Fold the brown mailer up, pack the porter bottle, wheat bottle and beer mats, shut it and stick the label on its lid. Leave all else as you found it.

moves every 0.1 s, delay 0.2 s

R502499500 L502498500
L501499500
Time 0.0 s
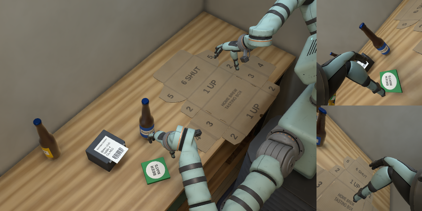C553 R562732480500600500426500567081t513490603i518589604m503590605e632682518 L500762403500600500574500433080t513510603i518411604m503411605e539742321

R501500500e498498500 L501500500e501497500
Re498495500 Le502493499
Re498492500 Le503490498
Re498491500 Le503491499
R502499500e498491500 L502498500e503491499
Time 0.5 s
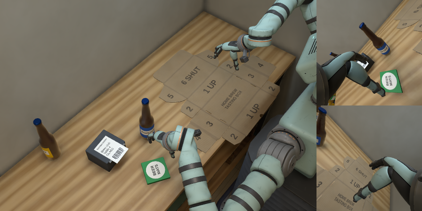C553 R562732480500600500426500567081t513490603i518589604m503590605e632680518 L499762404500600500574500433080t513510603i518411604m503411605e539740321

R502499501e498493500 L502498500e502492499
Re498495500 L501498500e502494500
hold
hold
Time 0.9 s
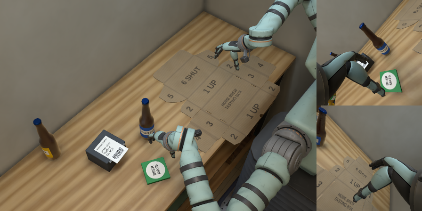C553 R562732480500600500426500567081t513490603i518589604m503590605e631676518 L500762403500600500574500433080t513510603i518411604m503411605e541736320

hold
hold
hold
L503499503
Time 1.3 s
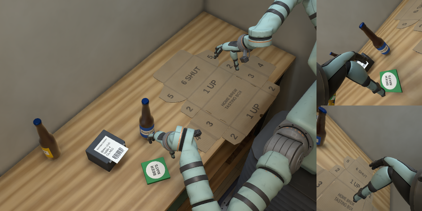C553 R562732480501600500426500567081t513490603i518589604m503590605e631676518 L499762403500600500574500433080t513510603i518411604m503411605e541736320

L508504520
L512510537e476485521
L514512544e471491530
L515512546e471508535
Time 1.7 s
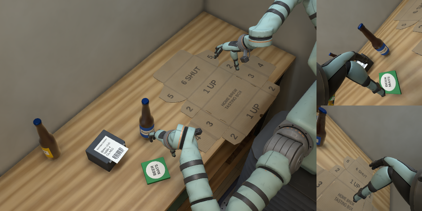C553 R562732480500600500426500567081t513490603i518589604m503590605e631675518 L501763407500600500574500433080t513510603i518411604m503411605e539733322

L515513546e473524541
R502498499 L515513545e477533545
L516512545
L516512546501500501500
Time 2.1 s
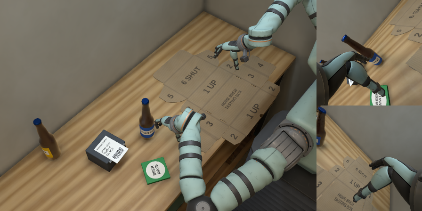C553 R562732480500600500426500567081t513490603i518589604m503590605e631675518 L506770427500600499574499433080t513510603i518411604m503411605e526736337

L516512547
L515512544
L512509533
L508505521
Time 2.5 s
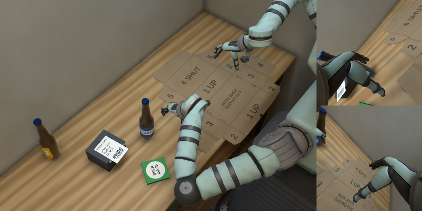C553 R562732480500600500426500567081t513490603i518589604m503590605e631675518 L513776447500600500574500433080t513510603i518411604m503411605e520748359

L505501510
hold
hold
hold
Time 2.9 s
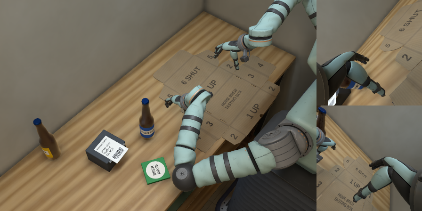C553 R562732480500600500426500567081t513490603i518589604m503590605e631675517 L516780458500600500574500433080t513510603i518411604m503411605e519753370

hold
hold
hold
L502497499
hold
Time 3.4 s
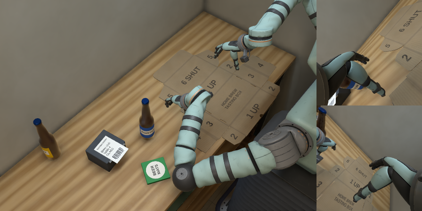C553 R562732480500600500426500567081t513490603i518589604m503590605e631675518 L516780457500600500574500433080t513510603i518411604m503411605e519753370

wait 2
R501499499
R501501496497500500500
R501505490491501500500e498507504
R501509483484502500500e498510506
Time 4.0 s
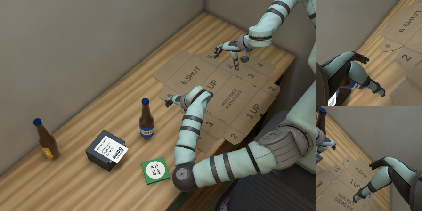C553 R562732480500600500426500567081t513490603i518589604m503590605e631675517 L516779457500600500574500433080t513510603i518411604m503411605e519753370

R501511475478503499500e496514508
R502510467471504498500e495520511
R502508459464507497500e494526513
R502502454457510495500e495528513
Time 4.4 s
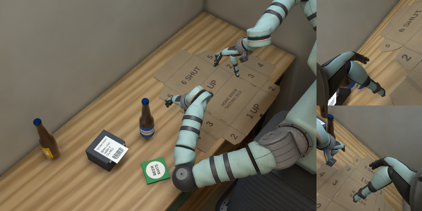C553 R562735474501598482428513568081t513490603i518589604m503590605e630679520 L516779457500600500574500433080t513510603i518411604m503411605e519753370

R501492451450514492500e496532514
R499479452443518488500e497539516
R495465459437522483500e498545516
R489452472432525478500e502547516
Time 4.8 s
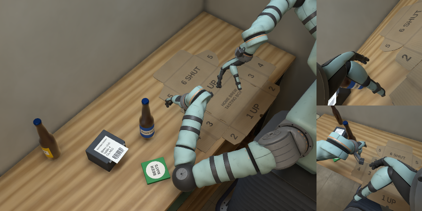C553 R561736450499565424441560553081t513490603i518589604m503590605e627691525 L516779457500600500574500433080t513510603i518411604m503411605e519753370

R483443491429527474500e504550514
R477439513428527472500e507550512
R474443535427526470500e510547510
R473453555427525469500
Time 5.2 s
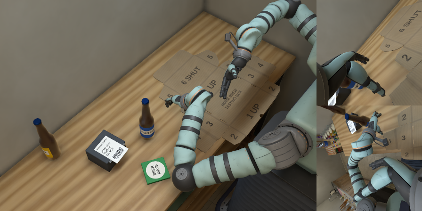C553 R555714437470478407476596485081t513490603i518589604m503590605e628709531 L516779457500600500574500433080t513510603i518411604m503411605e519753370

R473470572426524469500
R475491585426523469500
R481514593426523469500
R490536592428523471500e519543499
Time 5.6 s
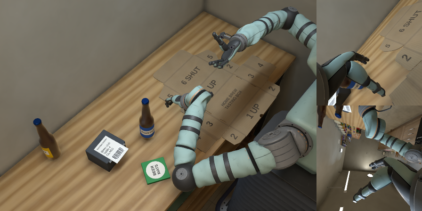C553 R541693462423438484488538408081t513490603i518589604m503590605e633727535 L516779457500600500574500433080t513510603i518411604m503411605e519753370

R500554586431524473500e520540497
R512566576434525474500e520537495
R523574563439525476500e521534494
R532577550445526477500e521531493
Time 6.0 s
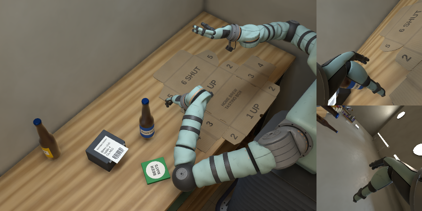C553 R535709504415502553453450427081t513490603i518589604m503590605e642744535 L516779457500600500574500433080t513510603i518411604m503411605e519753370

R539575538452526478500e520528492
R543569526458525479500e520525492
R545561517465524480500e518521492
R545551510471522482500 L501498500
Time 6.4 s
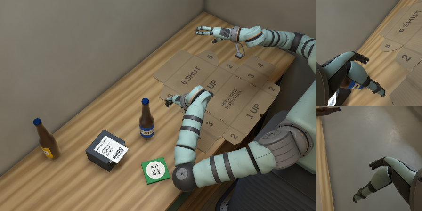C553 R549745527449572547419441503081t513490603i518589604m503590605e652758532 L517779457500600500574500433080t513510603i518411604m503411605e519753370

R543542506476519484500
R538533503482516486500e513513493
R532526501486513488500e509511493
R526519500489510490500e508508495
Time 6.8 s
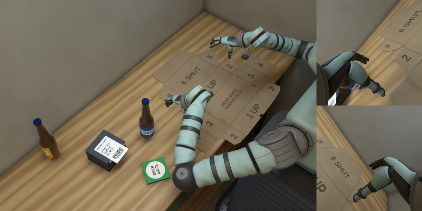C553 R569770532482597517417476551081t513490603i518589604m503590605e661766529 L517779457500600500574500433080t513510603i518411604m503411605e519753370

R520513500493508492500e505505497
R513507500496505495500e503503498
R506502500
hold
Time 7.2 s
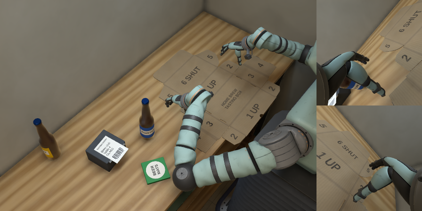C553 R581779532498600502425498566081t513490603i518589604m503590605e665770527 L517779457500600500574500433080t513510603i518411604m503411605e519753370

R501499499
hold
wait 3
R502497499
hold
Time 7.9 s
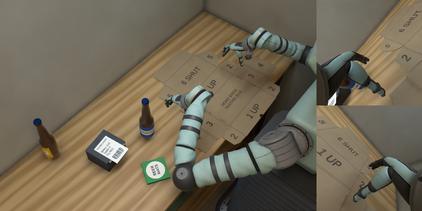C553 R583780532500600500426500567081t513490603i518589604m503590605e666770526 L517779457500600500574500433080t513510603i518411604m503411605e519753370

hold
hold
R500498499e494509493
Re486523480
Re480531469
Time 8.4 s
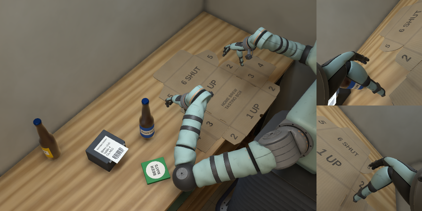C553 R583780531500600500426500567081t513490603i518589604m503590605e666770527 L517779457500600500574500433080t513510603i518411604m503411605e519753370

Re477530463
Re475526461
Re473522461
Re472517461
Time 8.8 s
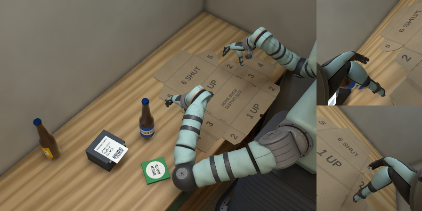C553 R583780531499600500426500567081t513490603i518589604m503590605e659782515 L516779457500600500574500433080t513510603i518411604m503411605e519753370

Re476510467
hold
hold
hold
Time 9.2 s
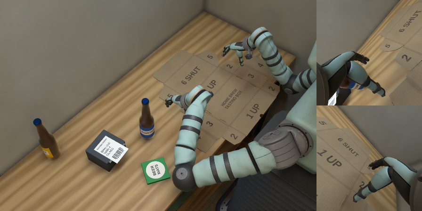C553 R583780531500600500426500567081t513490603i518589604m503590605e647789498 L516779457500600500574500433080t513510603i518411604m503411605e519753370

B499500500
B490497501
R502498499 B476493503
B463490504
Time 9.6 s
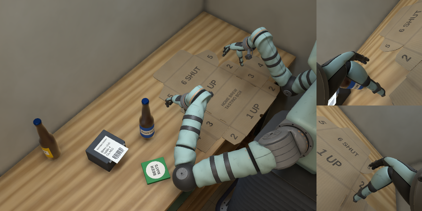C553 R583780531500600500426500567081t513490603i518589604m503590605e647789497 L517779457500600500574500433080t513510603i518411604m503411605e519753370

B453488505
B449486506
B452487505
B461489504
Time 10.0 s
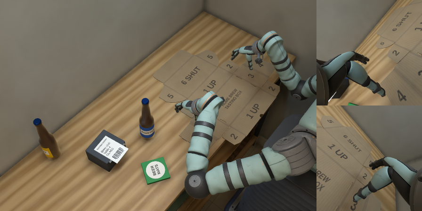C553 R595780524500600500425500566081t513490603i518589604m503590605e660790490 L529779449500600500575500434080t513510603i518411604m503411605e533753361

B475493503
B489497502
hold
hold
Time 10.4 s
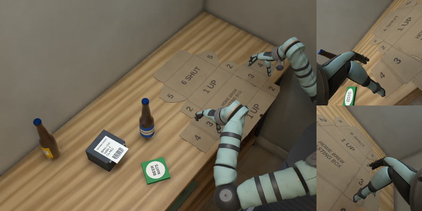C553 R612779514499600501424499565081t513490603i518589604m503590605e675789483 L547778439499600500576501435080t513510603i518411604m503411605e550753353

hold
hold
hold
hold
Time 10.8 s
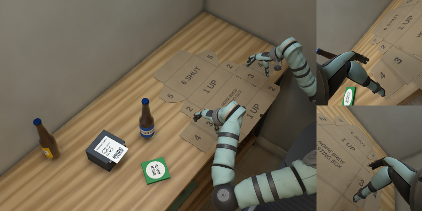C553 R609780515500600500424500565081t513490603i518589604m503590605e675789483 L545780440500600500576500435080t513510603i518411604m503411605e550753352

hold
hold
R511503517500500498500t500505501i500495501m500494500e517495520 L493505493497500499500t500495501i500505501m500506500
R524507533500499495500t500511501i500489501m500489500e528493530 L488510486494499499500t500489501i500511501m500511500
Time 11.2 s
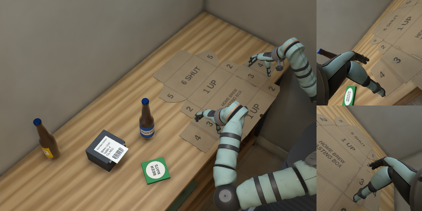C553 R611780515500600500424500565081t513490603i518589604m503590605e675790483 L546779439499600500576501435080t513510603i518411604m503411605e551753352

R529509540500499494500t500511501i500488501m500488500 L487512484493499499500t500489501i500512501m500512500
R528509540500499494500t500512500i500488500m500488500 L485512484492499498500t500488500i500511500m500512500
R526509539500499494500t500511500i500489500m500488500 L484512485492499498500t500489500i500511500m500512500
R525509539500499495500t500512500i500489500m500488500 L485514485493500499500t500489500i500511500m500512500
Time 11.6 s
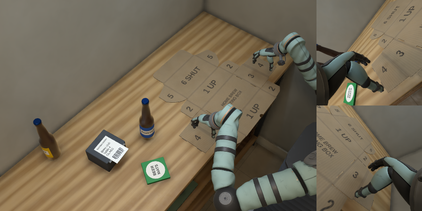C553 R618783526506600500424505564068t513499605i518579606m503580605e684787491 L541784434501600493576495436068t513501605i518421606m503420605e551752349

R526509539500499495500t500504500i500499500m500499500 L489517488495500499500t500498500i500500499m500501500
R526510537500499494500t501517498i500490499m500495499 L493519492497500499500t500488499i500506499m500503499
R521517530500499495500t500503500i500496500m500496500 L497518495498500500500t500499500i500503500m500503500
R516523522501500497500t500503500 L498516497t500496500i500505500m500505500
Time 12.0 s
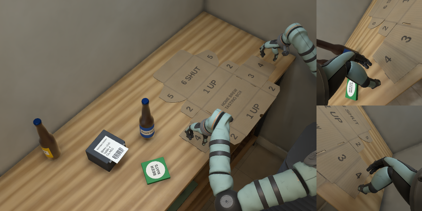C553 R630788544514599499423512563044t513511605i518567606m503568605e693784499 L534791428504598483576486437045t513490605i518432605m504432605e551752346

R509523511t500506499i500495499m500497500 L499513498t500497500m500501500
R503518502t500499500i500500499 L501510499t501480496i500512498m500505499
R500510499i500501500 L501504499t500499500i500501500m500502500
R500502499500500500500
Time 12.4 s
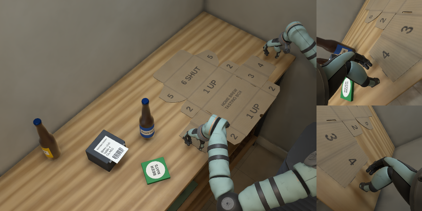C553 R637797554520598499424516563033t513517604i518562605m504564605e698783500 L533798427504598481576484437037t513486605i518436605m504435605e553755345

hold
hold
R500505498 L500507500
R499511496 L500514501
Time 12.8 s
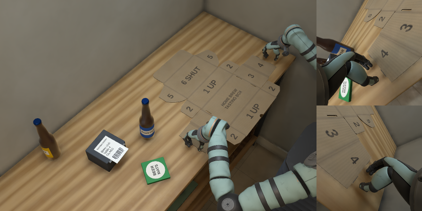C553 R637800554520598499424516562035t513516604i518563605m504563605e699783499 L533800426504598481576485437033t513483604i518438605m504437605e553756345

R497508494 L504510504
R495502492 L507502507
R496500493 L506501505
R497500496 L502501502499500499500i501498501
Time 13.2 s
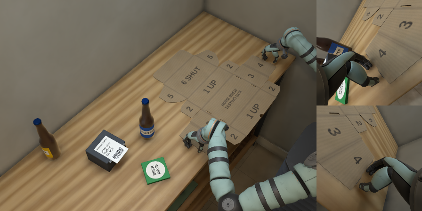C553 R636803553520598500424516562035t513516604i518563605m504563605e699784498 L533804427504598481577485437034t513484605i517438605m504437605e554758346

R491500493 L493501498
R484500489500500500500 L484501495500501499500i502497501
R480500486 L479501493i502495501
R479500485i502503500 L478501492i502494501
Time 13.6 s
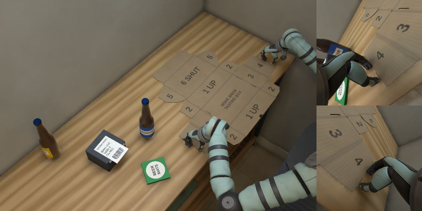C553 R634803551520598500424515563034t513516604i516562605m504563605e698785497 L533804428504598480577484438033t513484605i516440605m504437605e554759347

R479500485499500500500i503503501 L479501492500502500500i503493501
R480500487i503504501 L480501493
R484500489i504504501 L485501495i503492501
R489500491499500501500 L491501497500501499500i503492501
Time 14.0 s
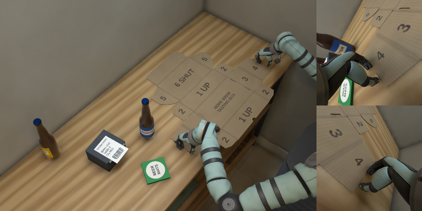C553 R627803546520598500425515564034t513516604i515561605m504563605e692786496 L523804425504598480576485437033t513484605i517440605m504437605e553756345

R493500494i505504501 L496501499i503492501
Li503492501
Li503492501
Ri505503500 Li503491501
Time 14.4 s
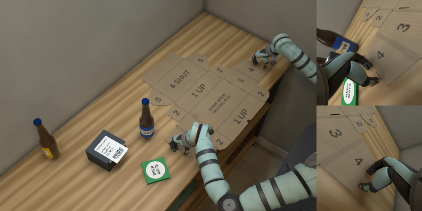C553 R623803544520598500426515565035t513516604i516562605m504563605e689786495 L518803423504598480575484436034t513484605i517439605m504437605e553755345

R497499496i506503500 L501500501
R496490495 L502491503
R495479494 L505481505
R494473492i505502501 L508474508
R493474489e481497498 L511473510i504499500
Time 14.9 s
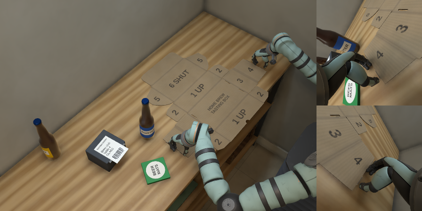C553 R622801544520598500426515565035t513516604i518564605m504563605e688786495 L518801423504598480576484437037t513484605i516432606m504437605e553755345

R490477486e479497496 L513475513i505501500
R487480484 L515479516i505502500
R485483482i504500500 L517483518i505504500
R485487482 L516487518i506504500
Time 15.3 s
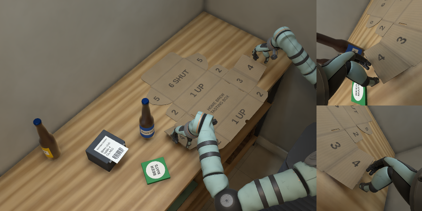C553 R619790540520598500426515566036t513516604i518565606m504563605e681784495 L520790426503598480576485437038t513484605i515431605m504437605e550750347

R492489490i504499500 L510490510i506505501
R501490500 L503490500i506506501
R506487506i501499500 L498488494i504506500
R508484506i497499500 L496484492i498502499
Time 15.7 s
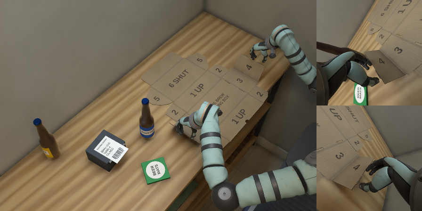C553 R615784535519598500425515565036t513516604i521565606m504563605e674783493 L525784431504598481576485436036t513484605i520434606m504437605e549748352

R506489503i496499500 L499489495
L501495498i497499500
hold
hold
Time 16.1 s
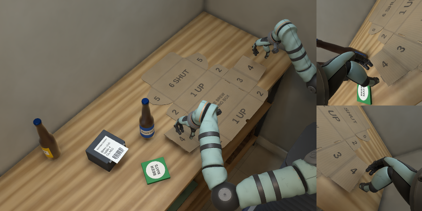C553 R617779538519598499425515564035t513516604i519564606m504563605e672781494 L523780429504598480575484436035t513485605i519437605m504437605e548744349

hold
hold
R482501503 L494500518
R462503508 L486503536
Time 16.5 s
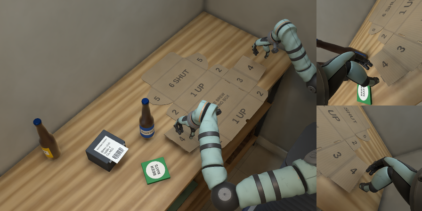C553 R617779538520598499425516564035t513516604i518563606m504563605e672781495 L523780429504598480575484436035t513484605i518437605m504437605e548744349

R454504511 L482505544500501501500
R454505511 L482505545
R457509509 L485508542
R462514506 L488514537
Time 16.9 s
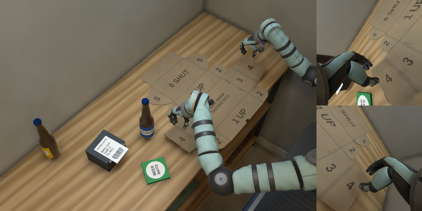C553 R601781541521598499425517564035t513516604i518563606m504563605e666774499 L516782444504598480575484436035t513484605i518437605m504437605e547746363

R475526502 L494526525
R488537498 L500536513501501501500
R495532497 L503532506
R499521497 L503522502
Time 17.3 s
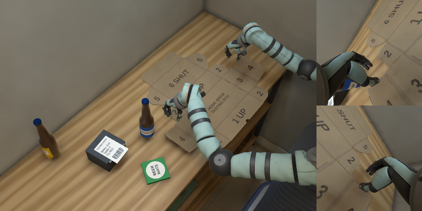C553 R587789544521598499425517564035t513516604i518563606m504563605e659767501 L512789458504598480575484436035t513484605i518437605m504437605e550748380

R500510498 L502510500
hold
hold
hold
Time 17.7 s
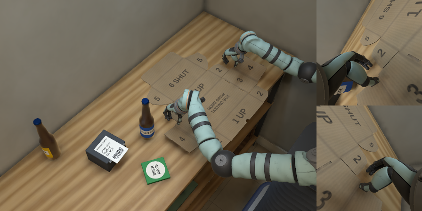C553 R585800543520598499425516564035t513516604i518563606m504563605e660770499 L513800460503598481574484435035t513484605i518437605m504437605e552753382

hold
R501507499 L502507500
R500513497 L503513501
R497509494 L505509505
R495502492 L507502507
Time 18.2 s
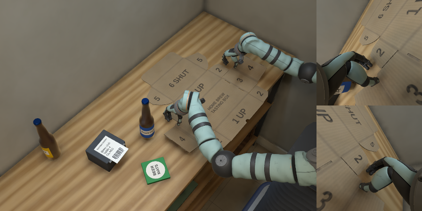C553 R585802543520598499425516564035t513516604i518563606m504563605e660770499 L513802460503598481574485435035t513484605i518437605m504437605e553754382

R496500494 L507501505
R498499497 L504500502i500498500
R498491496 L503492503i501498500
R497482495i502502500 L504483504
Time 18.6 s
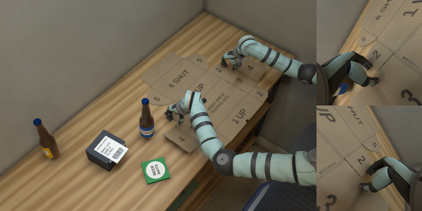C553 R584803541520598500425515565034t513516604i516562605m504563605e659770498 L514803462503598481575485435034t513484605i516438605m504437605e554755384

R495477493500500500500 L507477506i502498500
R494477490 L510476507501500499500
R491479487498500502500 L512479511503500498500i502498501
R489484484495499504500 L514484514504501496500i503499501
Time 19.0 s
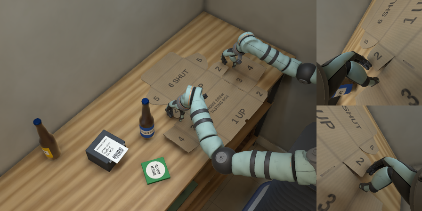C553 R582797540520598500426515565035t513516604i516563605m504563605e658769498 L515797463503598480575485436035t513484605i515437605m504437605e553753385

R485489481491496507500i504501500 L517489518508503493500
R482495478488494509500i505500500e495498498 L519495522511506490500i505500501
R480503477487492509500i506500501 L521503524512508488500
R480512478486491509500 L521512525511509487500i506500501
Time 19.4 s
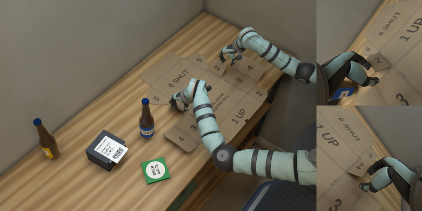C553 R578788534512599493424513563035t513516604i515564604m503563605e654767497 L520788468508599490574487434035t513484605i514436605m503437605e553750386

R482520480486491509500e504506499 L519522523510509488500i505500501
R484526483488492508500i501500501e506507501 L516528520510509490500i503501501
R485523484491493507500i500500501e502505497 L515521519509508493500
R490518483495494505500i499500501e500502496 L515518513506506496500i501500500
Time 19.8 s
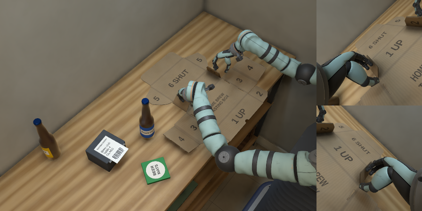C553 R570790525499598478416511553035t513516604i521564605m503563605e654768496 L528791477522598504564489424035t513484605i520436606m504437605e555754388

R495514486498497503500e500500497 L512514506
R498510492 L508510503501501500500i499500500
R500506497i499500500 L504506501i497500500
R500502499i498500499
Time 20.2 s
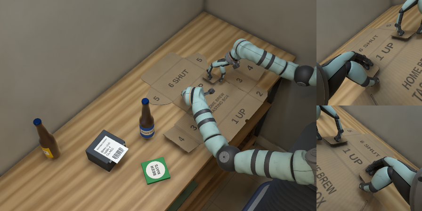C553 R564800519493595470411508545035t513516604i520563606m503563605e655770495 L534800484529595511557492418035t513484605i521437606m504437605e559760390

R500500500500500500500 Lm500499501
R501500500m500501501
L501501499
Rm500502502 Li499500500m500497502
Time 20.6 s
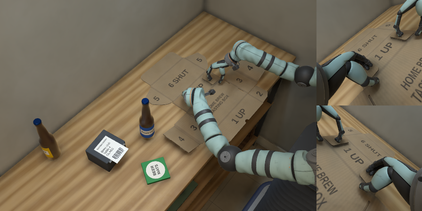C553 R563801518493595470411508545034t513516604i518563605m504562604e655770495 L534801485529595512556493418034t513484605i518437606m504438604e560760391

hold
R502498500 L500499499
R505489504500500499500m500503501 L497490495499499500500m500496502
R508478508501501499500 L494479491498498500500
R508472508502503497500 L494471490496497501500
R508470506504505494500m500500499 L495469491494495503500m500501499
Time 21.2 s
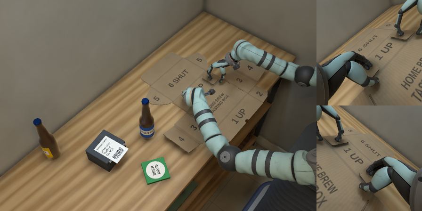C553 R564800519494595470411508545035t513516604i518563605m504563606e655770495 L533800484529595511557493418035t513484605i518437606m504437606e559760390

R506468503505505494500m500499499 L498469494494495504500
R503471501504504495500 L500471497495497503500m500502499
R501482500m500499500 L500481499497499502500
R501493499501500499500
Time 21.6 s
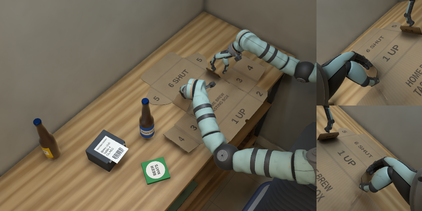C553 R567787522498597475415511551035t513516604i518563605m504564605e654766498 L531788481524597506562489423035t513484605i517437606m504436606e555754389

hold
hold
hold
hold
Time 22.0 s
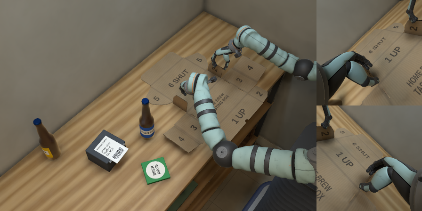C553 R567783523500597477416513552035t513516604i518563605m504563605e652764498 L530783480523597504563488423035t513484605i517437606m504437605e554751390

L502499499
hold
hold
R509500481503502500500t500497500i500503500m500503500 L504499503499497503500t500502500i500498500m500498500
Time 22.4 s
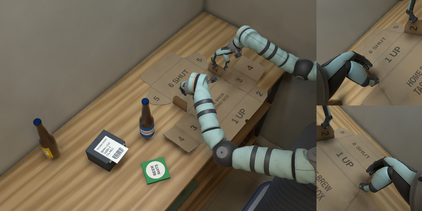C553 R567783523500597477416512552035t513516604i518563605m504563605e652764498 L531783480523597504563488423035t513484605i517437606m504437605e554751390

R516501462506504501500t500491500i500509500m500509500 L508499507499495507500t500508500i500492500m500492500
R519501457508505501500t500486500i500514500m500514500e516526487 L510499509499495509500t500513500i500487500m500487500
R518501456508504501500t500483500i500517500m500517500e515519491 L510500509499496508500t500517500i500483500m500484500
R518501457507504500500m500512500e513514494 L509504509498496508500t500518499i500485500m500482500
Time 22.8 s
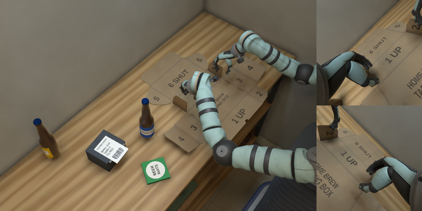C553 R570784515499598482417509555041t513513604i518566605m504566605e656770495 L532784482518598503567491426039t513486605i517434606m504434605e555751391

R518502457507505500500e510512493 L508507509499495508500t500515499i500488499m500486500
R518503457507505501500e508511492 L507511508499496507500i500492498
R518504457507504502500e508511491 L506515506499497506500
R521509459509503504500e512515488 L505519504500498504500
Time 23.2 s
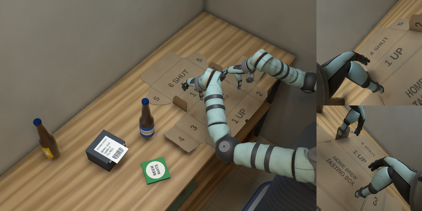C553 R578785496497600494421501562074t513496604i518583605m503582605e662778491 L535786486505600502572498431080t513507604i518415605m504414606e557752395

R523514462510502507500 L503522502500499502500
R523519468510502509500 L502519501500499501500
R522520475510501510500 L502515500
R518516482507500509500 L502512499
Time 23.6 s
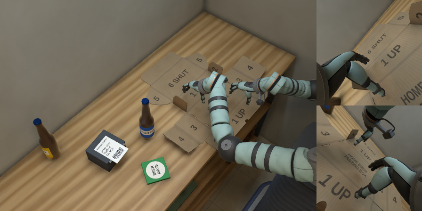C553 R586789479490599509425487565075t513496604i518583605m503583605e668785486 L536795489499600502575502433080t513511603i518412605m504411606e560756398

R512511488504499506500 L501509499
R506505494
R502501498501500500500 L500500499
hold
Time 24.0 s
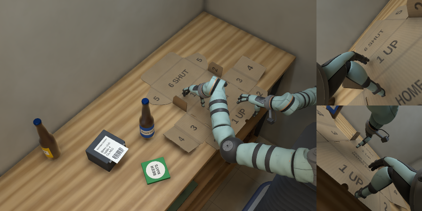C553 R593796472478596519428470563075t513496604i518583605m503583605e678789486 L537800489499600501575502434080t513511603i518412605m504411606e562758398

hold
hold
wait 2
R500498501
hold
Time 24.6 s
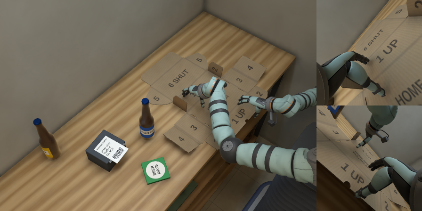C553 R593797471477595521428469562075t513496604i518583605m503583605e679789486 L536801488499600501575502434080t513511603i518412605m504411606e562758398

hold
R501499499
hold
R502505498502500503500 L501501500
R504514497505500507500 L501505500
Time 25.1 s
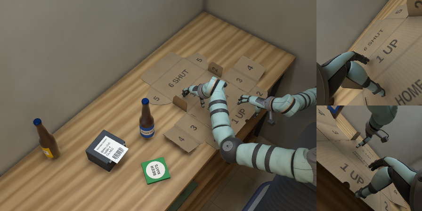C553 R593797471477595521428469562075t513496604i518583605m503583605e679789486 L536801489499600501575502434080t513511603i518412605m504411606e562758398

R503520498508500509500 L501508499
R499520502509500510500 L501509499
R495510504507500509500 L501508499
R493494506504500505500 L501509499
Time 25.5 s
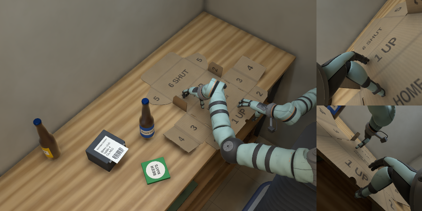C553 R593804471468590529432456559075t513496604i518583605m503583605e682789488 L536804489498600502575502434080t513511603i518412605m503411605e563759398

R492480507501500501500e491494506 L500509500
R492470507498500498500e488494504
R490466509496500496500e486495501
R487467513496500495500t500506502e483494501
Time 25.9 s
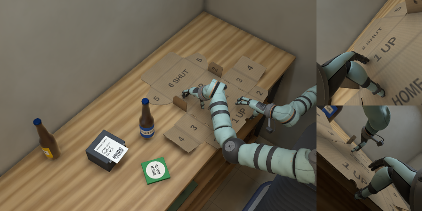C553 R591800473462586534435449557079t513492603i518583605m503583605e681787491 L536804489497600502575503434080t512511603i518412605m503410605e563759398

R484471518496500495500t500508502e481491503 Lt501498501
R481478523496500495500t500511503e481488507 Lm501499501
R478485527496500495500t500513503e483485511
R477491530496500495500t500513503e485484513 Lt500499500m502500501
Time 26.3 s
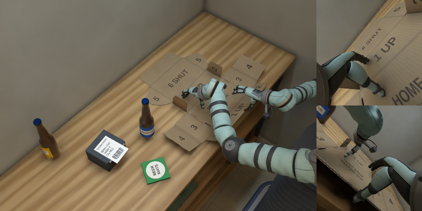C553 R585787479469591528432458560081t513489603i518583605m503583605e674784492 L536804489498600502575502434080t513511603i518412605m503410605e563759399

R477497529496500496500t500512502e488483513 Lm502501501
R476504528497500497500t499511502e489483513 Lt499500500m502502501
R476509526497500497500e489484511 Lm502502501
R477516524497500496500t497508501e489487507 Lt498500500
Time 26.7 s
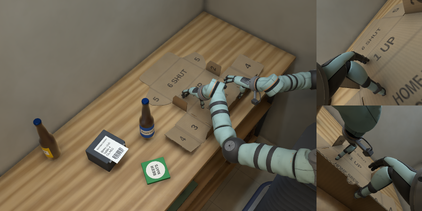C553 R576785491475594522429467562075t515495605i518583605m503583605e668777497 L536804489498600502575503434080t514510603i518412605m503409605e563759399

R481518519498500497500e492490504
R488515512498500498500t495506500 Lt497500499m502503501
R494510507t495506501 Lm502503502
hold
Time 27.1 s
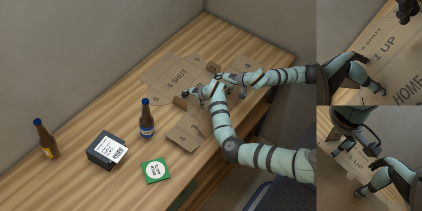C553 R567791499480596518428473564075t515496605i518583605m503583605e663771500 L536804489498600502575503434080t514510603i518412605m503409605e563759399

hold
Rt495511501 Lt496501500m502505502
Lt496499500
Lm503506502
Rt495512502 Lt496498500m503506501
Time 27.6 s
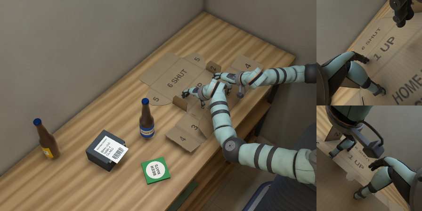C553 R567792499481597516428475564077t514494604i518583605m503583605e662771500 L537804489498600502575503434080t514510603i518412605m503408605e563759399

hold
Lt495497500m502507501
Rt495513502 Lt495496500
R504500500502499502500 Lt495495500m502508501
R512490493504499503500t495513501
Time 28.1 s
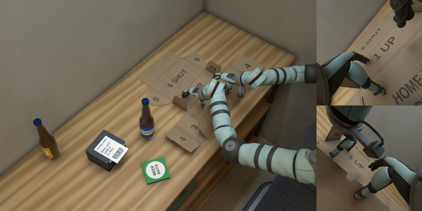C553 R567792499481597516428475564076t513494604i518583605m503583605e662771500 L536804489498600502576503435080t514510603i518412605m503408605e563759399

R519484486505500504500 Lt495495501m502508502
R523483479504500505500t497506500
R524487475504500504500t499502500e512514493
R524492472504500503500t500499500e511514490
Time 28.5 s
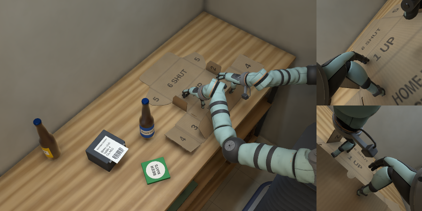C553 R571788496478595520428470563067t510503605i518583605m503583605e665774499 L537804489498600502575503434080t513510602i518412605m504411604e563759399

R521490472503500503500t501497500e507515486 Lt496494501m501505502
R518481475502500502500t503494500e500513483
R512482482t504493499 Lt496495500
R505491492t503494499 Lm501505502
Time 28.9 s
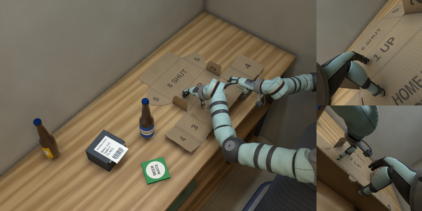C553 R581783485472593525430462561067t509504605i518583605m503583605e669780495 L537804489498600502575503434080t513510603i518412605m504411605e563759399

R500497499
Lt496495501
hold
Lm500505502
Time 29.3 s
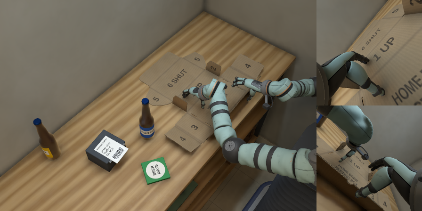C553 R585778480471592526431461561074t512497605i518583605m503583605e668782491 L537804489498600502575503434080t513510602i518412605m504411605e563759399

hold
R498500499 Lm500504502
Lt497495501
Lm500503501
hold
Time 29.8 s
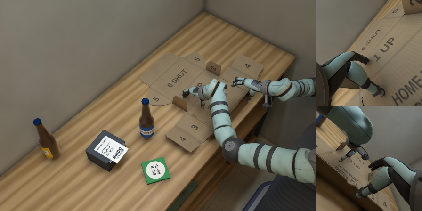C553 R584778480471592526431462561074t512496604i518583605m503583605e668782490 L537804489497600502575504434080t512510603i518412605m504411606e563759399

Lt497496500
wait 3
Lm500503501
hold
Lt498496500
Lt498496501
hold
Lt498496501
hold
Lm500502502
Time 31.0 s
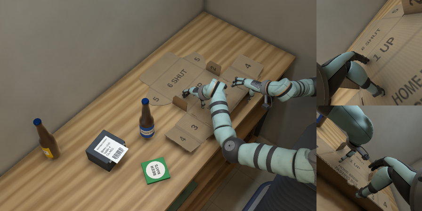C553 R584778480471592526431462561074t512496604i518583605m503583605e668782490 L537804489498600502575503434080t512510602i518412605m504411605e563759399

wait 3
Lm500502501
hold
Lt499496500
hold
hold
Lt499496501
hold
R500500502t500502500i500498500m500498500 L499507498t499491504i500503501m500504501
R506500509498499498500t500508500i500492500m500492500 L499491498t500483503i500508501m500508500
R513499517496497495500t500512500i500488500m500488500 L500470498t500482502i500512501m500512500e492488498
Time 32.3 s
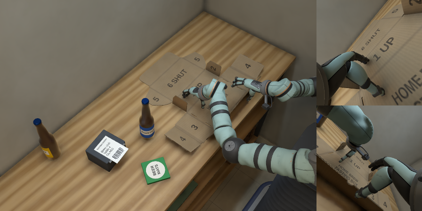C553 R584778480471592526431462561074t512496604i518583605m503583605e668782490 L537804489498600502575503434080t513510602i518412605m504411605e563759399

R518497520496496493500t500511500i500488500m500488500 L502454497t500490500m500511500
R521497519495496493500t500510500i500490500m500489500e516496514 L504451492t500494499m500512500
R521497519495497493500t501509500m500497500e516495515 L508460480499501500500t500498499i500505499m500512500
R519498521495497493500t501500500i500499500m500499500e515495513 L512471468499503499500t500495500i500508500m500510500
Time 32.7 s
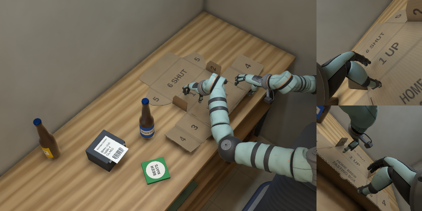C553 R589778487477595520426469560053t512506605i518572605m504572605e673782494 L536794489499600502575502434058t513493605i517424607m504421605e560755397

R517499521495496493500t500502500i500499500m500498500e515495513 L513483459499503498500t500496500i500509500m500505500
R517499521495496493500t501513498i500490499m500493499e515494513 L513492454498503498500t500493500i500501500
R518498521496497493500t500501500i500499500m500498500 L514496453498503498500t501477495i500511498m500508498
R519498521496497493500t500499500i500501500 L515496454498503498500t500500499i500502500m500501500
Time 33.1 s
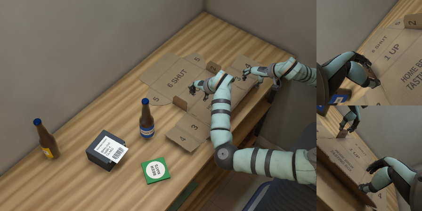C553 R598778495485598511420482557043t513511605i517567605m504568605e680780500 L540781476499600501573501432044t513489605i517432606m504433605e554754386

R518500520495497493500 L515496454498503498500t500505500
R518500520495497493500 L515496454498503498500i500497500
R517502519496497494500 L515497454498503498500
R515505517496497495500 L515499455498503497500
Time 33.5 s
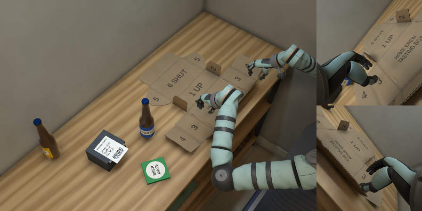C553 R606778505496600503416495554038t513514604i518565605m504565605e687777505 L546779456501600499570499428033t513482604i517436606m504436605e551756368

R510507510497498496500 L510506469
R504508504 L505511485499501499500
R501506501 L502509494
hold
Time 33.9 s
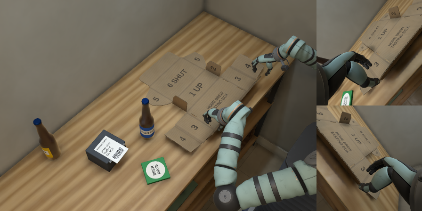C553 R612780511503600497414504550039t513514604i518565605m504566605e693775508 L552779438503600498567496426039t513487604i517435605m504435605e551754351

hold
hold
hold
hold
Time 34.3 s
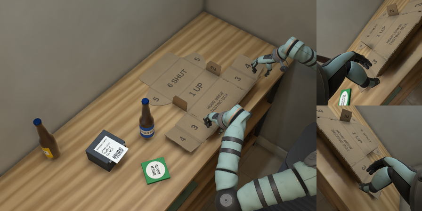C553 R612782512504600497414505550039t513514604i518565605m504566605e694776507 L552782437504600497566495425039t513487604i517435605m504435605e552755349

R502498499
hold
hold
R501507499t500502500i500498500m500498500 L501507500t500498500i500501500m500502500
R501516499t500505500i500495500m500495500 L501515500t500495500i500505500m500505500
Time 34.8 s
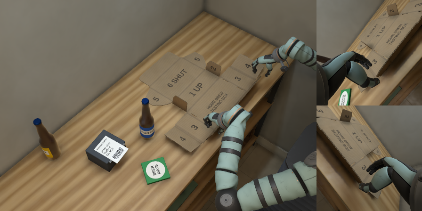C553 R612782512504600497414505550039t513514604i518565605m504566605e694776507 L552782437504600497566495425039t513487604i517435605m504435605e552755349

R501518500m500495500 L501518499
R501517500t500505500i500495500m500495500 L501518499t500496500i500505500m500505500
R501513499t500504500i500495500m500495500 L501514500t500496500i500504500m500505500
R501508499t500504500i500495500m500495500 L500508500i500504500m500505500
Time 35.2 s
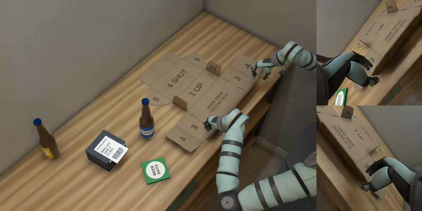C553 R613789512504600497414505550031t513518605i517561605m504561605e696778505 L552789437504600497566495425031t513483604i517439605m504439605e554759349

R501503500t500504500i500495500m500495500 L500503499t500497500i500504500m500505500
Rt500504500i500495500m500495500 L501500499t500497500i500504500m499505500
R501499499t500504500i500495500m500495500 Lt500496500i500504500m499505500
Rt500504500i500495500m500495500 Li500504500m500505500
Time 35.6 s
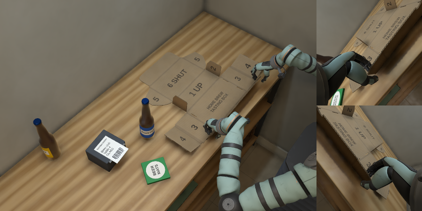C553 R613793512504600497414505550020t513522605i517555605m504555605e698780503 L552793437504600497566495425022t513479604i517444605m504445605e555761348

Rt499505500i500495500m500494500 Lt500496500i500504500m500506500
Rt499505500i500494500m500494500 Lt500496500i500505500m500506500
Rt500505500i500494500m500494500 Lt500496500i500505500m500506500
R500498500500498500500t500505500i500494500m500494500 L500498500500502500500t500496500i500505500m500506499
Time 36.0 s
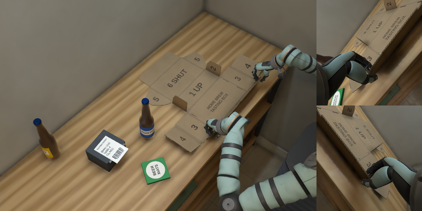C553 R613793511504600497414505550009t513527605i517550606m504549606e698780503 L552793437504600497566495425013t513475604i517449605m503451606e556761348

R497497502500492501500i500497500 L497496503501508500500t499496500i500505500
R494496504500486501500t501508497i500494497m500498498e498497504 L494495505501514500500t499496500i500505500
R492495505501483502500t502516494i499489495m500497497 L492495507501518501500t500499500i500503500m500501500
R490495504501482502500t502521490i499487493m500496496 L493495508502518501500t501492498i500505498m500502499
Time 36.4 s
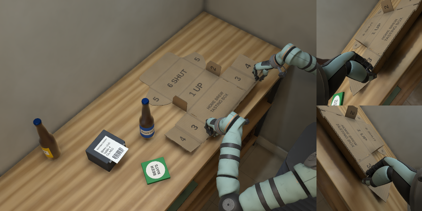C553 R612792512503600497410504543002t513529605i518545606m504543606e698780504 L551792438504600497560496420003t513471605i517454606m503457605e555761347

R490495503500482502500 L494495509502518501500t502485494i499509495m501504498
R491494501500482502500t501521491i499486493m500495498 L495495509502518501500t502480492i499511494m501506497
R491494500501482502500 L497495510502518501500
R490495499501483501500t502520492 L499495510501518501500t502481492i500511495m500506497
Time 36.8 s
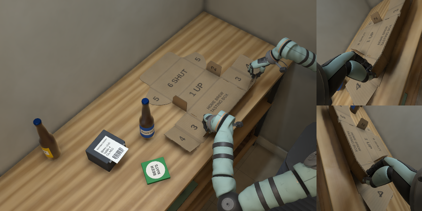C553 R607791514501600499401502517000t513532604i518544605m503542603e696777506 L547790442501600499536498407000t513469604i517457605m504459604e554759347

R489495497501483501500 L500495511501518501500
R489496496501482502500e485497501 L501496511501519501500
R490496495501482502500e485497500 L502496511501519501500t503481492i499510496
R490496494501483501500i501489495m501494497e485495501 L503496511501518501500
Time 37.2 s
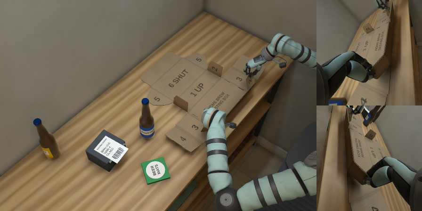C553 R602789514500600501401500490000t512532604i516542605m503542604e692774509 L546789447500600500508500400000t512469604i518458604m503459604e552757350

R491497494501483501500e484495501 L504496511501518501500
R491497493501483501500 L505497511501518502500
R491497491501483501500i496492496m502493496 L506498510501517502500
R492497490501482501500 L506497510501518502500
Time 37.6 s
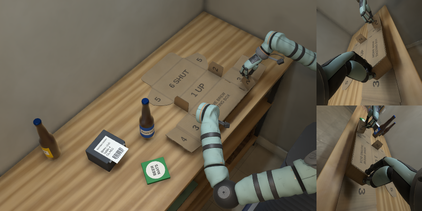C553 R597788512497600502407498463000t511531604i521540604m502542604e686773509 L547788452498600502480501402000t512469604i516458604m503459605e552756357

R493498490501482500500 L507498509500518501500
R493498490500483499500t505522491m500491495 L508498509499518500500
R494499489500483498500 L510499508499518499500t504481492i500508496m501508496
R495499489499483498500 L510499507498517499500
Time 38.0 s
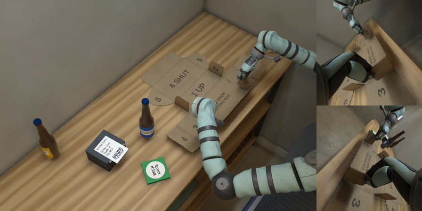C553 R593788508496600502421499439000t510531604i517540604m505544605e679770510 L550788456497600503454501411000t512469604i516458604m503458605e551756364

R496499488498483498500t507521491i500493497m501489494 L510499506498517498500
R497499488498483498500 L510500506498518498500
R497500487498483498500 L511500505498518498500t505481492i500506497m500510494
R497500486498483498500 L513500504498517498500
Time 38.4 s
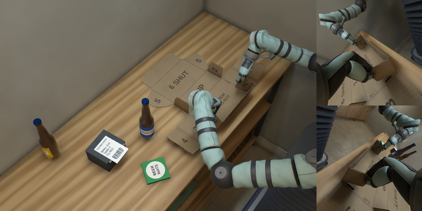C553 R591788503499600500440499420000t510531604i517540604m503544605e672766510 L554788459500600501431501427000t511469604i516459604m504457606e551755372

R498500486498483498500 L513501504498517497500
R500501486498483498500e482494493 L513502503498517497500t506481492m498512493
R501501487498483499500t508521491e483495492 L514501502499518498500
R502501487498482499500e484494493 L514501501499518498500t507480492i501504498m498513492
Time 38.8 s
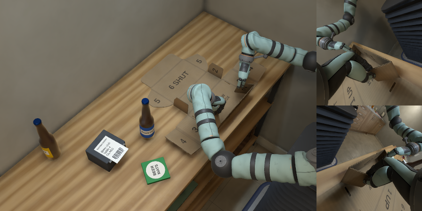C553 R590789498502600497460498408000t510531604i517540604m504544605e665762509 L558789461503600498416502446000t511469604i516460603m507457606e552753381

R503502487498483499500 L514502500500517498500
R503502487499484500500i500495498m501487493 L514502499500516499500
R503502490499487500500 L511502499500513499500t508479492i500502500m500512494
R502501492499492500500 L508501500500509499500
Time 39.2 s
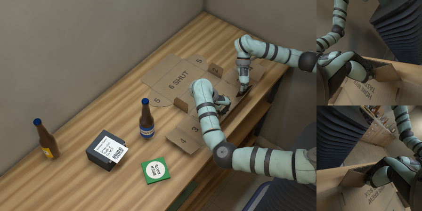C553 R591790493505600495489496401000t510530604i517539604m504545606e659760506 L564790461506600496403504474000t510470604i518461603m503456606e554752389

R501501495499496500500t510524491i500498500m502489494 L506501500t509478491i499500500m500513492
Lt507479491i499502499m497515490
R499501497500501500500
Lt508478491i500501499m500513492
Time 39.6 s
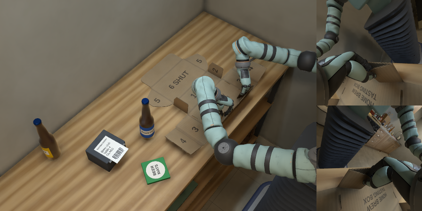C553 R592790491505600495501495400000t509529605i517538604m501543605e657759506 L566790461506600495401505486000t512471604i517461604m506456607e555751392

hold
hold
Lt509477491i500499501
hold
R499502497t511525490i500499499m503489493 L501501500t504479491i500504498
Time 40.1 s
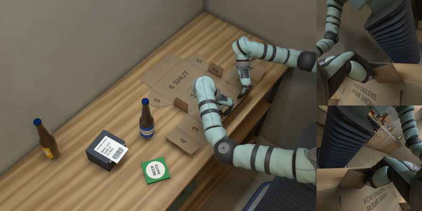C553 R592790491505600496501496400000t510528605i517538604m501543605e657759506 L566790461506600495401505486000t512471604i517461603m503456606e555751392

Lt501482492i499510495m500501500
hold
hold
R497500503500509499500 L497499501500492501500
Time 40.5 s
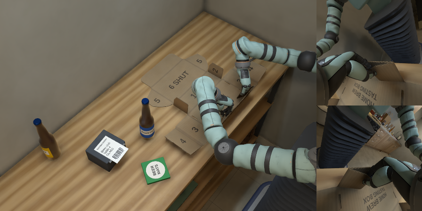C553 R592790491505600496501496400000t510529605i517538604m502543605e657759506 L566791461506600495401505486000t517467604i518456605m504468599e555751392

R496499508500517499500 L491497502500484501500
R497498510501520500500m503488492 L489496501500481501500
R499497511502520501500 L488495499500480502500i500512495
R500497511502520502500i500497499m503487491 L489495498501480503500e497506484
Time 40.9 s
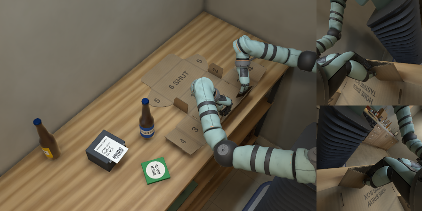C553 R591790493506600495490496401000t510529605i517539604m502544605e658759506 L564790461506600496403505475000t515467603i517455605m504466601e555752390

R501496511502520502500 L489495497501481503500
R503497512502520502500i499494497m502487492 L488495496501481503500
R503497512502518502500 L489496495502483503500
R502498508502511501500t506522490i499491496 L494497496501489501500
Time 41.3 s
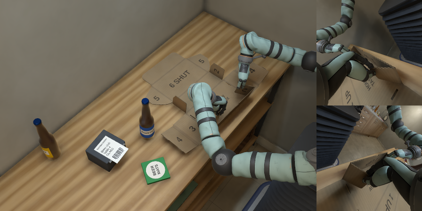C553 R590789498502600497462498407000t513532605i518542605m503543604e664762509 L559789461503600498414502448000t515465603i521456605m504465601e553753382

hold
R501499500500501500500
Rt504521491 L501499500
R502499500500501500500t503516494i500493498m500493496 L500499500501499501500t503489496i496510496
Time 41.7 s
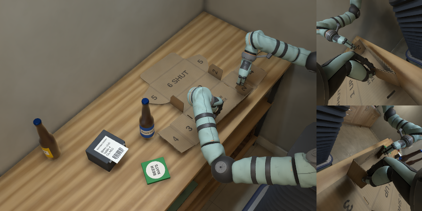C553 R590788501500600499447500415000t515532605i517543605m504541603e668764510 L555788460501600499424501434000t514464603i521456605m504465602e552754377

R503499503500506501500t501506498i500498499m500497498e503506497 L498498498501494501500t501496499i498503499
R503498506501511502500t500499500i500500499m500501500 L495497495501489501500t500501500i501500500m500499500
R504497507502512502500t500499500i500501499 L494495494502486502500i501499500m500498500
R504495507501512502500t501499500i500505501m501502500 L493493494502487502500t500501499i501499499m500497500
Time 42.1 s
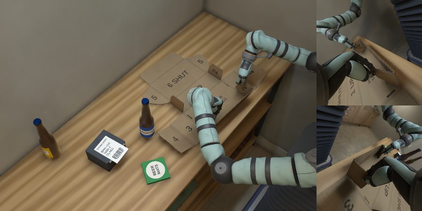C553 R591788502500600499444499417000t515532605i518543606m502541603e670765509 L554788460501600500427501432000t514465603i520455606m504465602e552754376

R503490505501510501500t501500499i500505500m501503500 L495487496501490501500t500502499i501498499m500497500
R503486503501507501500t500496499i500511499m500507500 L498482497500494501500t499506500i501494499m499491501
R502482502500504501500t499490499i500515500m500514501 L499478498t499513502i500488500m499485503
R501481502500502501500t498485499i500518500m500516501 L502480502t499518502i499485501m499477504
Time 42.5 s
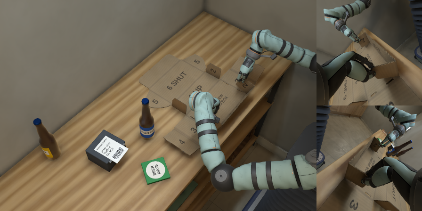C553 R592786505498600501430500428002t515528605i517543606m504543604e674766510 L552785458498600502441501419000t515466603i521453605m504463601e551754370

R496485505502500502500t498488500i500516500m500516501 L509489519502502501500t499521502i498483501m500477503
R489490511504499503500m500510501 L517499536504504503500t499521500i498482500m500478501
R481495518506497506500 L520504544505504505500t499521500i497482500m501479500
R476499523507496508500 L520505545505504505500t500520499i498482500m500480500
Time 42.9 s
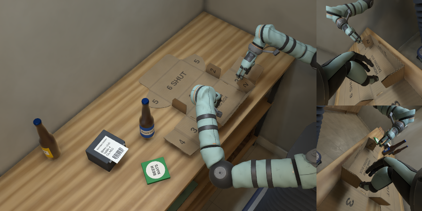C553 R591779507496600503428499431032t513516604i517561606m504560605e674763513 L553778461497600503442501419031t513483605i521438606m503441605e549750372

R474501524508496509500 L519508543504505504500t500515498i498487499m500482500
R474501524509497509500 L517512539504504504500i499491498
R475502523509497508500 L510526527504502503500t500503499
R477504520508497508500 L502537515503501502500
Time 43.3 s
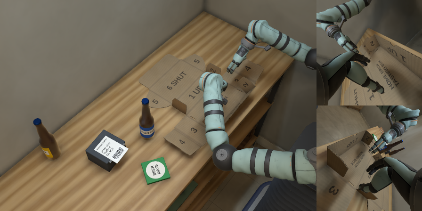C553 R581779517485598512432499427039t513513604i517565605m504565605e666760511 L561781481492599510436502423080t513508604i518415606m503416606e555752389

R483506513505498506500 L499533506
R491508507503499503500 L499522501
R497505502 L500511499
hold
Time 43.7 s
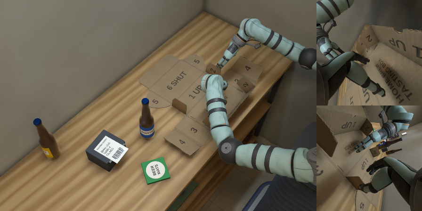C553 R571781526475595521435499424040t513513604i517565605m504565605e659757508 L563795490489599513434503425080t513511603i517414605m503411605e561758396

hold
hold
hold
hold
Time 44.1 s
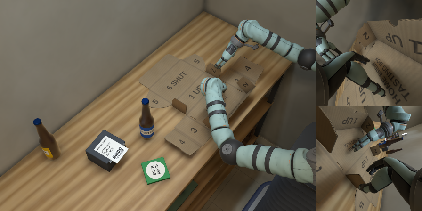C553 R570783527474594522435499424040t513513604i517565605m504565605e658758508 L563798490489598514434503425080t513511603i517414605m503411605e562759396

L500499499
L499498499
L500498499
hold
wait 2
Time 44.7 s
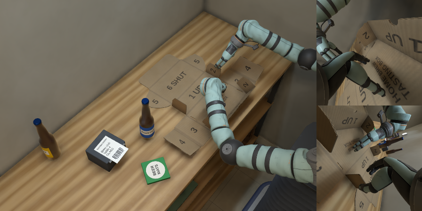C553 R570783527474594522435500424040t513513604i517565605m504565605e658758508 L562798490489598514434503425080t513511603i517414605m503411605e562759396

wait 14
R498506498500499500500t500503500i500498500m500498500 L499505498
R495513497t500506500i500495500m500495500 L498513496500499500500
R494515497500499500500 L497516495
R495514497t500505500i500495500m500495500 L497515495500499500500
R496510497501499500500t500504500i500495500m500495500 L498510496
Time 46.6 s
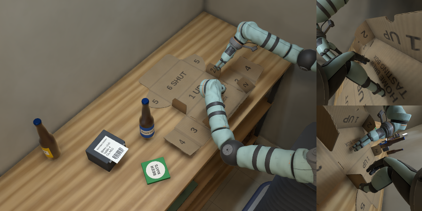C553 R568786527474594521436499424035t513515604i517563605m504563605e657758507 L562801489489598514435503424080t513511603i517414605m503411605e563761396

R498506498t500504500i500495500m500495500 L499508497500499501500
R499503499t500504500i500495500m500495500 L498508498500499500500i501496499
Rt500504500i500495500m500495500
Rt500504500i500494500m500495500 Lt503499500i501496498m501500500
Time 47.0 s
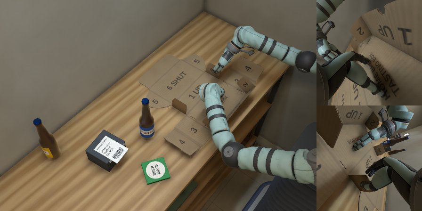C553 R567791526473594522437500423024t513520604i517557605m504557605e655758505 L561804488488598513436502423080t511511603i517414605m503411605e563762395

Rt500504500i500494500m500495500 L498508498i501497499
Rt500505500i500494500m500495500 Lt503499500
Rt500505500i500494500m500495500 Lt504499501m500500501
Rt500505500i500494500m500495500
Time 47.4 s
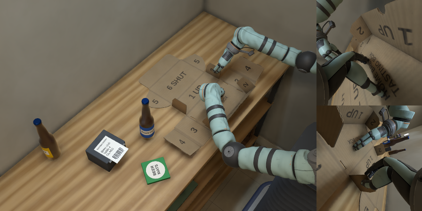C553 R567792526473594522437500423013t513525605i517551606m504551605e655758505 L561805488488598513436502423080t511511603i518410604m503410605e563762396

Rt500505500i500494500m500495500 Lt504498501
Rt500505500m500495500 Lt505499500i500501500
R499499499500500501500t500502500m500499500 Lm500501501
R501499498503500504500t501515494i499490496m500496497 Li500501500
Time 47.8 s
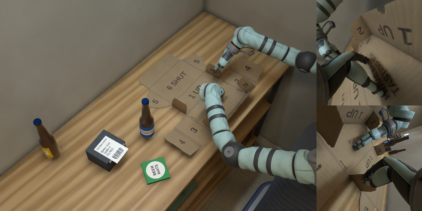C553 R567792526473594522437500423002t513530605i517544606m504545606e655758505 L561805488488598513436502423080t511511603i518409603m503410605e563762395

R503498496506500507500t504530484i498481490m500492494 Lt506498501i500501501
R504498495507500510500t506538475i498475484m501488492e517523496 Lt506497501
R505498494508500511500t506537476m501489493 Lt506496501
R506499493509500510500i497474484m502487493
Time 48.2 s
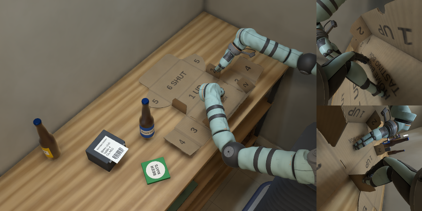C553 R567792526468591526437500423000t513532605i517541605m503542604e658762505 L561804488488598513436502423080t512511603i518410604m504410605e563762395

R507499493509500510500t506536477 Lt506495501
R508500492508499510500 Lt506495501
R509501492507499509500 Lt506495501m499502501
R510502491505500506500 Lt506496500i499501500m499503501
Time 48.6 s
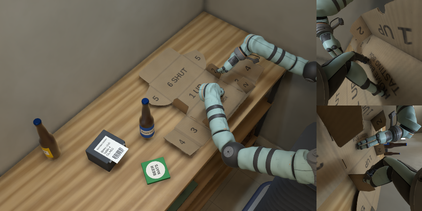C553 R569791524454581538437500423000t513533604i518542605m503543605e667772502 L560804488488598513436502423080t512510603i518410604m504409605e563762395

R511503490
R511505490498500498500 Li499501500m499504501
R510507490495500494500 Lt505496501
R509509491493500491500 Lm498505501
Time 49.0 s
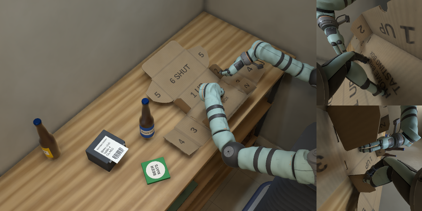C553 R573792520447573543437500422000t512533604i518542605m503543605e674779499 L560804488487598513436502423080t514510602i518411604m504409605e563762396

R509510493492500489500 Lt504496501
R507512494491500488500
R505513495490500488500i497472483 Li501501500m499505501
R504514496490499488500
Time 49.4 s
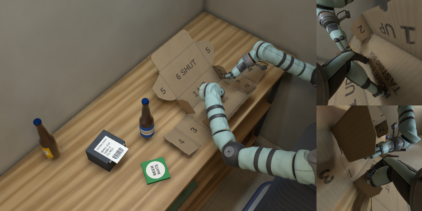C553 R576793517453579538437500423000t511533604i518542605m503542605e675778500 L561804488487598513436502423080t513511602i517411604m504409605e563762396

R504516497491499488500 Li501502500
R503518498493500490500 Li500503501
R501518499495500493500 Li500504501m500505501
R499514500 Li500506502
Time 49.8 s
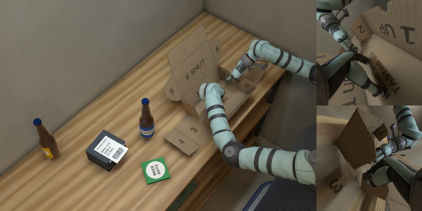C553 R580798514467591526437499422000t511533604i518543606m503542604e673775502 L561804488487598513436502423080t513511602i518412604m503410605e563762396

Li500507502
R499507502499500498500 Li500508502m501505501
Rt506536477i497471482m501489494e497501497 Li500509502
Li500510502
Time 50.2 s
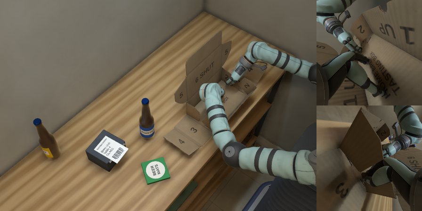C553 R580801513472593522437499422000t513534604i518543606m503541604e672775502 L561804488487598513436502423080t513511602i518413604m502410605e563762396

R498505502 Li500511503m501504501
Li500512503
Lm501503501
hold
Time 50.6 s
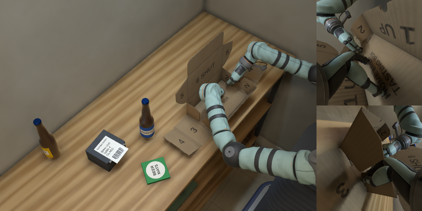C553 R580801513472593522437499422000t514533604i518543606m504541604e672775502 L561804488488598513436502423080t513511602i517414605m503412606e564762396

Lm501502500
Rm500490495 Lm501501500
hold
Lm501500500
hold
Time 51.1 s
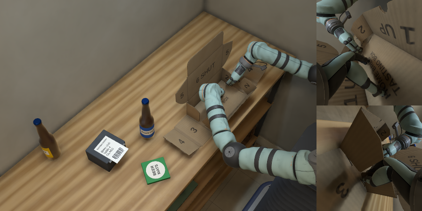C553 R580801513472593522437499422000t514534604i518543606m503541604e672775502 L561804488488598513436503423080t513511602i517416606m503413606e563762396

Lm501499500
hold
Lt504496500m501498499
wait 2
Lm499499500
Li501510502
Ri497470481
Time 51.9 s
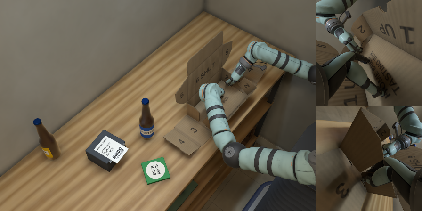C553 R580801513472593522437500422000t514534604i518543606m502541604e672775502 L561804488488598513436503423080t513511602i517415605m504410605e563762396

Lt504495501
hold
hold
hold
Lt504494501
hold
Rt504535477
hold
hold
Lt504494502
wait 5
Lt504494501
hold
hold
Lt504495500
hold
Rt504535478i497469480 Lt504496500
hold
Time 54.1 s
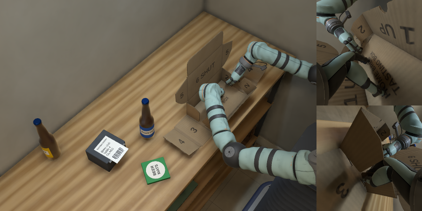C553 R580801513472593522437499422000t513534604i517543606m502541604e672775502 L561804488488598513436502423080t513510602i517415605m504410605e563762396

hold
Lt504495501
hold
hold
Lt504494502
hold
Li501510502
hold
hold
hold
hold
Lt504494501
hold
hold
Lt504495501
hold
hold
Rt503535478i497468479
Lt504496500
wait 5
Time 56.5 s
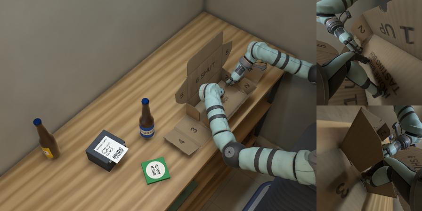C553 R580801513472593522437499422000t513534604i517543606m502541604e672775502 L560804488488598513436503423080t513510602i518415605m504410605e563762396

Lt504495501
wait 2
Lt504494502
L499506499t502489504m500503500
R500505501499501499500 L501490498t500487503i500507500m500508500
R501505500 L503469496t500488502i500505500m500512500
R502504499500501499500 L505454495i500500499m500506500
R504503497500502499500 L507451494i500500499m500505500
L508459491502494499500t500487500i500508500m500504500
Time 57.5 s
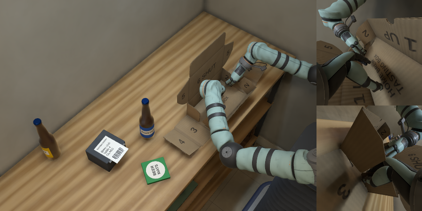C553 R580802513472594522436499423000t512534604i517543606m502541604e672776501 L561796487488598513436503423066t513499605i518422606m504419605e561760394

R503502498 L509471487503488499500t500501500i500501500m500502500
L508483485504485499500t500503500e495506480
L508492485505484499500
L508496486504484499500t500503500
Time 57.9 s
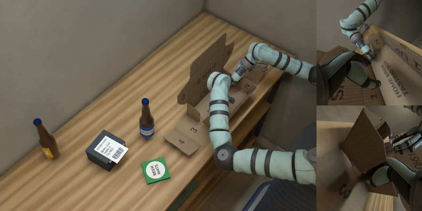C553 R581802513472593523435499424000t512533604i517542606m502542604e674776501 L564780483487598515446506416057t513494605i518425606m504423605e555755388

L507497486504483498500
L507497486505483498500
L507497486505483499500
L508497487504484499500
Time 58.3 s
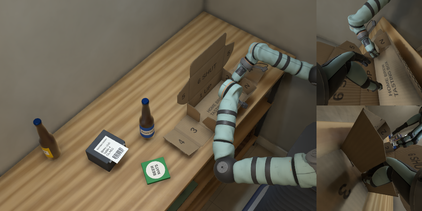C553 R581802513473593523435499424000t512533604i517542606m502542604e674776501 L567779477485597518466512407063t513499604i518423606m504422605e555759379

L508497487504484499500
L507497486505483499500
L507497486505483499500
L507497486504483499500
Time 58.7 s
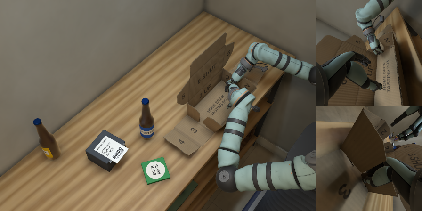C553 R581802513473593523435499424000t512533604i517542606m502542604e674776501 L570778471481596521495520402063t513499604i518423606m504422605e556764373

L508497487504483499500
L508499487505484499500
Ri497468478m502489494 L507503487504484499500
L506517489503487499500
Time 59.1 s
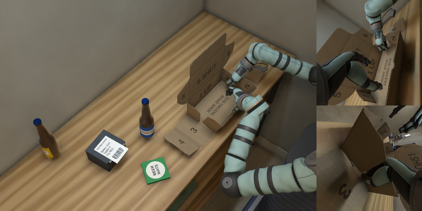C553 R581802513473593523435499424000t512533604i517542606m502542604e674776501 L573777465477595523520527406063t513499604i518423606m504422605e561770371

Rm502490495 L504529494502491500500
Rm500494498 L497522500
L491508507500499500500
Rm502490495 L488500510
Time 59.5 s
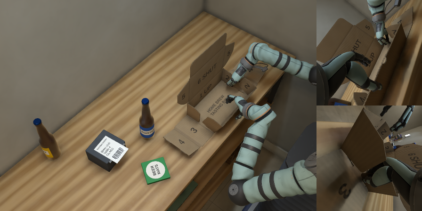C553 R581802513473593523435499424000t512533604i517542606m503542604e674776501 L574785461474594523536531412063t513499604i518423606m504422605e568779367

Rm500491496 L487498511
L487498511
Rm503487493 L488498510
R500503498501500501500 L490498508
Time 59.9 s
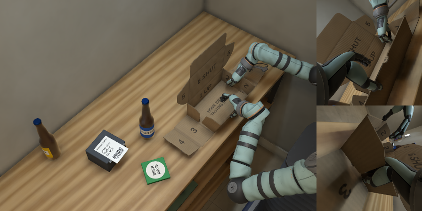C553 R581802513473593523435499424000t511533604i517542606m501542605e674776501 L569786466474594522537531412064t513500604i518423606m504422605e567778369

R500503497504500504500m502489493 L493498506t500497500
R500503497505500506500m501491495
R500503497505500506500t505536478m500493496 Lt500496500
R500503496506499506500
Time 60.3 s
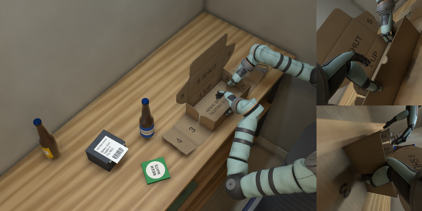C553 R581802512468591527435499424000t512533604i517542605m504542605e675778500 L565786469474594522537531412065t513501604i518423606m504422605e565776371

R500502496506499506500 Lt500496501
R499502496506500506500m501491495
R500504496506500506500
R501505496t506536477i497472483m501488492 Lt500495501
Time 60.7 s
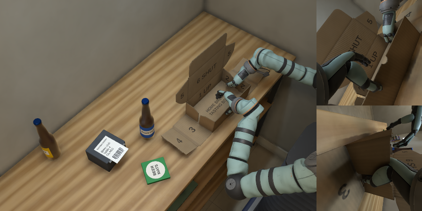C553 R580802512460585534435499424000t512533604i517542606m503542605e679781498 L565786469474594522537531412065t513500604i518423606m504422605e565776371

R501505497502499503500
Lt500495500
Lt500494500
L500497500
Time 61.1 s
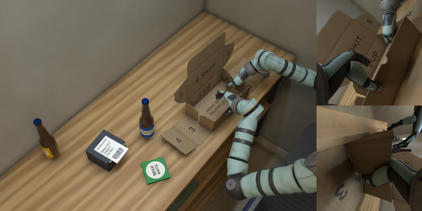C553 R580802511457583537434500424000t514533604i518542606m504541605e680783496 L565786469474594522537531412065t512500605i518423606m504422605e565776371

L499482495
L497466489500501499500e488486500
L484471482498502497500t500495500
L468486476497503495500t500501500
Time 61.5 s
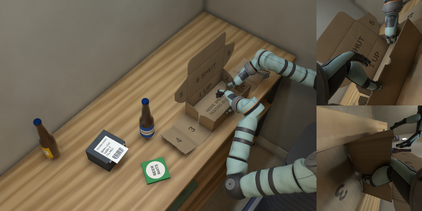C553 R580802511457583537435500424000t514533604i518542606m504541605e680783496 L565781468475594522536531412062t513497605i518423606m504422605e565775371

L460494473496503494500t500503500
L459496472496503494500t500504500
L460497472496503495500
L461498473496503495500
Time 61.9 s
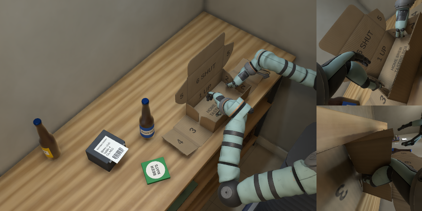C553 R580802511457583537435500424000t514533604i518542606m503541605e680783496 L551775457483597519535524409061t513497605i518423606m504422605e557766362

R502506500 L463502471496502495500
L466508468497501495500
L468511466497501495500e504494476
L469512466497501495500e504496480
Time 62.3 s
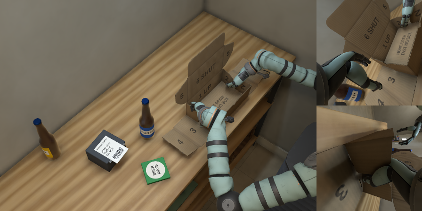C553 R580802511457583537435500424000t514533604i518542606m503541605e680783496 L534776444491599514533516407063t513498605i518423606m504422605e553758348

L469512466497501496500e503495483
L470513466496501496500e502495486
L470514467496501496500e502496491
L472517469497501496500
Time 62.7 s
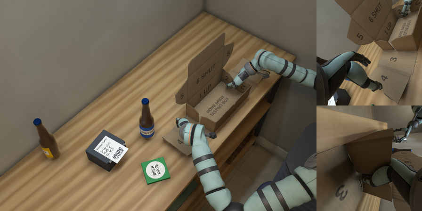C553 R580802511457583537435500424000t514533604i518542606m503541605e680783496 L519782429499600510532510406063t513498605i518423606m504422605e555755338

L481527479498501497500
L492538491
L498534498
L501523500
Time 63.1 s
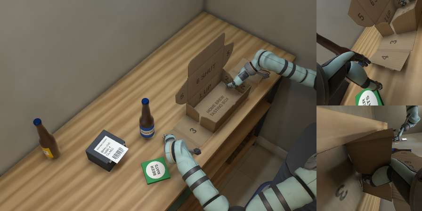C553 R580802510457583537435500424000t514533604i518542606m503541605e680783496 L509793418505600506530505405063t513498605i518423606m504422605e556756335

L502511501
hold
hold
hold
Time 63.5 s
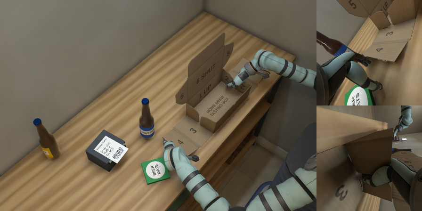C553 R580802511457583537435500424000t514533604i518542606m503541605e680783496 L509802417505600506530504405063t513498605i518423606m504422605e559761337

hold
hold
L502498502
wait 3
L510495503501498497500
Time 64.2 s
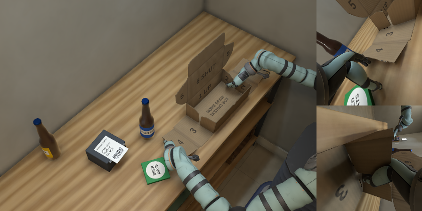C553 R580802511457583537435500424000t514533604i518542606m503541605e680783496 L509802418505600506530504405063t513498605i518423606m504422605e559761337

L517491505502496493500
L516488507505495489500
L514488512507495485500
L515492516507495485500
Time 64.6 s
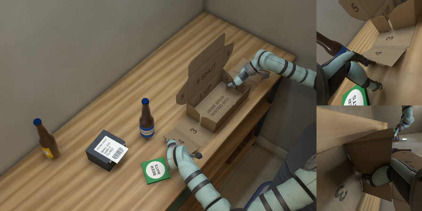C553 R580802510457583537435500424000t514533604i518543606m503541605e680783496 L513800419511599509535504406062t513498605i516424606m504422605e559760335

L517498519507496487500
L518498521506500492500i503498500
L517495520505505499500
L511491514505510504500i502499499
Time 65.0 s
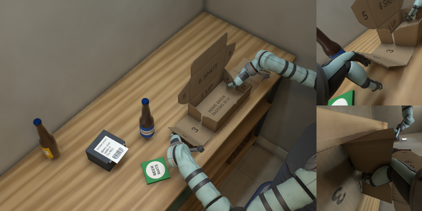C553 R580802510457582537434500424000t515533604i518543606m504540604e680783496 L520797426530593521542507410063t513498605i517423606m504422605e559762337

L505487508505514507500
L503487507505516508500
L502488507505516508500i500499500
L502489507505516507500
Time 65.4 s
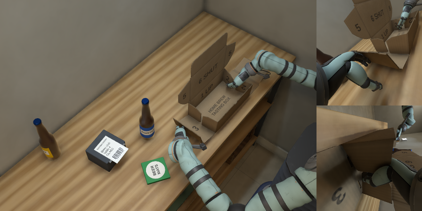C553 R580802510457582537434500424000t515533604i518543606m504540604e680783496 L524793431527593523526516405063t513498605i519423605m504422605e559763340

L502490507506516506500
L502491508506517506500
L503491509506517506500i500499500
L504492511505517505500i500499500
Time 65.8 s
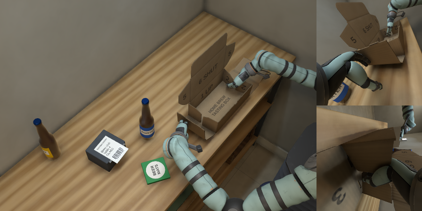C553 R580802510457582537435500424000t515533604i518543606m504540604e680783496 L524789434524594525500526403063t513498605i518423605m504422605e558764345

L504493512504517505500
L504493513504517505500
L504494513505517504500
L506495515505517504500
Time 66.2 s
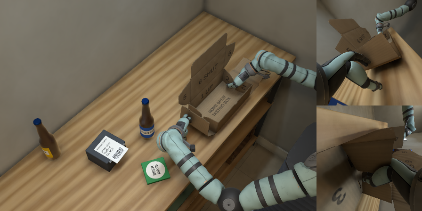C553 R580802510457582537435500424000t515533604i518543606m504540604e680783496 L525786438523593527473533410063t513498605i518423605m504422605e555762353

L509496517506517504500
L511499520506516503500
L513500523506515503500
L516500524504509502500
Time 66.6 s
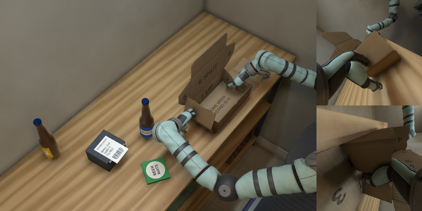C553 R580802510457582537435500424000t515533604i518543606m504540604e680783496 L528784445526592530449539423063t513498605i518423605m504422605e553760364

L518500523
L519500522i500498501
L519500523
Rt503536477m501491494 L521502525
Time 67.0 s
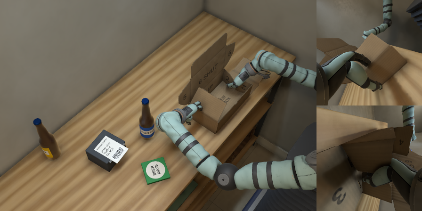C553 R580802510457582537435500424000t514533604i518543606m504540604e680783496 L534784455527591531440541432061t513498605i518425605m504424605e554760374

L519503524498500501500
L513506515494500505500i499500499
L507510507489500510500i500501499
L504511504486500512500i500501499m499500501
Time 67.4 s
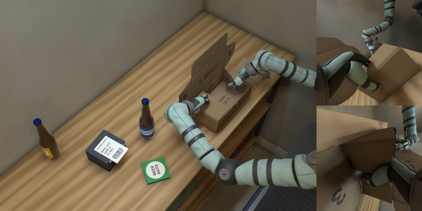C553 R580802510457582537434500425000t514533604i518543606m503540604e680783496 L542785464526592529439539431064t513498605i518421606m504423605e556762379

L503510504486499512500i500501500
L504510504486499512500
L504510504487500511500
L502506503492500507500i500501500
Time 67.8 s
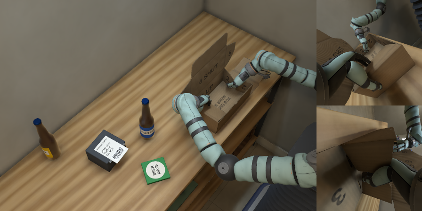C553 R580802510457582537434500425000t514533604i518543606m503540604e680783496 L543790466509599510435514425063t513498605i518422605m503422605e556759382

hold
Lm501501500
hold
Lt500498500m501500500
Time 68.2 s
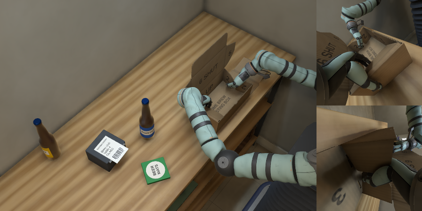C553 R580802510457582537434500424000t514533604i518543606m503540604e680783496 L544793466501600501434501425063t513498605i518423605m503422606e555757385

L504499500t500496500m500499500
L507498501t500496500
L508497502500499500500t500496500
L508497503t500493500i500506500m500503499
L505499501t501490500
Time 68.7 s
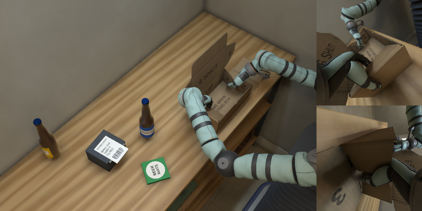C553 R580802510457582537434500424000t514533604i518543606m503540604e680783496 L545792466500600501434501425062t513497605i518423605m504422606e555757384

L501501499t501487501m500503500
L499501498t501486500
L498501498t501485499i500507500m500503500
L498502497t501486499i500508500m500504500
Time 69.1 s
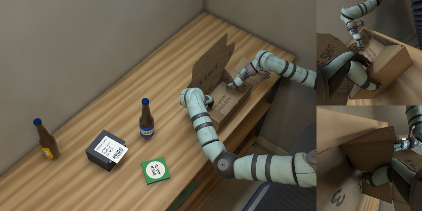C553 R580802510457582537434500424000t514533604i518543606m503540604e680783496 L546792466501600501435501424060t512498604i518426605m504424605e555758383

L498503497t501485499i500510500m500505500
L498503497t501484499i500511500m500506500
L498503497t501484498i500511499m500506499
Rt502536477 L498503497t502484497i500511498m500507499
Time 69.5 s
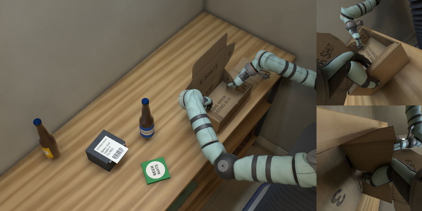C553 R580802510457582537434500424000t514533604i518543606m503540604e680783496 L545793464500600501435501424047t512489604i518430605m504428605e555758382

L497503497t502483497i500512498m500507499
L497503497t502484497i499512498m500506500
L498503497t502485497i499511498m500505500
L498503497t501484496i499511497m500506499
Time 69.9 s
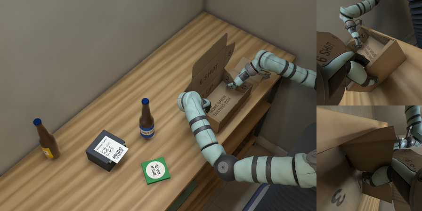C553 R580802510457582537434500424000t514533604i518543606m503540604e680783496 L543795463500600501435501424030t513480603i518439605m504436604e555759381

L498503497t501485495i500511497m500506499
L499504498t501485495i500512497m500505499
L499505499t502485495i500515496m500505499
L499506499t502484495i500516496m500506499
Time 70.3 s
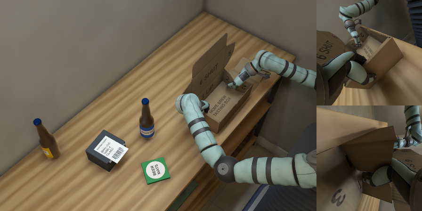C553 R580802510457582537434500425000t514533604i518543606m503540604e680783496 L542796461501600501435501424017t513472602i517443604m504442604e555759380

L499508499499500500500t502483494i500517495
L499509498t502482493m500506498
L499511498t502480492
L498512498t503479491m500506498
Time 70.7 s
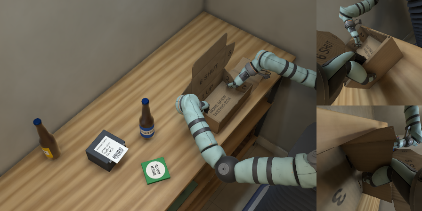C553 R581802510457582537434500424000t514533604i518543606m503541604e680783496 L542796461501600501435501424016t513472602i518444605m504443604e555759380

L498513497
Lt503477490i499518494m500507498
hold
Lt503476489i499520493m500508498
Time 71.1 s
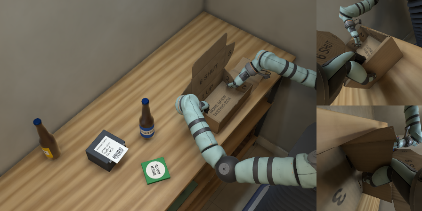C553 R581802510457582537435500424000t514533604i518543606m503541604e680783496 L542796461501600502435502424016t513471602i518443605m503443604e555759380

hold
Lt503474487i499521492m500509497
hold
Lt504473486i499522491
hold
Lt504471485i498523491m501510497
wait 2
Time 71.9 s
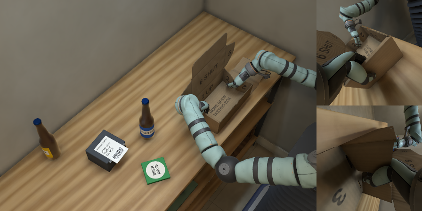C553 R581802510457582537435500424000t514533604i518543606m503541604e680783496 L542796461501600502435502424015t514471602i520444604m503443603e555759380

L498513497
Rt502536477i496471481m502490493 L497514496
L497515496
L497516495
hold
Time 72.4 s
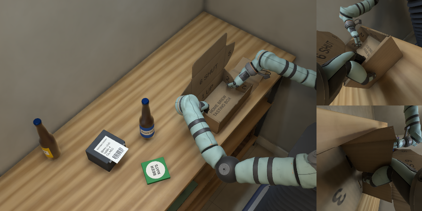C553 R581802510457582537435500424000t514533604i518543606m503541604e680783496 L542796461501600502435502424015t513470602i518443604m504443604e555759380

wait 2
L496517495
L495518494
L495519494
L495519493
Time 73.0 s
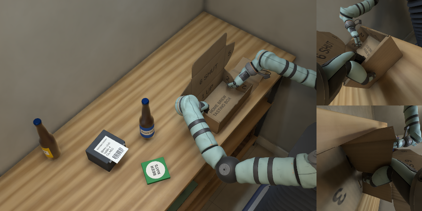C553 R581802511457582537435499424000t514533604i518543606m503541604e680783496 L542796461501600502435503424015t513470602i518443604m504442604e555760380

hold
L495519494
hold
hold
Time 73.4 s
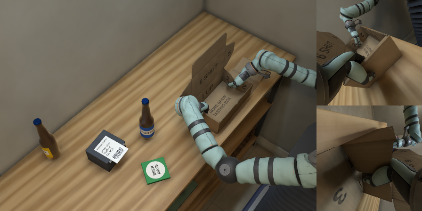C553 R581802511457582537435499424000t513533604i518543606m503541604e680783496 L542796461501600503435503424015t513468601i518441604m504441604e555760379

L495520493
L494521493
L493522492
R498505500 L493523492i499527491m500513497
hold
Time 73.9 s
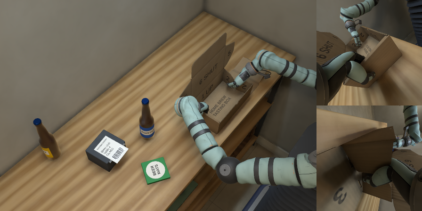C553 R581802511456582537435499424000t513533604i518543606m503541604e680783496 L541796460502600503435504424015t513468601i518441604m504440604e555760379

hold
R496501500500500499500 L496502500500500499500
hold
L497504500
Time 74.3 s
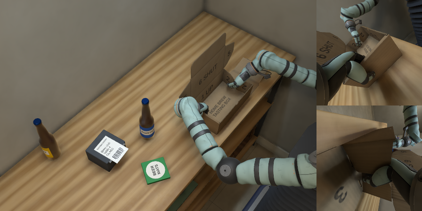C553 R581802510457582537435499424000t513533604i518543606m503541605e680783496 L541796460502600504435504424014t513467601i519440605m504440604e555760379

L500503499t503472484i497523490m500510497
hold
hold
hold
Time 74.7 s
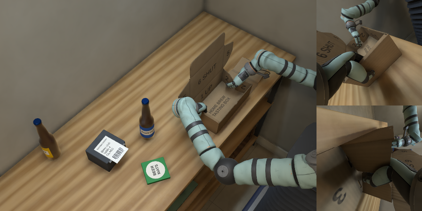C553 R580802510457583537434500425000t513533604i518543606m503541604e680783496 L540796460503600504435505424003t514464600i520449604m504448603e555760379

hold
L503507500499500501500t502480490i497516494m500505499
L504512499498499502500t501485493i497512495m500503499
L505516499t501488495i498511496
L505520499497499501500t501491497i499510497
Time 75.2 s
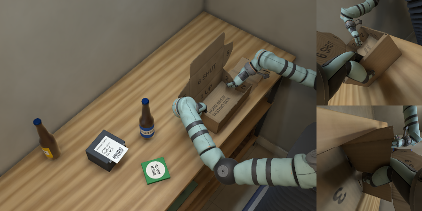C553 R580802510457583537434500424000t513533604i518543606m503541604e680783496 L540796460502600504435504424003t514464601i519449604m504448603e555760379

L505520498497499501500t502492498i500508498m500502500
L505517498498499501500t502492498i500506499m500501501
L503512499498500501500t502492498i500505499m500499501
L502512498t502492498
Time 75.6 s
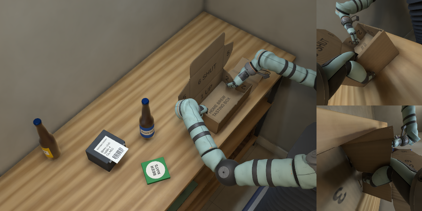C553 R580802510457583537434500424000t513533604i518543606m503541604e680783496 L541801459500600501436501423005t512467602i517450604m504449603e556762378

R500501500 L502513498t502493498
Ri496470481m502489493 L502514499i500504499
hold
Lt502493498i500503499
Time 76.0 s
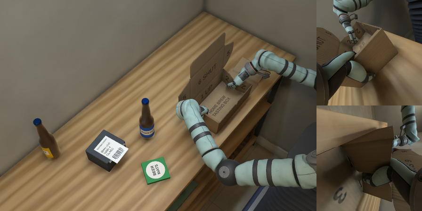C553 R580802511457583537434500424000t513533604i518543606m503541604e680783496 L542803459499600499437499423006t512468603i517451604m504448604e556762378

hold
hold
R499499500500500500500
hold
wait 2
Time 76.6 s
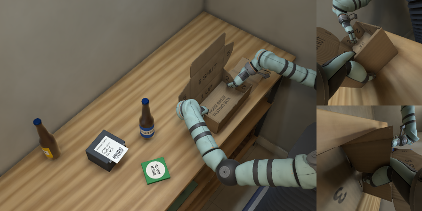C553 R580802511458583537434500425000t513533604i518543606m503541605e679783496 L542803459499600500437499423007t512469603i517452604m504448604e557762379

R500500500t501523489i498480490m501493496 L501511498499500501500t502490496i500504498m500501499
R500501500t500504499i500496499m500499500 L501510498498500502500t503482492i500509496m500504498
R499501500501499501500t500499500i500501500m500501500 L501508498498500502500t503480491i500511496m500504498
Rt500499500i500501500m500501500 L501507499497500502500t503479491i499512496m500505499
Rt500499499i500503500m500502499 L502505499497500502500i499513495
R500497500t499499500i500506501m500503500 L502504499498500502500m500505499
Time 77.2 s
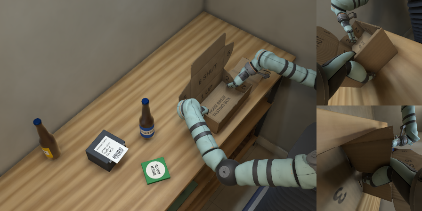C553 R580802510457583537435500424000t514532604i518544606m503542605e680783496 L542803459497600498437497422005t512468602i518451604m504450603e556762379

R500479500t499494500i500512500m500509500 Lm500505498
R500459499500501501500t499487500i500518499m500514501 Lt503479490i499514494
R500453498498504500500t499483500i500515498m500515500
R500457498495507498500t500482500i500517499m500517501e488485512
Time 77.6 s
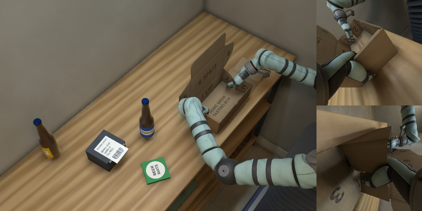C553 R580798511457582537435500424006t513528604i518548607m503546605e679782498 L542803459495600495437493422004t512467603i518451604m504450604e556762379

R500470499493511497500t500483500i500516500m500518500
R501481499491514497500t500487500i500514500m500517500
R502487499491515497500t500493500
R504490501491515497500 L499504497
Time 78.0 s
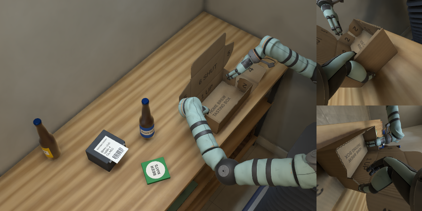C553 R580782510461585536429497430041t513511605i518566605m503563605e675775503 L542803459495600495437493423004t512467603i517451604m503450603e556762379

R512495509490515497500 L494504491
R521501517489515497500i500501500 L487504483
R525503520489514497500 L484504480
R526504521490514496500e519502503 L484504480
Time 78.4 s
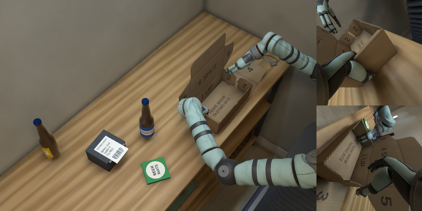C553 R583777512475592530413492451063t513501605i518577605m503577605e676774505 L541803458495600495437493423004t512467603i517451604m503450604e556761378

R526504521490515496500e518502502 L487504483
R526504520489515497500 L491504488
R526504521489515497500 L496504493
R526504521490514497500 L498504496
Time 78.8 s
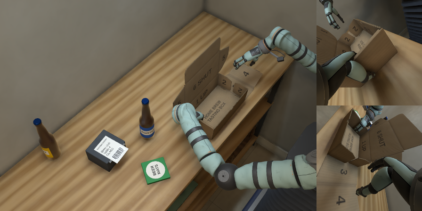C553 R595779521484597519404490474063t513501605i518577605m503577605e685775507 L535803451495600495437493423004t512467603i517451604m503450604e555760373

R525504521490514497500
R525503521490515497500e517499503
R526503520490515496500e516498503
R524506518490513496500e515498502
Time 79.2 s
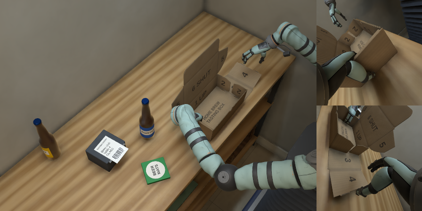C553 R607781530491599505400491497063t513501605i518577605m503577605e694774509 L534803450495600495437493423004t512467603i517451604m503450604e554760373

R514516511494508498500
R504527503
R499532498
R499531498
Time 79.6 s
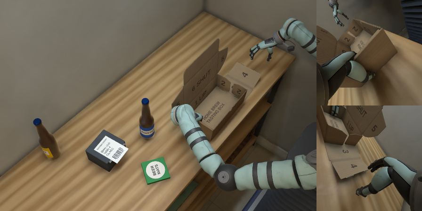C553 R617786537495600492401496517063t513501605i518577605m503577605e701774508 L534803450495600495437493423004t512467603i517451604m503450604e554760373

R499523498
R499515498
R499507498
hold
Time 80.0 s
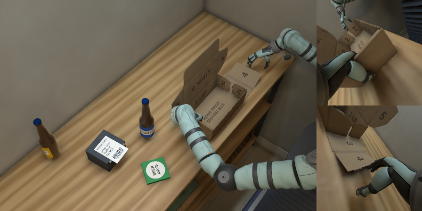C553 R617798537495600492402496517063t513501605i518577605m503577605e701780503 L534803450495600495437493423004t512467603i517451604m503450604e554760373

hold
R500498499
hold
R499498499
R498498499
hold
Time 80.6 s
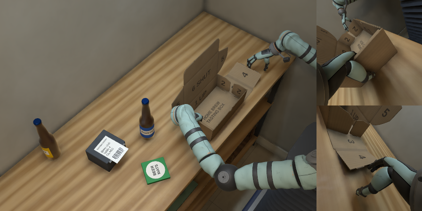C553 R617801537495600493401496517063t513501605i518577605m503577605e702781502 L534803450495600495437493423004t512467603i517451604m503450604e554760373

hold
hold
R494496495496502500500e493501499
R489492490492503501500e489500500
R488489487488504503500e490499501
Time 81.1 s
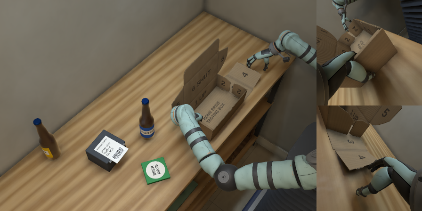C553 R617801537495600493401496517063t513501605i518577605m503577605e701780502 L534803450495600495437493423004t512467603i517451604m503450604e554760373

R488489485485504504500e492500500
R486494482485504505500i502504500
R484501478487503505500i503505499 Li500512495
R484498479493499505500i502503499
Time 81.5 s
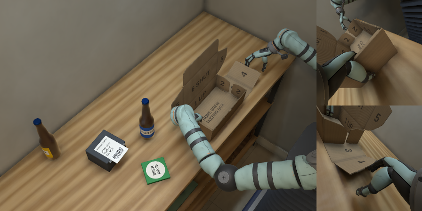C553 R613797533489597477403495524062t513501605i515574606m503577605e698780503 L534803450495600495437493423004t512468603i517452604m503451603e554760372

R486493482500494505500i502502500
R489489489504489505500
R493487495506485505500i501500500
R495488497507484506500
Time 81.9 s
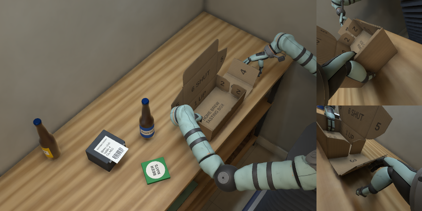C553 R605796524483593466403490523064t513501605i518579605m503577605e694783500 L534803450495600495437493422004t512468603i518452604m503451603e554760372

R495489497506484507500i501499500e490497502
R494489497505484507500
R493490497505484507500
R493491497505484507500
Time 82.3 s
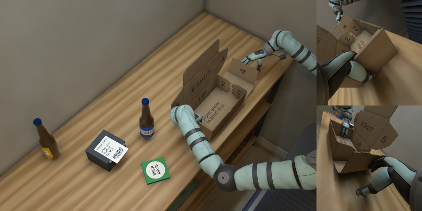C553 R603791523481594471402480499063t513501605i518578605m503577605e691781502 L534803450495600495437493422004t512468603i518452604m503451603e554760372

R492492496505484507500
R491493495504483506500
R490493494503483505500i500502500
R489493494503483505500
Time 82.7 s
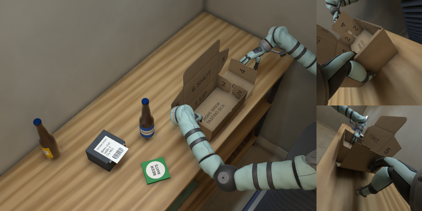C553 R599787522478594473408471474063t513501605i518576605m503577605e686778504 L534803450495600495437493423004t512468603i518452604m503451603e554760372

R488494493504483505500
R487495491503484506500
R485497489502484506500i500503500
R483499487502484507500
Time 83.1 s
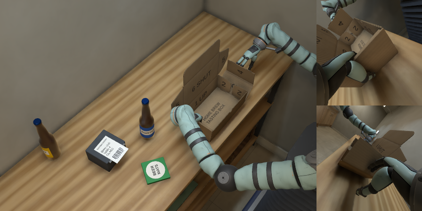C553 R595785519477593472421466449063t513501605i518576606m503577605e678773507 L534803450495600495437493423004t512468603i518452604m503451603e554760372

R481500484502485507500
R481500481501491504500
R482499478i500501499
R482499477
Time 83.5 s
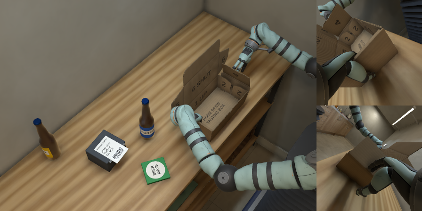C553 R587784514475592469440460431064t513501605i518578606m503577605e668769506 L534803450495600495437493423004t512468603i518452604m503451603e554760372

R481501477e485504486
R480503476m501504501
R481503478502500499500i500499500m501505501
R488506486507500495500
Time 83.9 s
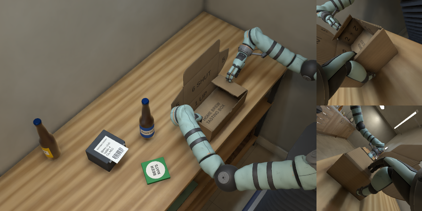C553 R579784505474591468442459430062t513501605i518578605m503574604e662769501 L534803450495600495437493423004t512468603i518452604m503451603e554760372

R495509493512500491500
R497510496514501489500
R497511496514501488500
R497511495514500488500i500500501
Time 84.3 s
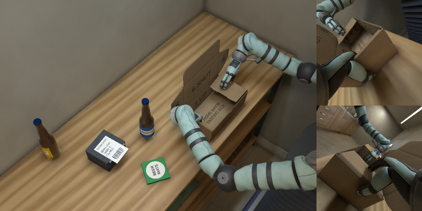C553 R573787498481595477440470426064t513501605i518578605m504579605e657768499 L534803450495600495437493423004t512468603i518452604m503451603e554761372

R498510496513500489500m499499501
R499505498509500494500
Ri500499500
Rt500505500i500498500m500499499
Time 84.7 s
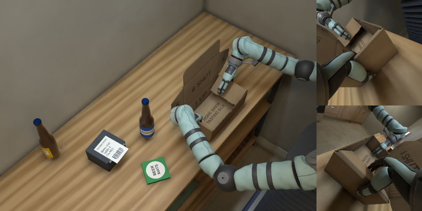C553 R573792497498600497437497423065t513501605i518578605m504579605e653765498 L534803450495600495437493423004t512468603i518452604m503451603e554761372

Rt500508500i500496500
Rm500498499
Rt500508500i500495500m500497500
Rt500509500i500494500m500496500
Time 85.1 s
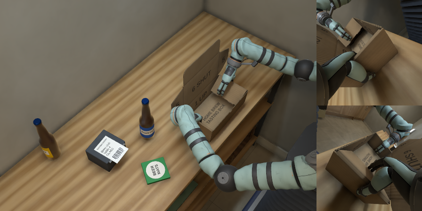C553 R573793497500600500437500423062t513503604i518577605m503578605e653764498 L534803450495600495437493423004t512468603i518452604m503451603e554761372

Rt500508500i500495500m500497500
Rt500505500i500498500m500499500
Rt500504500i499500500m500501500
Rt500505500
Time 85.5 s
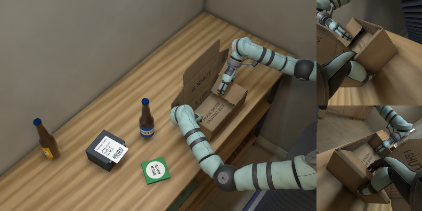C553 R573793498500600500437500423058t513504604i518574605m503575605e653765498 L534803450495600495437493423004t512468603i518452604m503451603e554761372

R501500500t500515500i500493500m500497500
R502501501t500517499i500492500m500496500
R503501502t501519499i500489500m500494500
R503502502t501519498i500490500m500494500
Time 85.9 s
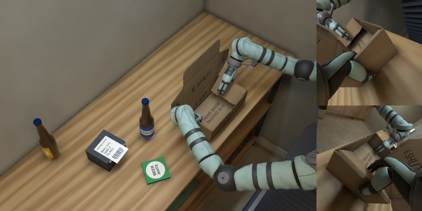C553 R573793498500600500437500423057t513505604i517574605m503575605e653765498 L534803450495600495437493423004t512468603i518452604m503451603e554761372

R503502502t501520497i500489499m500493499
R502502501t501520496i500488498m500493499
R502503501t502521496i500488498m500492499
R503503501t502521495i500489498m500493499
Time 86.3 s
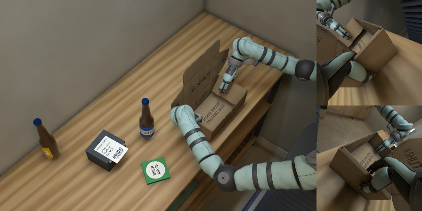C553 R574793499500600500437500423040t512514604i518565606m503567605e654765499 L534803450495600495437493423004t512468603i518452604m503451603e554761372

R503503501t502522495i500490498m500493499
R502504500t502522494i500490497m500494499
R502504500t503521494i500490497m500495499
R502504500t503522493i499490497m500495499
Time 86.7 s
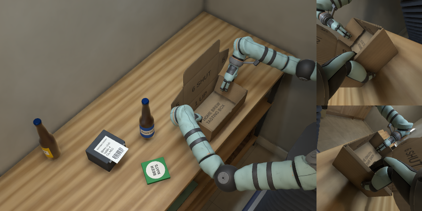C553 R576794501500600500436500423022t512522603i518556604m503559604e656765500 L534803450495600495437493423004t512468603i518452604m503451603e554761372

R502504500i499490497m500496499
R502505500t504521492i499488496m500496499
R501506500t504521492i500486496m500495499
R501507499t504521492i500485495m500494499
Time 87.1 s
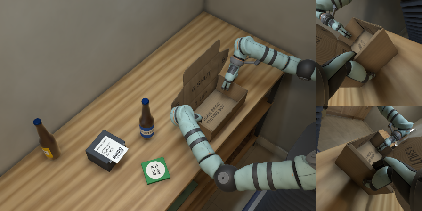C553 R577795502500600500436500423012t512528602i517552604m503553603e657766500 L534803450495600495437493422004t512468603i518452604m503451603e554761372

R501508499t504521491
R501509500500501499500t504522491i499485494m501495498
R501510500t504523489i499486494
R501511499
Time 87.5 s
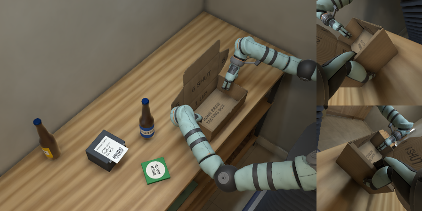C553 R577795502499600500436500423008t512530602i518551604m503551603e657766500 L534803449495600495437493422004t512468603i518452604m503451603e554761372

R501511499
R500511499
R500511499
hold
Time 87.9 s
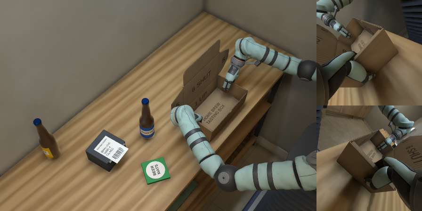C553 R577796502500600501436500423003t512533601i517549603m504550602e657767500 L534803449495600495437493422004t512468603i518452604m503451603e554760373

hold
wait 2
R500513499t504518492i500490496m500498500
R501516499t503514495i500493498m500500501
R501516499t503511496i500495498m499501501 Lt503478489i499511496
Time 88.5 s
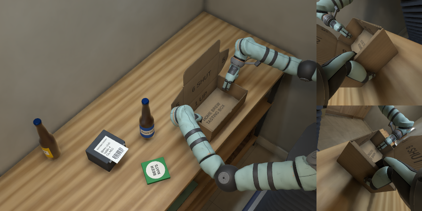C553 R577797502499600500436500423003t512533601i517548603m504550602e657767500 L534803449495600495437493422004t512468603i518452604m503451603e554760373

R501514499t502509497i500496499
R501512500t502507498i500497499m500501500
R501511500t501506499
R501509499t501505499i500498500m500501501
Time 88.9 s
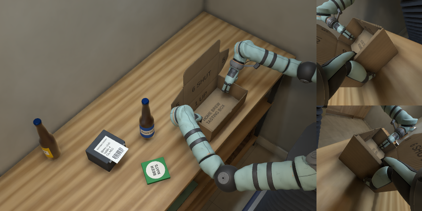C553 R577801502500600500436500423005t513532601i517549603m503551603e658768499 L534803449495600495437493423004t512468603i518452604m503451603e554761372

R501510500t501508498i500496500m500499501
R501511500t501508498
R502512500
hold
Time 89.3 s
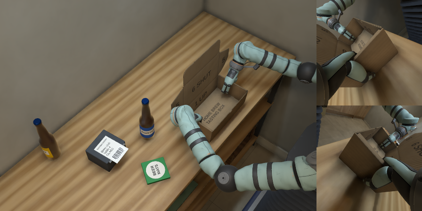C553 R577802502500600501436500423006t513531602i517549604m504551604e657768499 L534803449495600495437493422004t512468603i518452604m503451603e554760373

hold
R502510501499499500500
Rt501508498
hold
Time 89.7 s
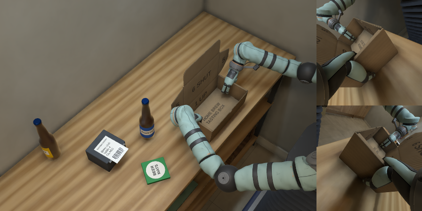C553 R577803502500600501436501423006t513531603i517549604m504550604e657768498 L534803449495600495437493422004t512468603i518452604m503451603e554760373

hold
R500500501500500500500 L500499501
hold
Rt501509497i500495499m500498500
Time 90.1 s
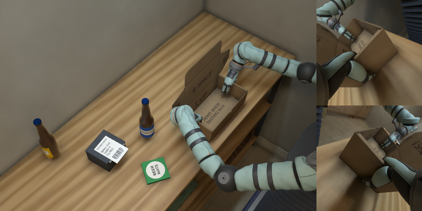C553 R577802502500600501436501423006t513531603i517549604m504550604e657768498 L534803449495600495437493422004t512468603i518452604m503451603e554760373

hold
Rt501510497
R501498500500500500500 L501498500
hold
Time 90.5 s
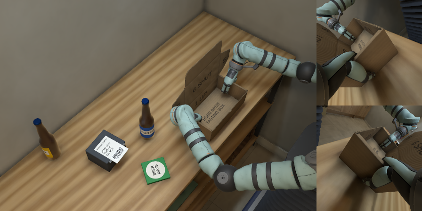C553 R577802502500600501436501423006t513531603i518549605m504550604e657768499 L534803450495600495437493423004t512468603i518451604m503450604e554760372

Ri499494497m500498499
R502499499t500511496
hold
R502501499t500507498i500496499m500499500 L502500499t502486494i499507497m500503498
R502507499499500500500t501501500i500499500m500499500 L502503499t500498500i500501500m500501500
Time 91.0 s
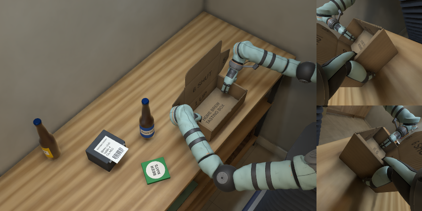C553 R577802503500600501436501423005t513531604i517549604m504550604e657768499 L533803450495600495437493423004t512468603i518451604m503450604e554760372

R503511499t501499500i500501500m500501500 L502504499t500501500i500499500m500499500
Rt501499500i500502500m500502500 Lt500501500i500498500m500498500
R503510500t501499499i500503500m500503500 L500503500t501501500i500498500m500497500
Rt501498499i500503500m500504500 Lt501502500i500497500m500497500
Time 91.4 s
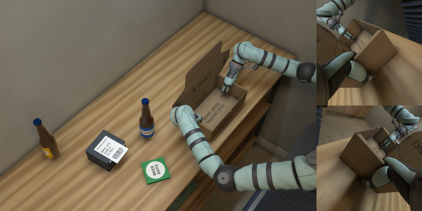C553 R577803502500600500436500423008t513529604i517549604m504550604e657768499 L534803449495600495437493422007t511470603i518450605m503449604e554760372

Rt500492500i500508501m500508501 Lt501510501i500492501m500492501
Rt500484501i500513501m500513501 Lt501517500i500487500m500487501
Rt500487501 Lt500514500i500489500m500490501
Ri501508500 Lt500509500i500493500
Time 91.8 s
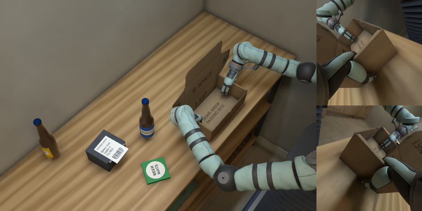C553 R577803502501600500436500423019t513524604i517555605m504556605e657768498 L534803449495600495437493423018t512475604i518444605m503443604e554761373

Rt500497500 Lm500498501
hold
Lm500499500
hold
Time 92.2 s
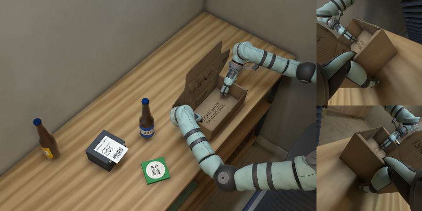C553 R577803502501600500436500423039t513513604i518565605m504565605e657768498 L534803450495600495437493423039t512487604i518435605m503435605e554761373

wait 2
R503508501
hold
R503502501500500501500 L500496500
R503488501 L500483500
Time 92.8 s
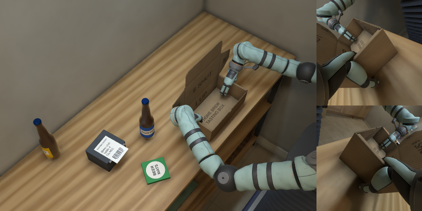C553 R577803502501600500436500423039t513513604i518565605m504565605e657768498 L534803450495600495437493423040t512487604i518435605m503435605e554761373

R503473500 L501470499
R503463499 L503464499
R504462498 L504464498
R504463498 L504465497
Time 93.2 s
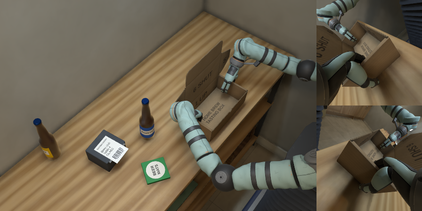C553 R577796502500600500436500423039t513513604i518565605m504565605e658767500 L533795450495600495437493422040t512487604i518435605m503435605e552758371

R505464496 L505467496
R510467493 L509469493
R511473491 L511475492
R508486494 L508487495
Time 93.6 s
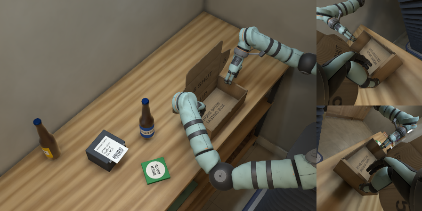C553 R579780501500600500436500423039t513513604i518565605m504565605e658761505 L535780448495600495437493423040t512487604i518435605m503435605e549750369

L503496498
hold
hold
hold
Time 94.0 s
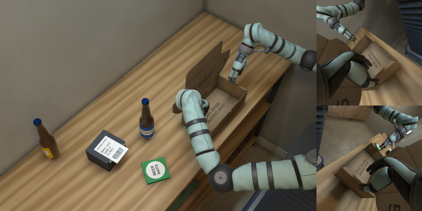C553 R581775499500600500436500423039t513513604i518565605m504565605e660759508 L538775446495600495437493423040t512487604i518435605m503435605e548747366

hold
R502499500 L502499499
R503499500
R502499500 L501499499
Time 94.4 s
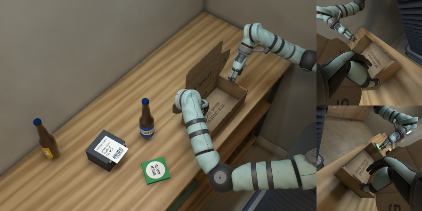C553 R581775499500600500436500423039t513513604i518565605m504565605e660759508 L538775446495600495437493423040t512487604i518435605m503435605e548747366

hold
hold
R506496504500510502500e508509500 L500499495502490500500t500502500i500498500m500498500
R511493508500521504500e519516502 L498499491504480500500t500507500i500492500m500493500
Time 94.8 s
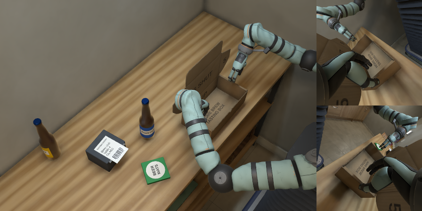C553 R581775499500600500436500423039t513513604i518565605m504565605e660759508 L538775446495600495437493423040t512487604i518435605m503435605e548747366

R514492509500524505500e524516503 L497498489506477501500t500513500i500487500m500487500
R514492509500524505500e523513502 L497497489506477501500t500516500i500483500m500484500
R513493510500524505500e521513500 L497499488506476500500t501518499i500483499m500482500
R512494510500524505500 L496500488506476500500
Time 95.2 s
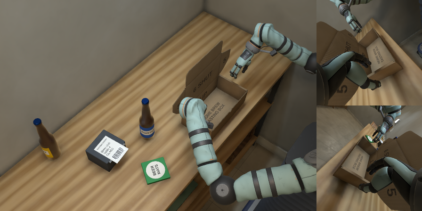C553 R586772503494600501416496445039t513513604i518565605m504565605e667765509 L536775443495600500461498408058t512496604i518425605m503425605e549750357

R512493509500524505500 L495499488506477500500
R512493509500524505500 L495498487506477500500e509507478
R512493509500524505500 L495499486506477500500e510508479
R512493510500524505500 L495499486506477500500e510507480
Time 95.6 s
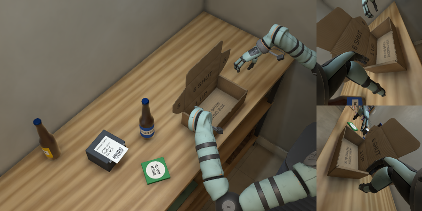C553 R590770507487599505403488480039t513513604i518565605m504565605e677770509 L534775438494600508497507400080t513511603i518411604m503411605e552752345

R512493510500524505500 L493499486507477499500e511508482
R512493509500524505500 L491500486508477498500
R512493508500525505500e502509492 L489501486508477498500
R511494508500524504500 L487500487508478498500
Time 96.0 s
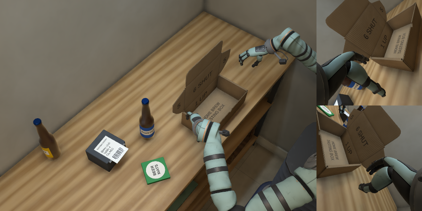C553 R595767512482598510403481516039t513513604i518565605m504565605e682773507 L530775432491598515532517407080t513511603i518411604m503410605e556756336

R509495506500518503500 L484500489510478497500
R506496504500511502500 L483501490511479496500
R504497502500506501500 L482502491513480496500
L481502493514481496500
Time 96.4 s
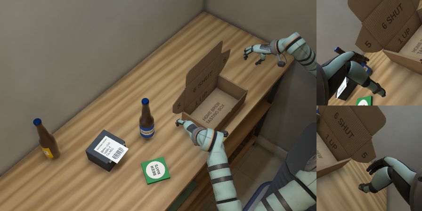C553 R599765515480597516414475545039t513513604i518565605m504565605e683777505 L523776427489596526562527427080t513511603i518411604m503410605e561760330

R501499500 L482502495515482495500
L482502495516483494500
L483502496518485494500
L484502497519485494500
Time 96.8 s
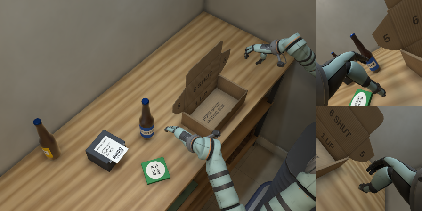C553 R600765515480597516416475548039t513513604i518565605m504565605e683777504 L515777425488590541580533451080t513511603i518411604m503410605e568769330

L485502498519486494500
L486502498519487494500
L487502498519487495500
L488503498520487495500
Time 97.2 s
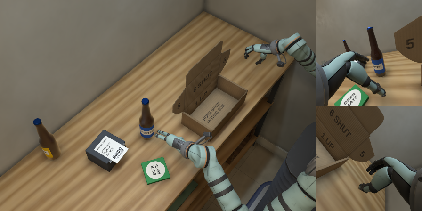C553 R600765515480597516416475548039t513513604i518565605m504565605e683777504 L507778424485575564593533483080t513511603i518411604m503410605e575779335

L489503498520487494500
L490502498520488494500
L490502499520488494500
L490502499520488494500
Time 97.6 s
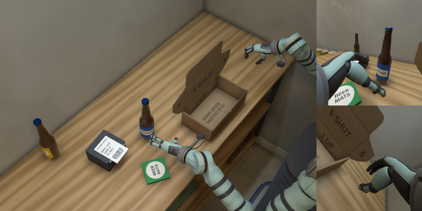C553 R599765515480597516416475548039t513513604i518565605m504565605e683777504 L501779424478557579596526508080t513511603i518411604m503410605e583788343

L491502499521488495500
L492502499520488495500
L495501499515491496500e511506523
L497500500509494497500e504502510
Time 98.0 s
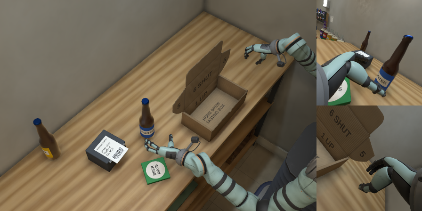C553 R600765515480597516416475548039t513513604i518565605m504565605e683777504 L495780423466530589594509533080t513511603i518411604m503410605e591794355

L499498500505497499500
L500498499
hold
hold
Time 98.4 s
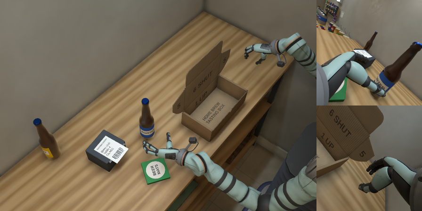C553 R600765516480597516416475548039t513513604i518565605m504565605e683777504 L494780424460520589591500541080t513511603i518411604m503410605e595796361

L496501512t500497501i500502501m500503500e493497509
L490504524t500495501i500503501m500502500e486494515
L488505528t500487503i500508502m500505500e485493520
L488505528t500497501i500502501m500501500e487493524
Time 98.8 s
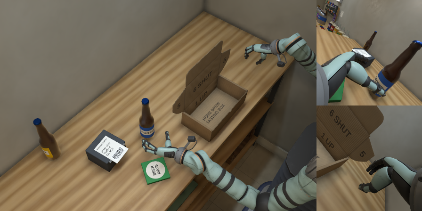C553 R600765515480597516416475548039t513513604i518565605m504565605e683777504 L492781427460520589591500541080t513510604i518412605m503412605e594795362

L488505527t499502500i500499500e489492526
L489504525e489490525
L492502520t500503499e491491520
L495501513e494494514
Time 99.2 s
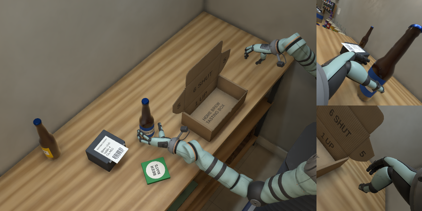C553 R599765516480597516416475548039t513513604i518565605m504565605e683777504 L486784440460520589591500541079t513505605i518414605m503413605e588792372

L498500506e497497508
Le499499503
hold
hold
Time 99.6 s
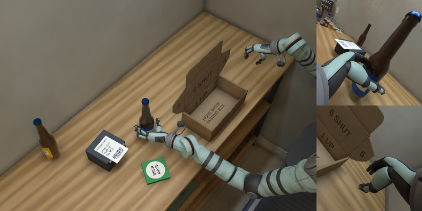C553 R600765516480597516416475548039t513513604i518565605m504565605e683777504 L484785445460520589591501541080t513507604i518414605m503413605e586790378

hold
Lt500495500i500502500m500503500
Lt500493500i500504500m500505500
Lt500494500i500503500m500505500
Lt500494500i500500499m500505500
Lt500494500i500497498m500505500
Lt500494500i500493498m500505500
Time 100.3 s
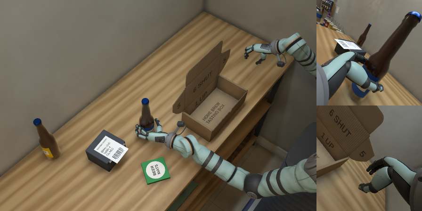C553 R600765516480597516416475548039t513513604i518565605m504565605e683777504 L484785445460521589591501541070t513501604i517420607m503417605e586790378

Lt500494500m500505500
Lt500494500m500505500
Lt500499500m500505500
Lt500493500i500501500m500502500
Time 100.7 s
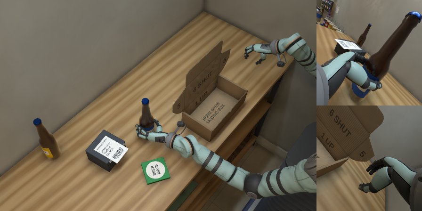C553 R600765516480597516416475548039t513513604i518565605m504565605e683777504 L484785445460521589591501541063t513496604i517417606m503423605e586790378

Lt501476497i500512502m500507499
Lt503461491i500523502m500513498
Lt503458488i500523501m500516498
Lt504457487i500523500m500517497
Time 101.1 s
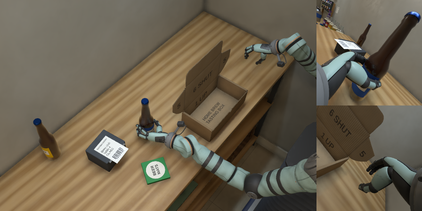C553 R600765516480597516416475548039t513513604i518565605m504565605e683777504 L484785445460521589591501541057t513493604i517421607m503425605e586790378

L501496500t504457486i499521500
L501486499t504456486i499520500
L502475499i500519500m501515497
L503468497e492496496
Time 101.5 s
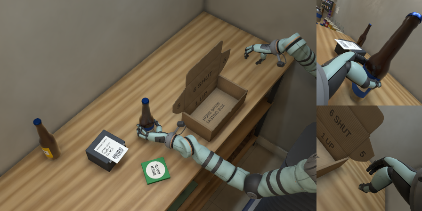C553 R599765515480597516416475548039t513513604i518565605m504565605e683777504 L484785445460521589591500541055t512493605i517424608m503427605e586790378

L504467494e490496490
L505468491e491497491
L505471491e494497495
L503481495e496498499
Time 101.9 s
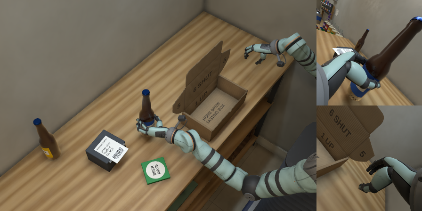C553 R599765516480597516416475548039t513513604i518565605m504565605e683777504 L485773443460521589591500541055t510493605i518425608m503427605e583789376

L502492499t509456486i499519500e498499500
Le499499500
hold
L503496498500501501500
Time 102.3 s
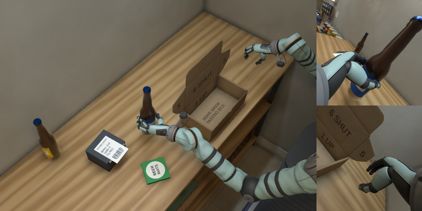C553 R599765516480597516416475548039t513513604i518565605m504565605e683777504 L486767441460521589591500541055t511494605i517425608m504427605e582788375

L509490491497506504500
L516483485495511507500
L520480482494514509500
L521479481493515509500
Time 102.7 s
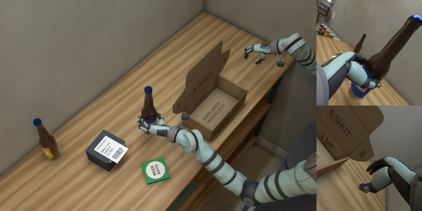C553 R599765516480597516416475548039t513513604i518565605m504565605e683777504 L488765439465522591593505535055t512494605i517425608m503427605e581788370

L522479481491515509500
L522478481491515509500
L523477481491514509500
L524476481490513509500e486462448
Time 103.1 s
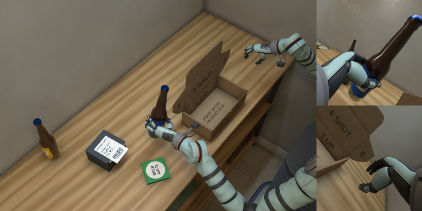C553 R599765515480597516416475548039t513513604i518565605m504565605e683777504 L497757431481529594597521513055t513494605i517425608m503427605e575784348

L527476482489513508500
L529478485488512508500
L533481492487511508500i499518500m500514498
L536486500487511508500
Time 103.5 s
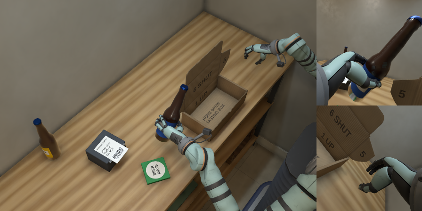C553 R599765515480597516416475548039t513513604i518565605m504565605e683777504 L508749423495542591594533490055t513494605i517425608m503427605e570769326

L535494510486510509500
L533501519485508508500
L528506526485507508500
L523510529484506508500
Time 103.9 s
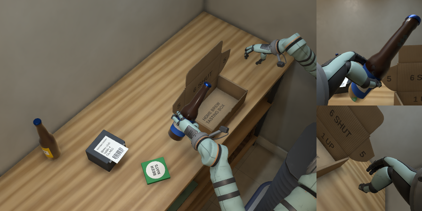C553 R600765515480597516416475548039t513513604i518565605m504565605e683777504 L523746425501560580586541469055t514494605i516425608m503427605e567755317

L521511530484504508500
L521511531484503508500
L521512531483502508500
L521512530483501507500
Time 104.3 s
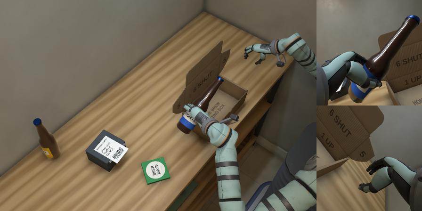C553 R599765515481597516416475548039t513513604i518565605m504565605e683777504 L532753437498577563578541453055t514494605i516425608m503428605e559753326

L520511530483500507500t503456486i501518500
L520511529484499507500
L519511528484498508500
L519511528484497508500
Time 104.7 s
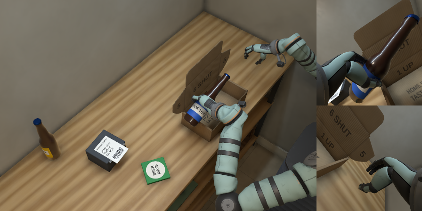C553 R599765515480597516416475548039t513513604i518565605m504565605e683777504 L540761450488590541573536442055t515494605i517425608m503428605e552754346

L519510527484496507500t502456486i500518500
L518510526484495507500
L517512525485495508500
L514516522487495507500
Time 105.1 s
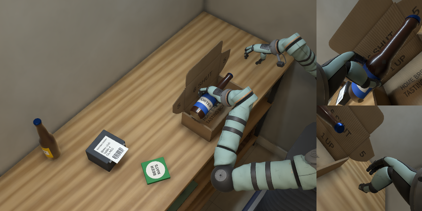C553 R599765516480597516416475548039t513513604i518565605m504565605e683777504 L548767462476596517573529438055t514494605i517425608m503427605e551755370

L506528515493497505500
L499542507
L494549503e504510493
L493547502501500500500e503508495
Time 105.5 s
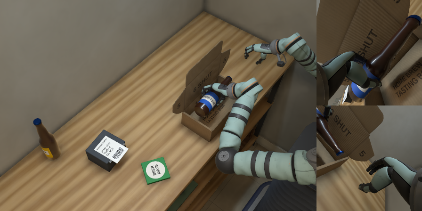C553 R600765516480597516416475548039t513513604i518565605m504565605e683777504 L551779471467594500574526438055t514494605i517425608m503427605e557758387

L496531501e502505497
L499514499
L501506499t501456486i500518500
L501504498
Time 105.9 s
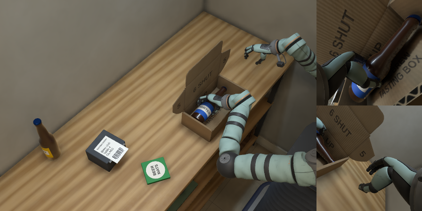C553 R599765516480597516416475548039t513513604i518565605m504565605e683777504 L549797472466594501574527438055t514494605i517425608m503427606e558762385

L501501498
hold
hold
L501497499500500500500
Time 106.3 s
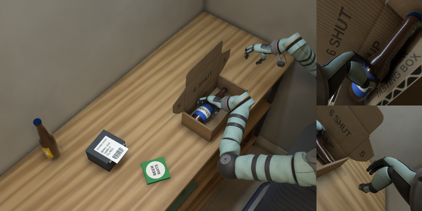C553 R600765516480597516416475548039t513513604i518565605m504565605e683777504 L549798472466594502574527439055t512493605i517424608m503427606e559763385

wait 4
L501497499
hold
hold
L501499499t502468494i499512501m500510499
L501500499t500490500i500503501m500503500
L501500499t500501500i500499500m500499500
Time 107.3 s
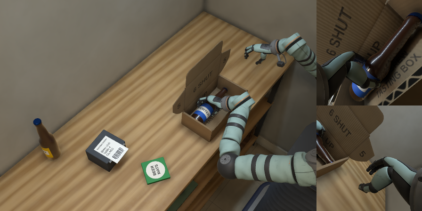C553 R600765516480597516416475548039t513513604i518565605m504565605e683777504 L549798472466594502574527439055t512494605i518425608m503427606e559763385

Lt500501500i500498500m500499500
Lt500501500m500498500
L500500499t500502500m500498500
Lt501506499i501497500m500494500
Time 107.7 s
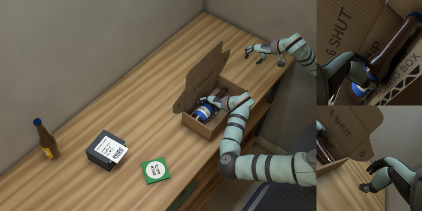C553 R600765516480597516416475548039t513513604i518565605m504565605e683777504 L549798472466594502574528439059t512495605i517423608m503425606e559763385

Lt501508499i501492498
L501495498501500501500t501506500i501489497m500497500
L504482496505500507500t500502500m500500499
L506470494508500511500t500499500
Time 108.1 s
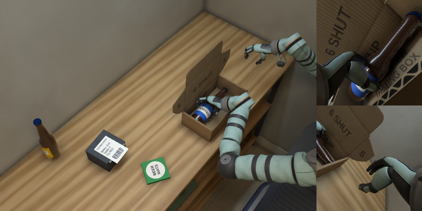C553 R600765516480597516416475548039t513513604i518565605m504565605e683777504 L549799472466594502574528439071t513502604i518418606m503419606e559763385

L507465493508500510500t500498500e497498495
L507463493506500507500e497496498
L508463492e498497501
L509463491i500501500e499498502
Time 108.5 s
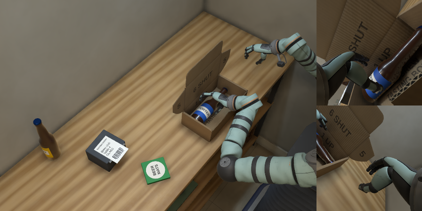C553 R600765516480597516416475548039t513513604i518565605m504565605e683777504 L551788470455589510570542442074t513502604i518411604m503420605e558764382

L509465487500502499500i500502500e498498498
L508468482500504497500i500503501e495496490
L504472475502507496500i500503501
L500474469504510496500i500504500
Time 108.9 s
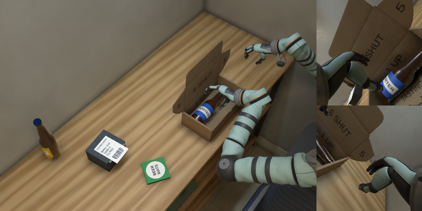C553 R600765516480597516416475548039t513513604i518565605m504565605e683777504 L554771465455588514568544441073t513502604i518413605m503420605e557763382

L499475467505512495500i500504500
L500477471504511495500i500504500
L501486483502506497500
L501495495501502499500
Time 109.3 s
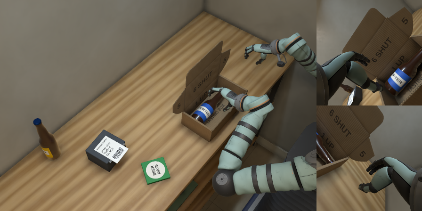C553 R600765515480597516416475548039t513513604i518565605m504565605e683777504 L555760453464590526561543434070t513502604i518418605m503420605e552757367

hold
hold
hold
hold
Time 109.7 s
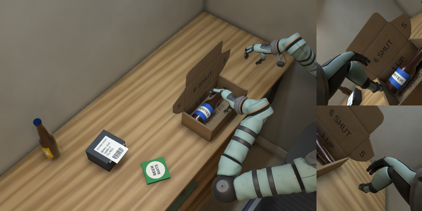C553 R600765516480597516416475548039t513513604i518565605m504565605e683777504 L555758451467590528559543432069t513502604i518419605m503420605e550754360

L500498498
hold
hold
hold
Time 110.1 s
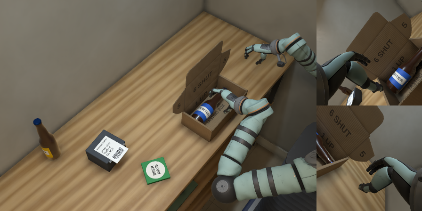C553 R600765515480597516416475548039t513513604i518565605m504565605e683777504 L555758450467590528559543432069t513502604i518419605m503420605e550754360

B500503499
B500510495
B500519490
B500529485
B501539481
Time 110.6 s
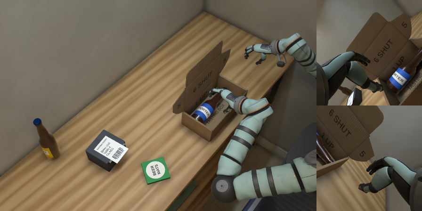C553 R600765515480597516416475549039t513513604i518565605m504565605e682777503 L555758450467590528559543431069t513502604i518419605m503420605e549754359

R498498496501500500500 B501546477
B501553473
R500498499 B502559470
B502562468
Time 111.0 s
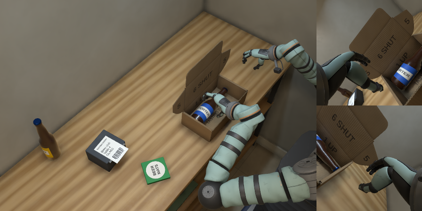C553 R595765506481597518419475553039t513513604i518565605m504565605e677777490 L546758444468590530555543428069t513502604i518419605m503420605e536754354

B502565467
R500499499 B502567466
B502567466
B502566467
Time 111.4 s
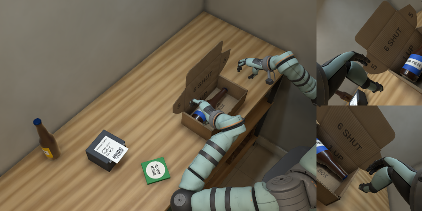C553 R587765493483597519425474561039t513513604i518565605m504565605e667777469 L533758436471590533548543423069t513502604i518419605m503420605e514754348

B501563469
B501557471
B501551474
B501545477
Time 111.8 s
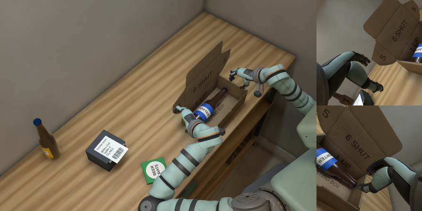C553 R576765480485597521431474568039t513513604i518565605m504565605e654777447 L516758428475590536540543419069t513502604i518419605m503420605e489754343

B501537481
B501528486
B500519490
B500509495
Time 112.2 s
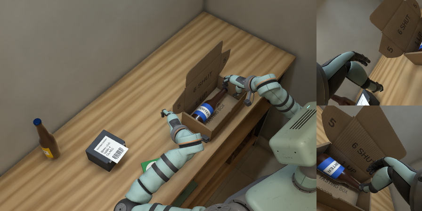C553 R569765471487597522436474573039t513513604i518565605m504565605e644777433 L505758424478590537534543416069t513502604i518419605m503420605e472754341

hold
hold
hold
hold
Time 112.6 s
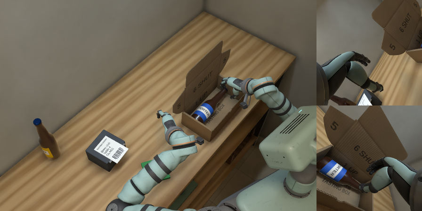C553 R567765469487597523438474574039t513513604i518565605m504565605e642777430 L502758424479590538532543416069t513502604i518419605m503420605e467754341

hold
hold
hold
hold
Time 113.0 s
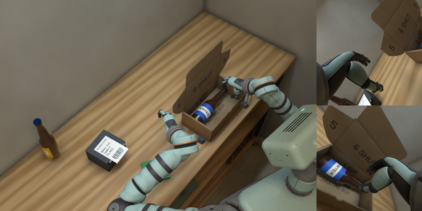C553 R567765470487597522438474574039t513513604i518565605m504565605e641777430 L503758424478590538532543416069t513502604i518419605m503420605e467754341

R513499515500495499500 L481503499497502507500m500499500
R524498531499491499500 L459508497494504514500t500506500i500494500m500494500
R528497536499490499500 L451509496492504516500t500509499i500492499m500491500
R529498536499489498500 L451509497492504516500i500493499m500492500
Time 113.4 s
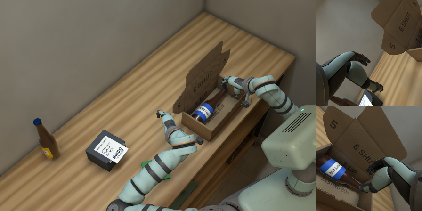C553 R569765472487597522435475572039t513513604i518565605m504565605e644776431 L499759424475590536529543414069t513502604i518419605m503420605e466753338

R529498536500489498500e516489506 L452510497493504516500
R528498536500490499500e510489506 L452510497493504516500
R528499536499490498500e507487508 L452510497492504516500
R529498536500490498500e503484510 L452510496492504516500
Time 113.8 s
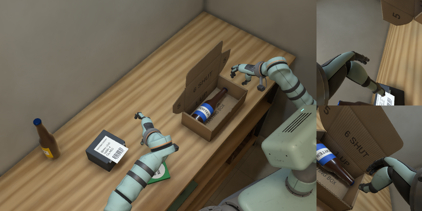C553 R582765489486597518424478561039t513513604i518565605m504565605e654770434 L476763423456585529513538408080t513510603i518412604m503411605e461744326

R528498536500489498500e500483511 L452510496493504516500
R528498536500489498500e496480514 L452510496493504516500
R528498535500490498500e492478515 L452511497493504516500
R527498534500491498500 L451510497493503516500
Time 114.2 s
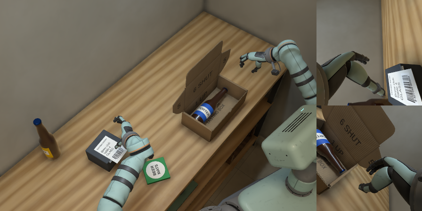C553 R594765505486598514414481548039t513513604i518565605m504565605e657763438 L454768422437575523499528404080t513511603i518411604m503411605e459738319

R520499526500492498500 L451510496493503516500
R513499516500495498500 L452510496492504516500
R507498507501498499500 L452510496492504516500
L454510496493504515500
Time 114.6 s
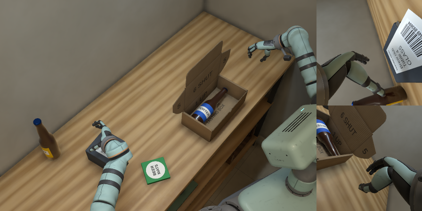C553 R605765519486598511408483535039t513513604i518565605m504565605e653753445 L431773421422560519488516402080t513511603i518411604m503411605e459736317

L465507497495503511500
L478504498497502507500
L490501498498501504500
L498499499
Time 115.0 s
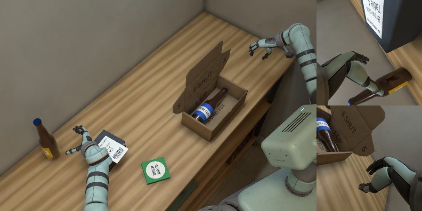C553 R607765521486598511407483533039t513513604i518565605m504565605e652751446 L411777420412544519480502402080t513511603i518411604m503411605e459737319

hold
hold
hold
hold
L489504501t500499500i500503501m500501500
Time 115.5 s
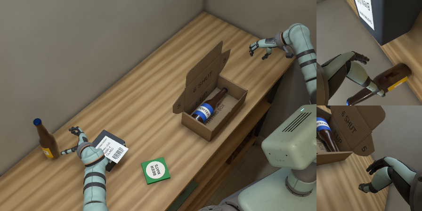C553 R607765521486598511407483533039t513513604i518565605m504565605e652751446 L408778420411541519479499402080t513511603i518411604m503411605e459738320

L476509503t500491502i499508502m500504500
L471511503t500498501i500502501m500503500
L472511503
L472511504
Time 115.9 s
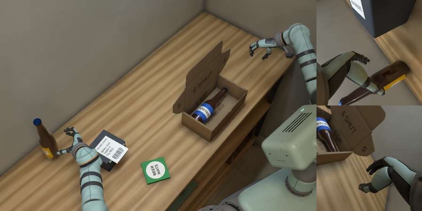C553 R607765521486598511407483533039t513513604i518565605m504565605e652751446 L401781421411541519479500402079t513506604i518416606m503413605e459739323

L473511504
L480507503
L488503502
L495501501
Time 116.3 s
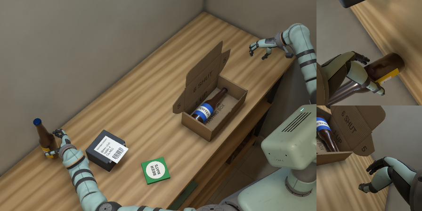C553 R607765521486598511407483533039t513513604i518565605m504565605e652751446 L390786423411541519479499402080t513508604i518413605m503413605e461743333

hold
hold
hold
hold
hold
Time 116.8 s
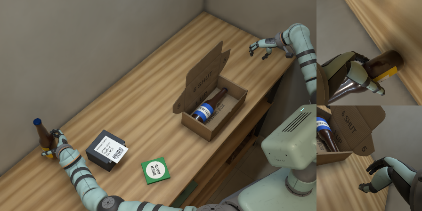C553 R607765521486598511407483533039t513513604i518565605m504565605e652751446 L386788424411541519479500402080t513508604i518413605m503413605e463743338

Lt500493500i500504500m500505500
hold
Lt500494500i500504500m500505500
Lt500495500i500504500m500505500
Lt500494500i500505500m500505500
Lt500494500i500505500m500505500
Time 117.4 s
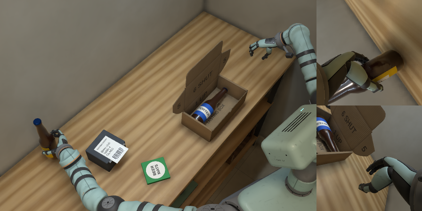C553 R607765521486598511407483533039t513513604i518565605m504565605e652751446 L387788424411541519479500402070t513501604i518418605m503419605e463743338

Lt500497500i500504500m500505500
Lt500500501i500505500m500505500
Lt500501500i500505500m500505500
Li500505500m500505500
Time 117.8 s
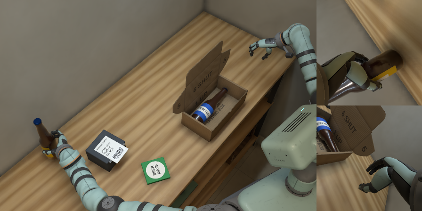C553 R607765521486598511407483533039t513513604i518565605m504565605e652751446 L386788424411541519479500402060t513497604i518424605m503425605e463743338

Li500499500m500505500
Li500499500m500505500
Lt500490501i500505500m500502500
Lt501473498i499517499m500506499
Lt503459491i499526495m500512497
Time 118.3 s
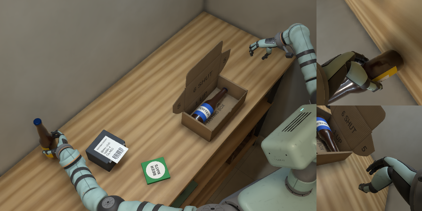C553 R607765521486598511407483533039t513513604i518565605m504565605e652751446 L387788424411541519479500402058t513499604i518427605m503430605e463743338

Lt503457489i499527494m500514496
L502498499t503457488i500529493m501516496
hold
L502491499
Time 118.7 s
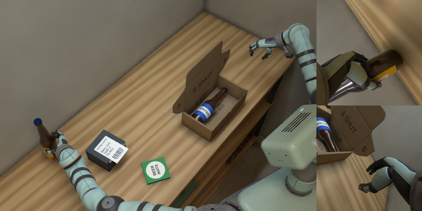C553 R607765521486598511407483533039t513513604i518565605m504565605e652751446 L386788424411541519479499402052t513494605i517429605m503430605e463743338

L502479499m500516496
L503469499
L506466497
L509466497
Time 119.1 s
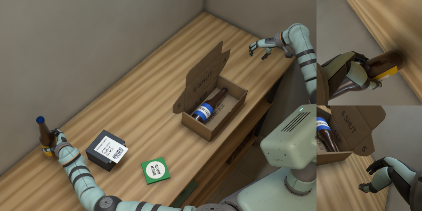C553 R606765521487598511407484533039t513513604i518565605m504565605e652751446 L386783424411541519479500402052t514494605i519429605m504430605e461740337

L511467497
L508476497
L504488498
L502495499
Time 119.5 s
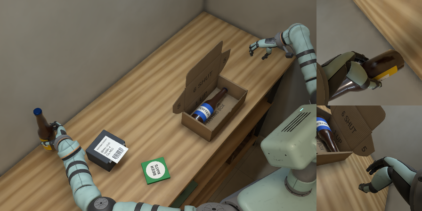C553 R607765521486598511407483533039t513513604i518565605m504565605e652751445 L390770423411541519479500402052t514494605i519429605m504430605e458729332

hold
hold
hold
hold
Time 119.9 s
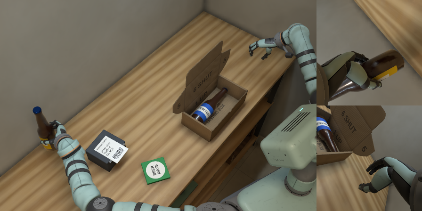C553 R606765521487598511407483533039t513513604i518565605m504565605e652751446 L390769423411541519479500402052t514494605i519429605m504430605e458727331

L504496499
hold
L503496499
hold
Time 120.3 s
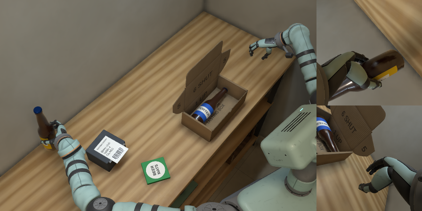C553 R607765521486598511407483533039t513513604i518565605m504565605e652751445 L390769423411541519479500402052t514494605i519429605m504430605e458727330

hold
L523487499501501494500
L544479498501501487500e498467485
L552476495500501485500e499464486
L553477495500501485500e501470486
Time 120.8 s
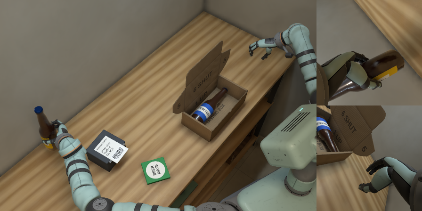C553 R606765521487598511407484533039t513513604i518565605m504565605e652751446 L394767423412544520479501402052t514494605i519429605m504430605e458725328

L553478497500501485500e502477488
L551478497500500485500e504479489
L550477497501500485500
L551479497501500485500
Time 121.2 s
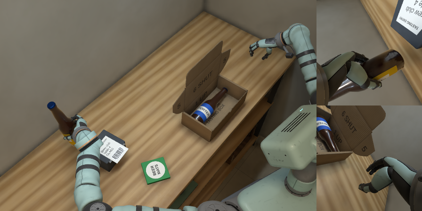C553 R607765521486598511407483533039t513513604i518565605m504565605e652751446 L416759422424562521478506403052t514494605i519429605m504430605e458711321

R501497499500500500500 L551475498501499486500
L552477497501499486500
L552477496501498486500
L552477497501498486500
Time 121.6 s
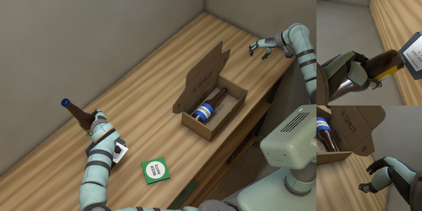C553 R607765521487598511407484533039t513513604i518565605m504565605e652752446 L438750421439576521481512403052t514495605i519429605m504430605e459705316

R501498499 L551478498501498486500
L551478498502497487500
L551478497502496487500e503487509
L551477497501496487500
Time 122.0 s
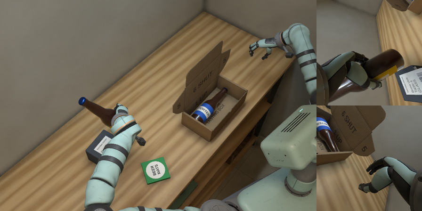C553 R607765521487598511407484533039t513513604i518565605m504565605e652751446 L461742420455587521487517402052t514495605i519429605m504430605e460701316

L551477497501496488500
L552478497501495488500
L551479498502494488500
L551480499502494488500
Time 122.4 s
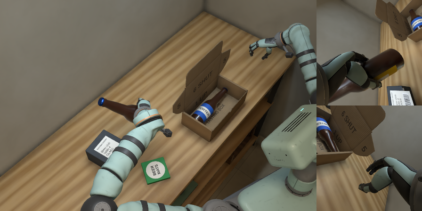C553 R607765521487598511407484533039t513513604i518565605m504565605e652751446 L483734419471593521496520402052t513495605i519429605m504430605e462695320

L551484502501494489500
L551489506501494489500t504457488m500516497
L549496513502493489500
L546504520502493489500
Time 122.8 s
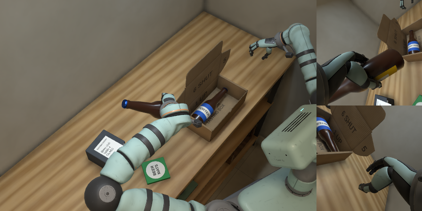C553 R607765521487598511407484533039t513513604i518565605m504565605e652751446 L506727419486597520509522403052t513495605i519430605m504430605e465689330

L540512526501492490500
L535518529501492490500
L530522531502491490500
L527525533502491490500e524513543
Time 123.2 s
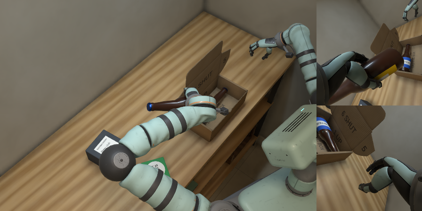C553 R607765521487598511407484533039t513513604i518565605m504565605e652751446 L526729428499598521524521405052t514495605i519430605m504431606e473686351

L526526533501491490500
L526526533501490491500
L526526534501489491500
L526526534501489491500
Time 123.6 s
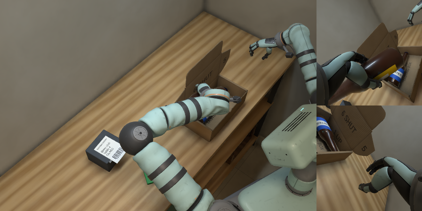C553 R607765522487598511407484533039t513513604i518565605m504565605e652751446 L540741443510597523540517410052t514495605i519430605m504431606e483691370

L525526533501489491500
L525526533501488492500
L525526534501487492500
L525526534501487492500
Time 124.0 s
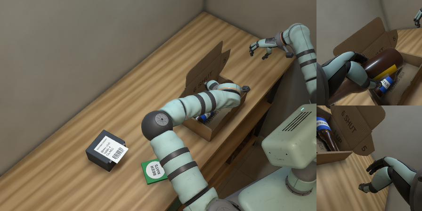C553 R607765522487598511407484533039t513513604i518565605m504565605e652751446 L553754458519595525556510418052t514495605i519430605m504431606e497700385

L525527532500487492500
L522529529499488492500
L513537516496493491500
L504546502494498490500
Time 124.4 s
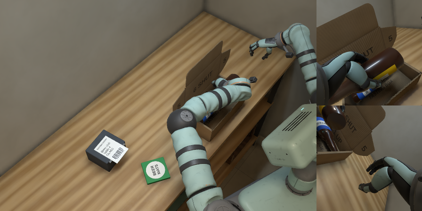C553 R607765522487598511407484533039t513513604i518565605m504565605e652751446 L565767474525593529572502431052t514495605i519430605m504430606e517713394

L499550497494500491500e508534499
L497548497495500493500e510531498
L497531498
L497514498
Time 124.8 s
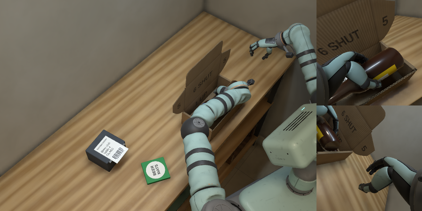C553 R607765522487598511407484533039t513513604i518565605m504565605e652751446 L570787478536591522576486436052t513495605i519430605m504430606e526727396

L497507498
L497504498
L498501498
hold
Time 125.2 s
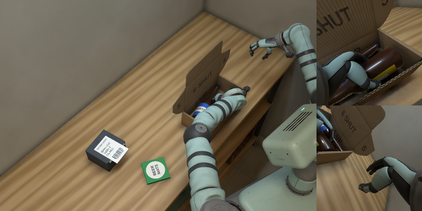C553 R607765522486598511407484533039t513513604i518565605m504565605e652751446 L570797478538590520575483436052t513495605i519430605m504430606e528734395

hold
hold
hold
hold
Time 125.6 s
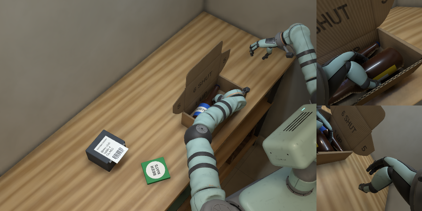C553 R607765521486598511407484533039t513513604i518565605m504565605e652751446 L570798478538590521575483436052t513495605i519430605m504430606e528734395

L498499497t503467493i498522496m500512497
Lt501488500i499508500m500504500
L498498498t500501500i500499500m500499500
Lt500501500i501499500
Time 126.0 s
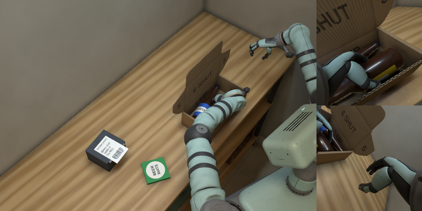C553 R607765522486598511407484533039t513513604i518565605m504565605e652751446 L570798478538590521575483436052t513495605i519430605m505430606e528734395

Lt500501500i501498500m500498500
L498497498t501501500i500498500m500498500
Lt500504500i500495500m499494500
Lt500505500i499493500m498491499
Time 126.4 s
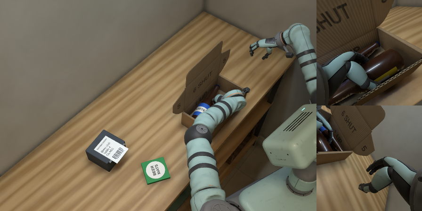C553 R607765521486598511407484533039t513513604i518565605m504565605e652751446 L570798478538590521575483436058t513499604i519427605m505429606e528735395

Lt500503500i499495500m498491499
Li499499500m498492498
Lt499501499m499497499
hold
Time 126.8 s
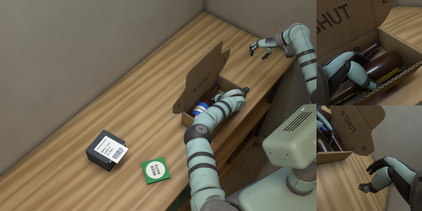C553 R607765522486598511407484533039t513513604i518565605m504565605e652751446 L569798478538590521575483436067t513501605i519421606m504421606e528734395

L499495498
L496482497501499501500
L494467496503499502500m499499500
L496460496504500504500t500499500m500502500
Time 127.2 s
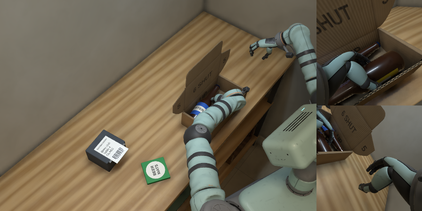C553 R607765522486598511407484533039t513513604i518565605m504565605e652751446 L569797478538590521575483436067t513500604i518422606m503419605e528734395

L500459497505500506500e498474502
L502459498506500507500m501503501
L501462498505500506500
L500477497503500504500m500501500
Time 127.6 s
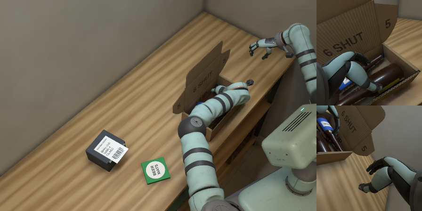C553 R607765521487598511407484533039t513513604i518565605m504565605e652751446 L568780478531591528577493436067t513500604i518422606m503420605e523724396

L499491498
hold
hold
hold
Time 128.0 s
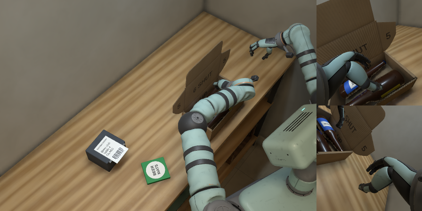C553 R607765521486598511407484533039t513513604i518565605m504565605e652751446 L568772478527591531577499436066t513500604i518422606m503422605e523718396

hold
L499499498
L497500497
hold
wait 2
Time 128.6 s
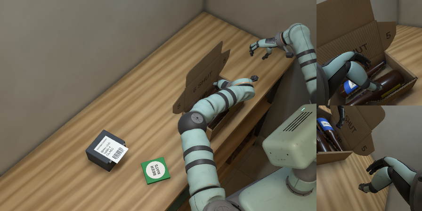C553 R607765521486598511407484533039t513513604i518565605m504565605e652751446 L567773477527591531577499436066t513500604i518422606m503422605e522718396

hold
Lt500504500i500494498m500497499
Lt500515497i500483494m500488497
Lt500525491i500474488m500477492
Lt500525486i500475486m500476490
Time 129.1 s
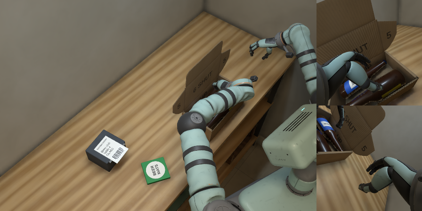C553 R607765521486598511407484533039t513513604i518565605m504565605e652751446 L567773477527591531577499436070t513502604i518419605m503420605e522718396

Lt499517488m500479488
Lt500508492
Lt500503496
hold
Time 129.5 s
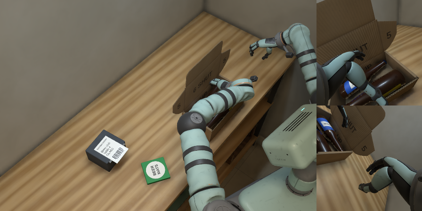C553 R607765521487598511407484533039t513513604i518565605m504565605e652751446 L567773477527591531577499436080t512529591i518392591m503393593e522718396

L496498494500502501500t500497503i500503503m500503503
L483498478498506504500t500497503i499502501m500501501
L470498461496510506500t500488508i499508505m500504502e456485488
L465498453494513507500t500498503i500503503m500503503
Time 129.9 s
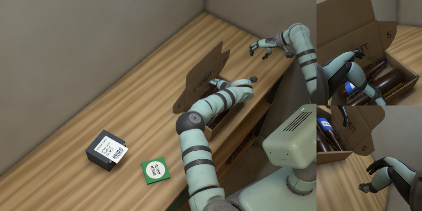C553 R607765522486598511407483533039t513513604i518565605m504565605e652751446 L566773475526592530575500434080t513529591i518392591m503391592e521717395

L464498452494513508500t500493505i500505504m500504502
L464499453494513508500t500504497i500499500m500500501
L464500454494513508500t500497501i500504502m500502501
L463502455494513509500t501486506i500511505m500506503
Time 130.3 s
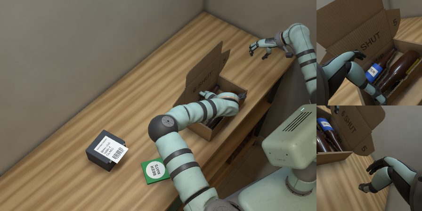C553 R607765521487598511407484533039t513513604i518565605m504565605e652751446 L550773456520596519562503421080t513523596i518397595m503395594e500711388

L462504456493513509500t500501500i500501501m500501501
L460506458493513508500t500506497i500495497m500498500
L458509459494513508500e468497462
L457512461494512508500
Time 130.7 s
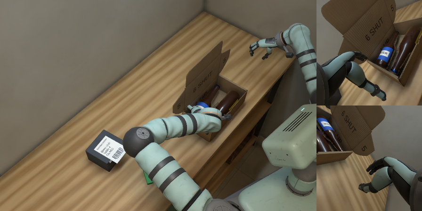C553 R607765521486598511407483533039t513513604i518565605m504565605e652751446 L534774437510599508544503410080t513519598i518402598m503397596e482707375

L457513463495510507500
L456514464497506504500t500501499
L456515464
L456515464
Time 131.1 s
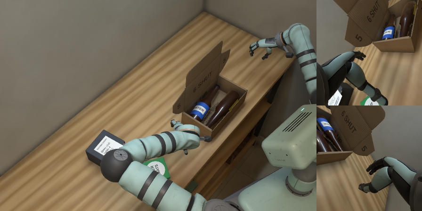C553 R607765521486598511407484533039t513513604i518565605m504565605e652751446 L514780420501600501529501404080t513526594i518396594m503394595e468707357

L458514467
L468511474e494500465
L480506483
L491502493
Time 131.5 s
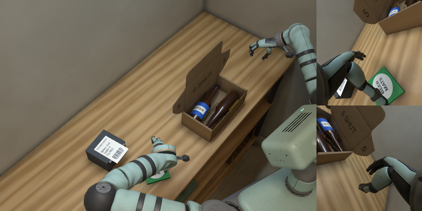C553 R607765521487598511407484533039t513513604i518565605m504565605e652751446 L496787406500600500528500404080t513527593i518395594m503394595e459710334

L498500498
hold
hold
hold
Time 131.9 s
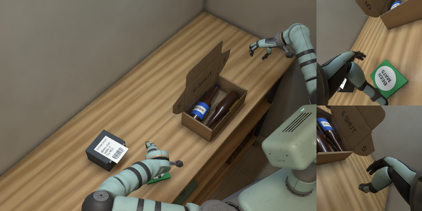C553 R607765521487598511407484533039t513513604i518565605m504565605e652751446 L492788403500600500528500404080t513527593i518395594m503394595e459710327

hold
L501498500
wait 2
L501501499
L501509498
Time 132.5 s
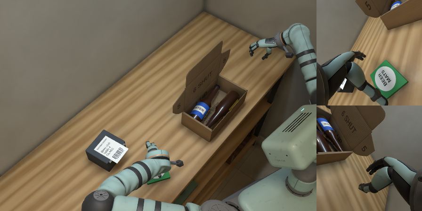C553 R607765521487598511407484533039t513513604i518565605m504565605e652751446 L492788404500600500528500404080t513527593i518395594m503394595e459709328

L501518498
L501522498500499500500
L501522498
L501522498
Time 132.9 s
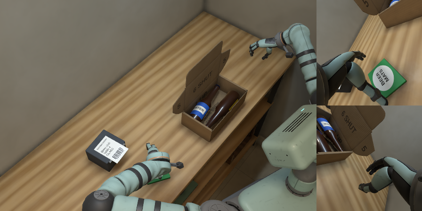C553 R607765521487598511407484533039t513513604i518565605m504565605e652751446 L492793403500600500528500404080t513527593i518395594m503394595e458713329

L501521498
L500516499
L500510499
L500504499
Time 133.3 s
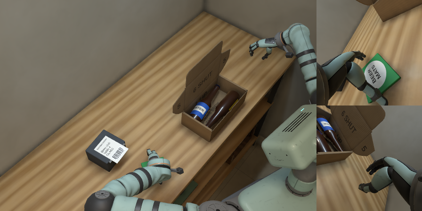C553 R607765521487598511407484533039t513513604i518565605m504565605e652751446 L493802403500600500529499404080t513527593i518395594m503394595e458720332

hold
hold
Lt500498502i500501501m500503502
Lt500495504i500503503m500506504
hold
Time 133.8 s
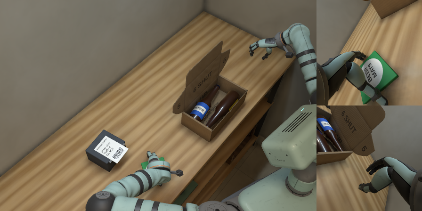C553 R607765521487598511407484533039t513513604i518565605m504565605e652751446 L493806403500600500529500404080t513527593i518395594m503395595e458722332

Li500505503m500505503
Lt500498501i500506504m500505503
Lt500498501m500505503
Lt500498501i500504503m500505503
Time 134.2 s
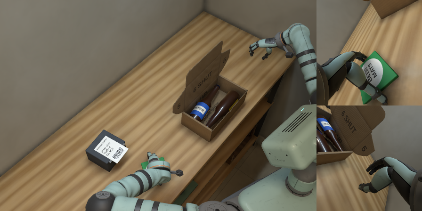C553 R607765521487598511407484533039t513513604i518565605m504565605e652751446 L493806403500600500529500404080t513522597i518400597m503400599e458722332

Lt500497501i500505503m500506503
Lt500497501i500506503m500507503
Lt500497501i500506503m501507503
Lt500497502i500505503m501507503
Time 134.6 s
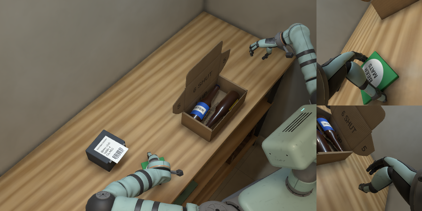C553 R607765521487598511407484533039t513513604i518565605m504565605e652751446 L493806403500600500529500404080t513519599i518405601m503402601e458722332

Li500504502m501508503
Lt500503499i501500500
Lm500508503
hold
Lm500508502
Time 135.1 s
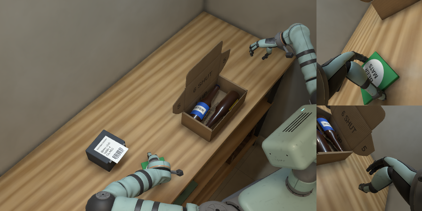C553 R607765521487598511407484533039t513513604i518565605m504565605e652751446 L493805403500600501529501404080t512518599i518409603m503404603e458722332

Li499500500m500509502
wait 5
Lt500497501i500501500m500503500
Lt500493503i500504502m500504501
Lt500489504i500506502m500506501
Lt500489504i500507503m500507502
Li500508502m501508502
L500502498
Li500509502
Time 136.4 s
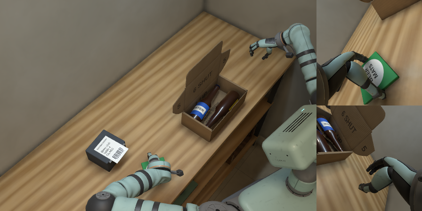C553 R607765521487598511407484533039t513513604i518565605m504565605e652751446 L493805403500600501529501404080t512515601i517409604m503405603e458722332

hold
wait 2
L500500498
L500491498e500490501
L500480499
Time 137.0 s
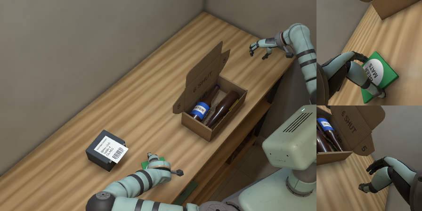C553 R607765521487598511407484533039t513513604i518565605m504565605e652751446 L493805403500600500529500404080t513513602i518410603m503406603e458722332

L501473499i499510503m499502501
L501474499
L501483499
hold
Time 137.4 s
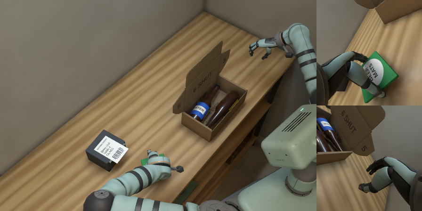C553 R607765521487598511407484533039t513513604i518565605m504565605e652751446 L493797403500600500529500404080t513513602i518409603m503409604e458716331

Lt500494501
hold
hold
hold
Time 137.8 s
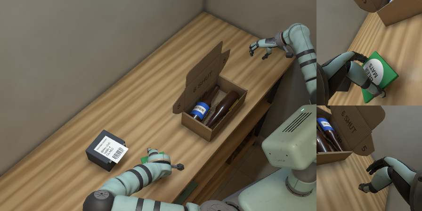C553 R607765521487598511407484533039t513513604i518565605m504565605e652751446 L493794403500600500529500404080t513513602i517409603m503409605e458714330

L515486510500506500500
L530474522500512500500
L536471527500514500500e508484532
L537471527500514500500t499496500e511482534
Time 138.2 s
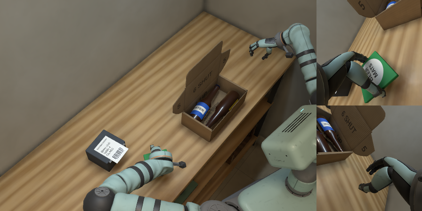C553 R607764521487598511407484533039t513513604i518565605m504565605e652751446 L497791406500600500523500403080t513512602i517409603m503409605e459713332

L536470526500514500500
L535471526500515500500
L535472527501514499500t499495501i500512503m501502500
L535474528501514499500
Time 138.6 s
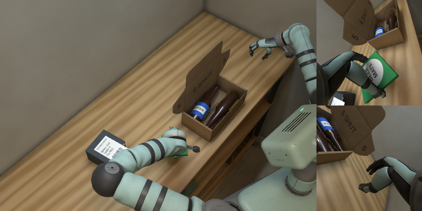C553 R607765522487598511407484533039t513513604i518565605m504565605e652751446 L513778419500600499501499400080t513513601i517410603m503410605e463705346

L535479531500514500500
L535484535500514500500i500509503m500501500
L533491538501514499500
L531497540501514499500e527506535
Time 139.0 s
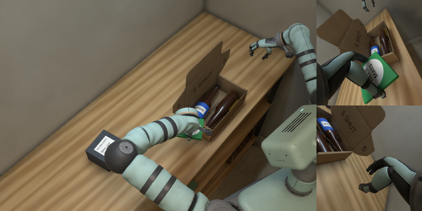C553 R607765521487598511407484533039t513513604i518565605m504565605e652751446 L527769430500600499482499402080t513513601i518411604m504410605e472700360

L528503541501514500500i499512503e529512535
L526507542501514500500
L525511543501514500500i499511503
L524512544501514500500
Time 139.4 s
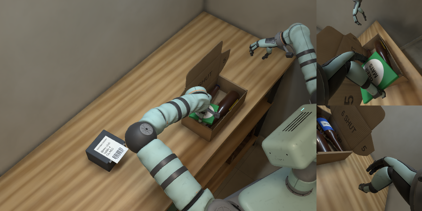C553 R607765521487598511407484533039t513513604i518565605m504565605e652751446 L543769450500600499459498409080t513513601i518410604m504410604e484701375

L523512543501514500500
L521515540502513499500
L512529526502509499500
L502540511
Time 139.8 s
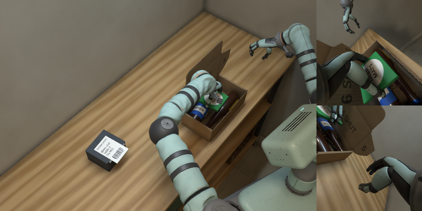C553 R607765522487598511407484533039t513513604i518565605m504565605e652751446 L553773468499600498442498419080t513513601i518410604m504410604e501716389

L496530502
L496515498
L498507498
L499506498
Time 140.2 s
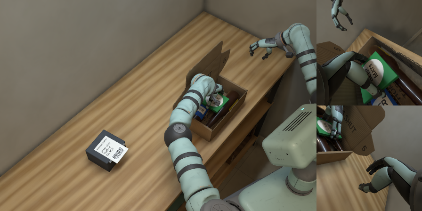C553 R607765522487598511407484533039t513513604i518565605m504565605e652751446 L556787476501600499435500424080t513513601i518410604m504410604e512730393

Lt501495501m499501500
hold
hold
hold
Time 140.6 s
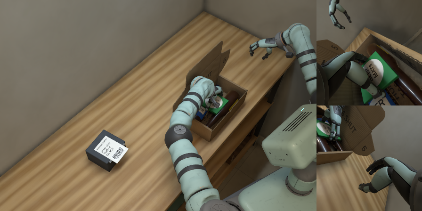C553 R607765522486598511407484533039t513513604i518565605m504565605e652751446 L556789476500600500436500424080t513513601i518410604m503410604e512732393

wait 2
L499498497
hold
L499498497t499495501m501501500
hold
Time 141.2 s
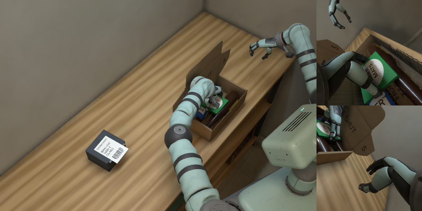C553 R607765521486598511407484533039t513513604i518565605m504565605e652751446 L556789476500600500436500423080t514513601i518410604m503410604e512732393

hold
Lt499496501i500508502
Lt500499500i500503501m499500500
Lt500501500i500499500m500499500
Lt500501499i500499499m500498499
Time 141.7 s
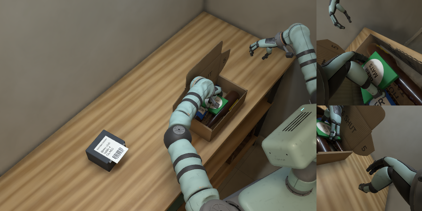C553 R607765521487598511407484533039t513513604i518565605m504565605e652751446 L556789476500600500436500423080t513513601i518410604m504410604e512732393

Lt499502499i500499499m500498499
Lt499502499i500499499m500498498
Li500496498m500498499
Li500495497
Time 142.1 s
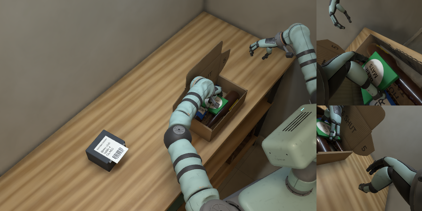C553 R607765521487598511407484533039t513513604i518565605m504565605e652751446 L556789476500600500436500423080t513516600i518408603m503408603e512732393

Li500495496
Li500498497
Lt501500500i500498498m500498499
hold
Lm500497499
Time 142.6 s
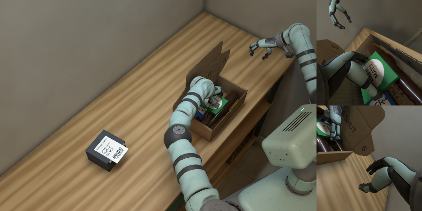C553 R607765521487598511407484533039t513513604i518565605m504565605e652751446 L556789476500600500436500423080t512517599i518405601m503406603e512732393

hold
L500495498t499501500
L500481497
L501466496e496478501
L505460493
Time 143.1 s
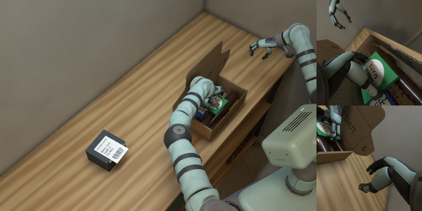C553 R607765521487598511407484533039t513513604i518565605m504565605e652751446 L556789476500600500436500423080t513517599i518403600m503403602e512731393

L507462491
L505476494
L502491497
hold
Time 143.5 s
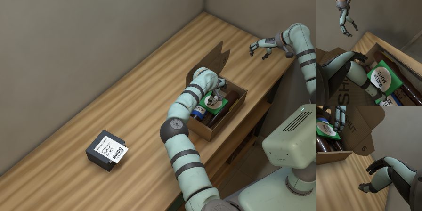C553 R607765521486598511407484533039t513513604i518565605m504565605e652751446 L558774474500600500436500423080t513518599i518403600m503403602e508721392

hold
hold
hold
hold
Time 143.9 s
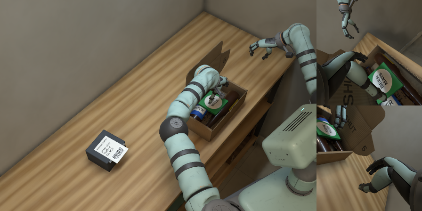C553 R607765522487598511407484533039t513513604i518565605m504565605e652751446 L558772474500600500436500423080t513518599i518403600m503403602e508719392

Lt500498501i500502501m500501500
Lt500496503i500505503m500503502
Lt500493503i500506504m500506503
Lt500494503i500506503m500506503
Li500504502
Lt500498501m500502501
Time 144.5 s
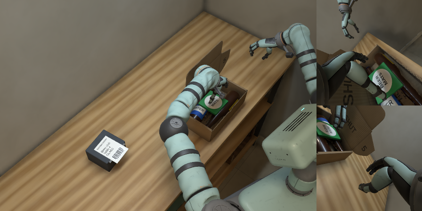C553 R607765522487598511407484533039t513513604i518565605m504565605e652751446 L558772474500600500436500423080t512515601i518407602m503406603e508720392

hold
hold
L499486497508503507500t500494501i500505501m500506500
L498474496517507513500t500489501i500511501m500512500
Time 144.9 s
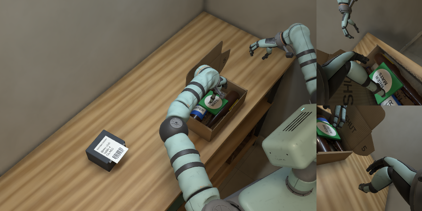C553 R607765521487598511407484533039t513513604i518565605m504565605e652751446 L558772474500600500436500423080t512511603i518411604m503410605e508719392

L498469494519508515500t500492501i500512501m500512500
L498469494519508515500t500494500i500505500m500505500
L498470495520508515500t500497500i500501500
L498472496520508515500t500494500i500502500m500501500
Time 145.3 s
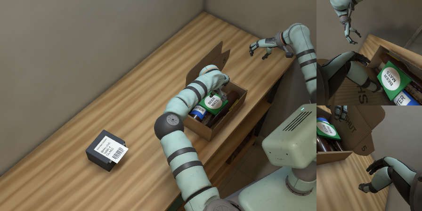C553 R607765522486598511407484533039t513513604i518565605m504565605e652751446 L557763473486597520429504429069t513502604i518421606m503420605e504710390

L497472496519507515500t500497500i500502500m500503500e495482493
L497472496519507515500t500496500m500502500e494485492
L497472496519508515500t500492500i500505500m500504500
L497472496520508515500t500501500i500501500m500501500
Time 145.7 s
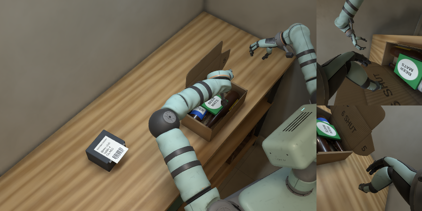C553 R607765521486598511407484533039t513513604i518565605m504565605e652751446 L556751473469581550420507440061t513497604i518424605m503422605e500700386

L497472496520508515500t500502500
L496472497520507515500i500498500
L496473497520507515500
L496473497519508515500
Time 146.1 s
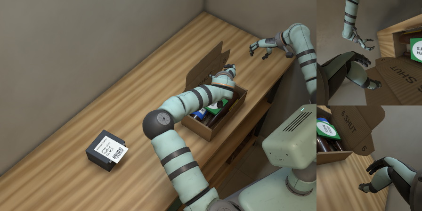C553 R607765521486598511407484533039t513513604i518565605m504565605e652751446 L555738473462554575412504452057t513495604i518426606m503425605e496698383

L495473497519508515500
L495474498519507514500
L496479498515505511500
L497486498510504507500
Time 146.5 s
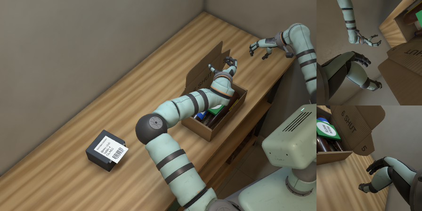C553 R607765521486598511407484533039t513513604i518565605m504565605e652751446 L553725473463520591407496463059t513496604i518425606m503424605e491699380

L499493498505502503500
L500497499502500501500
hold
hold
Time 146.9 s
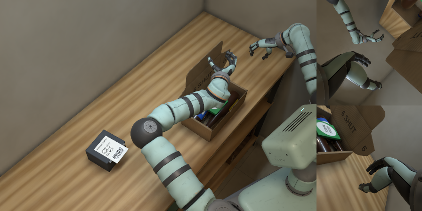C553 R607765521487598511407484533039t513513604i518565605m504565605e652751446 L552719473468501595406491468059t513497604i518425606m503424605e488701378

B500499501
B499493508
B499481521
B499467535
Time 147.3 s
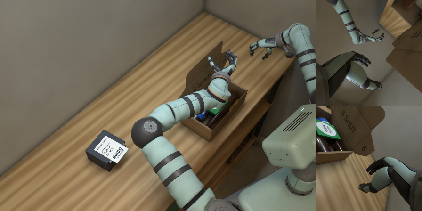C553 R607765522487598511407484533039t513513604i518565605m504565605e652751446 L552718473467500594406491467059t513497604i518425606m503424605e488701379

B498455547
B498446556
L505499501 B498441561
B499440563
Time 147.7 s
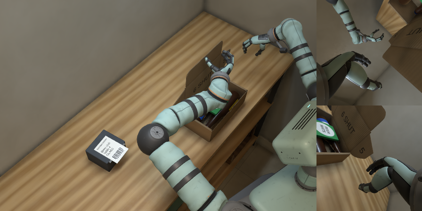C553 R600764526486599510405484525039t513513604i518565605m504565605e653751457 L549718473460500592409492460059t513497604i518425606m503424605e497701375

B499442561
B499447556
B498456547
B498467535
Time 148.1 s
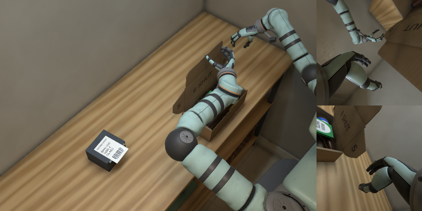C553 R587765540484598507402483505039t513513604i518565605m504565605e651751480 L549718477442500581419491442059t513497604i518425606m503424605e514701369

B499480521
hold
L497498495
hold
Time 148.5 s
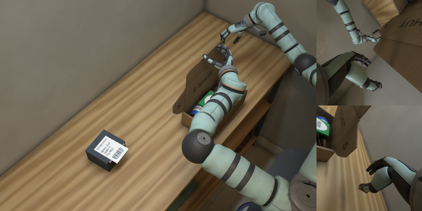C553 R578765545483598505402483494039t513513604i518565605m504565605e648751492 L546719479433500574426491433059t513497604i518425606m503424605e524701366

hold
hold
hold
hold
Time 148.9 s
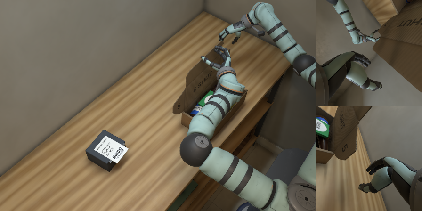C553 R576764544484598505402484494039t513513604i518565605m504565605e648751492 L545718477433500574426491433059t513497604i518425606m503424605e524701366

hold
hold
hold
L495500504
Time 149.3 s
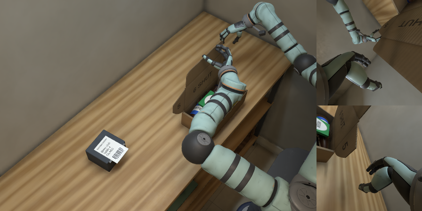C553 R577765545483598505402483494039t513513604i518565605m504565605e648751493 L546719479433500574426491433059t513497604i518425606m503424605e524701367

L489503509
L486504511
L486504510
L487506508
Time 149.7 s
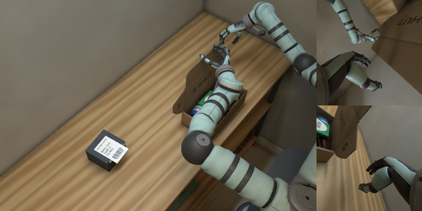C553 R577765544483598505402484494039t513513604i518565605m504565605e648751493 L543719480433500574426491433059t513497604i518425606m503424605e524702367

L489508507
L493512504
L499514499
L506510493
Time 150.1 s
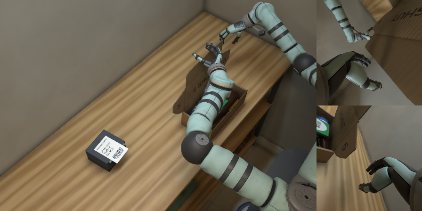C553 R577765545483598505402484494039t513513604i518565605m504565605e648751493 L537723485433500574426491433059t513497604i518425606m503424605e524706370

L511504489
L513503488
L514504488500500500500
L513505488e499502499
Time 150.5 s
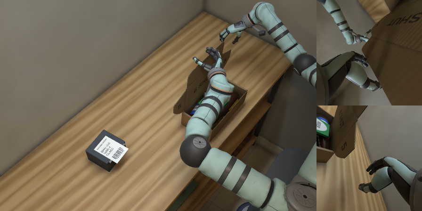C553 R577765544483598505402484494039t513513604i518565605m504565605e648751492 L539727484433500574426491433059t513497604i516425605m503424605e523710369

L513506488i503499500e499500498
L513507488i504498500
L512509489i505498500
L512511489i506498500
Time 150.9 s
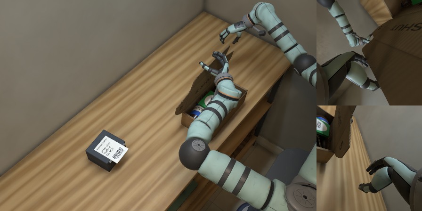C553 R577765544483598505402484494039t513513604i518565605m504565605e648751492 L544728479433500574426492433059t513497604i515425605m503424605e522711368

L511513490
L510515491i507499500
L509518492i508499500
L507523494i509500500
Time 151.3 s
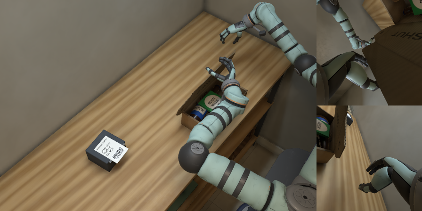C553 R578764544483598505402483494039t513513604i518565605m504565605e648751492 L551731474433500574426493433060t513497604i514424605m503424605e522714367

L507526494i508500500
L505526494496499499500e501510502
L502524494493499495500
L499520497490500492500i503500500
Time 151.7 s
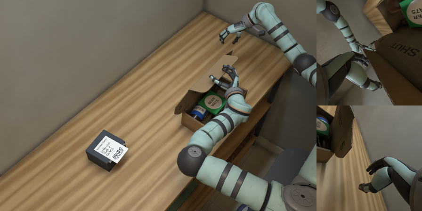C553 R577765545483598505402484494039t513513604i518565605m504565605e648751492 L554740471433500574426493433059t513497604i520425605m503424605e521721367

L496517500488500491500
L493516503488500490500i502501501
L491517506488500489500i501502501
L488517508488500490500i500503501
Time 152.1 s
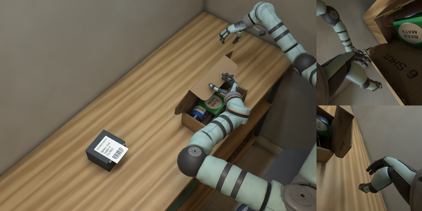C553 R577765544483598505402483494039t513513604i518565605m504565605e648751492 L554750470434518573425492434061t513497604i522423605m503424605e522721368

L487516509489500491500
L491509506493500494500i499502500
hold
Lt505500500i497500499
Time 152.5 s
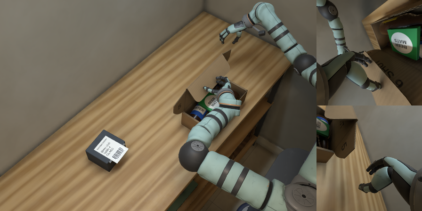C553 R577765544483598505402484494039t513513604i518565605m504565605e648751492 L550758474438540568424492436060t510497604i521425606m503424605e523716369

hold
Lt506499501i498499500
Lt506499501
Lt506499501
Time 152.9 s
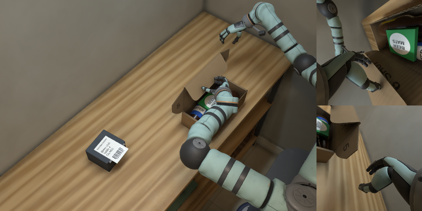C553 R577765544483598505402484494039t513513604i518565605m504565605e648751492 L549759475439543567424492436060t510497604i519425605m503424605e523715370

L501497498501500501500t506499500
L507488492506500505500t506499500
L514478487511500509500
L514473487513500511500
L510474490513500511500t498500500e498506497
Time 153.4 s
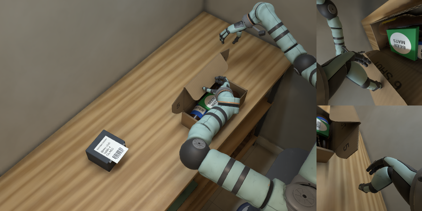C553 R577765545483598505402484494039t513513604i518565605m504565605e648751492 L550757474438538568424491436060t514497604i518425605m503424605e523715369

L506483494509500507500t496500500
hold
L500497499501500501500
hold
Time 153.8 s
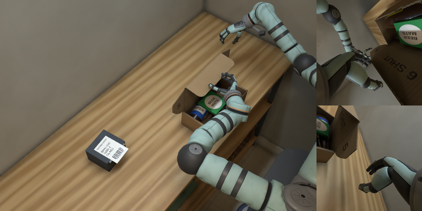C553 R577765544483598505402484494039t513513604i518565605m504565605e648751492 L555748470434519573425492434059t515497605i518425605m503424605e522718367

L500496497501500501500t500497500i500502500m500503500
R501497497497502501500 L502484491504500504500t500495500i500508500m500509500
R501496495493504501500 L503474483506500506500i500510500m500505500
R501495495492505501500 L504479468505500504500t500495500i500504500m500505500
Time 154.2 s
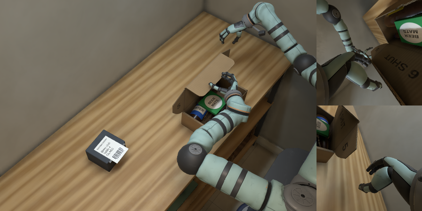C553 R577765545483598505402484494039t513513604i518565605m504565605e648751493 L554747470434517573425492434059t513496604i518425605m503425605e522718367

R501495495492505501500 L504488458502499500500t500495500i500503500m500504500
R501496494492505501500 L500494467502493492500
R501496495492504502500 L496497482504488484500t500499500i500502500m500501500e498515496
R502497496492504502500 L494498489505485481500t500495500i500505500m500501500
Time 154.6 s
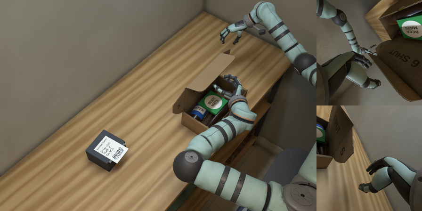C553 R577764543482598495402482503039t513513604i518565605m504565605e649751493 L556739458433509574426492433045t513490605i518433606m503432605e518716359

R502497496492505501500 L494498489504485481500t500499500i500501500
R501496496492505501500 L493497488504485481500t500495500i500503500m500503500
R501495495492505501500 L492497486505485481500t499500500i500498500m500501500
R501495494492505501500 L492497485505485481500
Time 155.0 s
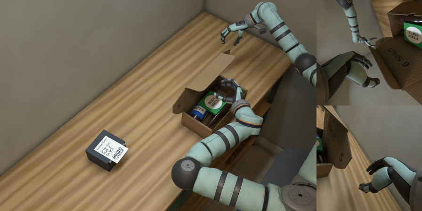C553 R578763541478596484403480512039t513513604i518565605m504565605e650751493 L553739451424525560442514420039t513487605i518436606m503434605e517724358

R501496494492504502500 L492497486504485480500m500499500e503518503
R502496495492504502500 L490497486504485481500t500501500e504517502
R502496496492505501500 L490497485505485481500e504519500
R501496496492505501500 L489496483505485481500
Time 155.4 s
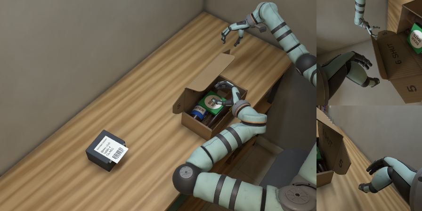C553 R578761539475593474404480522039t513513604i518565605m504565605e651752493 L549739445423546544469533411039t512486605i518435606m503435605e518733359

R501496494492505501500 L488497482504485481500
R501496494492505501500 L488497481504486480500
R501496495492505502500 L487497481505486480500
R501496495492504502500 L485497480505486481500
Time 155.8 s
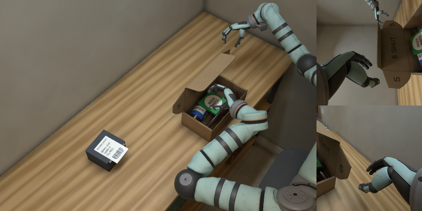C553 R578760538471589464407482531039t513513604i518565605m504565605e653753493 L544738438431566531501543410039t513487605i518435606m503435605e520741358

R502496495492504501500 L482497479504486480500e500510490
R502497495492505501500 L479497478504487480500e497506485
R501497495492505502500 L476497478505488480500
R501496494492505502500 L472498479506488479500
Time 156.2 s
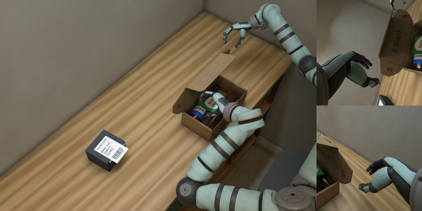C553 R578759536466583456410484540039t513513604i518565605m504565605e654754492 L538738430449583523533544416039t513487605i518435606m503435605e521748355

R501496494492504501500 L467498483506489479500
R501496495492504501500 L462498490507491478500
R501497495492505501500 L459498497508493478500
R502497495492505501500 L459501506510495479500e506515496
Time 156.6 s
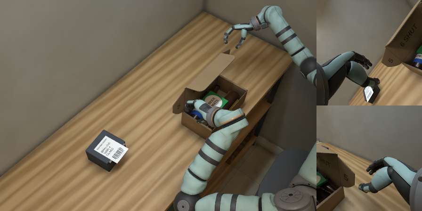C553 R579758534461576448413488548039t513513604i518565605m504565605e656756492 L526738422475594524560534428039t513487605i518435606m503435605e519750344

R502496496492505502500 L461504513511497479500e509518506
R502496496492505502500 L468510519512499479500
R501497495492504501500 L477517523513500480500
R501497495493503501500 L489522524514501481500
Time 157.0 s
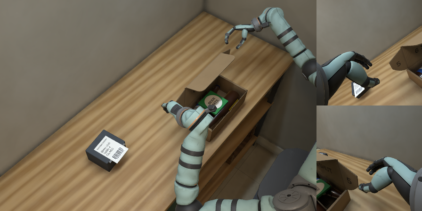C553 R579757532455569443417493556039t513513604i518565605m504565605e659758491 L509739425506593535575520437039t513487605i518435606m503435605e521755342

R501497495495503501500 L500524522515502480500
R501497496496503501500 L505524520515502481500
R501497497496502501500 L507522517514502482500
R501497497497502501500 L506516512511502486500
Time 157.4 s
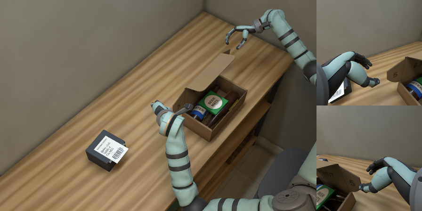C553 R579756531451562439421497561039t513513604i518565605m504565605e661759490 L504748436535578552578507438039t513487605i518435606m503435605e527765346

R501498497497502500500 L503510508508501491500
L502504503504500495500
L502500500
hold
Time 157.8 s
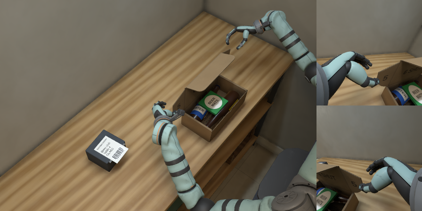C553 R579756530448558437423500564039t513513604i518565605m504565605e662760490 L506755442551559562577500436039t513487605i518435606m503435605e534773348

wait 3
R500498498
R500497497 L500499499
hold
R500498498
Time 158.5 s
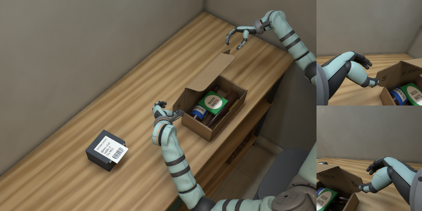C553 R579756530448558437423500564039t513513604i518565605m504565605e662760490 L506756443552557563577500436039t513487605i518435606m503435605e534773348

L501498499
hold
R498501496t500506500i500495500m500495500 L503501502t500495500i500506500m500505500
R494505491 L506506507500501500500e507504508
R491508487m500495500 L509509510t500495500i500506500m500505500
R490509486t500504500i500496500m500495500 L510510511t500495500i500506500m500505500
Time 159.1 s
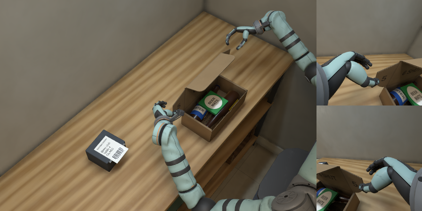C553 R579756529448558437423500564038t513514604i518565605m504564605e662761489 L507756443552557563577500436038t513486605i518436606m503435605e535773349

R490509486t500504500i500496500m500495500 L510510511t500496500i500506500m500505500
R491510486i500496500m500495500e493512492 L510509511t500496500i500506500m500505500
R493507489t500504500i500496500m500495500 L508506508t500495500i500506500m500505500
Rt500504500i500496500m500495500 L504502503t500495500i500506500m500505500
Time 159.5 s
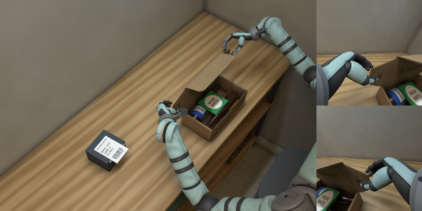C553 R575760525448558437423500564027t513520604i518559605m504558605e661765487 L510761448553558562577499436026t513481605i518443606m504441605e538776352

Rt500504500i500496500m500495500 Lt500495500i500506500m500505500
R500498498t500504500i500496500m500495500 Lt500495500i500507500m500505500
Rt499504500i500496500m500495500 Lt500495500i500507500m500505500
Rt499504500i500496500m500495500 L500499498t500495500i500506499m500505500
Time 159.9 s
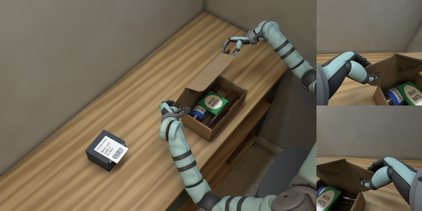C553 R572763521448558437423500564016t513524604i518554605m504552605e660767485 L513763451553558562577499436013t513475605i518451606m504448605e540777354

Rt500505500i500496500m500495500 Lt500495500m500505500
Rt500505500i500495500m500495500 Lt500495500m500505500
R503498496500504500500t500505500i500495500 L504498496500496500500t500496499i500504499m500501500
R508498491500511500500i500495500m500499499 L510499492500489500500t501491496i499508497m500501498
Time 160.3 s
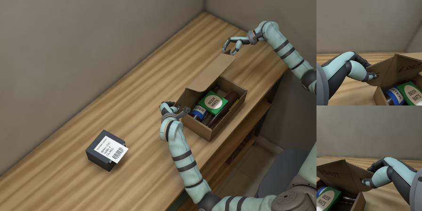C553 R572763521448558437423500564006t513529605i518549605m504546606e660767485 L513763451553558563577499436002t513470605i518457606m504454605e540777354

R512498487500516500500t500502499m500498499 L514499490500484500500t501486494i499512495m500503497
R512499484500517500500t501507498i499497499m500496498 L516498491500483500500t501486494e514513492
R509499484500517501500t502512496i499495497m500493497 L517498493500483500500t502486495m500505498e509509492
R506499484500517501500t503515494i499493496m500491496 L517498495501484500500e509508496
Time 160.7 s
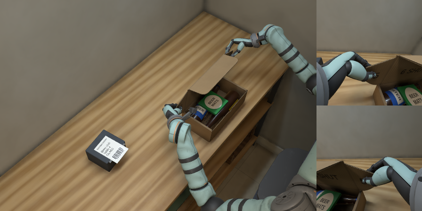C553 R575763519439558445433501575001t512532605i518544606m504545606e667771482 L516764449543558569585499448000t513468604i518458605m503455605e545781352

R504499483500517500500 L517499498501484500500e510507501
R502498482500516500500 L518498500500483500500t504486495e510504506
R501499482500516500500 L519498502500483500500e510503510
R500499483500517500500i499491496m502494497 L518498504500484500500i496512495m501502499e510502513
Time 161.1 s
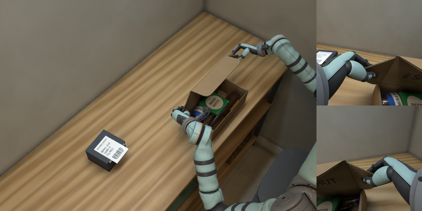C553 R578764514427558464455500590000t512534604i518544605m502544606e674778475 L521764447523558578596500472000t512467604i521458605m503456605e549785349

R498499483499517500500 L517499506500484500500e510500517
R496499483499516500500 L516499507500483501500e511498519
R495499483500516500500t500513495 L515498508500483501500i495514494e515498522
R493499483500516500500 L514498509500484500500e520498526
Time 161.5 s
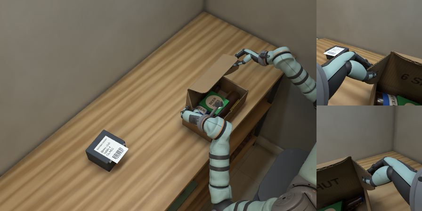C553 R578763508421558482477500597000t514533604i517545605m503543605e672784469 L527764447505558582600499494000t514468604i521457606m504457604e554786354

R492499485499514500500 L512499509500486500500e519498523
R492499487499509501500t498512495i500490496 L509500507500490500500i502513495m500503499e511496516
R493499490500504501500 L505500504500495499500e504496510
R495499493499500500500 L503500502500499499500
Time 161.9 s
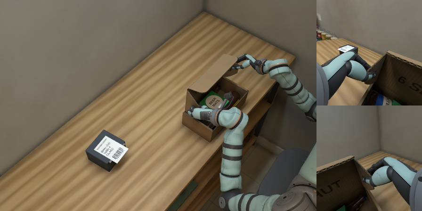C553 R577763503419558505506500600000t515534604i517547605m504545606e663790461 L532763450481557580597500523000t513468604i514455606m504457604e562786363

R496499494499498500500 Lt500486495i497516494m500503498
R496499495t496511496m500491496
L503498502500502500500
hold
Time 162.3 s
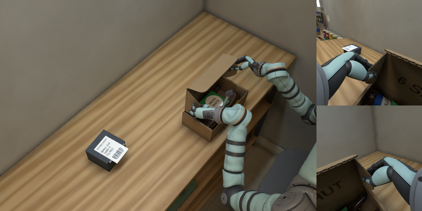C553 R576763502419558510512499599001t515534604i517548606m504546606e660791459 L533764451476557578596500529000t516468604i520454607m504457604e563786365

hold
R500500503499487500500t497509497i500490497m500492497 L495499496500512500500t499489496i498514495
R503500510499477500500t499504499i500496499m500497499 L488499492500522500500t499495498i499506498m500501499e464498469
R504499514499474500500t501500500i500501500m500501500 L484498490500525499500t500501500i500499500m500499500e453492461
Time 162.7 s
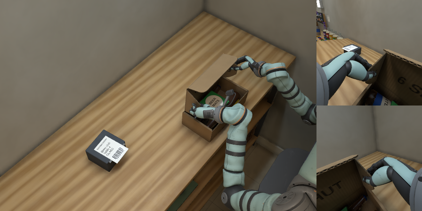C553 R576763502419558511512499599001t514534604i517548606m504546606e659791459 L533764451476557578596500529000t515468604i519454607m504457604e563785365

R504498517499475500500t501499500i500502500m500502500 L482496489500525499500t500501500i500498501m500498501e453487460
R508493520499477500500t500498500i500503500m500503500 L480492485500524500500t500501500i500497501m500497501e459484461
R513488522500479501500t500498500i500503500m500503500 L480487481501521500500t500502500i500496501m500497501e466482463
R518483520500485501500t500495500i500504500m500506500 L483484477501515500500t500504500i500495500m500495500e474483468
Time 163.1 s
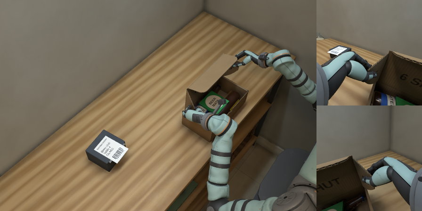C553 R578763508420558482479500598002t515533604i518549606m503546606e673783470 L527763448503558582600500496002t515470605i519454607m504457604e546783351

R518482517501490501500t499489500i500509500m500511500 L487483478500511501500t499510500i499488499m500489500
R509488513504487503500t499484500i500513499m500515499e498491509 L488488488502514503500t499514500i499484499m500484501
R497494511506482505500t499481500i500516499m500516499e485497506 L487494500504518506500t498518500i499482499m500481501
R491497510507480506500t499480500i500517500m500518499e479498507 L486498505505520508500t499519500i500482499m500481501
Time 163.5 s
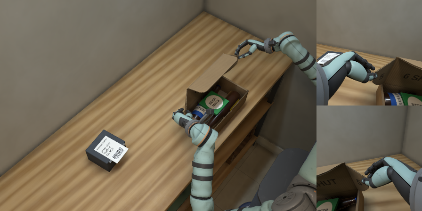C553 R585757516426557464456499590013t514528604i518554606m503553606e681773478 L520758439522558579596501472011t515474605i519449608m504451604e534776337

R490497510507480507500t499486500m500513500 L487498505506521509500t499515500i500487499m500485500
R491497510507480507500 L487498505506520509500t500507500
R490497511508480507500 L486497507505520508500i500497499
R486499513508480507500 L483498511505520508500m500499500e490484513
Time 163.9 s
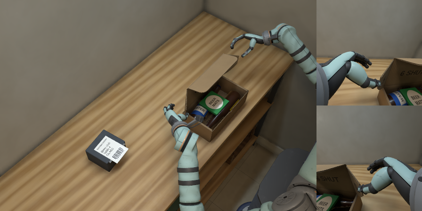C553 R583756521434555449433487573055t513506605i518574605m503573605e673771482 L515756441539556573583513446054t513495605i518428606m504428606e528769330

R481500515508480506500 L479500515506520509500e495490527
R475502515508481506500 L480503520506520509500e499492540
R472505509507483506500 L486504524505518508500
R476507491504490503500 L504506524503511505500
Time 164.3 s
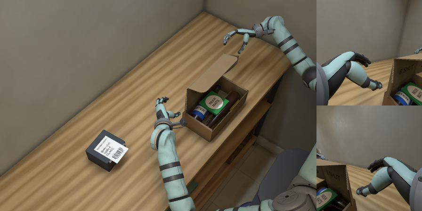C553 R577756527447556436416472546060t512503604i518575605m503576605e658763488 L508756446553556564560528425059t513497605i518425605m504424605e524763335

R484507476502497501500 L521507520
R499503474501500500500 L526503506
R510500477 L525499494
R511499478 L523499492
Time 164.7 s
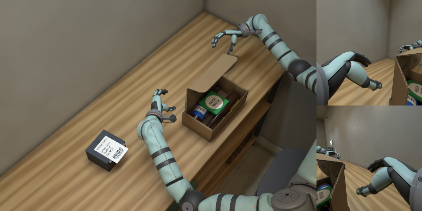C553 R566760525455557431411464529060t512503604i518575605m503576605e645757489 L508760456560557556544535417059t513497605i518425605m504424605e526761349

R508499479 L520499495
R504499486 L512500497
hold
Rt501500500 Lt500501499
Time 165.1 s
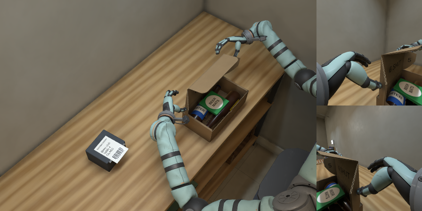C553 R570760516454558432411464529060t512503604i518575605m503576605e652766485 L518760454559557557544536418059t513496605i518425605m504424605e527765345

L501498499
hold
Rt501500500
R502498495 L504498500t500500501
R504498488500501500500 L511498502501501500500
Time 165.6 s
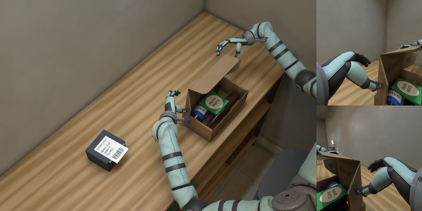C553 R570760515455557432411464529060t512503604i518575605m503576605e653767485 L519760454559557557544535418060t512497604i518425605m504424605e527765344

R503498484 L517498503
R500498482 L518498505t501499500
R498499481501500502500t502500500 L517499505501501501500
R499500481502500505500 L517500503504501503500t502499500
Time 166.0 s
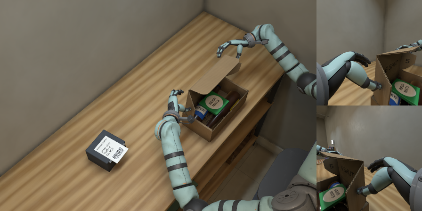C553 R571760511454557432411464530060t512503604i518575605m503576605e656770483 L523760455560557556544536417060t511498605i518425605m504424605e528766345

R503502482504499509500 L517502499508501505500t503499500
R508504485505498513500e499520481 L517504494511502508500
R512506486506497514500e498519480 L515505490513503509500
R513507487506496514500 L514507488514503508500
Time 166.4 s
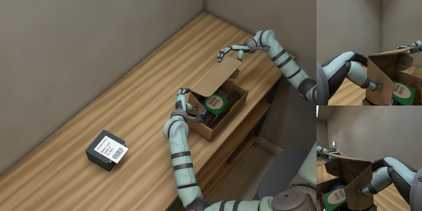C553 R570761504450556434414457528059t512504604i518575605m503576605e658776478 L530761457558556559541543419060t511497604i518425605m504424605e531770345

R512507488506496515500 L513508488514504508500t503500500
R512509488506496514500t502499501 L513509489513504508500
R512509488505496512500 L512509489511504507500t503501500
R511510489504496509500i501498500 L512510490509503506500
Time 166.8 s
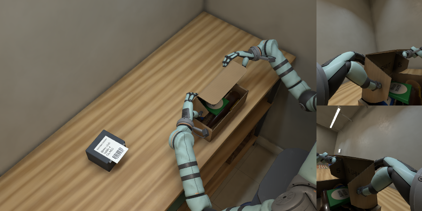C553 R575764499441550437425437519060t512503604i517577605m503576605e658784469 L536764453554551567530563428059t512496604i518424605m504424605e539780341

R511511490504496509500t501500500i501499500 L511511490508503505500
R511512490504495510500t501507500i500495500m500498500 L511512490509505506500t502500500i500502500
R508508492504496508500t501513500i500491501m500496500 L508509492508504505500
R504503496502498504500t501516500i500489501m500495500 L504503496
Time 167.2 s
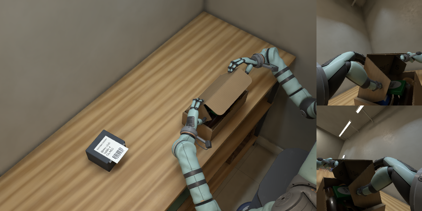C553 R580769495437545437436424510062t513502605i518577605m503576605e659788464 L540769449553545572520576437061t514497604i518423605m504424605e549787340

Rt501513499i500490500m500495499 Lt501499501i500503501
Rt500506499
Rt500499500i500495500m500499500
Rt500497500 L501499499t500498500
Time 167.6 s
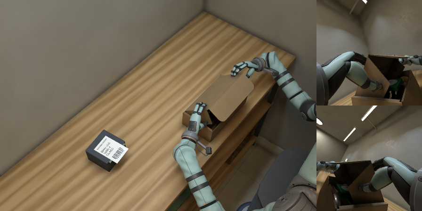C553 R582772493436542436441419505047t513513605i517574606m503571605e659789462 L542772447554543573514581442061t514498604i518424605m504424605e553789340

Rt500499500i500498500 Lt500499500i500499500m500499500
Rt500502500i500499500 Lt500504500i500494500m500494500
Rt500501500i500501500m500501500 L501498499t500510499i500491500m500488500
Rt501500500i500502500m500502500 Lt500511498i500488498m500487500
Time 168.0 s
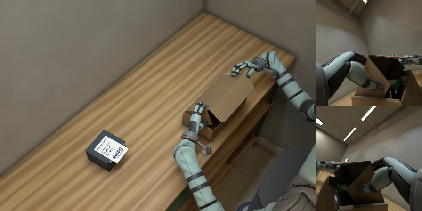C553 R582772493436543436441419505047t512512605i517573606m503570605e659789462 L542772447554543573514580442061t513498605i518425606m504424605e553789340

Rt500498500i500502500m500503499 Lt500510498
Rt500497500i500502500m500503500 Lt500507498
Rt500486500i500509500m500508500
Rt501478498i500511499m500513500
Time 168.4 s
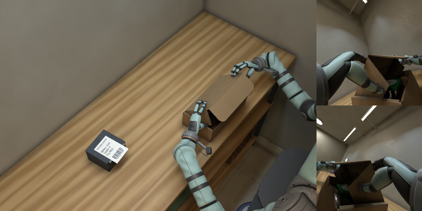C553 R582772493436543436441419505049t512512605i517576606m503572605e659789462 L542772447554543573514580442080t512509603i518414605m504411606e553789340

Rt501474495i501511498m500514500 Lt501499501
Rt502478493m500511500 Li500496499
Rt501486494i500502499 Lt500498501i501495498
Rt501495498m500502500
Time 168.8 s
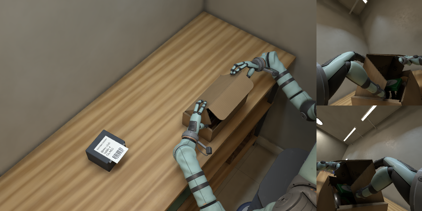C553 R582772493436543436441419505081t512492603i517588605m503584605e659789462 L543772447554543573514580442080t513513602i517414605m504410605e553789340

Rt499506503i500499500 Li501496499
Rt499509505
Rt499508504
Rt500505502
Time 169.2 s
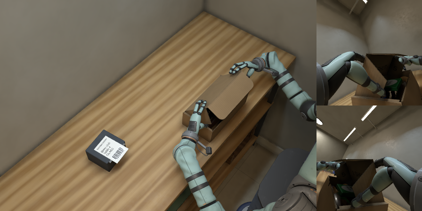C553 R582772493436543436441419505081t514480598i518589604m503590605e659789462 L542772447554543573514580442080t513511603i518412605m504410605e553789340

hold
Li500501500
R501498499499501496500t500502501 L500498498497500499500i500501501
R501497500497502490500t500503501 L499498497491499495500i500502501
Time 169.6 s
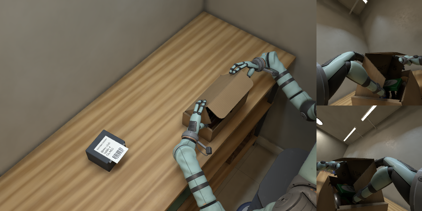C553 R582772493436543436441419505081t513488603i518589604m503590605e659789462 L542772447554543573514580442080t513511603i518408603m504410605e553789340

R502497501495502486500 L498497497487498492500
R502497501494502484500t500501500 L498497497485497492500
R502498501494503483500t500499500 L498498497485497492500i500502501
R502498502494503484500e508493510 L498498497485497491500
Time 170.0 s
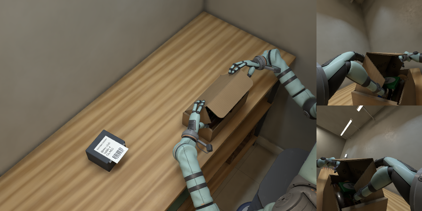C553 R583772494442549434429430511081t513491604i518589604m503590605e662788464 L542772447556549567522569431080t513511603i518409604m504410605e548787337

R502497502494503484500 L498497497485497491500i500502501
R502497501495503484500 L498497497485498492500
R502498502495502484500 L498497497486498492500
R502498502494502484500 L498498496485498491500
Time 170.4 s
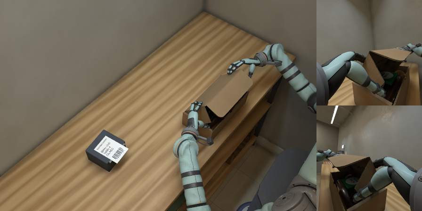C553 R584771495453556432415452520081t513489603i518589604m503590605e667784469 L541772446560556557533548419080t513511603i518411604m504410605e537779333

R502495500494503484500 L499496496485497491500m500501500
R503490498493503485500 L501491496486497490500
R505486496492502486500m500498501 L504486495487498489500i499501500
R506483494491502486500m500497501 L506483494487498489500m499503500
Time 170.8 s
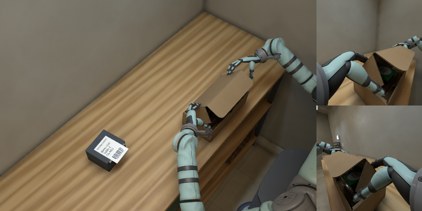C553 R585770495464559428407476527081t513489603i518589604m504592605e672778475 L540770444566559547541524412080t513511603i518411604m504408605e530771332

R507481493491502486500m500496501e506480515 L507481494487498488500m499504500
R507480493491502486500m500495501 L508480494488498488500i500499500m500505501
R505483493491504487500 L508483495489496489500m500505501
R502487492493507490500m500495501 L508487498491493492500
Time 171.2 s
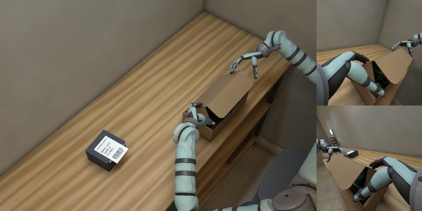C553 R587763493474555421405501532081t513489603i518589604m503592605e676769482 L543764442575555537546498411080t513511603i517412604m503408604e523761333

R499492491496511492500 L508492501493489495500m500504501
R497496490499514494500m500496500 L509497504494486498500m500504501
R496498489501516496500 L509499505496484499500e500500508
R495500490501517496500 L509499506496483500500e502503510
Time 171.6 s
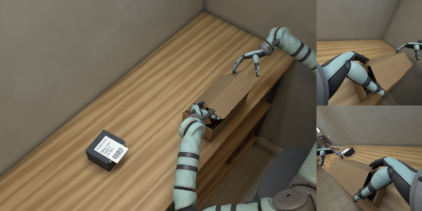C553 R587759490471552420412518543081t513489603i518589604m503589605e681763486 L546759442575552541556482419080t513511603i518411604m503410605e519754334

R495500490500517496500m500499500 L509500506496483500500
R494499490501517496500e505500498 L509500507496483500500
R494503492503513501500m500500501e502508495 L506503506500487503500m500501500
R495507498508506507500m500501500e500520487 L500507505506494509500
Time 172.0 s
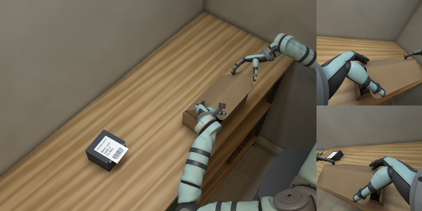C553 R584760487455555430427523565081t513489603i518589604m504587605e686762484 L549760446562555555575477438080t513511603i518411604m503412605e520754338

R496510502511501511500m500501500 L497511504509499513500
R496512502512500512500m500501500 L496512503510500514500m500499500
R495514502511500511500m500501500 L496514502509500512500
R495514503508500509500m500501500 L496514503507500509500t500499500m500498500
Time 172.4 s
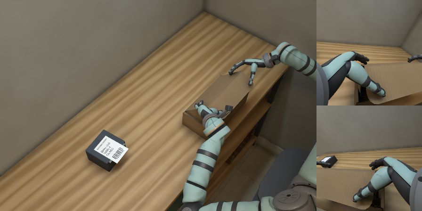C553 R582764487443557441431506572081t513489603i518589604m504588605e687769479 L548764449549558565582494443080t513511603i518411604m504413605e523760340

R494514504505500506500 L495514504505500506500
R493514504503500503500t499500500 L494514504503500503500
R495514503502500502500 L495515503502500502500
R498514501502500502500 L498515501502500502500t498499500m499500500
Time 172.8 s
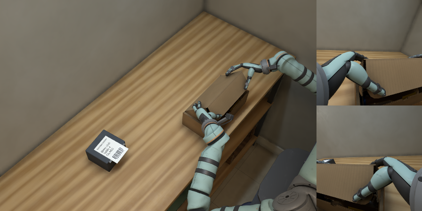C553 R579770489436556447432490572081t514489603i518589604m504589605e685779470 L546770451543557570582510443080t514511603i518411604m504410605e527767338

R502514498502500502500t498501500m499500500e500511486 L502514498502500502500
R506514494502500503500 L506514494502500502500
R507510494501498499500 L506511494499502501500
R504503497498494492500t499502501m497497501 L503504496493506497500m497504501e484481501
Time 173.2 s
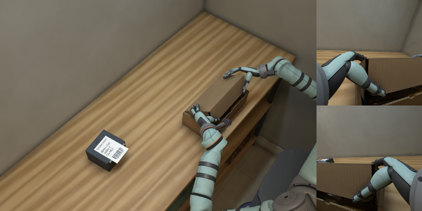C553 R579777489434556449432485572081t513489603i518589604m506592605e684783466 L546776451541556572581514443080t513511603i518411604m505408605e530772336

R502500498498493487500t500501500 L502500497488507496500m496505501e477469506
R504502497501495485500t501500500m497495501 L504502497485505498500t501500500m497506501
R505507495501497485500m496493502 L506508496485503498500m496508502
R504512495499498486500t503503501m495489503 L506514496486501496500m495511503
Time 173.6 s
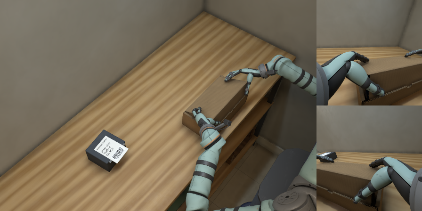C553 R581778488445563445426493567081t511488602i518589604m507596603e686780469 L547778449546563563577507436080t512510603i518411604m506405604e526766335

R502510497498499489500m495488503 L504511497490500496500m495512503
Rt501500500m496492501 Lm495510502
Rt499499500m495491502 Lm494511502
Rt499499500m494489502 Lm494513502
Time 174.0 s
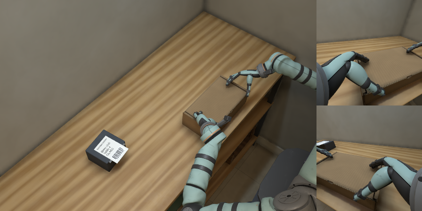C553 R583782487456571444424505565081t513491603i518589604m506593604e686775475 L549782448548570552576495436080t513510603i518411604m507406604e523761339

Lm493514502
Rm494488502 Lm493515503
Rm493487502 Lm493516503
hold
Rm493486502 Lm492517503
Rm493486503 Lm492518502
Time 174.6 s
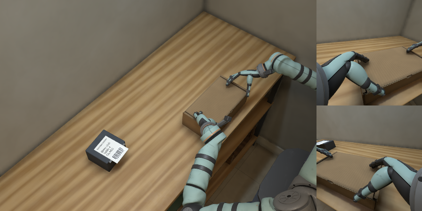C553 R582782487456571444424504565081t513490603i518589604m506592604e686774475 L548782448548570552576496435080t513510603i518411604m507407604e523761339

R501504497m492485503 Lm492518502
Lm492519502
Rm492484502 Lm492519502
Rm492483502 Lm492519502
Lm491519502
Rm492482502
hold
Rm492481502 Lm491518502
hold
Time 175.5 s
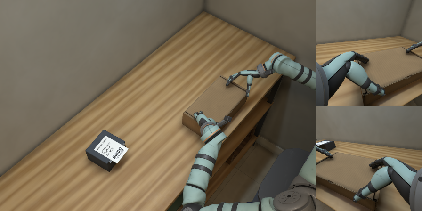C553 R582782487456571445424503565081t513490603i518589604m504592605e686775475 L548781448548570553576497435080t513510603i518411604m505410605e523760339

Rm493480502
Rm493480502
Rm493479502 Lm491518501
hold
hold
Rm493479501
hold
hold
Rm493481501
Lm491518501
Rm493482501
hold
hold
hold
hold
Rm493483501
Rm493483502
hold
hold
Rm493484501
hold
hold
hold
Rm492485501
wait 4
Rm493486501
hold
hold
Lm492517500
hold
Rm493487501
Lm492515501
hold
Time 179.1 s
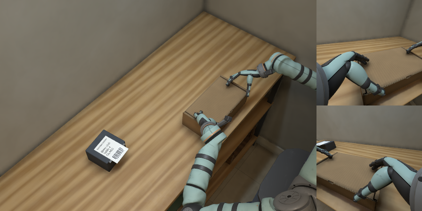C553 R582781487456571445424503565081t513489603i518589604m503589605e686775475 L549781448548570553576497435080t513510603i518411604m503412605e523760339

Lm492514501
Rm493487502
Lm492513502
hold
Rm493487502
Lm492513502
Lm492512502
hold
Rm493487501
hold
Lm492511501
Rm493488501
Lm492510501
hold
hold
Rm493488502 Lm492509501
hold
hold
Lm492509501
hold
Lm492508501
hold
hold
Rm494488502
Lm492508501
hold
Lm492507501
L501506500497500497500
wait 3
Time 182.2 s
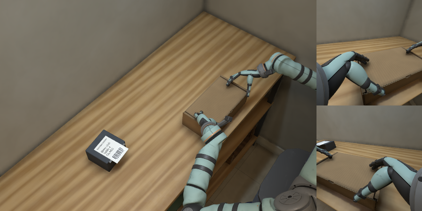C553 R583781487456571445424503565081t513489603i518589604m503590605e686775475 L549781447548570552576497435080t513510603i518411604m503411605e523760339

hold
Rm493488501 Lm492506501
hold
hold
Lm492506502
hold
hold
L501507500
Lm493505501
hold
hold
Rm494488502 Lm492505501
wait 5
R504497500 L500498496
R509488501 L500489492
R511482502 L500483490
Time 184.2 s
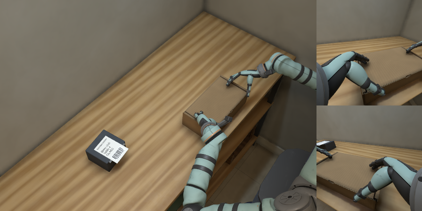C553 R583781487456571445424503565081t513489603i518589604m503590605e686775475 L549781447548570552576497435080t513510603i518411604m504411605e523760339

R510480501m502504499 L501480489m501500500
R507486498m504510499e502494503 L501486491m504496499
R503494498m505510498 Lm505496499
Rm504506499 Lm505497499
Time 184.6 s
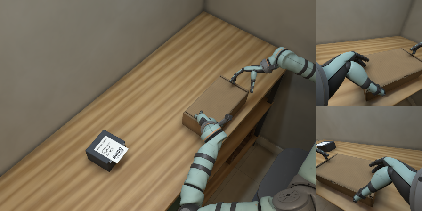C553 R586775488458571443424506565081t513489603i518589604m498579607e690769478 L548776444549571551576494435080t513510603i518411604m496415606e520756337

hold
Rm501501500
hold
hold
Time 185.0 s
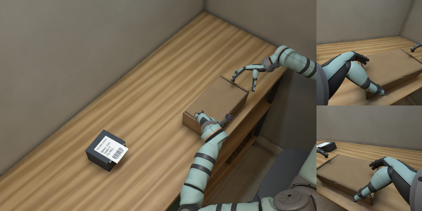C553 R587774488458571443424507565081t513490603i518589604m503589605e690769478 L549774443550570551576493435080t513510603i518411604m503411605e520755336

R501499499
hold
L500499499
hold
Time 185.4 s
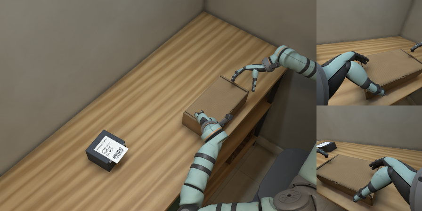C553 R587774488458571443424507565081t513489603i518589604m504589605e690769478 L549774443550570551576493435080t513510603i518411604m503411605e520755336

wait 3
R502496507506493500500 L482500488500496510500t500497501i500501500m500501500
R503493516512487500500 L463502476501492520500t500487502i500506501m500507500
R503492518515484501500 L458503472501491523500t500483501i500511501m500512500e499498470
R503491518515484501500 L458504472501491523500t500485501i500514501m500512500e500499472
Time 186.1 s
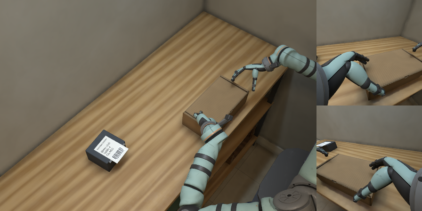C553 R588774489460573444421505562081t513489603i518589604m504589605e689768479 L545775441544573552578498437080t513510603i518411604m503411605e520755334

R504491519515484501500 L457504472501491523500t500489500i500512500m500512500e503501472
R504492518515484500500 L458504473501491523500t500488500i500511500m500512500e505503474
R504492518514484500500 L459504474501490523500t500492500i500510500m500512500e507504476
R504492518514484500500 L459506473501490523500i500511500m500512500e508506478
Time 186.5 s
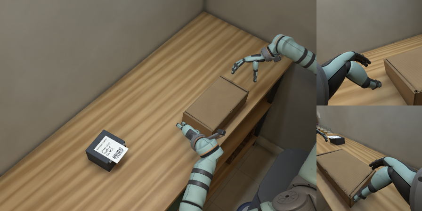C553 R589771498472584453409492540081t513489603i518589604m504589605e686764483 L525777430509582557581527448055t513493605i517426606m503424605e520755321

R504492518515484501500 L458506473501490524500t500497500i500505500m500505500e509506479
R504493517515485501500 L458506474501491524500t500497500i500505500m500505500e509507482
R503493513511489500500 L458505474501491523500t500496500e509508485
R502495508507493500500 L458505474501490523500t500497499i500505499e508509489
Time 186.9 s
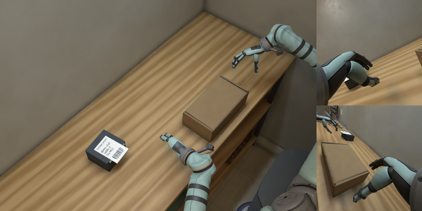C553 R591769507482593467402485514081t513489603i518589604m504589605e681760487 L505779419472577557573556460034t513485605i517438606m503438605e523756310

R501497503504496500500 L457505474502490524500t500499500i500501500e508510493
L459506475501491523500e508510496
L469504480501493518500e505509500
L481502487501495512500
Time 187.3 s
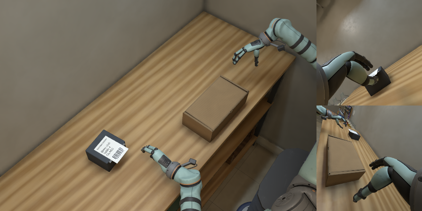C553 R592767512485596476401484500081t513489603i518589604m504589605e678758489 L487781409443563553557576469027t513481604i517441605m503440605e527759304

L491501494
L498498498500499502500t500499500
hold
hold
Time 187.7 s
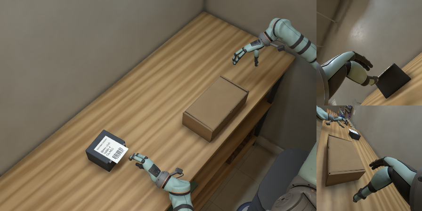C553 R592767512485596476401485499081t513489603i518589604m504589605e678758489 L474783401426547548540588475028t513482605i517441606m503441605e528762304

hold
hold
L500499500
hold
hold
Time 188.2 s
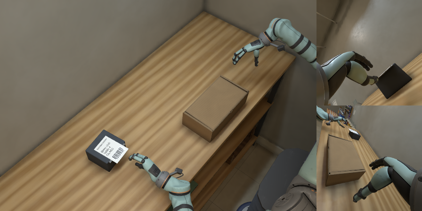C553 R592767512485596476401485499081t513489603i518589604m504589605e678758489 L474783401425547547539588475028t513481605i517441606m503441605e528762304

hold
L493503504
L485507509
L483509511
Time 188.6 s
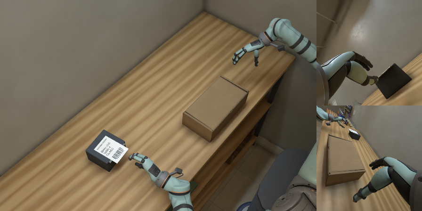C553 R592767512485596476401485500081t513489603i518589604m504589605e678758489 L474783402425547547539588475028t513481605i517441606m503441605e528762304

L483507511
L483505511
L483502510e494498519
L487500507
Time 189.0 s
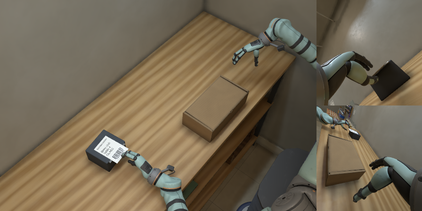C553 R592767512485596476401485500081t513489603i518589604m504589605e678758489 L465787407425547547539588475028t513481605i517441606m503441605e527764311

L492499505
L496498502
hold
hold
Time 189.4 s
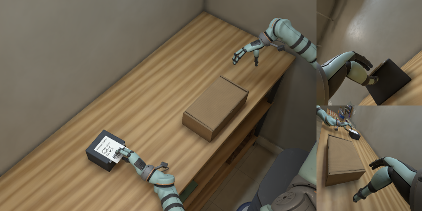C553 R592767512485596476401485500081t513489603i518589604m504589605e678758489 L460788411425547547539588475028t513481605i517441606m503441605e525764317

hold
Lt500497500i500504500m500503500
Lt500494500i500506500m500505500
Li500506500m500505500
Lt500495500i500507500m500505500
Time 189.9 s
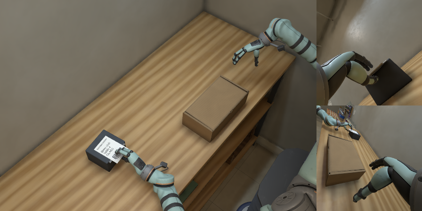C553 R592767512485596476401485500081t513489603i518589604m504589605e678758489 L460788411425547547539588475025t513480605i517442606m503442605e525764318

Lt500495500i500506500m500505500
Lt500495500i500507500m500505500
Lt500495500i500507500m500505500
Lt500495500i500507500m500505500
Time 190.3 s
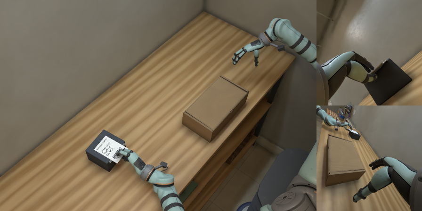C553 R592767512485596476401485500081t513489603i518589604m504589605e678758489 L460788411425547547539588475011t513473605i517450606m503448605e525764318

Lt500495500m500505500
L501499499t499495500i500503499m500505500
Lt500497500i500504499m500501500
Lt500493498i500507498m500501499
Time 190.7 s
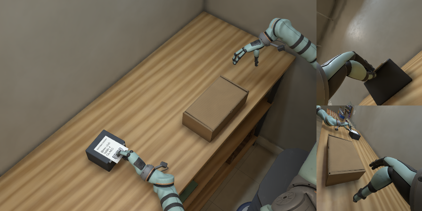C553 R592767512485596476401485500081t513489603i518589604m504589605e678758489 L460788411425547547539588475001t513469605i518456606m503454606e525764318

Lt501488495i499511496m500502498
Lt502485494i499513495m501504498
Lt501487494
Lt501488495m500504498
L502498499
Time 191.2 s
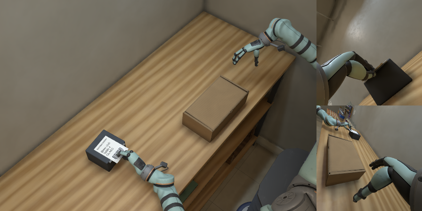C553 R592767512485596476401485500081t513489603i518589604m504589605e678758489 L460788411425547547539588475000t513466604i519456606m503455605e525764318

L504490498t500487495i495512495
L507481496
L512477493
L513477492
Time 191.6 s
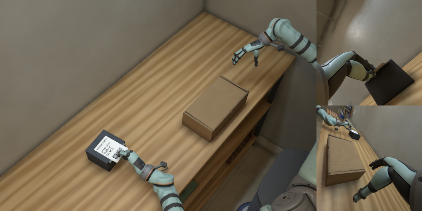C553 R592767512485596476401485500081t513489603i518589604m504589605e678758489 L460786410425547547539588475000t514466604i520458606m503457604e525763317

L514479491e498490487
L514481491
L514482491
L514481490
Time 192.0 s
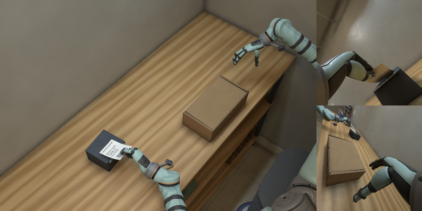C553 R592767512485596476401484500081t513489603i518589604m504589605e678758489 L465777407425547547540588475000t512466604i516458605m503456604e524759310

L515481490
L515481490
L515482490
L514482491e500490490
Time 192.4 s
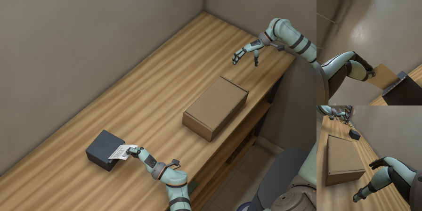C553 R592767512485596476401485499081t513489603i518589604m504589605e678758489 L471769403425547547540588475000t512466604i516458605m503456604e525756304

L508489494
L503496498t504488495i500510496m501502499
hold
hold
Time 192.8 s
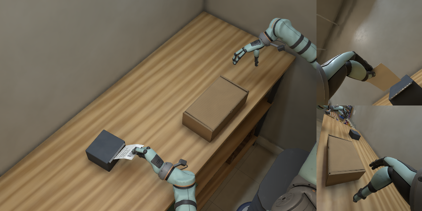C553 R592767512485596476401485500081t513489603i518589604m504589605e678758489 L477763400425547547539588475000t512466604i516458605m503456604e525752299

R497498494502494502500t500503501i500493502m500497500 L512492509500508500500
R493498489504487504500t500505501i500490501m500495500 L524484520500515500500
R491498487505485505500t500504501i500491501 L528482524500518500500e493485503
R491498487505485505500t500505501i500495500m500495500 L528482524500518500500e492484504
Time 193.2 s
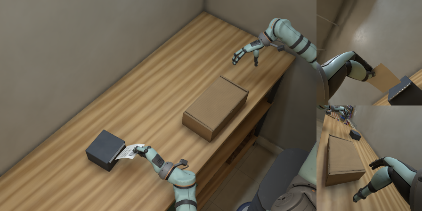C553 R592767511485596477401484496081t513490603i518588604m504589605e677758489 L479762402428547551538588473000t512466604i515458605m504456604e525751299

R491499487504485504500t500506500i500495500m500495500 L528482524500518500500e492485506
R491499488504486504500i500494500m500495500 L528481524500519500500e493488507
R491498488505486505500t500504500i500495500m500495500 L528481525499519500500e493489509
R491498487505485505500t500504500i500495500m500495500 L528482525499519500500e493490512
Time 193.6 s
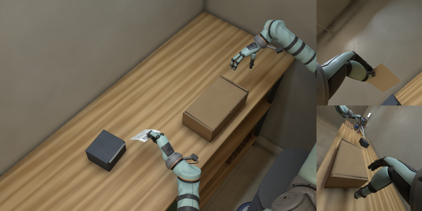C553 R587767506483597480407478472071t513496605i518578605m504582605e672760489 L492755413444547568530588464000t512466604i515458605m504456604e522745301

R492498487505485504500t500505500i500495500m500495500 L528483525500519500500e493492514
R492498487504485504500i500495500m500495500 L529484525500518500500e493495517
R492499488504485504500t500504500i500495500m500495500 L529487526500518500500e493498519
R491498488505486505500t500504500i500495500m500495500 L529490527500519500500
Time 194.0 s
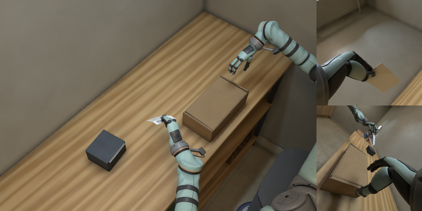C553 R583767501481597484417475450059t513502605i518571605m504576605e666761489 L504748425464548580519588456000t512466604i515458605m504456604e519741306

R491498488505486505500t500505500i500495500m500495500 L530493527500519500500
R492498488504486504500i500495500m500495500 L530495527500518500500
R496499492502491502500t500504500i500495500m500495500 L530499527499518500500
Rt500505500i500495500m500495500 L529503527499518500500
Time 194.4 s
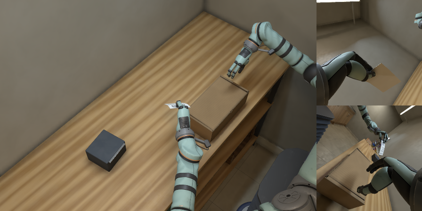C553 R578767496477596486432474431048t513507605i518565605m504570605e660761489 L518744437487548587506588452000t512466604i515458605m504456604e517742315

Ri500495500m500495500 L529505527500518500500
R501498500t500505500i500495500m500495500 L529508527500518500500
Rt500505500i500495500m500495500 L529510527500518499500
Rt500505500i500495500m500495500 L528511527500518499500e518527541
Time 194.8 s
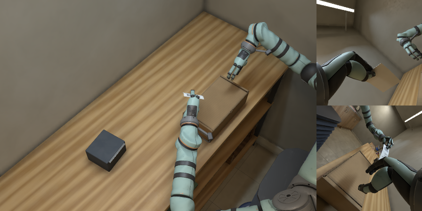C553 R577767494477596486439474425037t513512605i518559605m504564605e658760489 L531746449511549586492587452000t512466604i515458605m504456604e518751328

Rt500505500i500495500m500495500 L528511526500517500500e518519542
Rt500505500i500495500m500495500 L529511526499517500500e517510542
Rt500505500i500495500m500495500 L529510526499518500500
Rt500505500i500495500m500495500 L528512525500517500500
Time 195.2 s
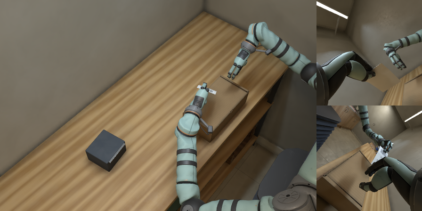C553 R577767494477596486438474426026t513517605i518553605m504558605e658760489 L544751462535549580480587455000t512466604i515458605m504456604e526763346

Rt500505500i500495500m500495500 L523518521500514500500
Rt500505500i500495500m500495500 L517523514499510500500
Rt500506500i500494500m500495500 L505520501499505500500
R499499496t500506500m500495500 L493514490499502501500
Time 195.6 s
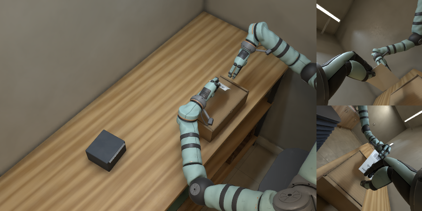C553 R577767495477596486438474426014t513523605i518547606m504552605e658760489 L557758473554549568470587461000t512466604i515458605m504456604e534763364

R491504487501500500500t500506500m500495500 L488512485498500502500
R483510478502500499500t499506500m500494500 L489512486497500503500
R480513475503501498500t499506500e483513490 L491513487497500503500
R481514476503501497500t500506500e482513489 L492514489496500503500
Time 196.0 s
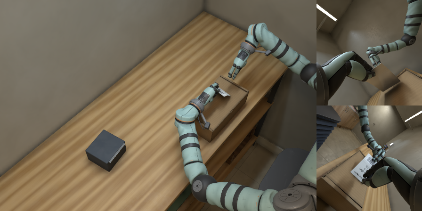C553 R576768493477596486438475425002t513529605i518542605m504546606e657761489 L556767471556551565467586461000t512466604i515458605m504456604e535764364

R484519479504501496500t500504498i500497499m500498499 L493516490495500504500
R488523483506500496500t501507497i499495498m500497498 L495516492495500504500
R494518491505500497500t500504498i499497499m500499499 L496517493496500504500
R499511497t501505499i499497499m500499500 L496516494496500504500
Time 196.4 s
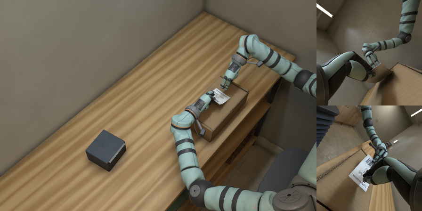C553 R567776483482598491436481425000t512534605i518543606m504542606e650767484 L552774467554558561462581456000t512466604i515458605m504456604e533765360

R501508499i500497499m500499500 L498509496
R501508499 L501502498499500501500
Rt501506498i500496498m500498499
R500505499t502509496i499493497m500497498
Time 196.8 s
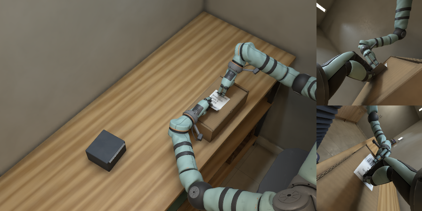C553 R566783481484599495436486424000t512535605i517542605m504541605e649769482 L550781464551564558459577452000t512466604i515458605m504456604e532764359

Rt503513495i499490496m500495498
Rt503514495m500495498
Rt502513495
Rt502506497i499496498m500498498
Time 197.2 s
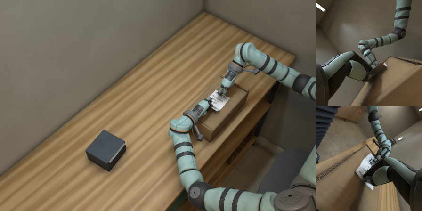C553 R566783481484599496436487424000t511536604i518541605m503541605e649769482 L550781464550564558458577451000t512466604i515458605m504456604e532764359

Rt501504498i499498499m500499499
Rt501506498i499497499
Rt502513495i498492496m501496498 Lt503491497i501509497m500501500
L500498500t501497499i501503499
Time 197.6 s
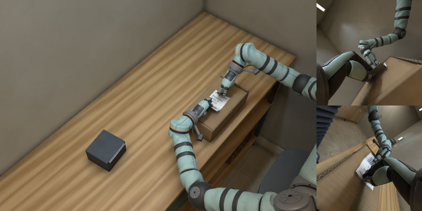C553 R566783481484599496436487424000t511536603i519541605m503541605e649769482 L550781464550564558458577451000t512466604i515458605m504456604e532764359

Rt502512495 L500497500t500501500i500499500m500499500
Lt500501500m500498500
L500496500t500501500i499497501m500497500
Ri498492497 L500496500t500502500i499495501m500497500
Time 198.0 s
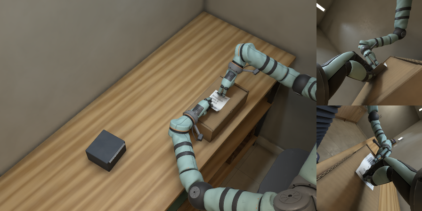C553 R566783481484599496436486424000t511538603i519541605m503541605e649770482 L550781464550564558458577451000t512468604i516458605m504457604e532764359

L500496499t500505499i499490500m500494500
Rt503512496 Lt500508500i500486501m500493501
L499497498t500508500i502491500
L497497496t501506500i502495500
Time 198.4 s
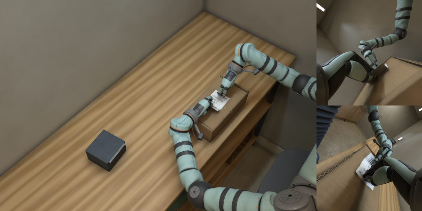C553 R566783481484599495436486424000t511538603i518540605m504541605e649770482 L551780464550564558458577451005t512471604i515455606m504453604e531764359

Rt503510496 L494496493i502500499
Rt503508497i498493497m500496498 L492495491
L492494490
L492494490
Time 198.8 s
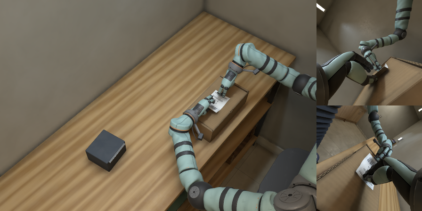C553 R566783481484599495436486424000t511540603i519541605m503542605e649770482 L550779464550564558458577451020t512479604i517447606m504447605e531764358

R501502500t503509496i499489496 L491493488t501499499
R501494500 L485489481499500501500t500498499
R500487498t503508497i500490496 L477484472498500502500t500497499
R494488490t503507497i499493497 L475482468497500503500t500497500
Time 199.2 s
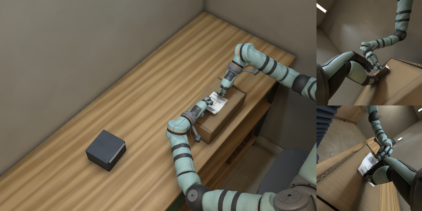C553 R565783481484599495436486424000t511539603i517544606m503542605e649770482 L547778461550564558458577452021t513480605i517447605m504447605e529763355

R488494482 L476481468495500504500t500497500
R485498479t503510496i498492497m501495498e484504492 L477481470493501505500t500497500
R485500481t504512495i499490496e484505491 L477483472492501507500t499497500
R491503489m501495497e490505493 L478485473490500509500
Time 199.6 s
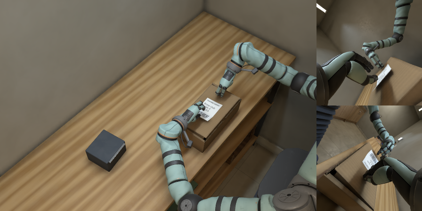C553 R563780478485599495436486424000t511539603i517541605m503542605e647768483 L537772449547569555455573448018t513477604i517447605m504447605e522757344

R498507497t503509497i500492497m501496498 L481487476488500510500
R502509500t503508497i499495498 L487490482489500508500
R502509500t503506498i499496498m500497498 L492493488493500506500
Rt503507497i499495498m500496498 L496496494
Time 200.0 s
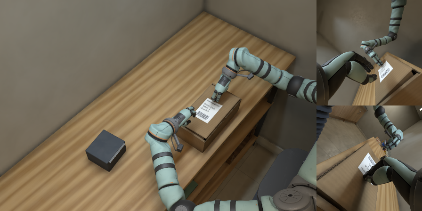C553 R558782472485599495436486424000t510539603i518539605m504542605e643770480 L526766437537582544447558438015t512475604i517447605m504447605e516744335

R501502500t503509497i500493497 L499499499499500501500
R501494500m500495498 L500500500499500500500
R500486499t504509496i499494497 L501499500
R495488493t503503499i499499500m500497499
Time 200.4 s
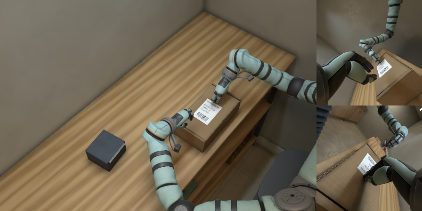C553 R558783472484599495436486424000t510539603i518539605m503542605e643771479 L524764434533586539444550434015t512475604i517447605m504447605e514739334

R489495485t503502499i499500500m501498499
R487498482t503506498i500498499m501497498
R487499483t504508497i499496498m501496498
R492504489t504509497i499495498
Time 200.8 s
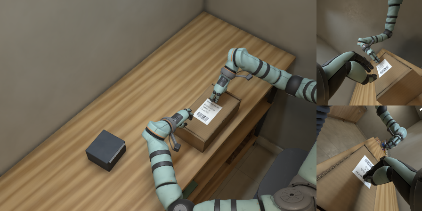C553 R556780470485599495436487424000t510538603i518539604m503542606e640769480 L524765434533587538444550434015t512475604i517447605m504447605e514739334

R498507496t503507498i499497499
R502508500t503504499i500499500m500497498
R502508500t502500500i501502501m500499499e500507493
Rt502499500
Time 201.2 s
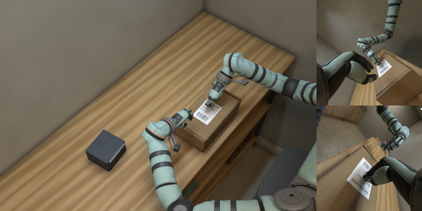C553 R551782465485599495436487424000t510538603i517538604m503542606e637770477 L524765434533586538444550434015t512475604i517447605m504447605e514739334

R501504500t503504498i500498499m500497499
Rt504510496i499493497m500495498
R501504500t504512495i498491496m501494497
hold
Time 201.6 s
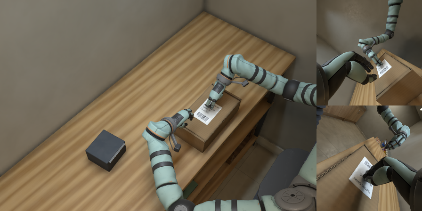C553 R552783465484599495436486424000t510538603i518540605m503543605e637772476 L524765434533586538444550434015t512475604i517447605m504447605e514739334

Rt504511496
hold
hold
L501499501
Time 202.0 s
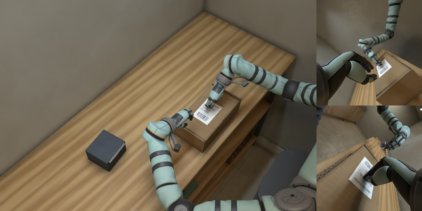C553 R552783465484599495436486424000t509539603i516538604m504542605e637772476 L524765434533586538444550434015t512475604i517447605m504447605e514739334

L502499501
hold
hold
hold
R507486507500501499500t505507498i501496498m500498499 L501496500t500506500i500494500m500493500
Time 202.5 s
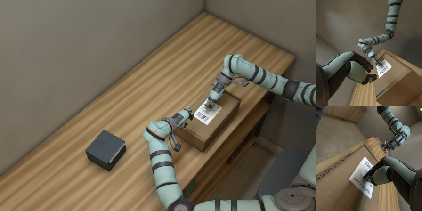C553 R552783465484599495436486424000t509540603i516538604m504543605e637772476 L524765434533586538444550434015t512475604i517447605m504447605e514739334

R514470516500502499500t504489502i501510502m500512501 L501494500t500512500i500488500m500488500
R522471525501505500500t504470503i501531503m500528501 L501492500t500517500i500483500m500483500e500501503
R530482531502507500500t503464502i501533502m500530500 L502492500t500519500i500482500m500482500
R533489534503508500500t502471500e529494512 L503493499
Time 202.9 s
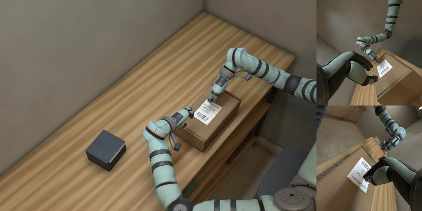C553 R555776470485599496434487426000t509537603i517542605m503549606e639768480 L524763434533586538444550434030t512482604i517439605m504439605e514739334

R532491536503508500500i501514498m500510498e528495509 L502493499
R531493536502508499500e528494508 L501493499
R531493535502508499500e528493508 L500494499
R532493535503508499500e527493506 L500495499
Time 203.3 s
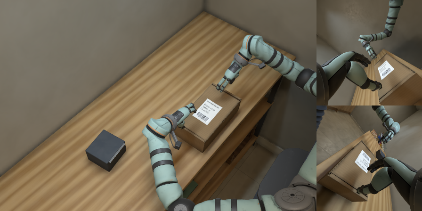C553 R570771485484599502425489434058t513504605i518574606m503575605e652765486 L524761434533587538444550434061t512497604i517424605m504424605e514738334

R532493535503509499500
R532493535503509499500
R530493533503508500500
R523494526502506500500
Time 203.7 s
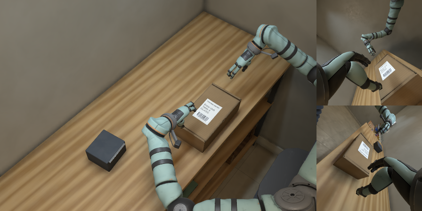C553 R584769502486599507417492445062t513502604i518576605m503576605e665762489 L524759434533586538444550434062t512498604i517424605m504424605e514738334

R515496517502504499500e506498501
R507497507
R502498501 L500499499
hold
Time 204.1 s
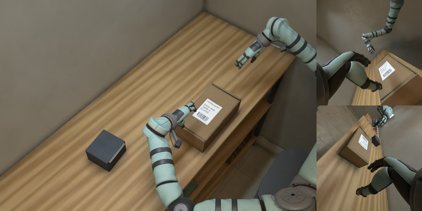C553 R593767512487598511413494451062t513502604i518576605m503576605e673759489 L524760434533587538444550434062t512498604i517424605m504424605e514738334

hold
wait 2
L500499498
L500499497
hold
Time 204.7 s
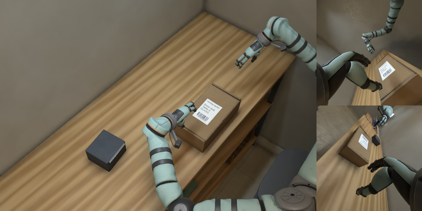C553 R593767512487599511413494451062t513502604i518576605m503576605e673759489 L524760434533587538444550434062t512498604i517424605m504424605e514738334

hold
hold
L512505512495500506500t500493500i500506500m500506500
L524512524489500511500t500487500i500511500m500511500
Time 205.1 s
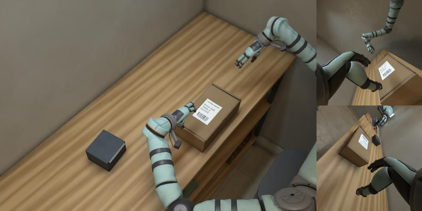C553 R593767512487599511413494451062t513502604i518576605m503576605e673759489 L524760434533586538444550434062t512498604i517424605m504424605e514738334

L527514529487499513500t500487500i500512500m500512500
L527515529487499513500t501496500i500502500m500501500
L527516528487499513500i500501500m500501500
L526517527488499513500t500501500i500501500m500501500
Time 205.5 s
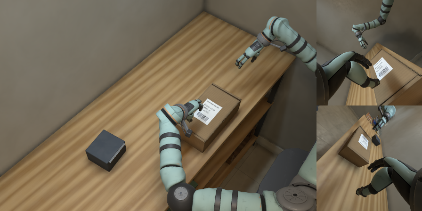C553 R593767512487599512413494451062t513502604i518576605m503576605e673759489 L533766444519595524438530428040t512487604i517435605m504434605e514733343

L522524522489499512500t500495500i500505500m500504500
L517530516490499510500t500499500i500502500m500502500
L509523508t500498500i500502500
L503513501t500493499i500505499m500503499
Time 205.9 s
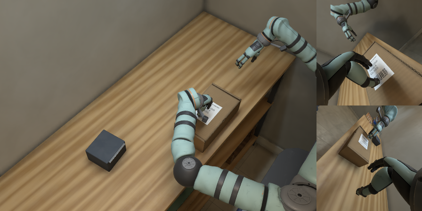C553 R593767512487599511413494451062t513502604i518576605m503576605e673759489 L543777454501600505436504424037t513486604i517436605m504435605e519726362

L500509498500500500500t500498500i500502500m500501500
L500508498t500493499i500504499m500503499
L500504498t500503500i500497500m499500500
Lt500503501
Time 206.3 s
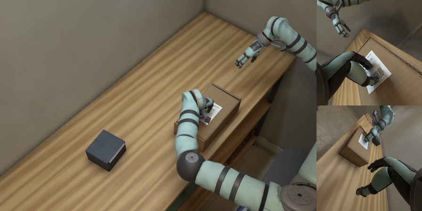C553 R593767512487599512413494451062t513502604i518576605m503576605e673759489 L544783456498600502436500423031t513482604i517440605m504437605e522728367

L500504499t500504501i501496501m500499501
Lt501504501i501495501
Lt501504501
Lt501505501m500498501
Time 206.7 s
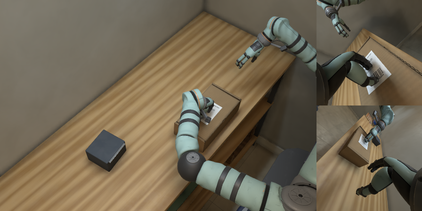C553 R593767512487598511413494451062t513502604i518576605m503576605e673759489 L544783456497600502436500423032t512483604i518439605m503438605e522728367

Li500495501
hold
L499502498t501508501i500493501m500495501
L497487495501500499500t501515500i500486500m500488500
L493470490503500498500t501522499i500479499m500481500
L486464481506500495500t500512499i500490499m500488499
L480468472509500493500t499503500i500498500m500496500
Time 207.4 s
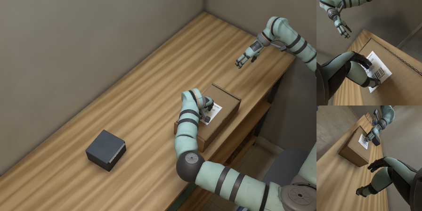C553 R593767513487599511413494451062t513502604i518576605m503576605e672759489 L543779455498600503436502423050t513492605i518428606m503430606e521727366

L476473467510500492500t499497500i500504500
L474478466509501492500m500502500
L473484465509501492500
L472488465509501492500
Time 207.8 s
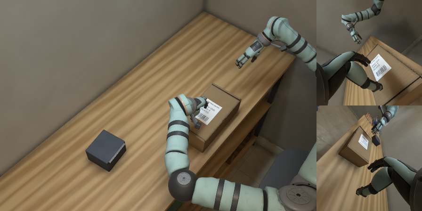C553 R593767512487598512413494451062t513502604i518576605m503576605e673759489 L534766444508598516437518425063t513499604i518423605m503422605e515725350

L471489464508501492500
L473490465508500493500
L479493473506500495500
L487495482504501497500
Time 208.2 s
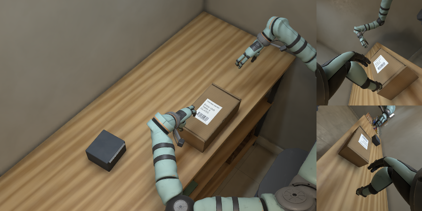C553 R593767512487599511413494451062t513502604i518576605m503576605e673759489 L522761429520594529439535429062t513498604i518424605m503423605e513730333

L494497491
L499499497500500499500
hold
hold
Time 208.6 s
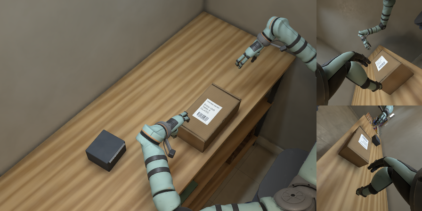C553 R593767512487599512413494451062t513502604i518576605m503576605e673759489 L517760423524591534440541431062t513498604i518424605m503423605e513731325

hold
hold
hold
hold
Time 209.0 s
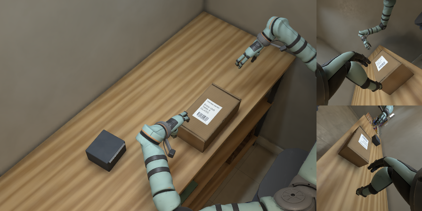C553 R593767512487599511413494451062t513502604i518576605m503576605e673759489 L517760423524591533441541431062t513498604i518424605m503423605e513731325

hold
hold
hold
hold
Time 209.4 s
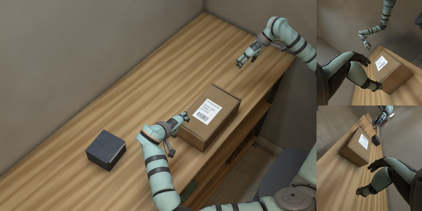C553 R593767512487599511413494451062t513502604i518576605m503576605e673759489 L517760423524591533441541431062t513498604i518424605m503423605e513731325

done
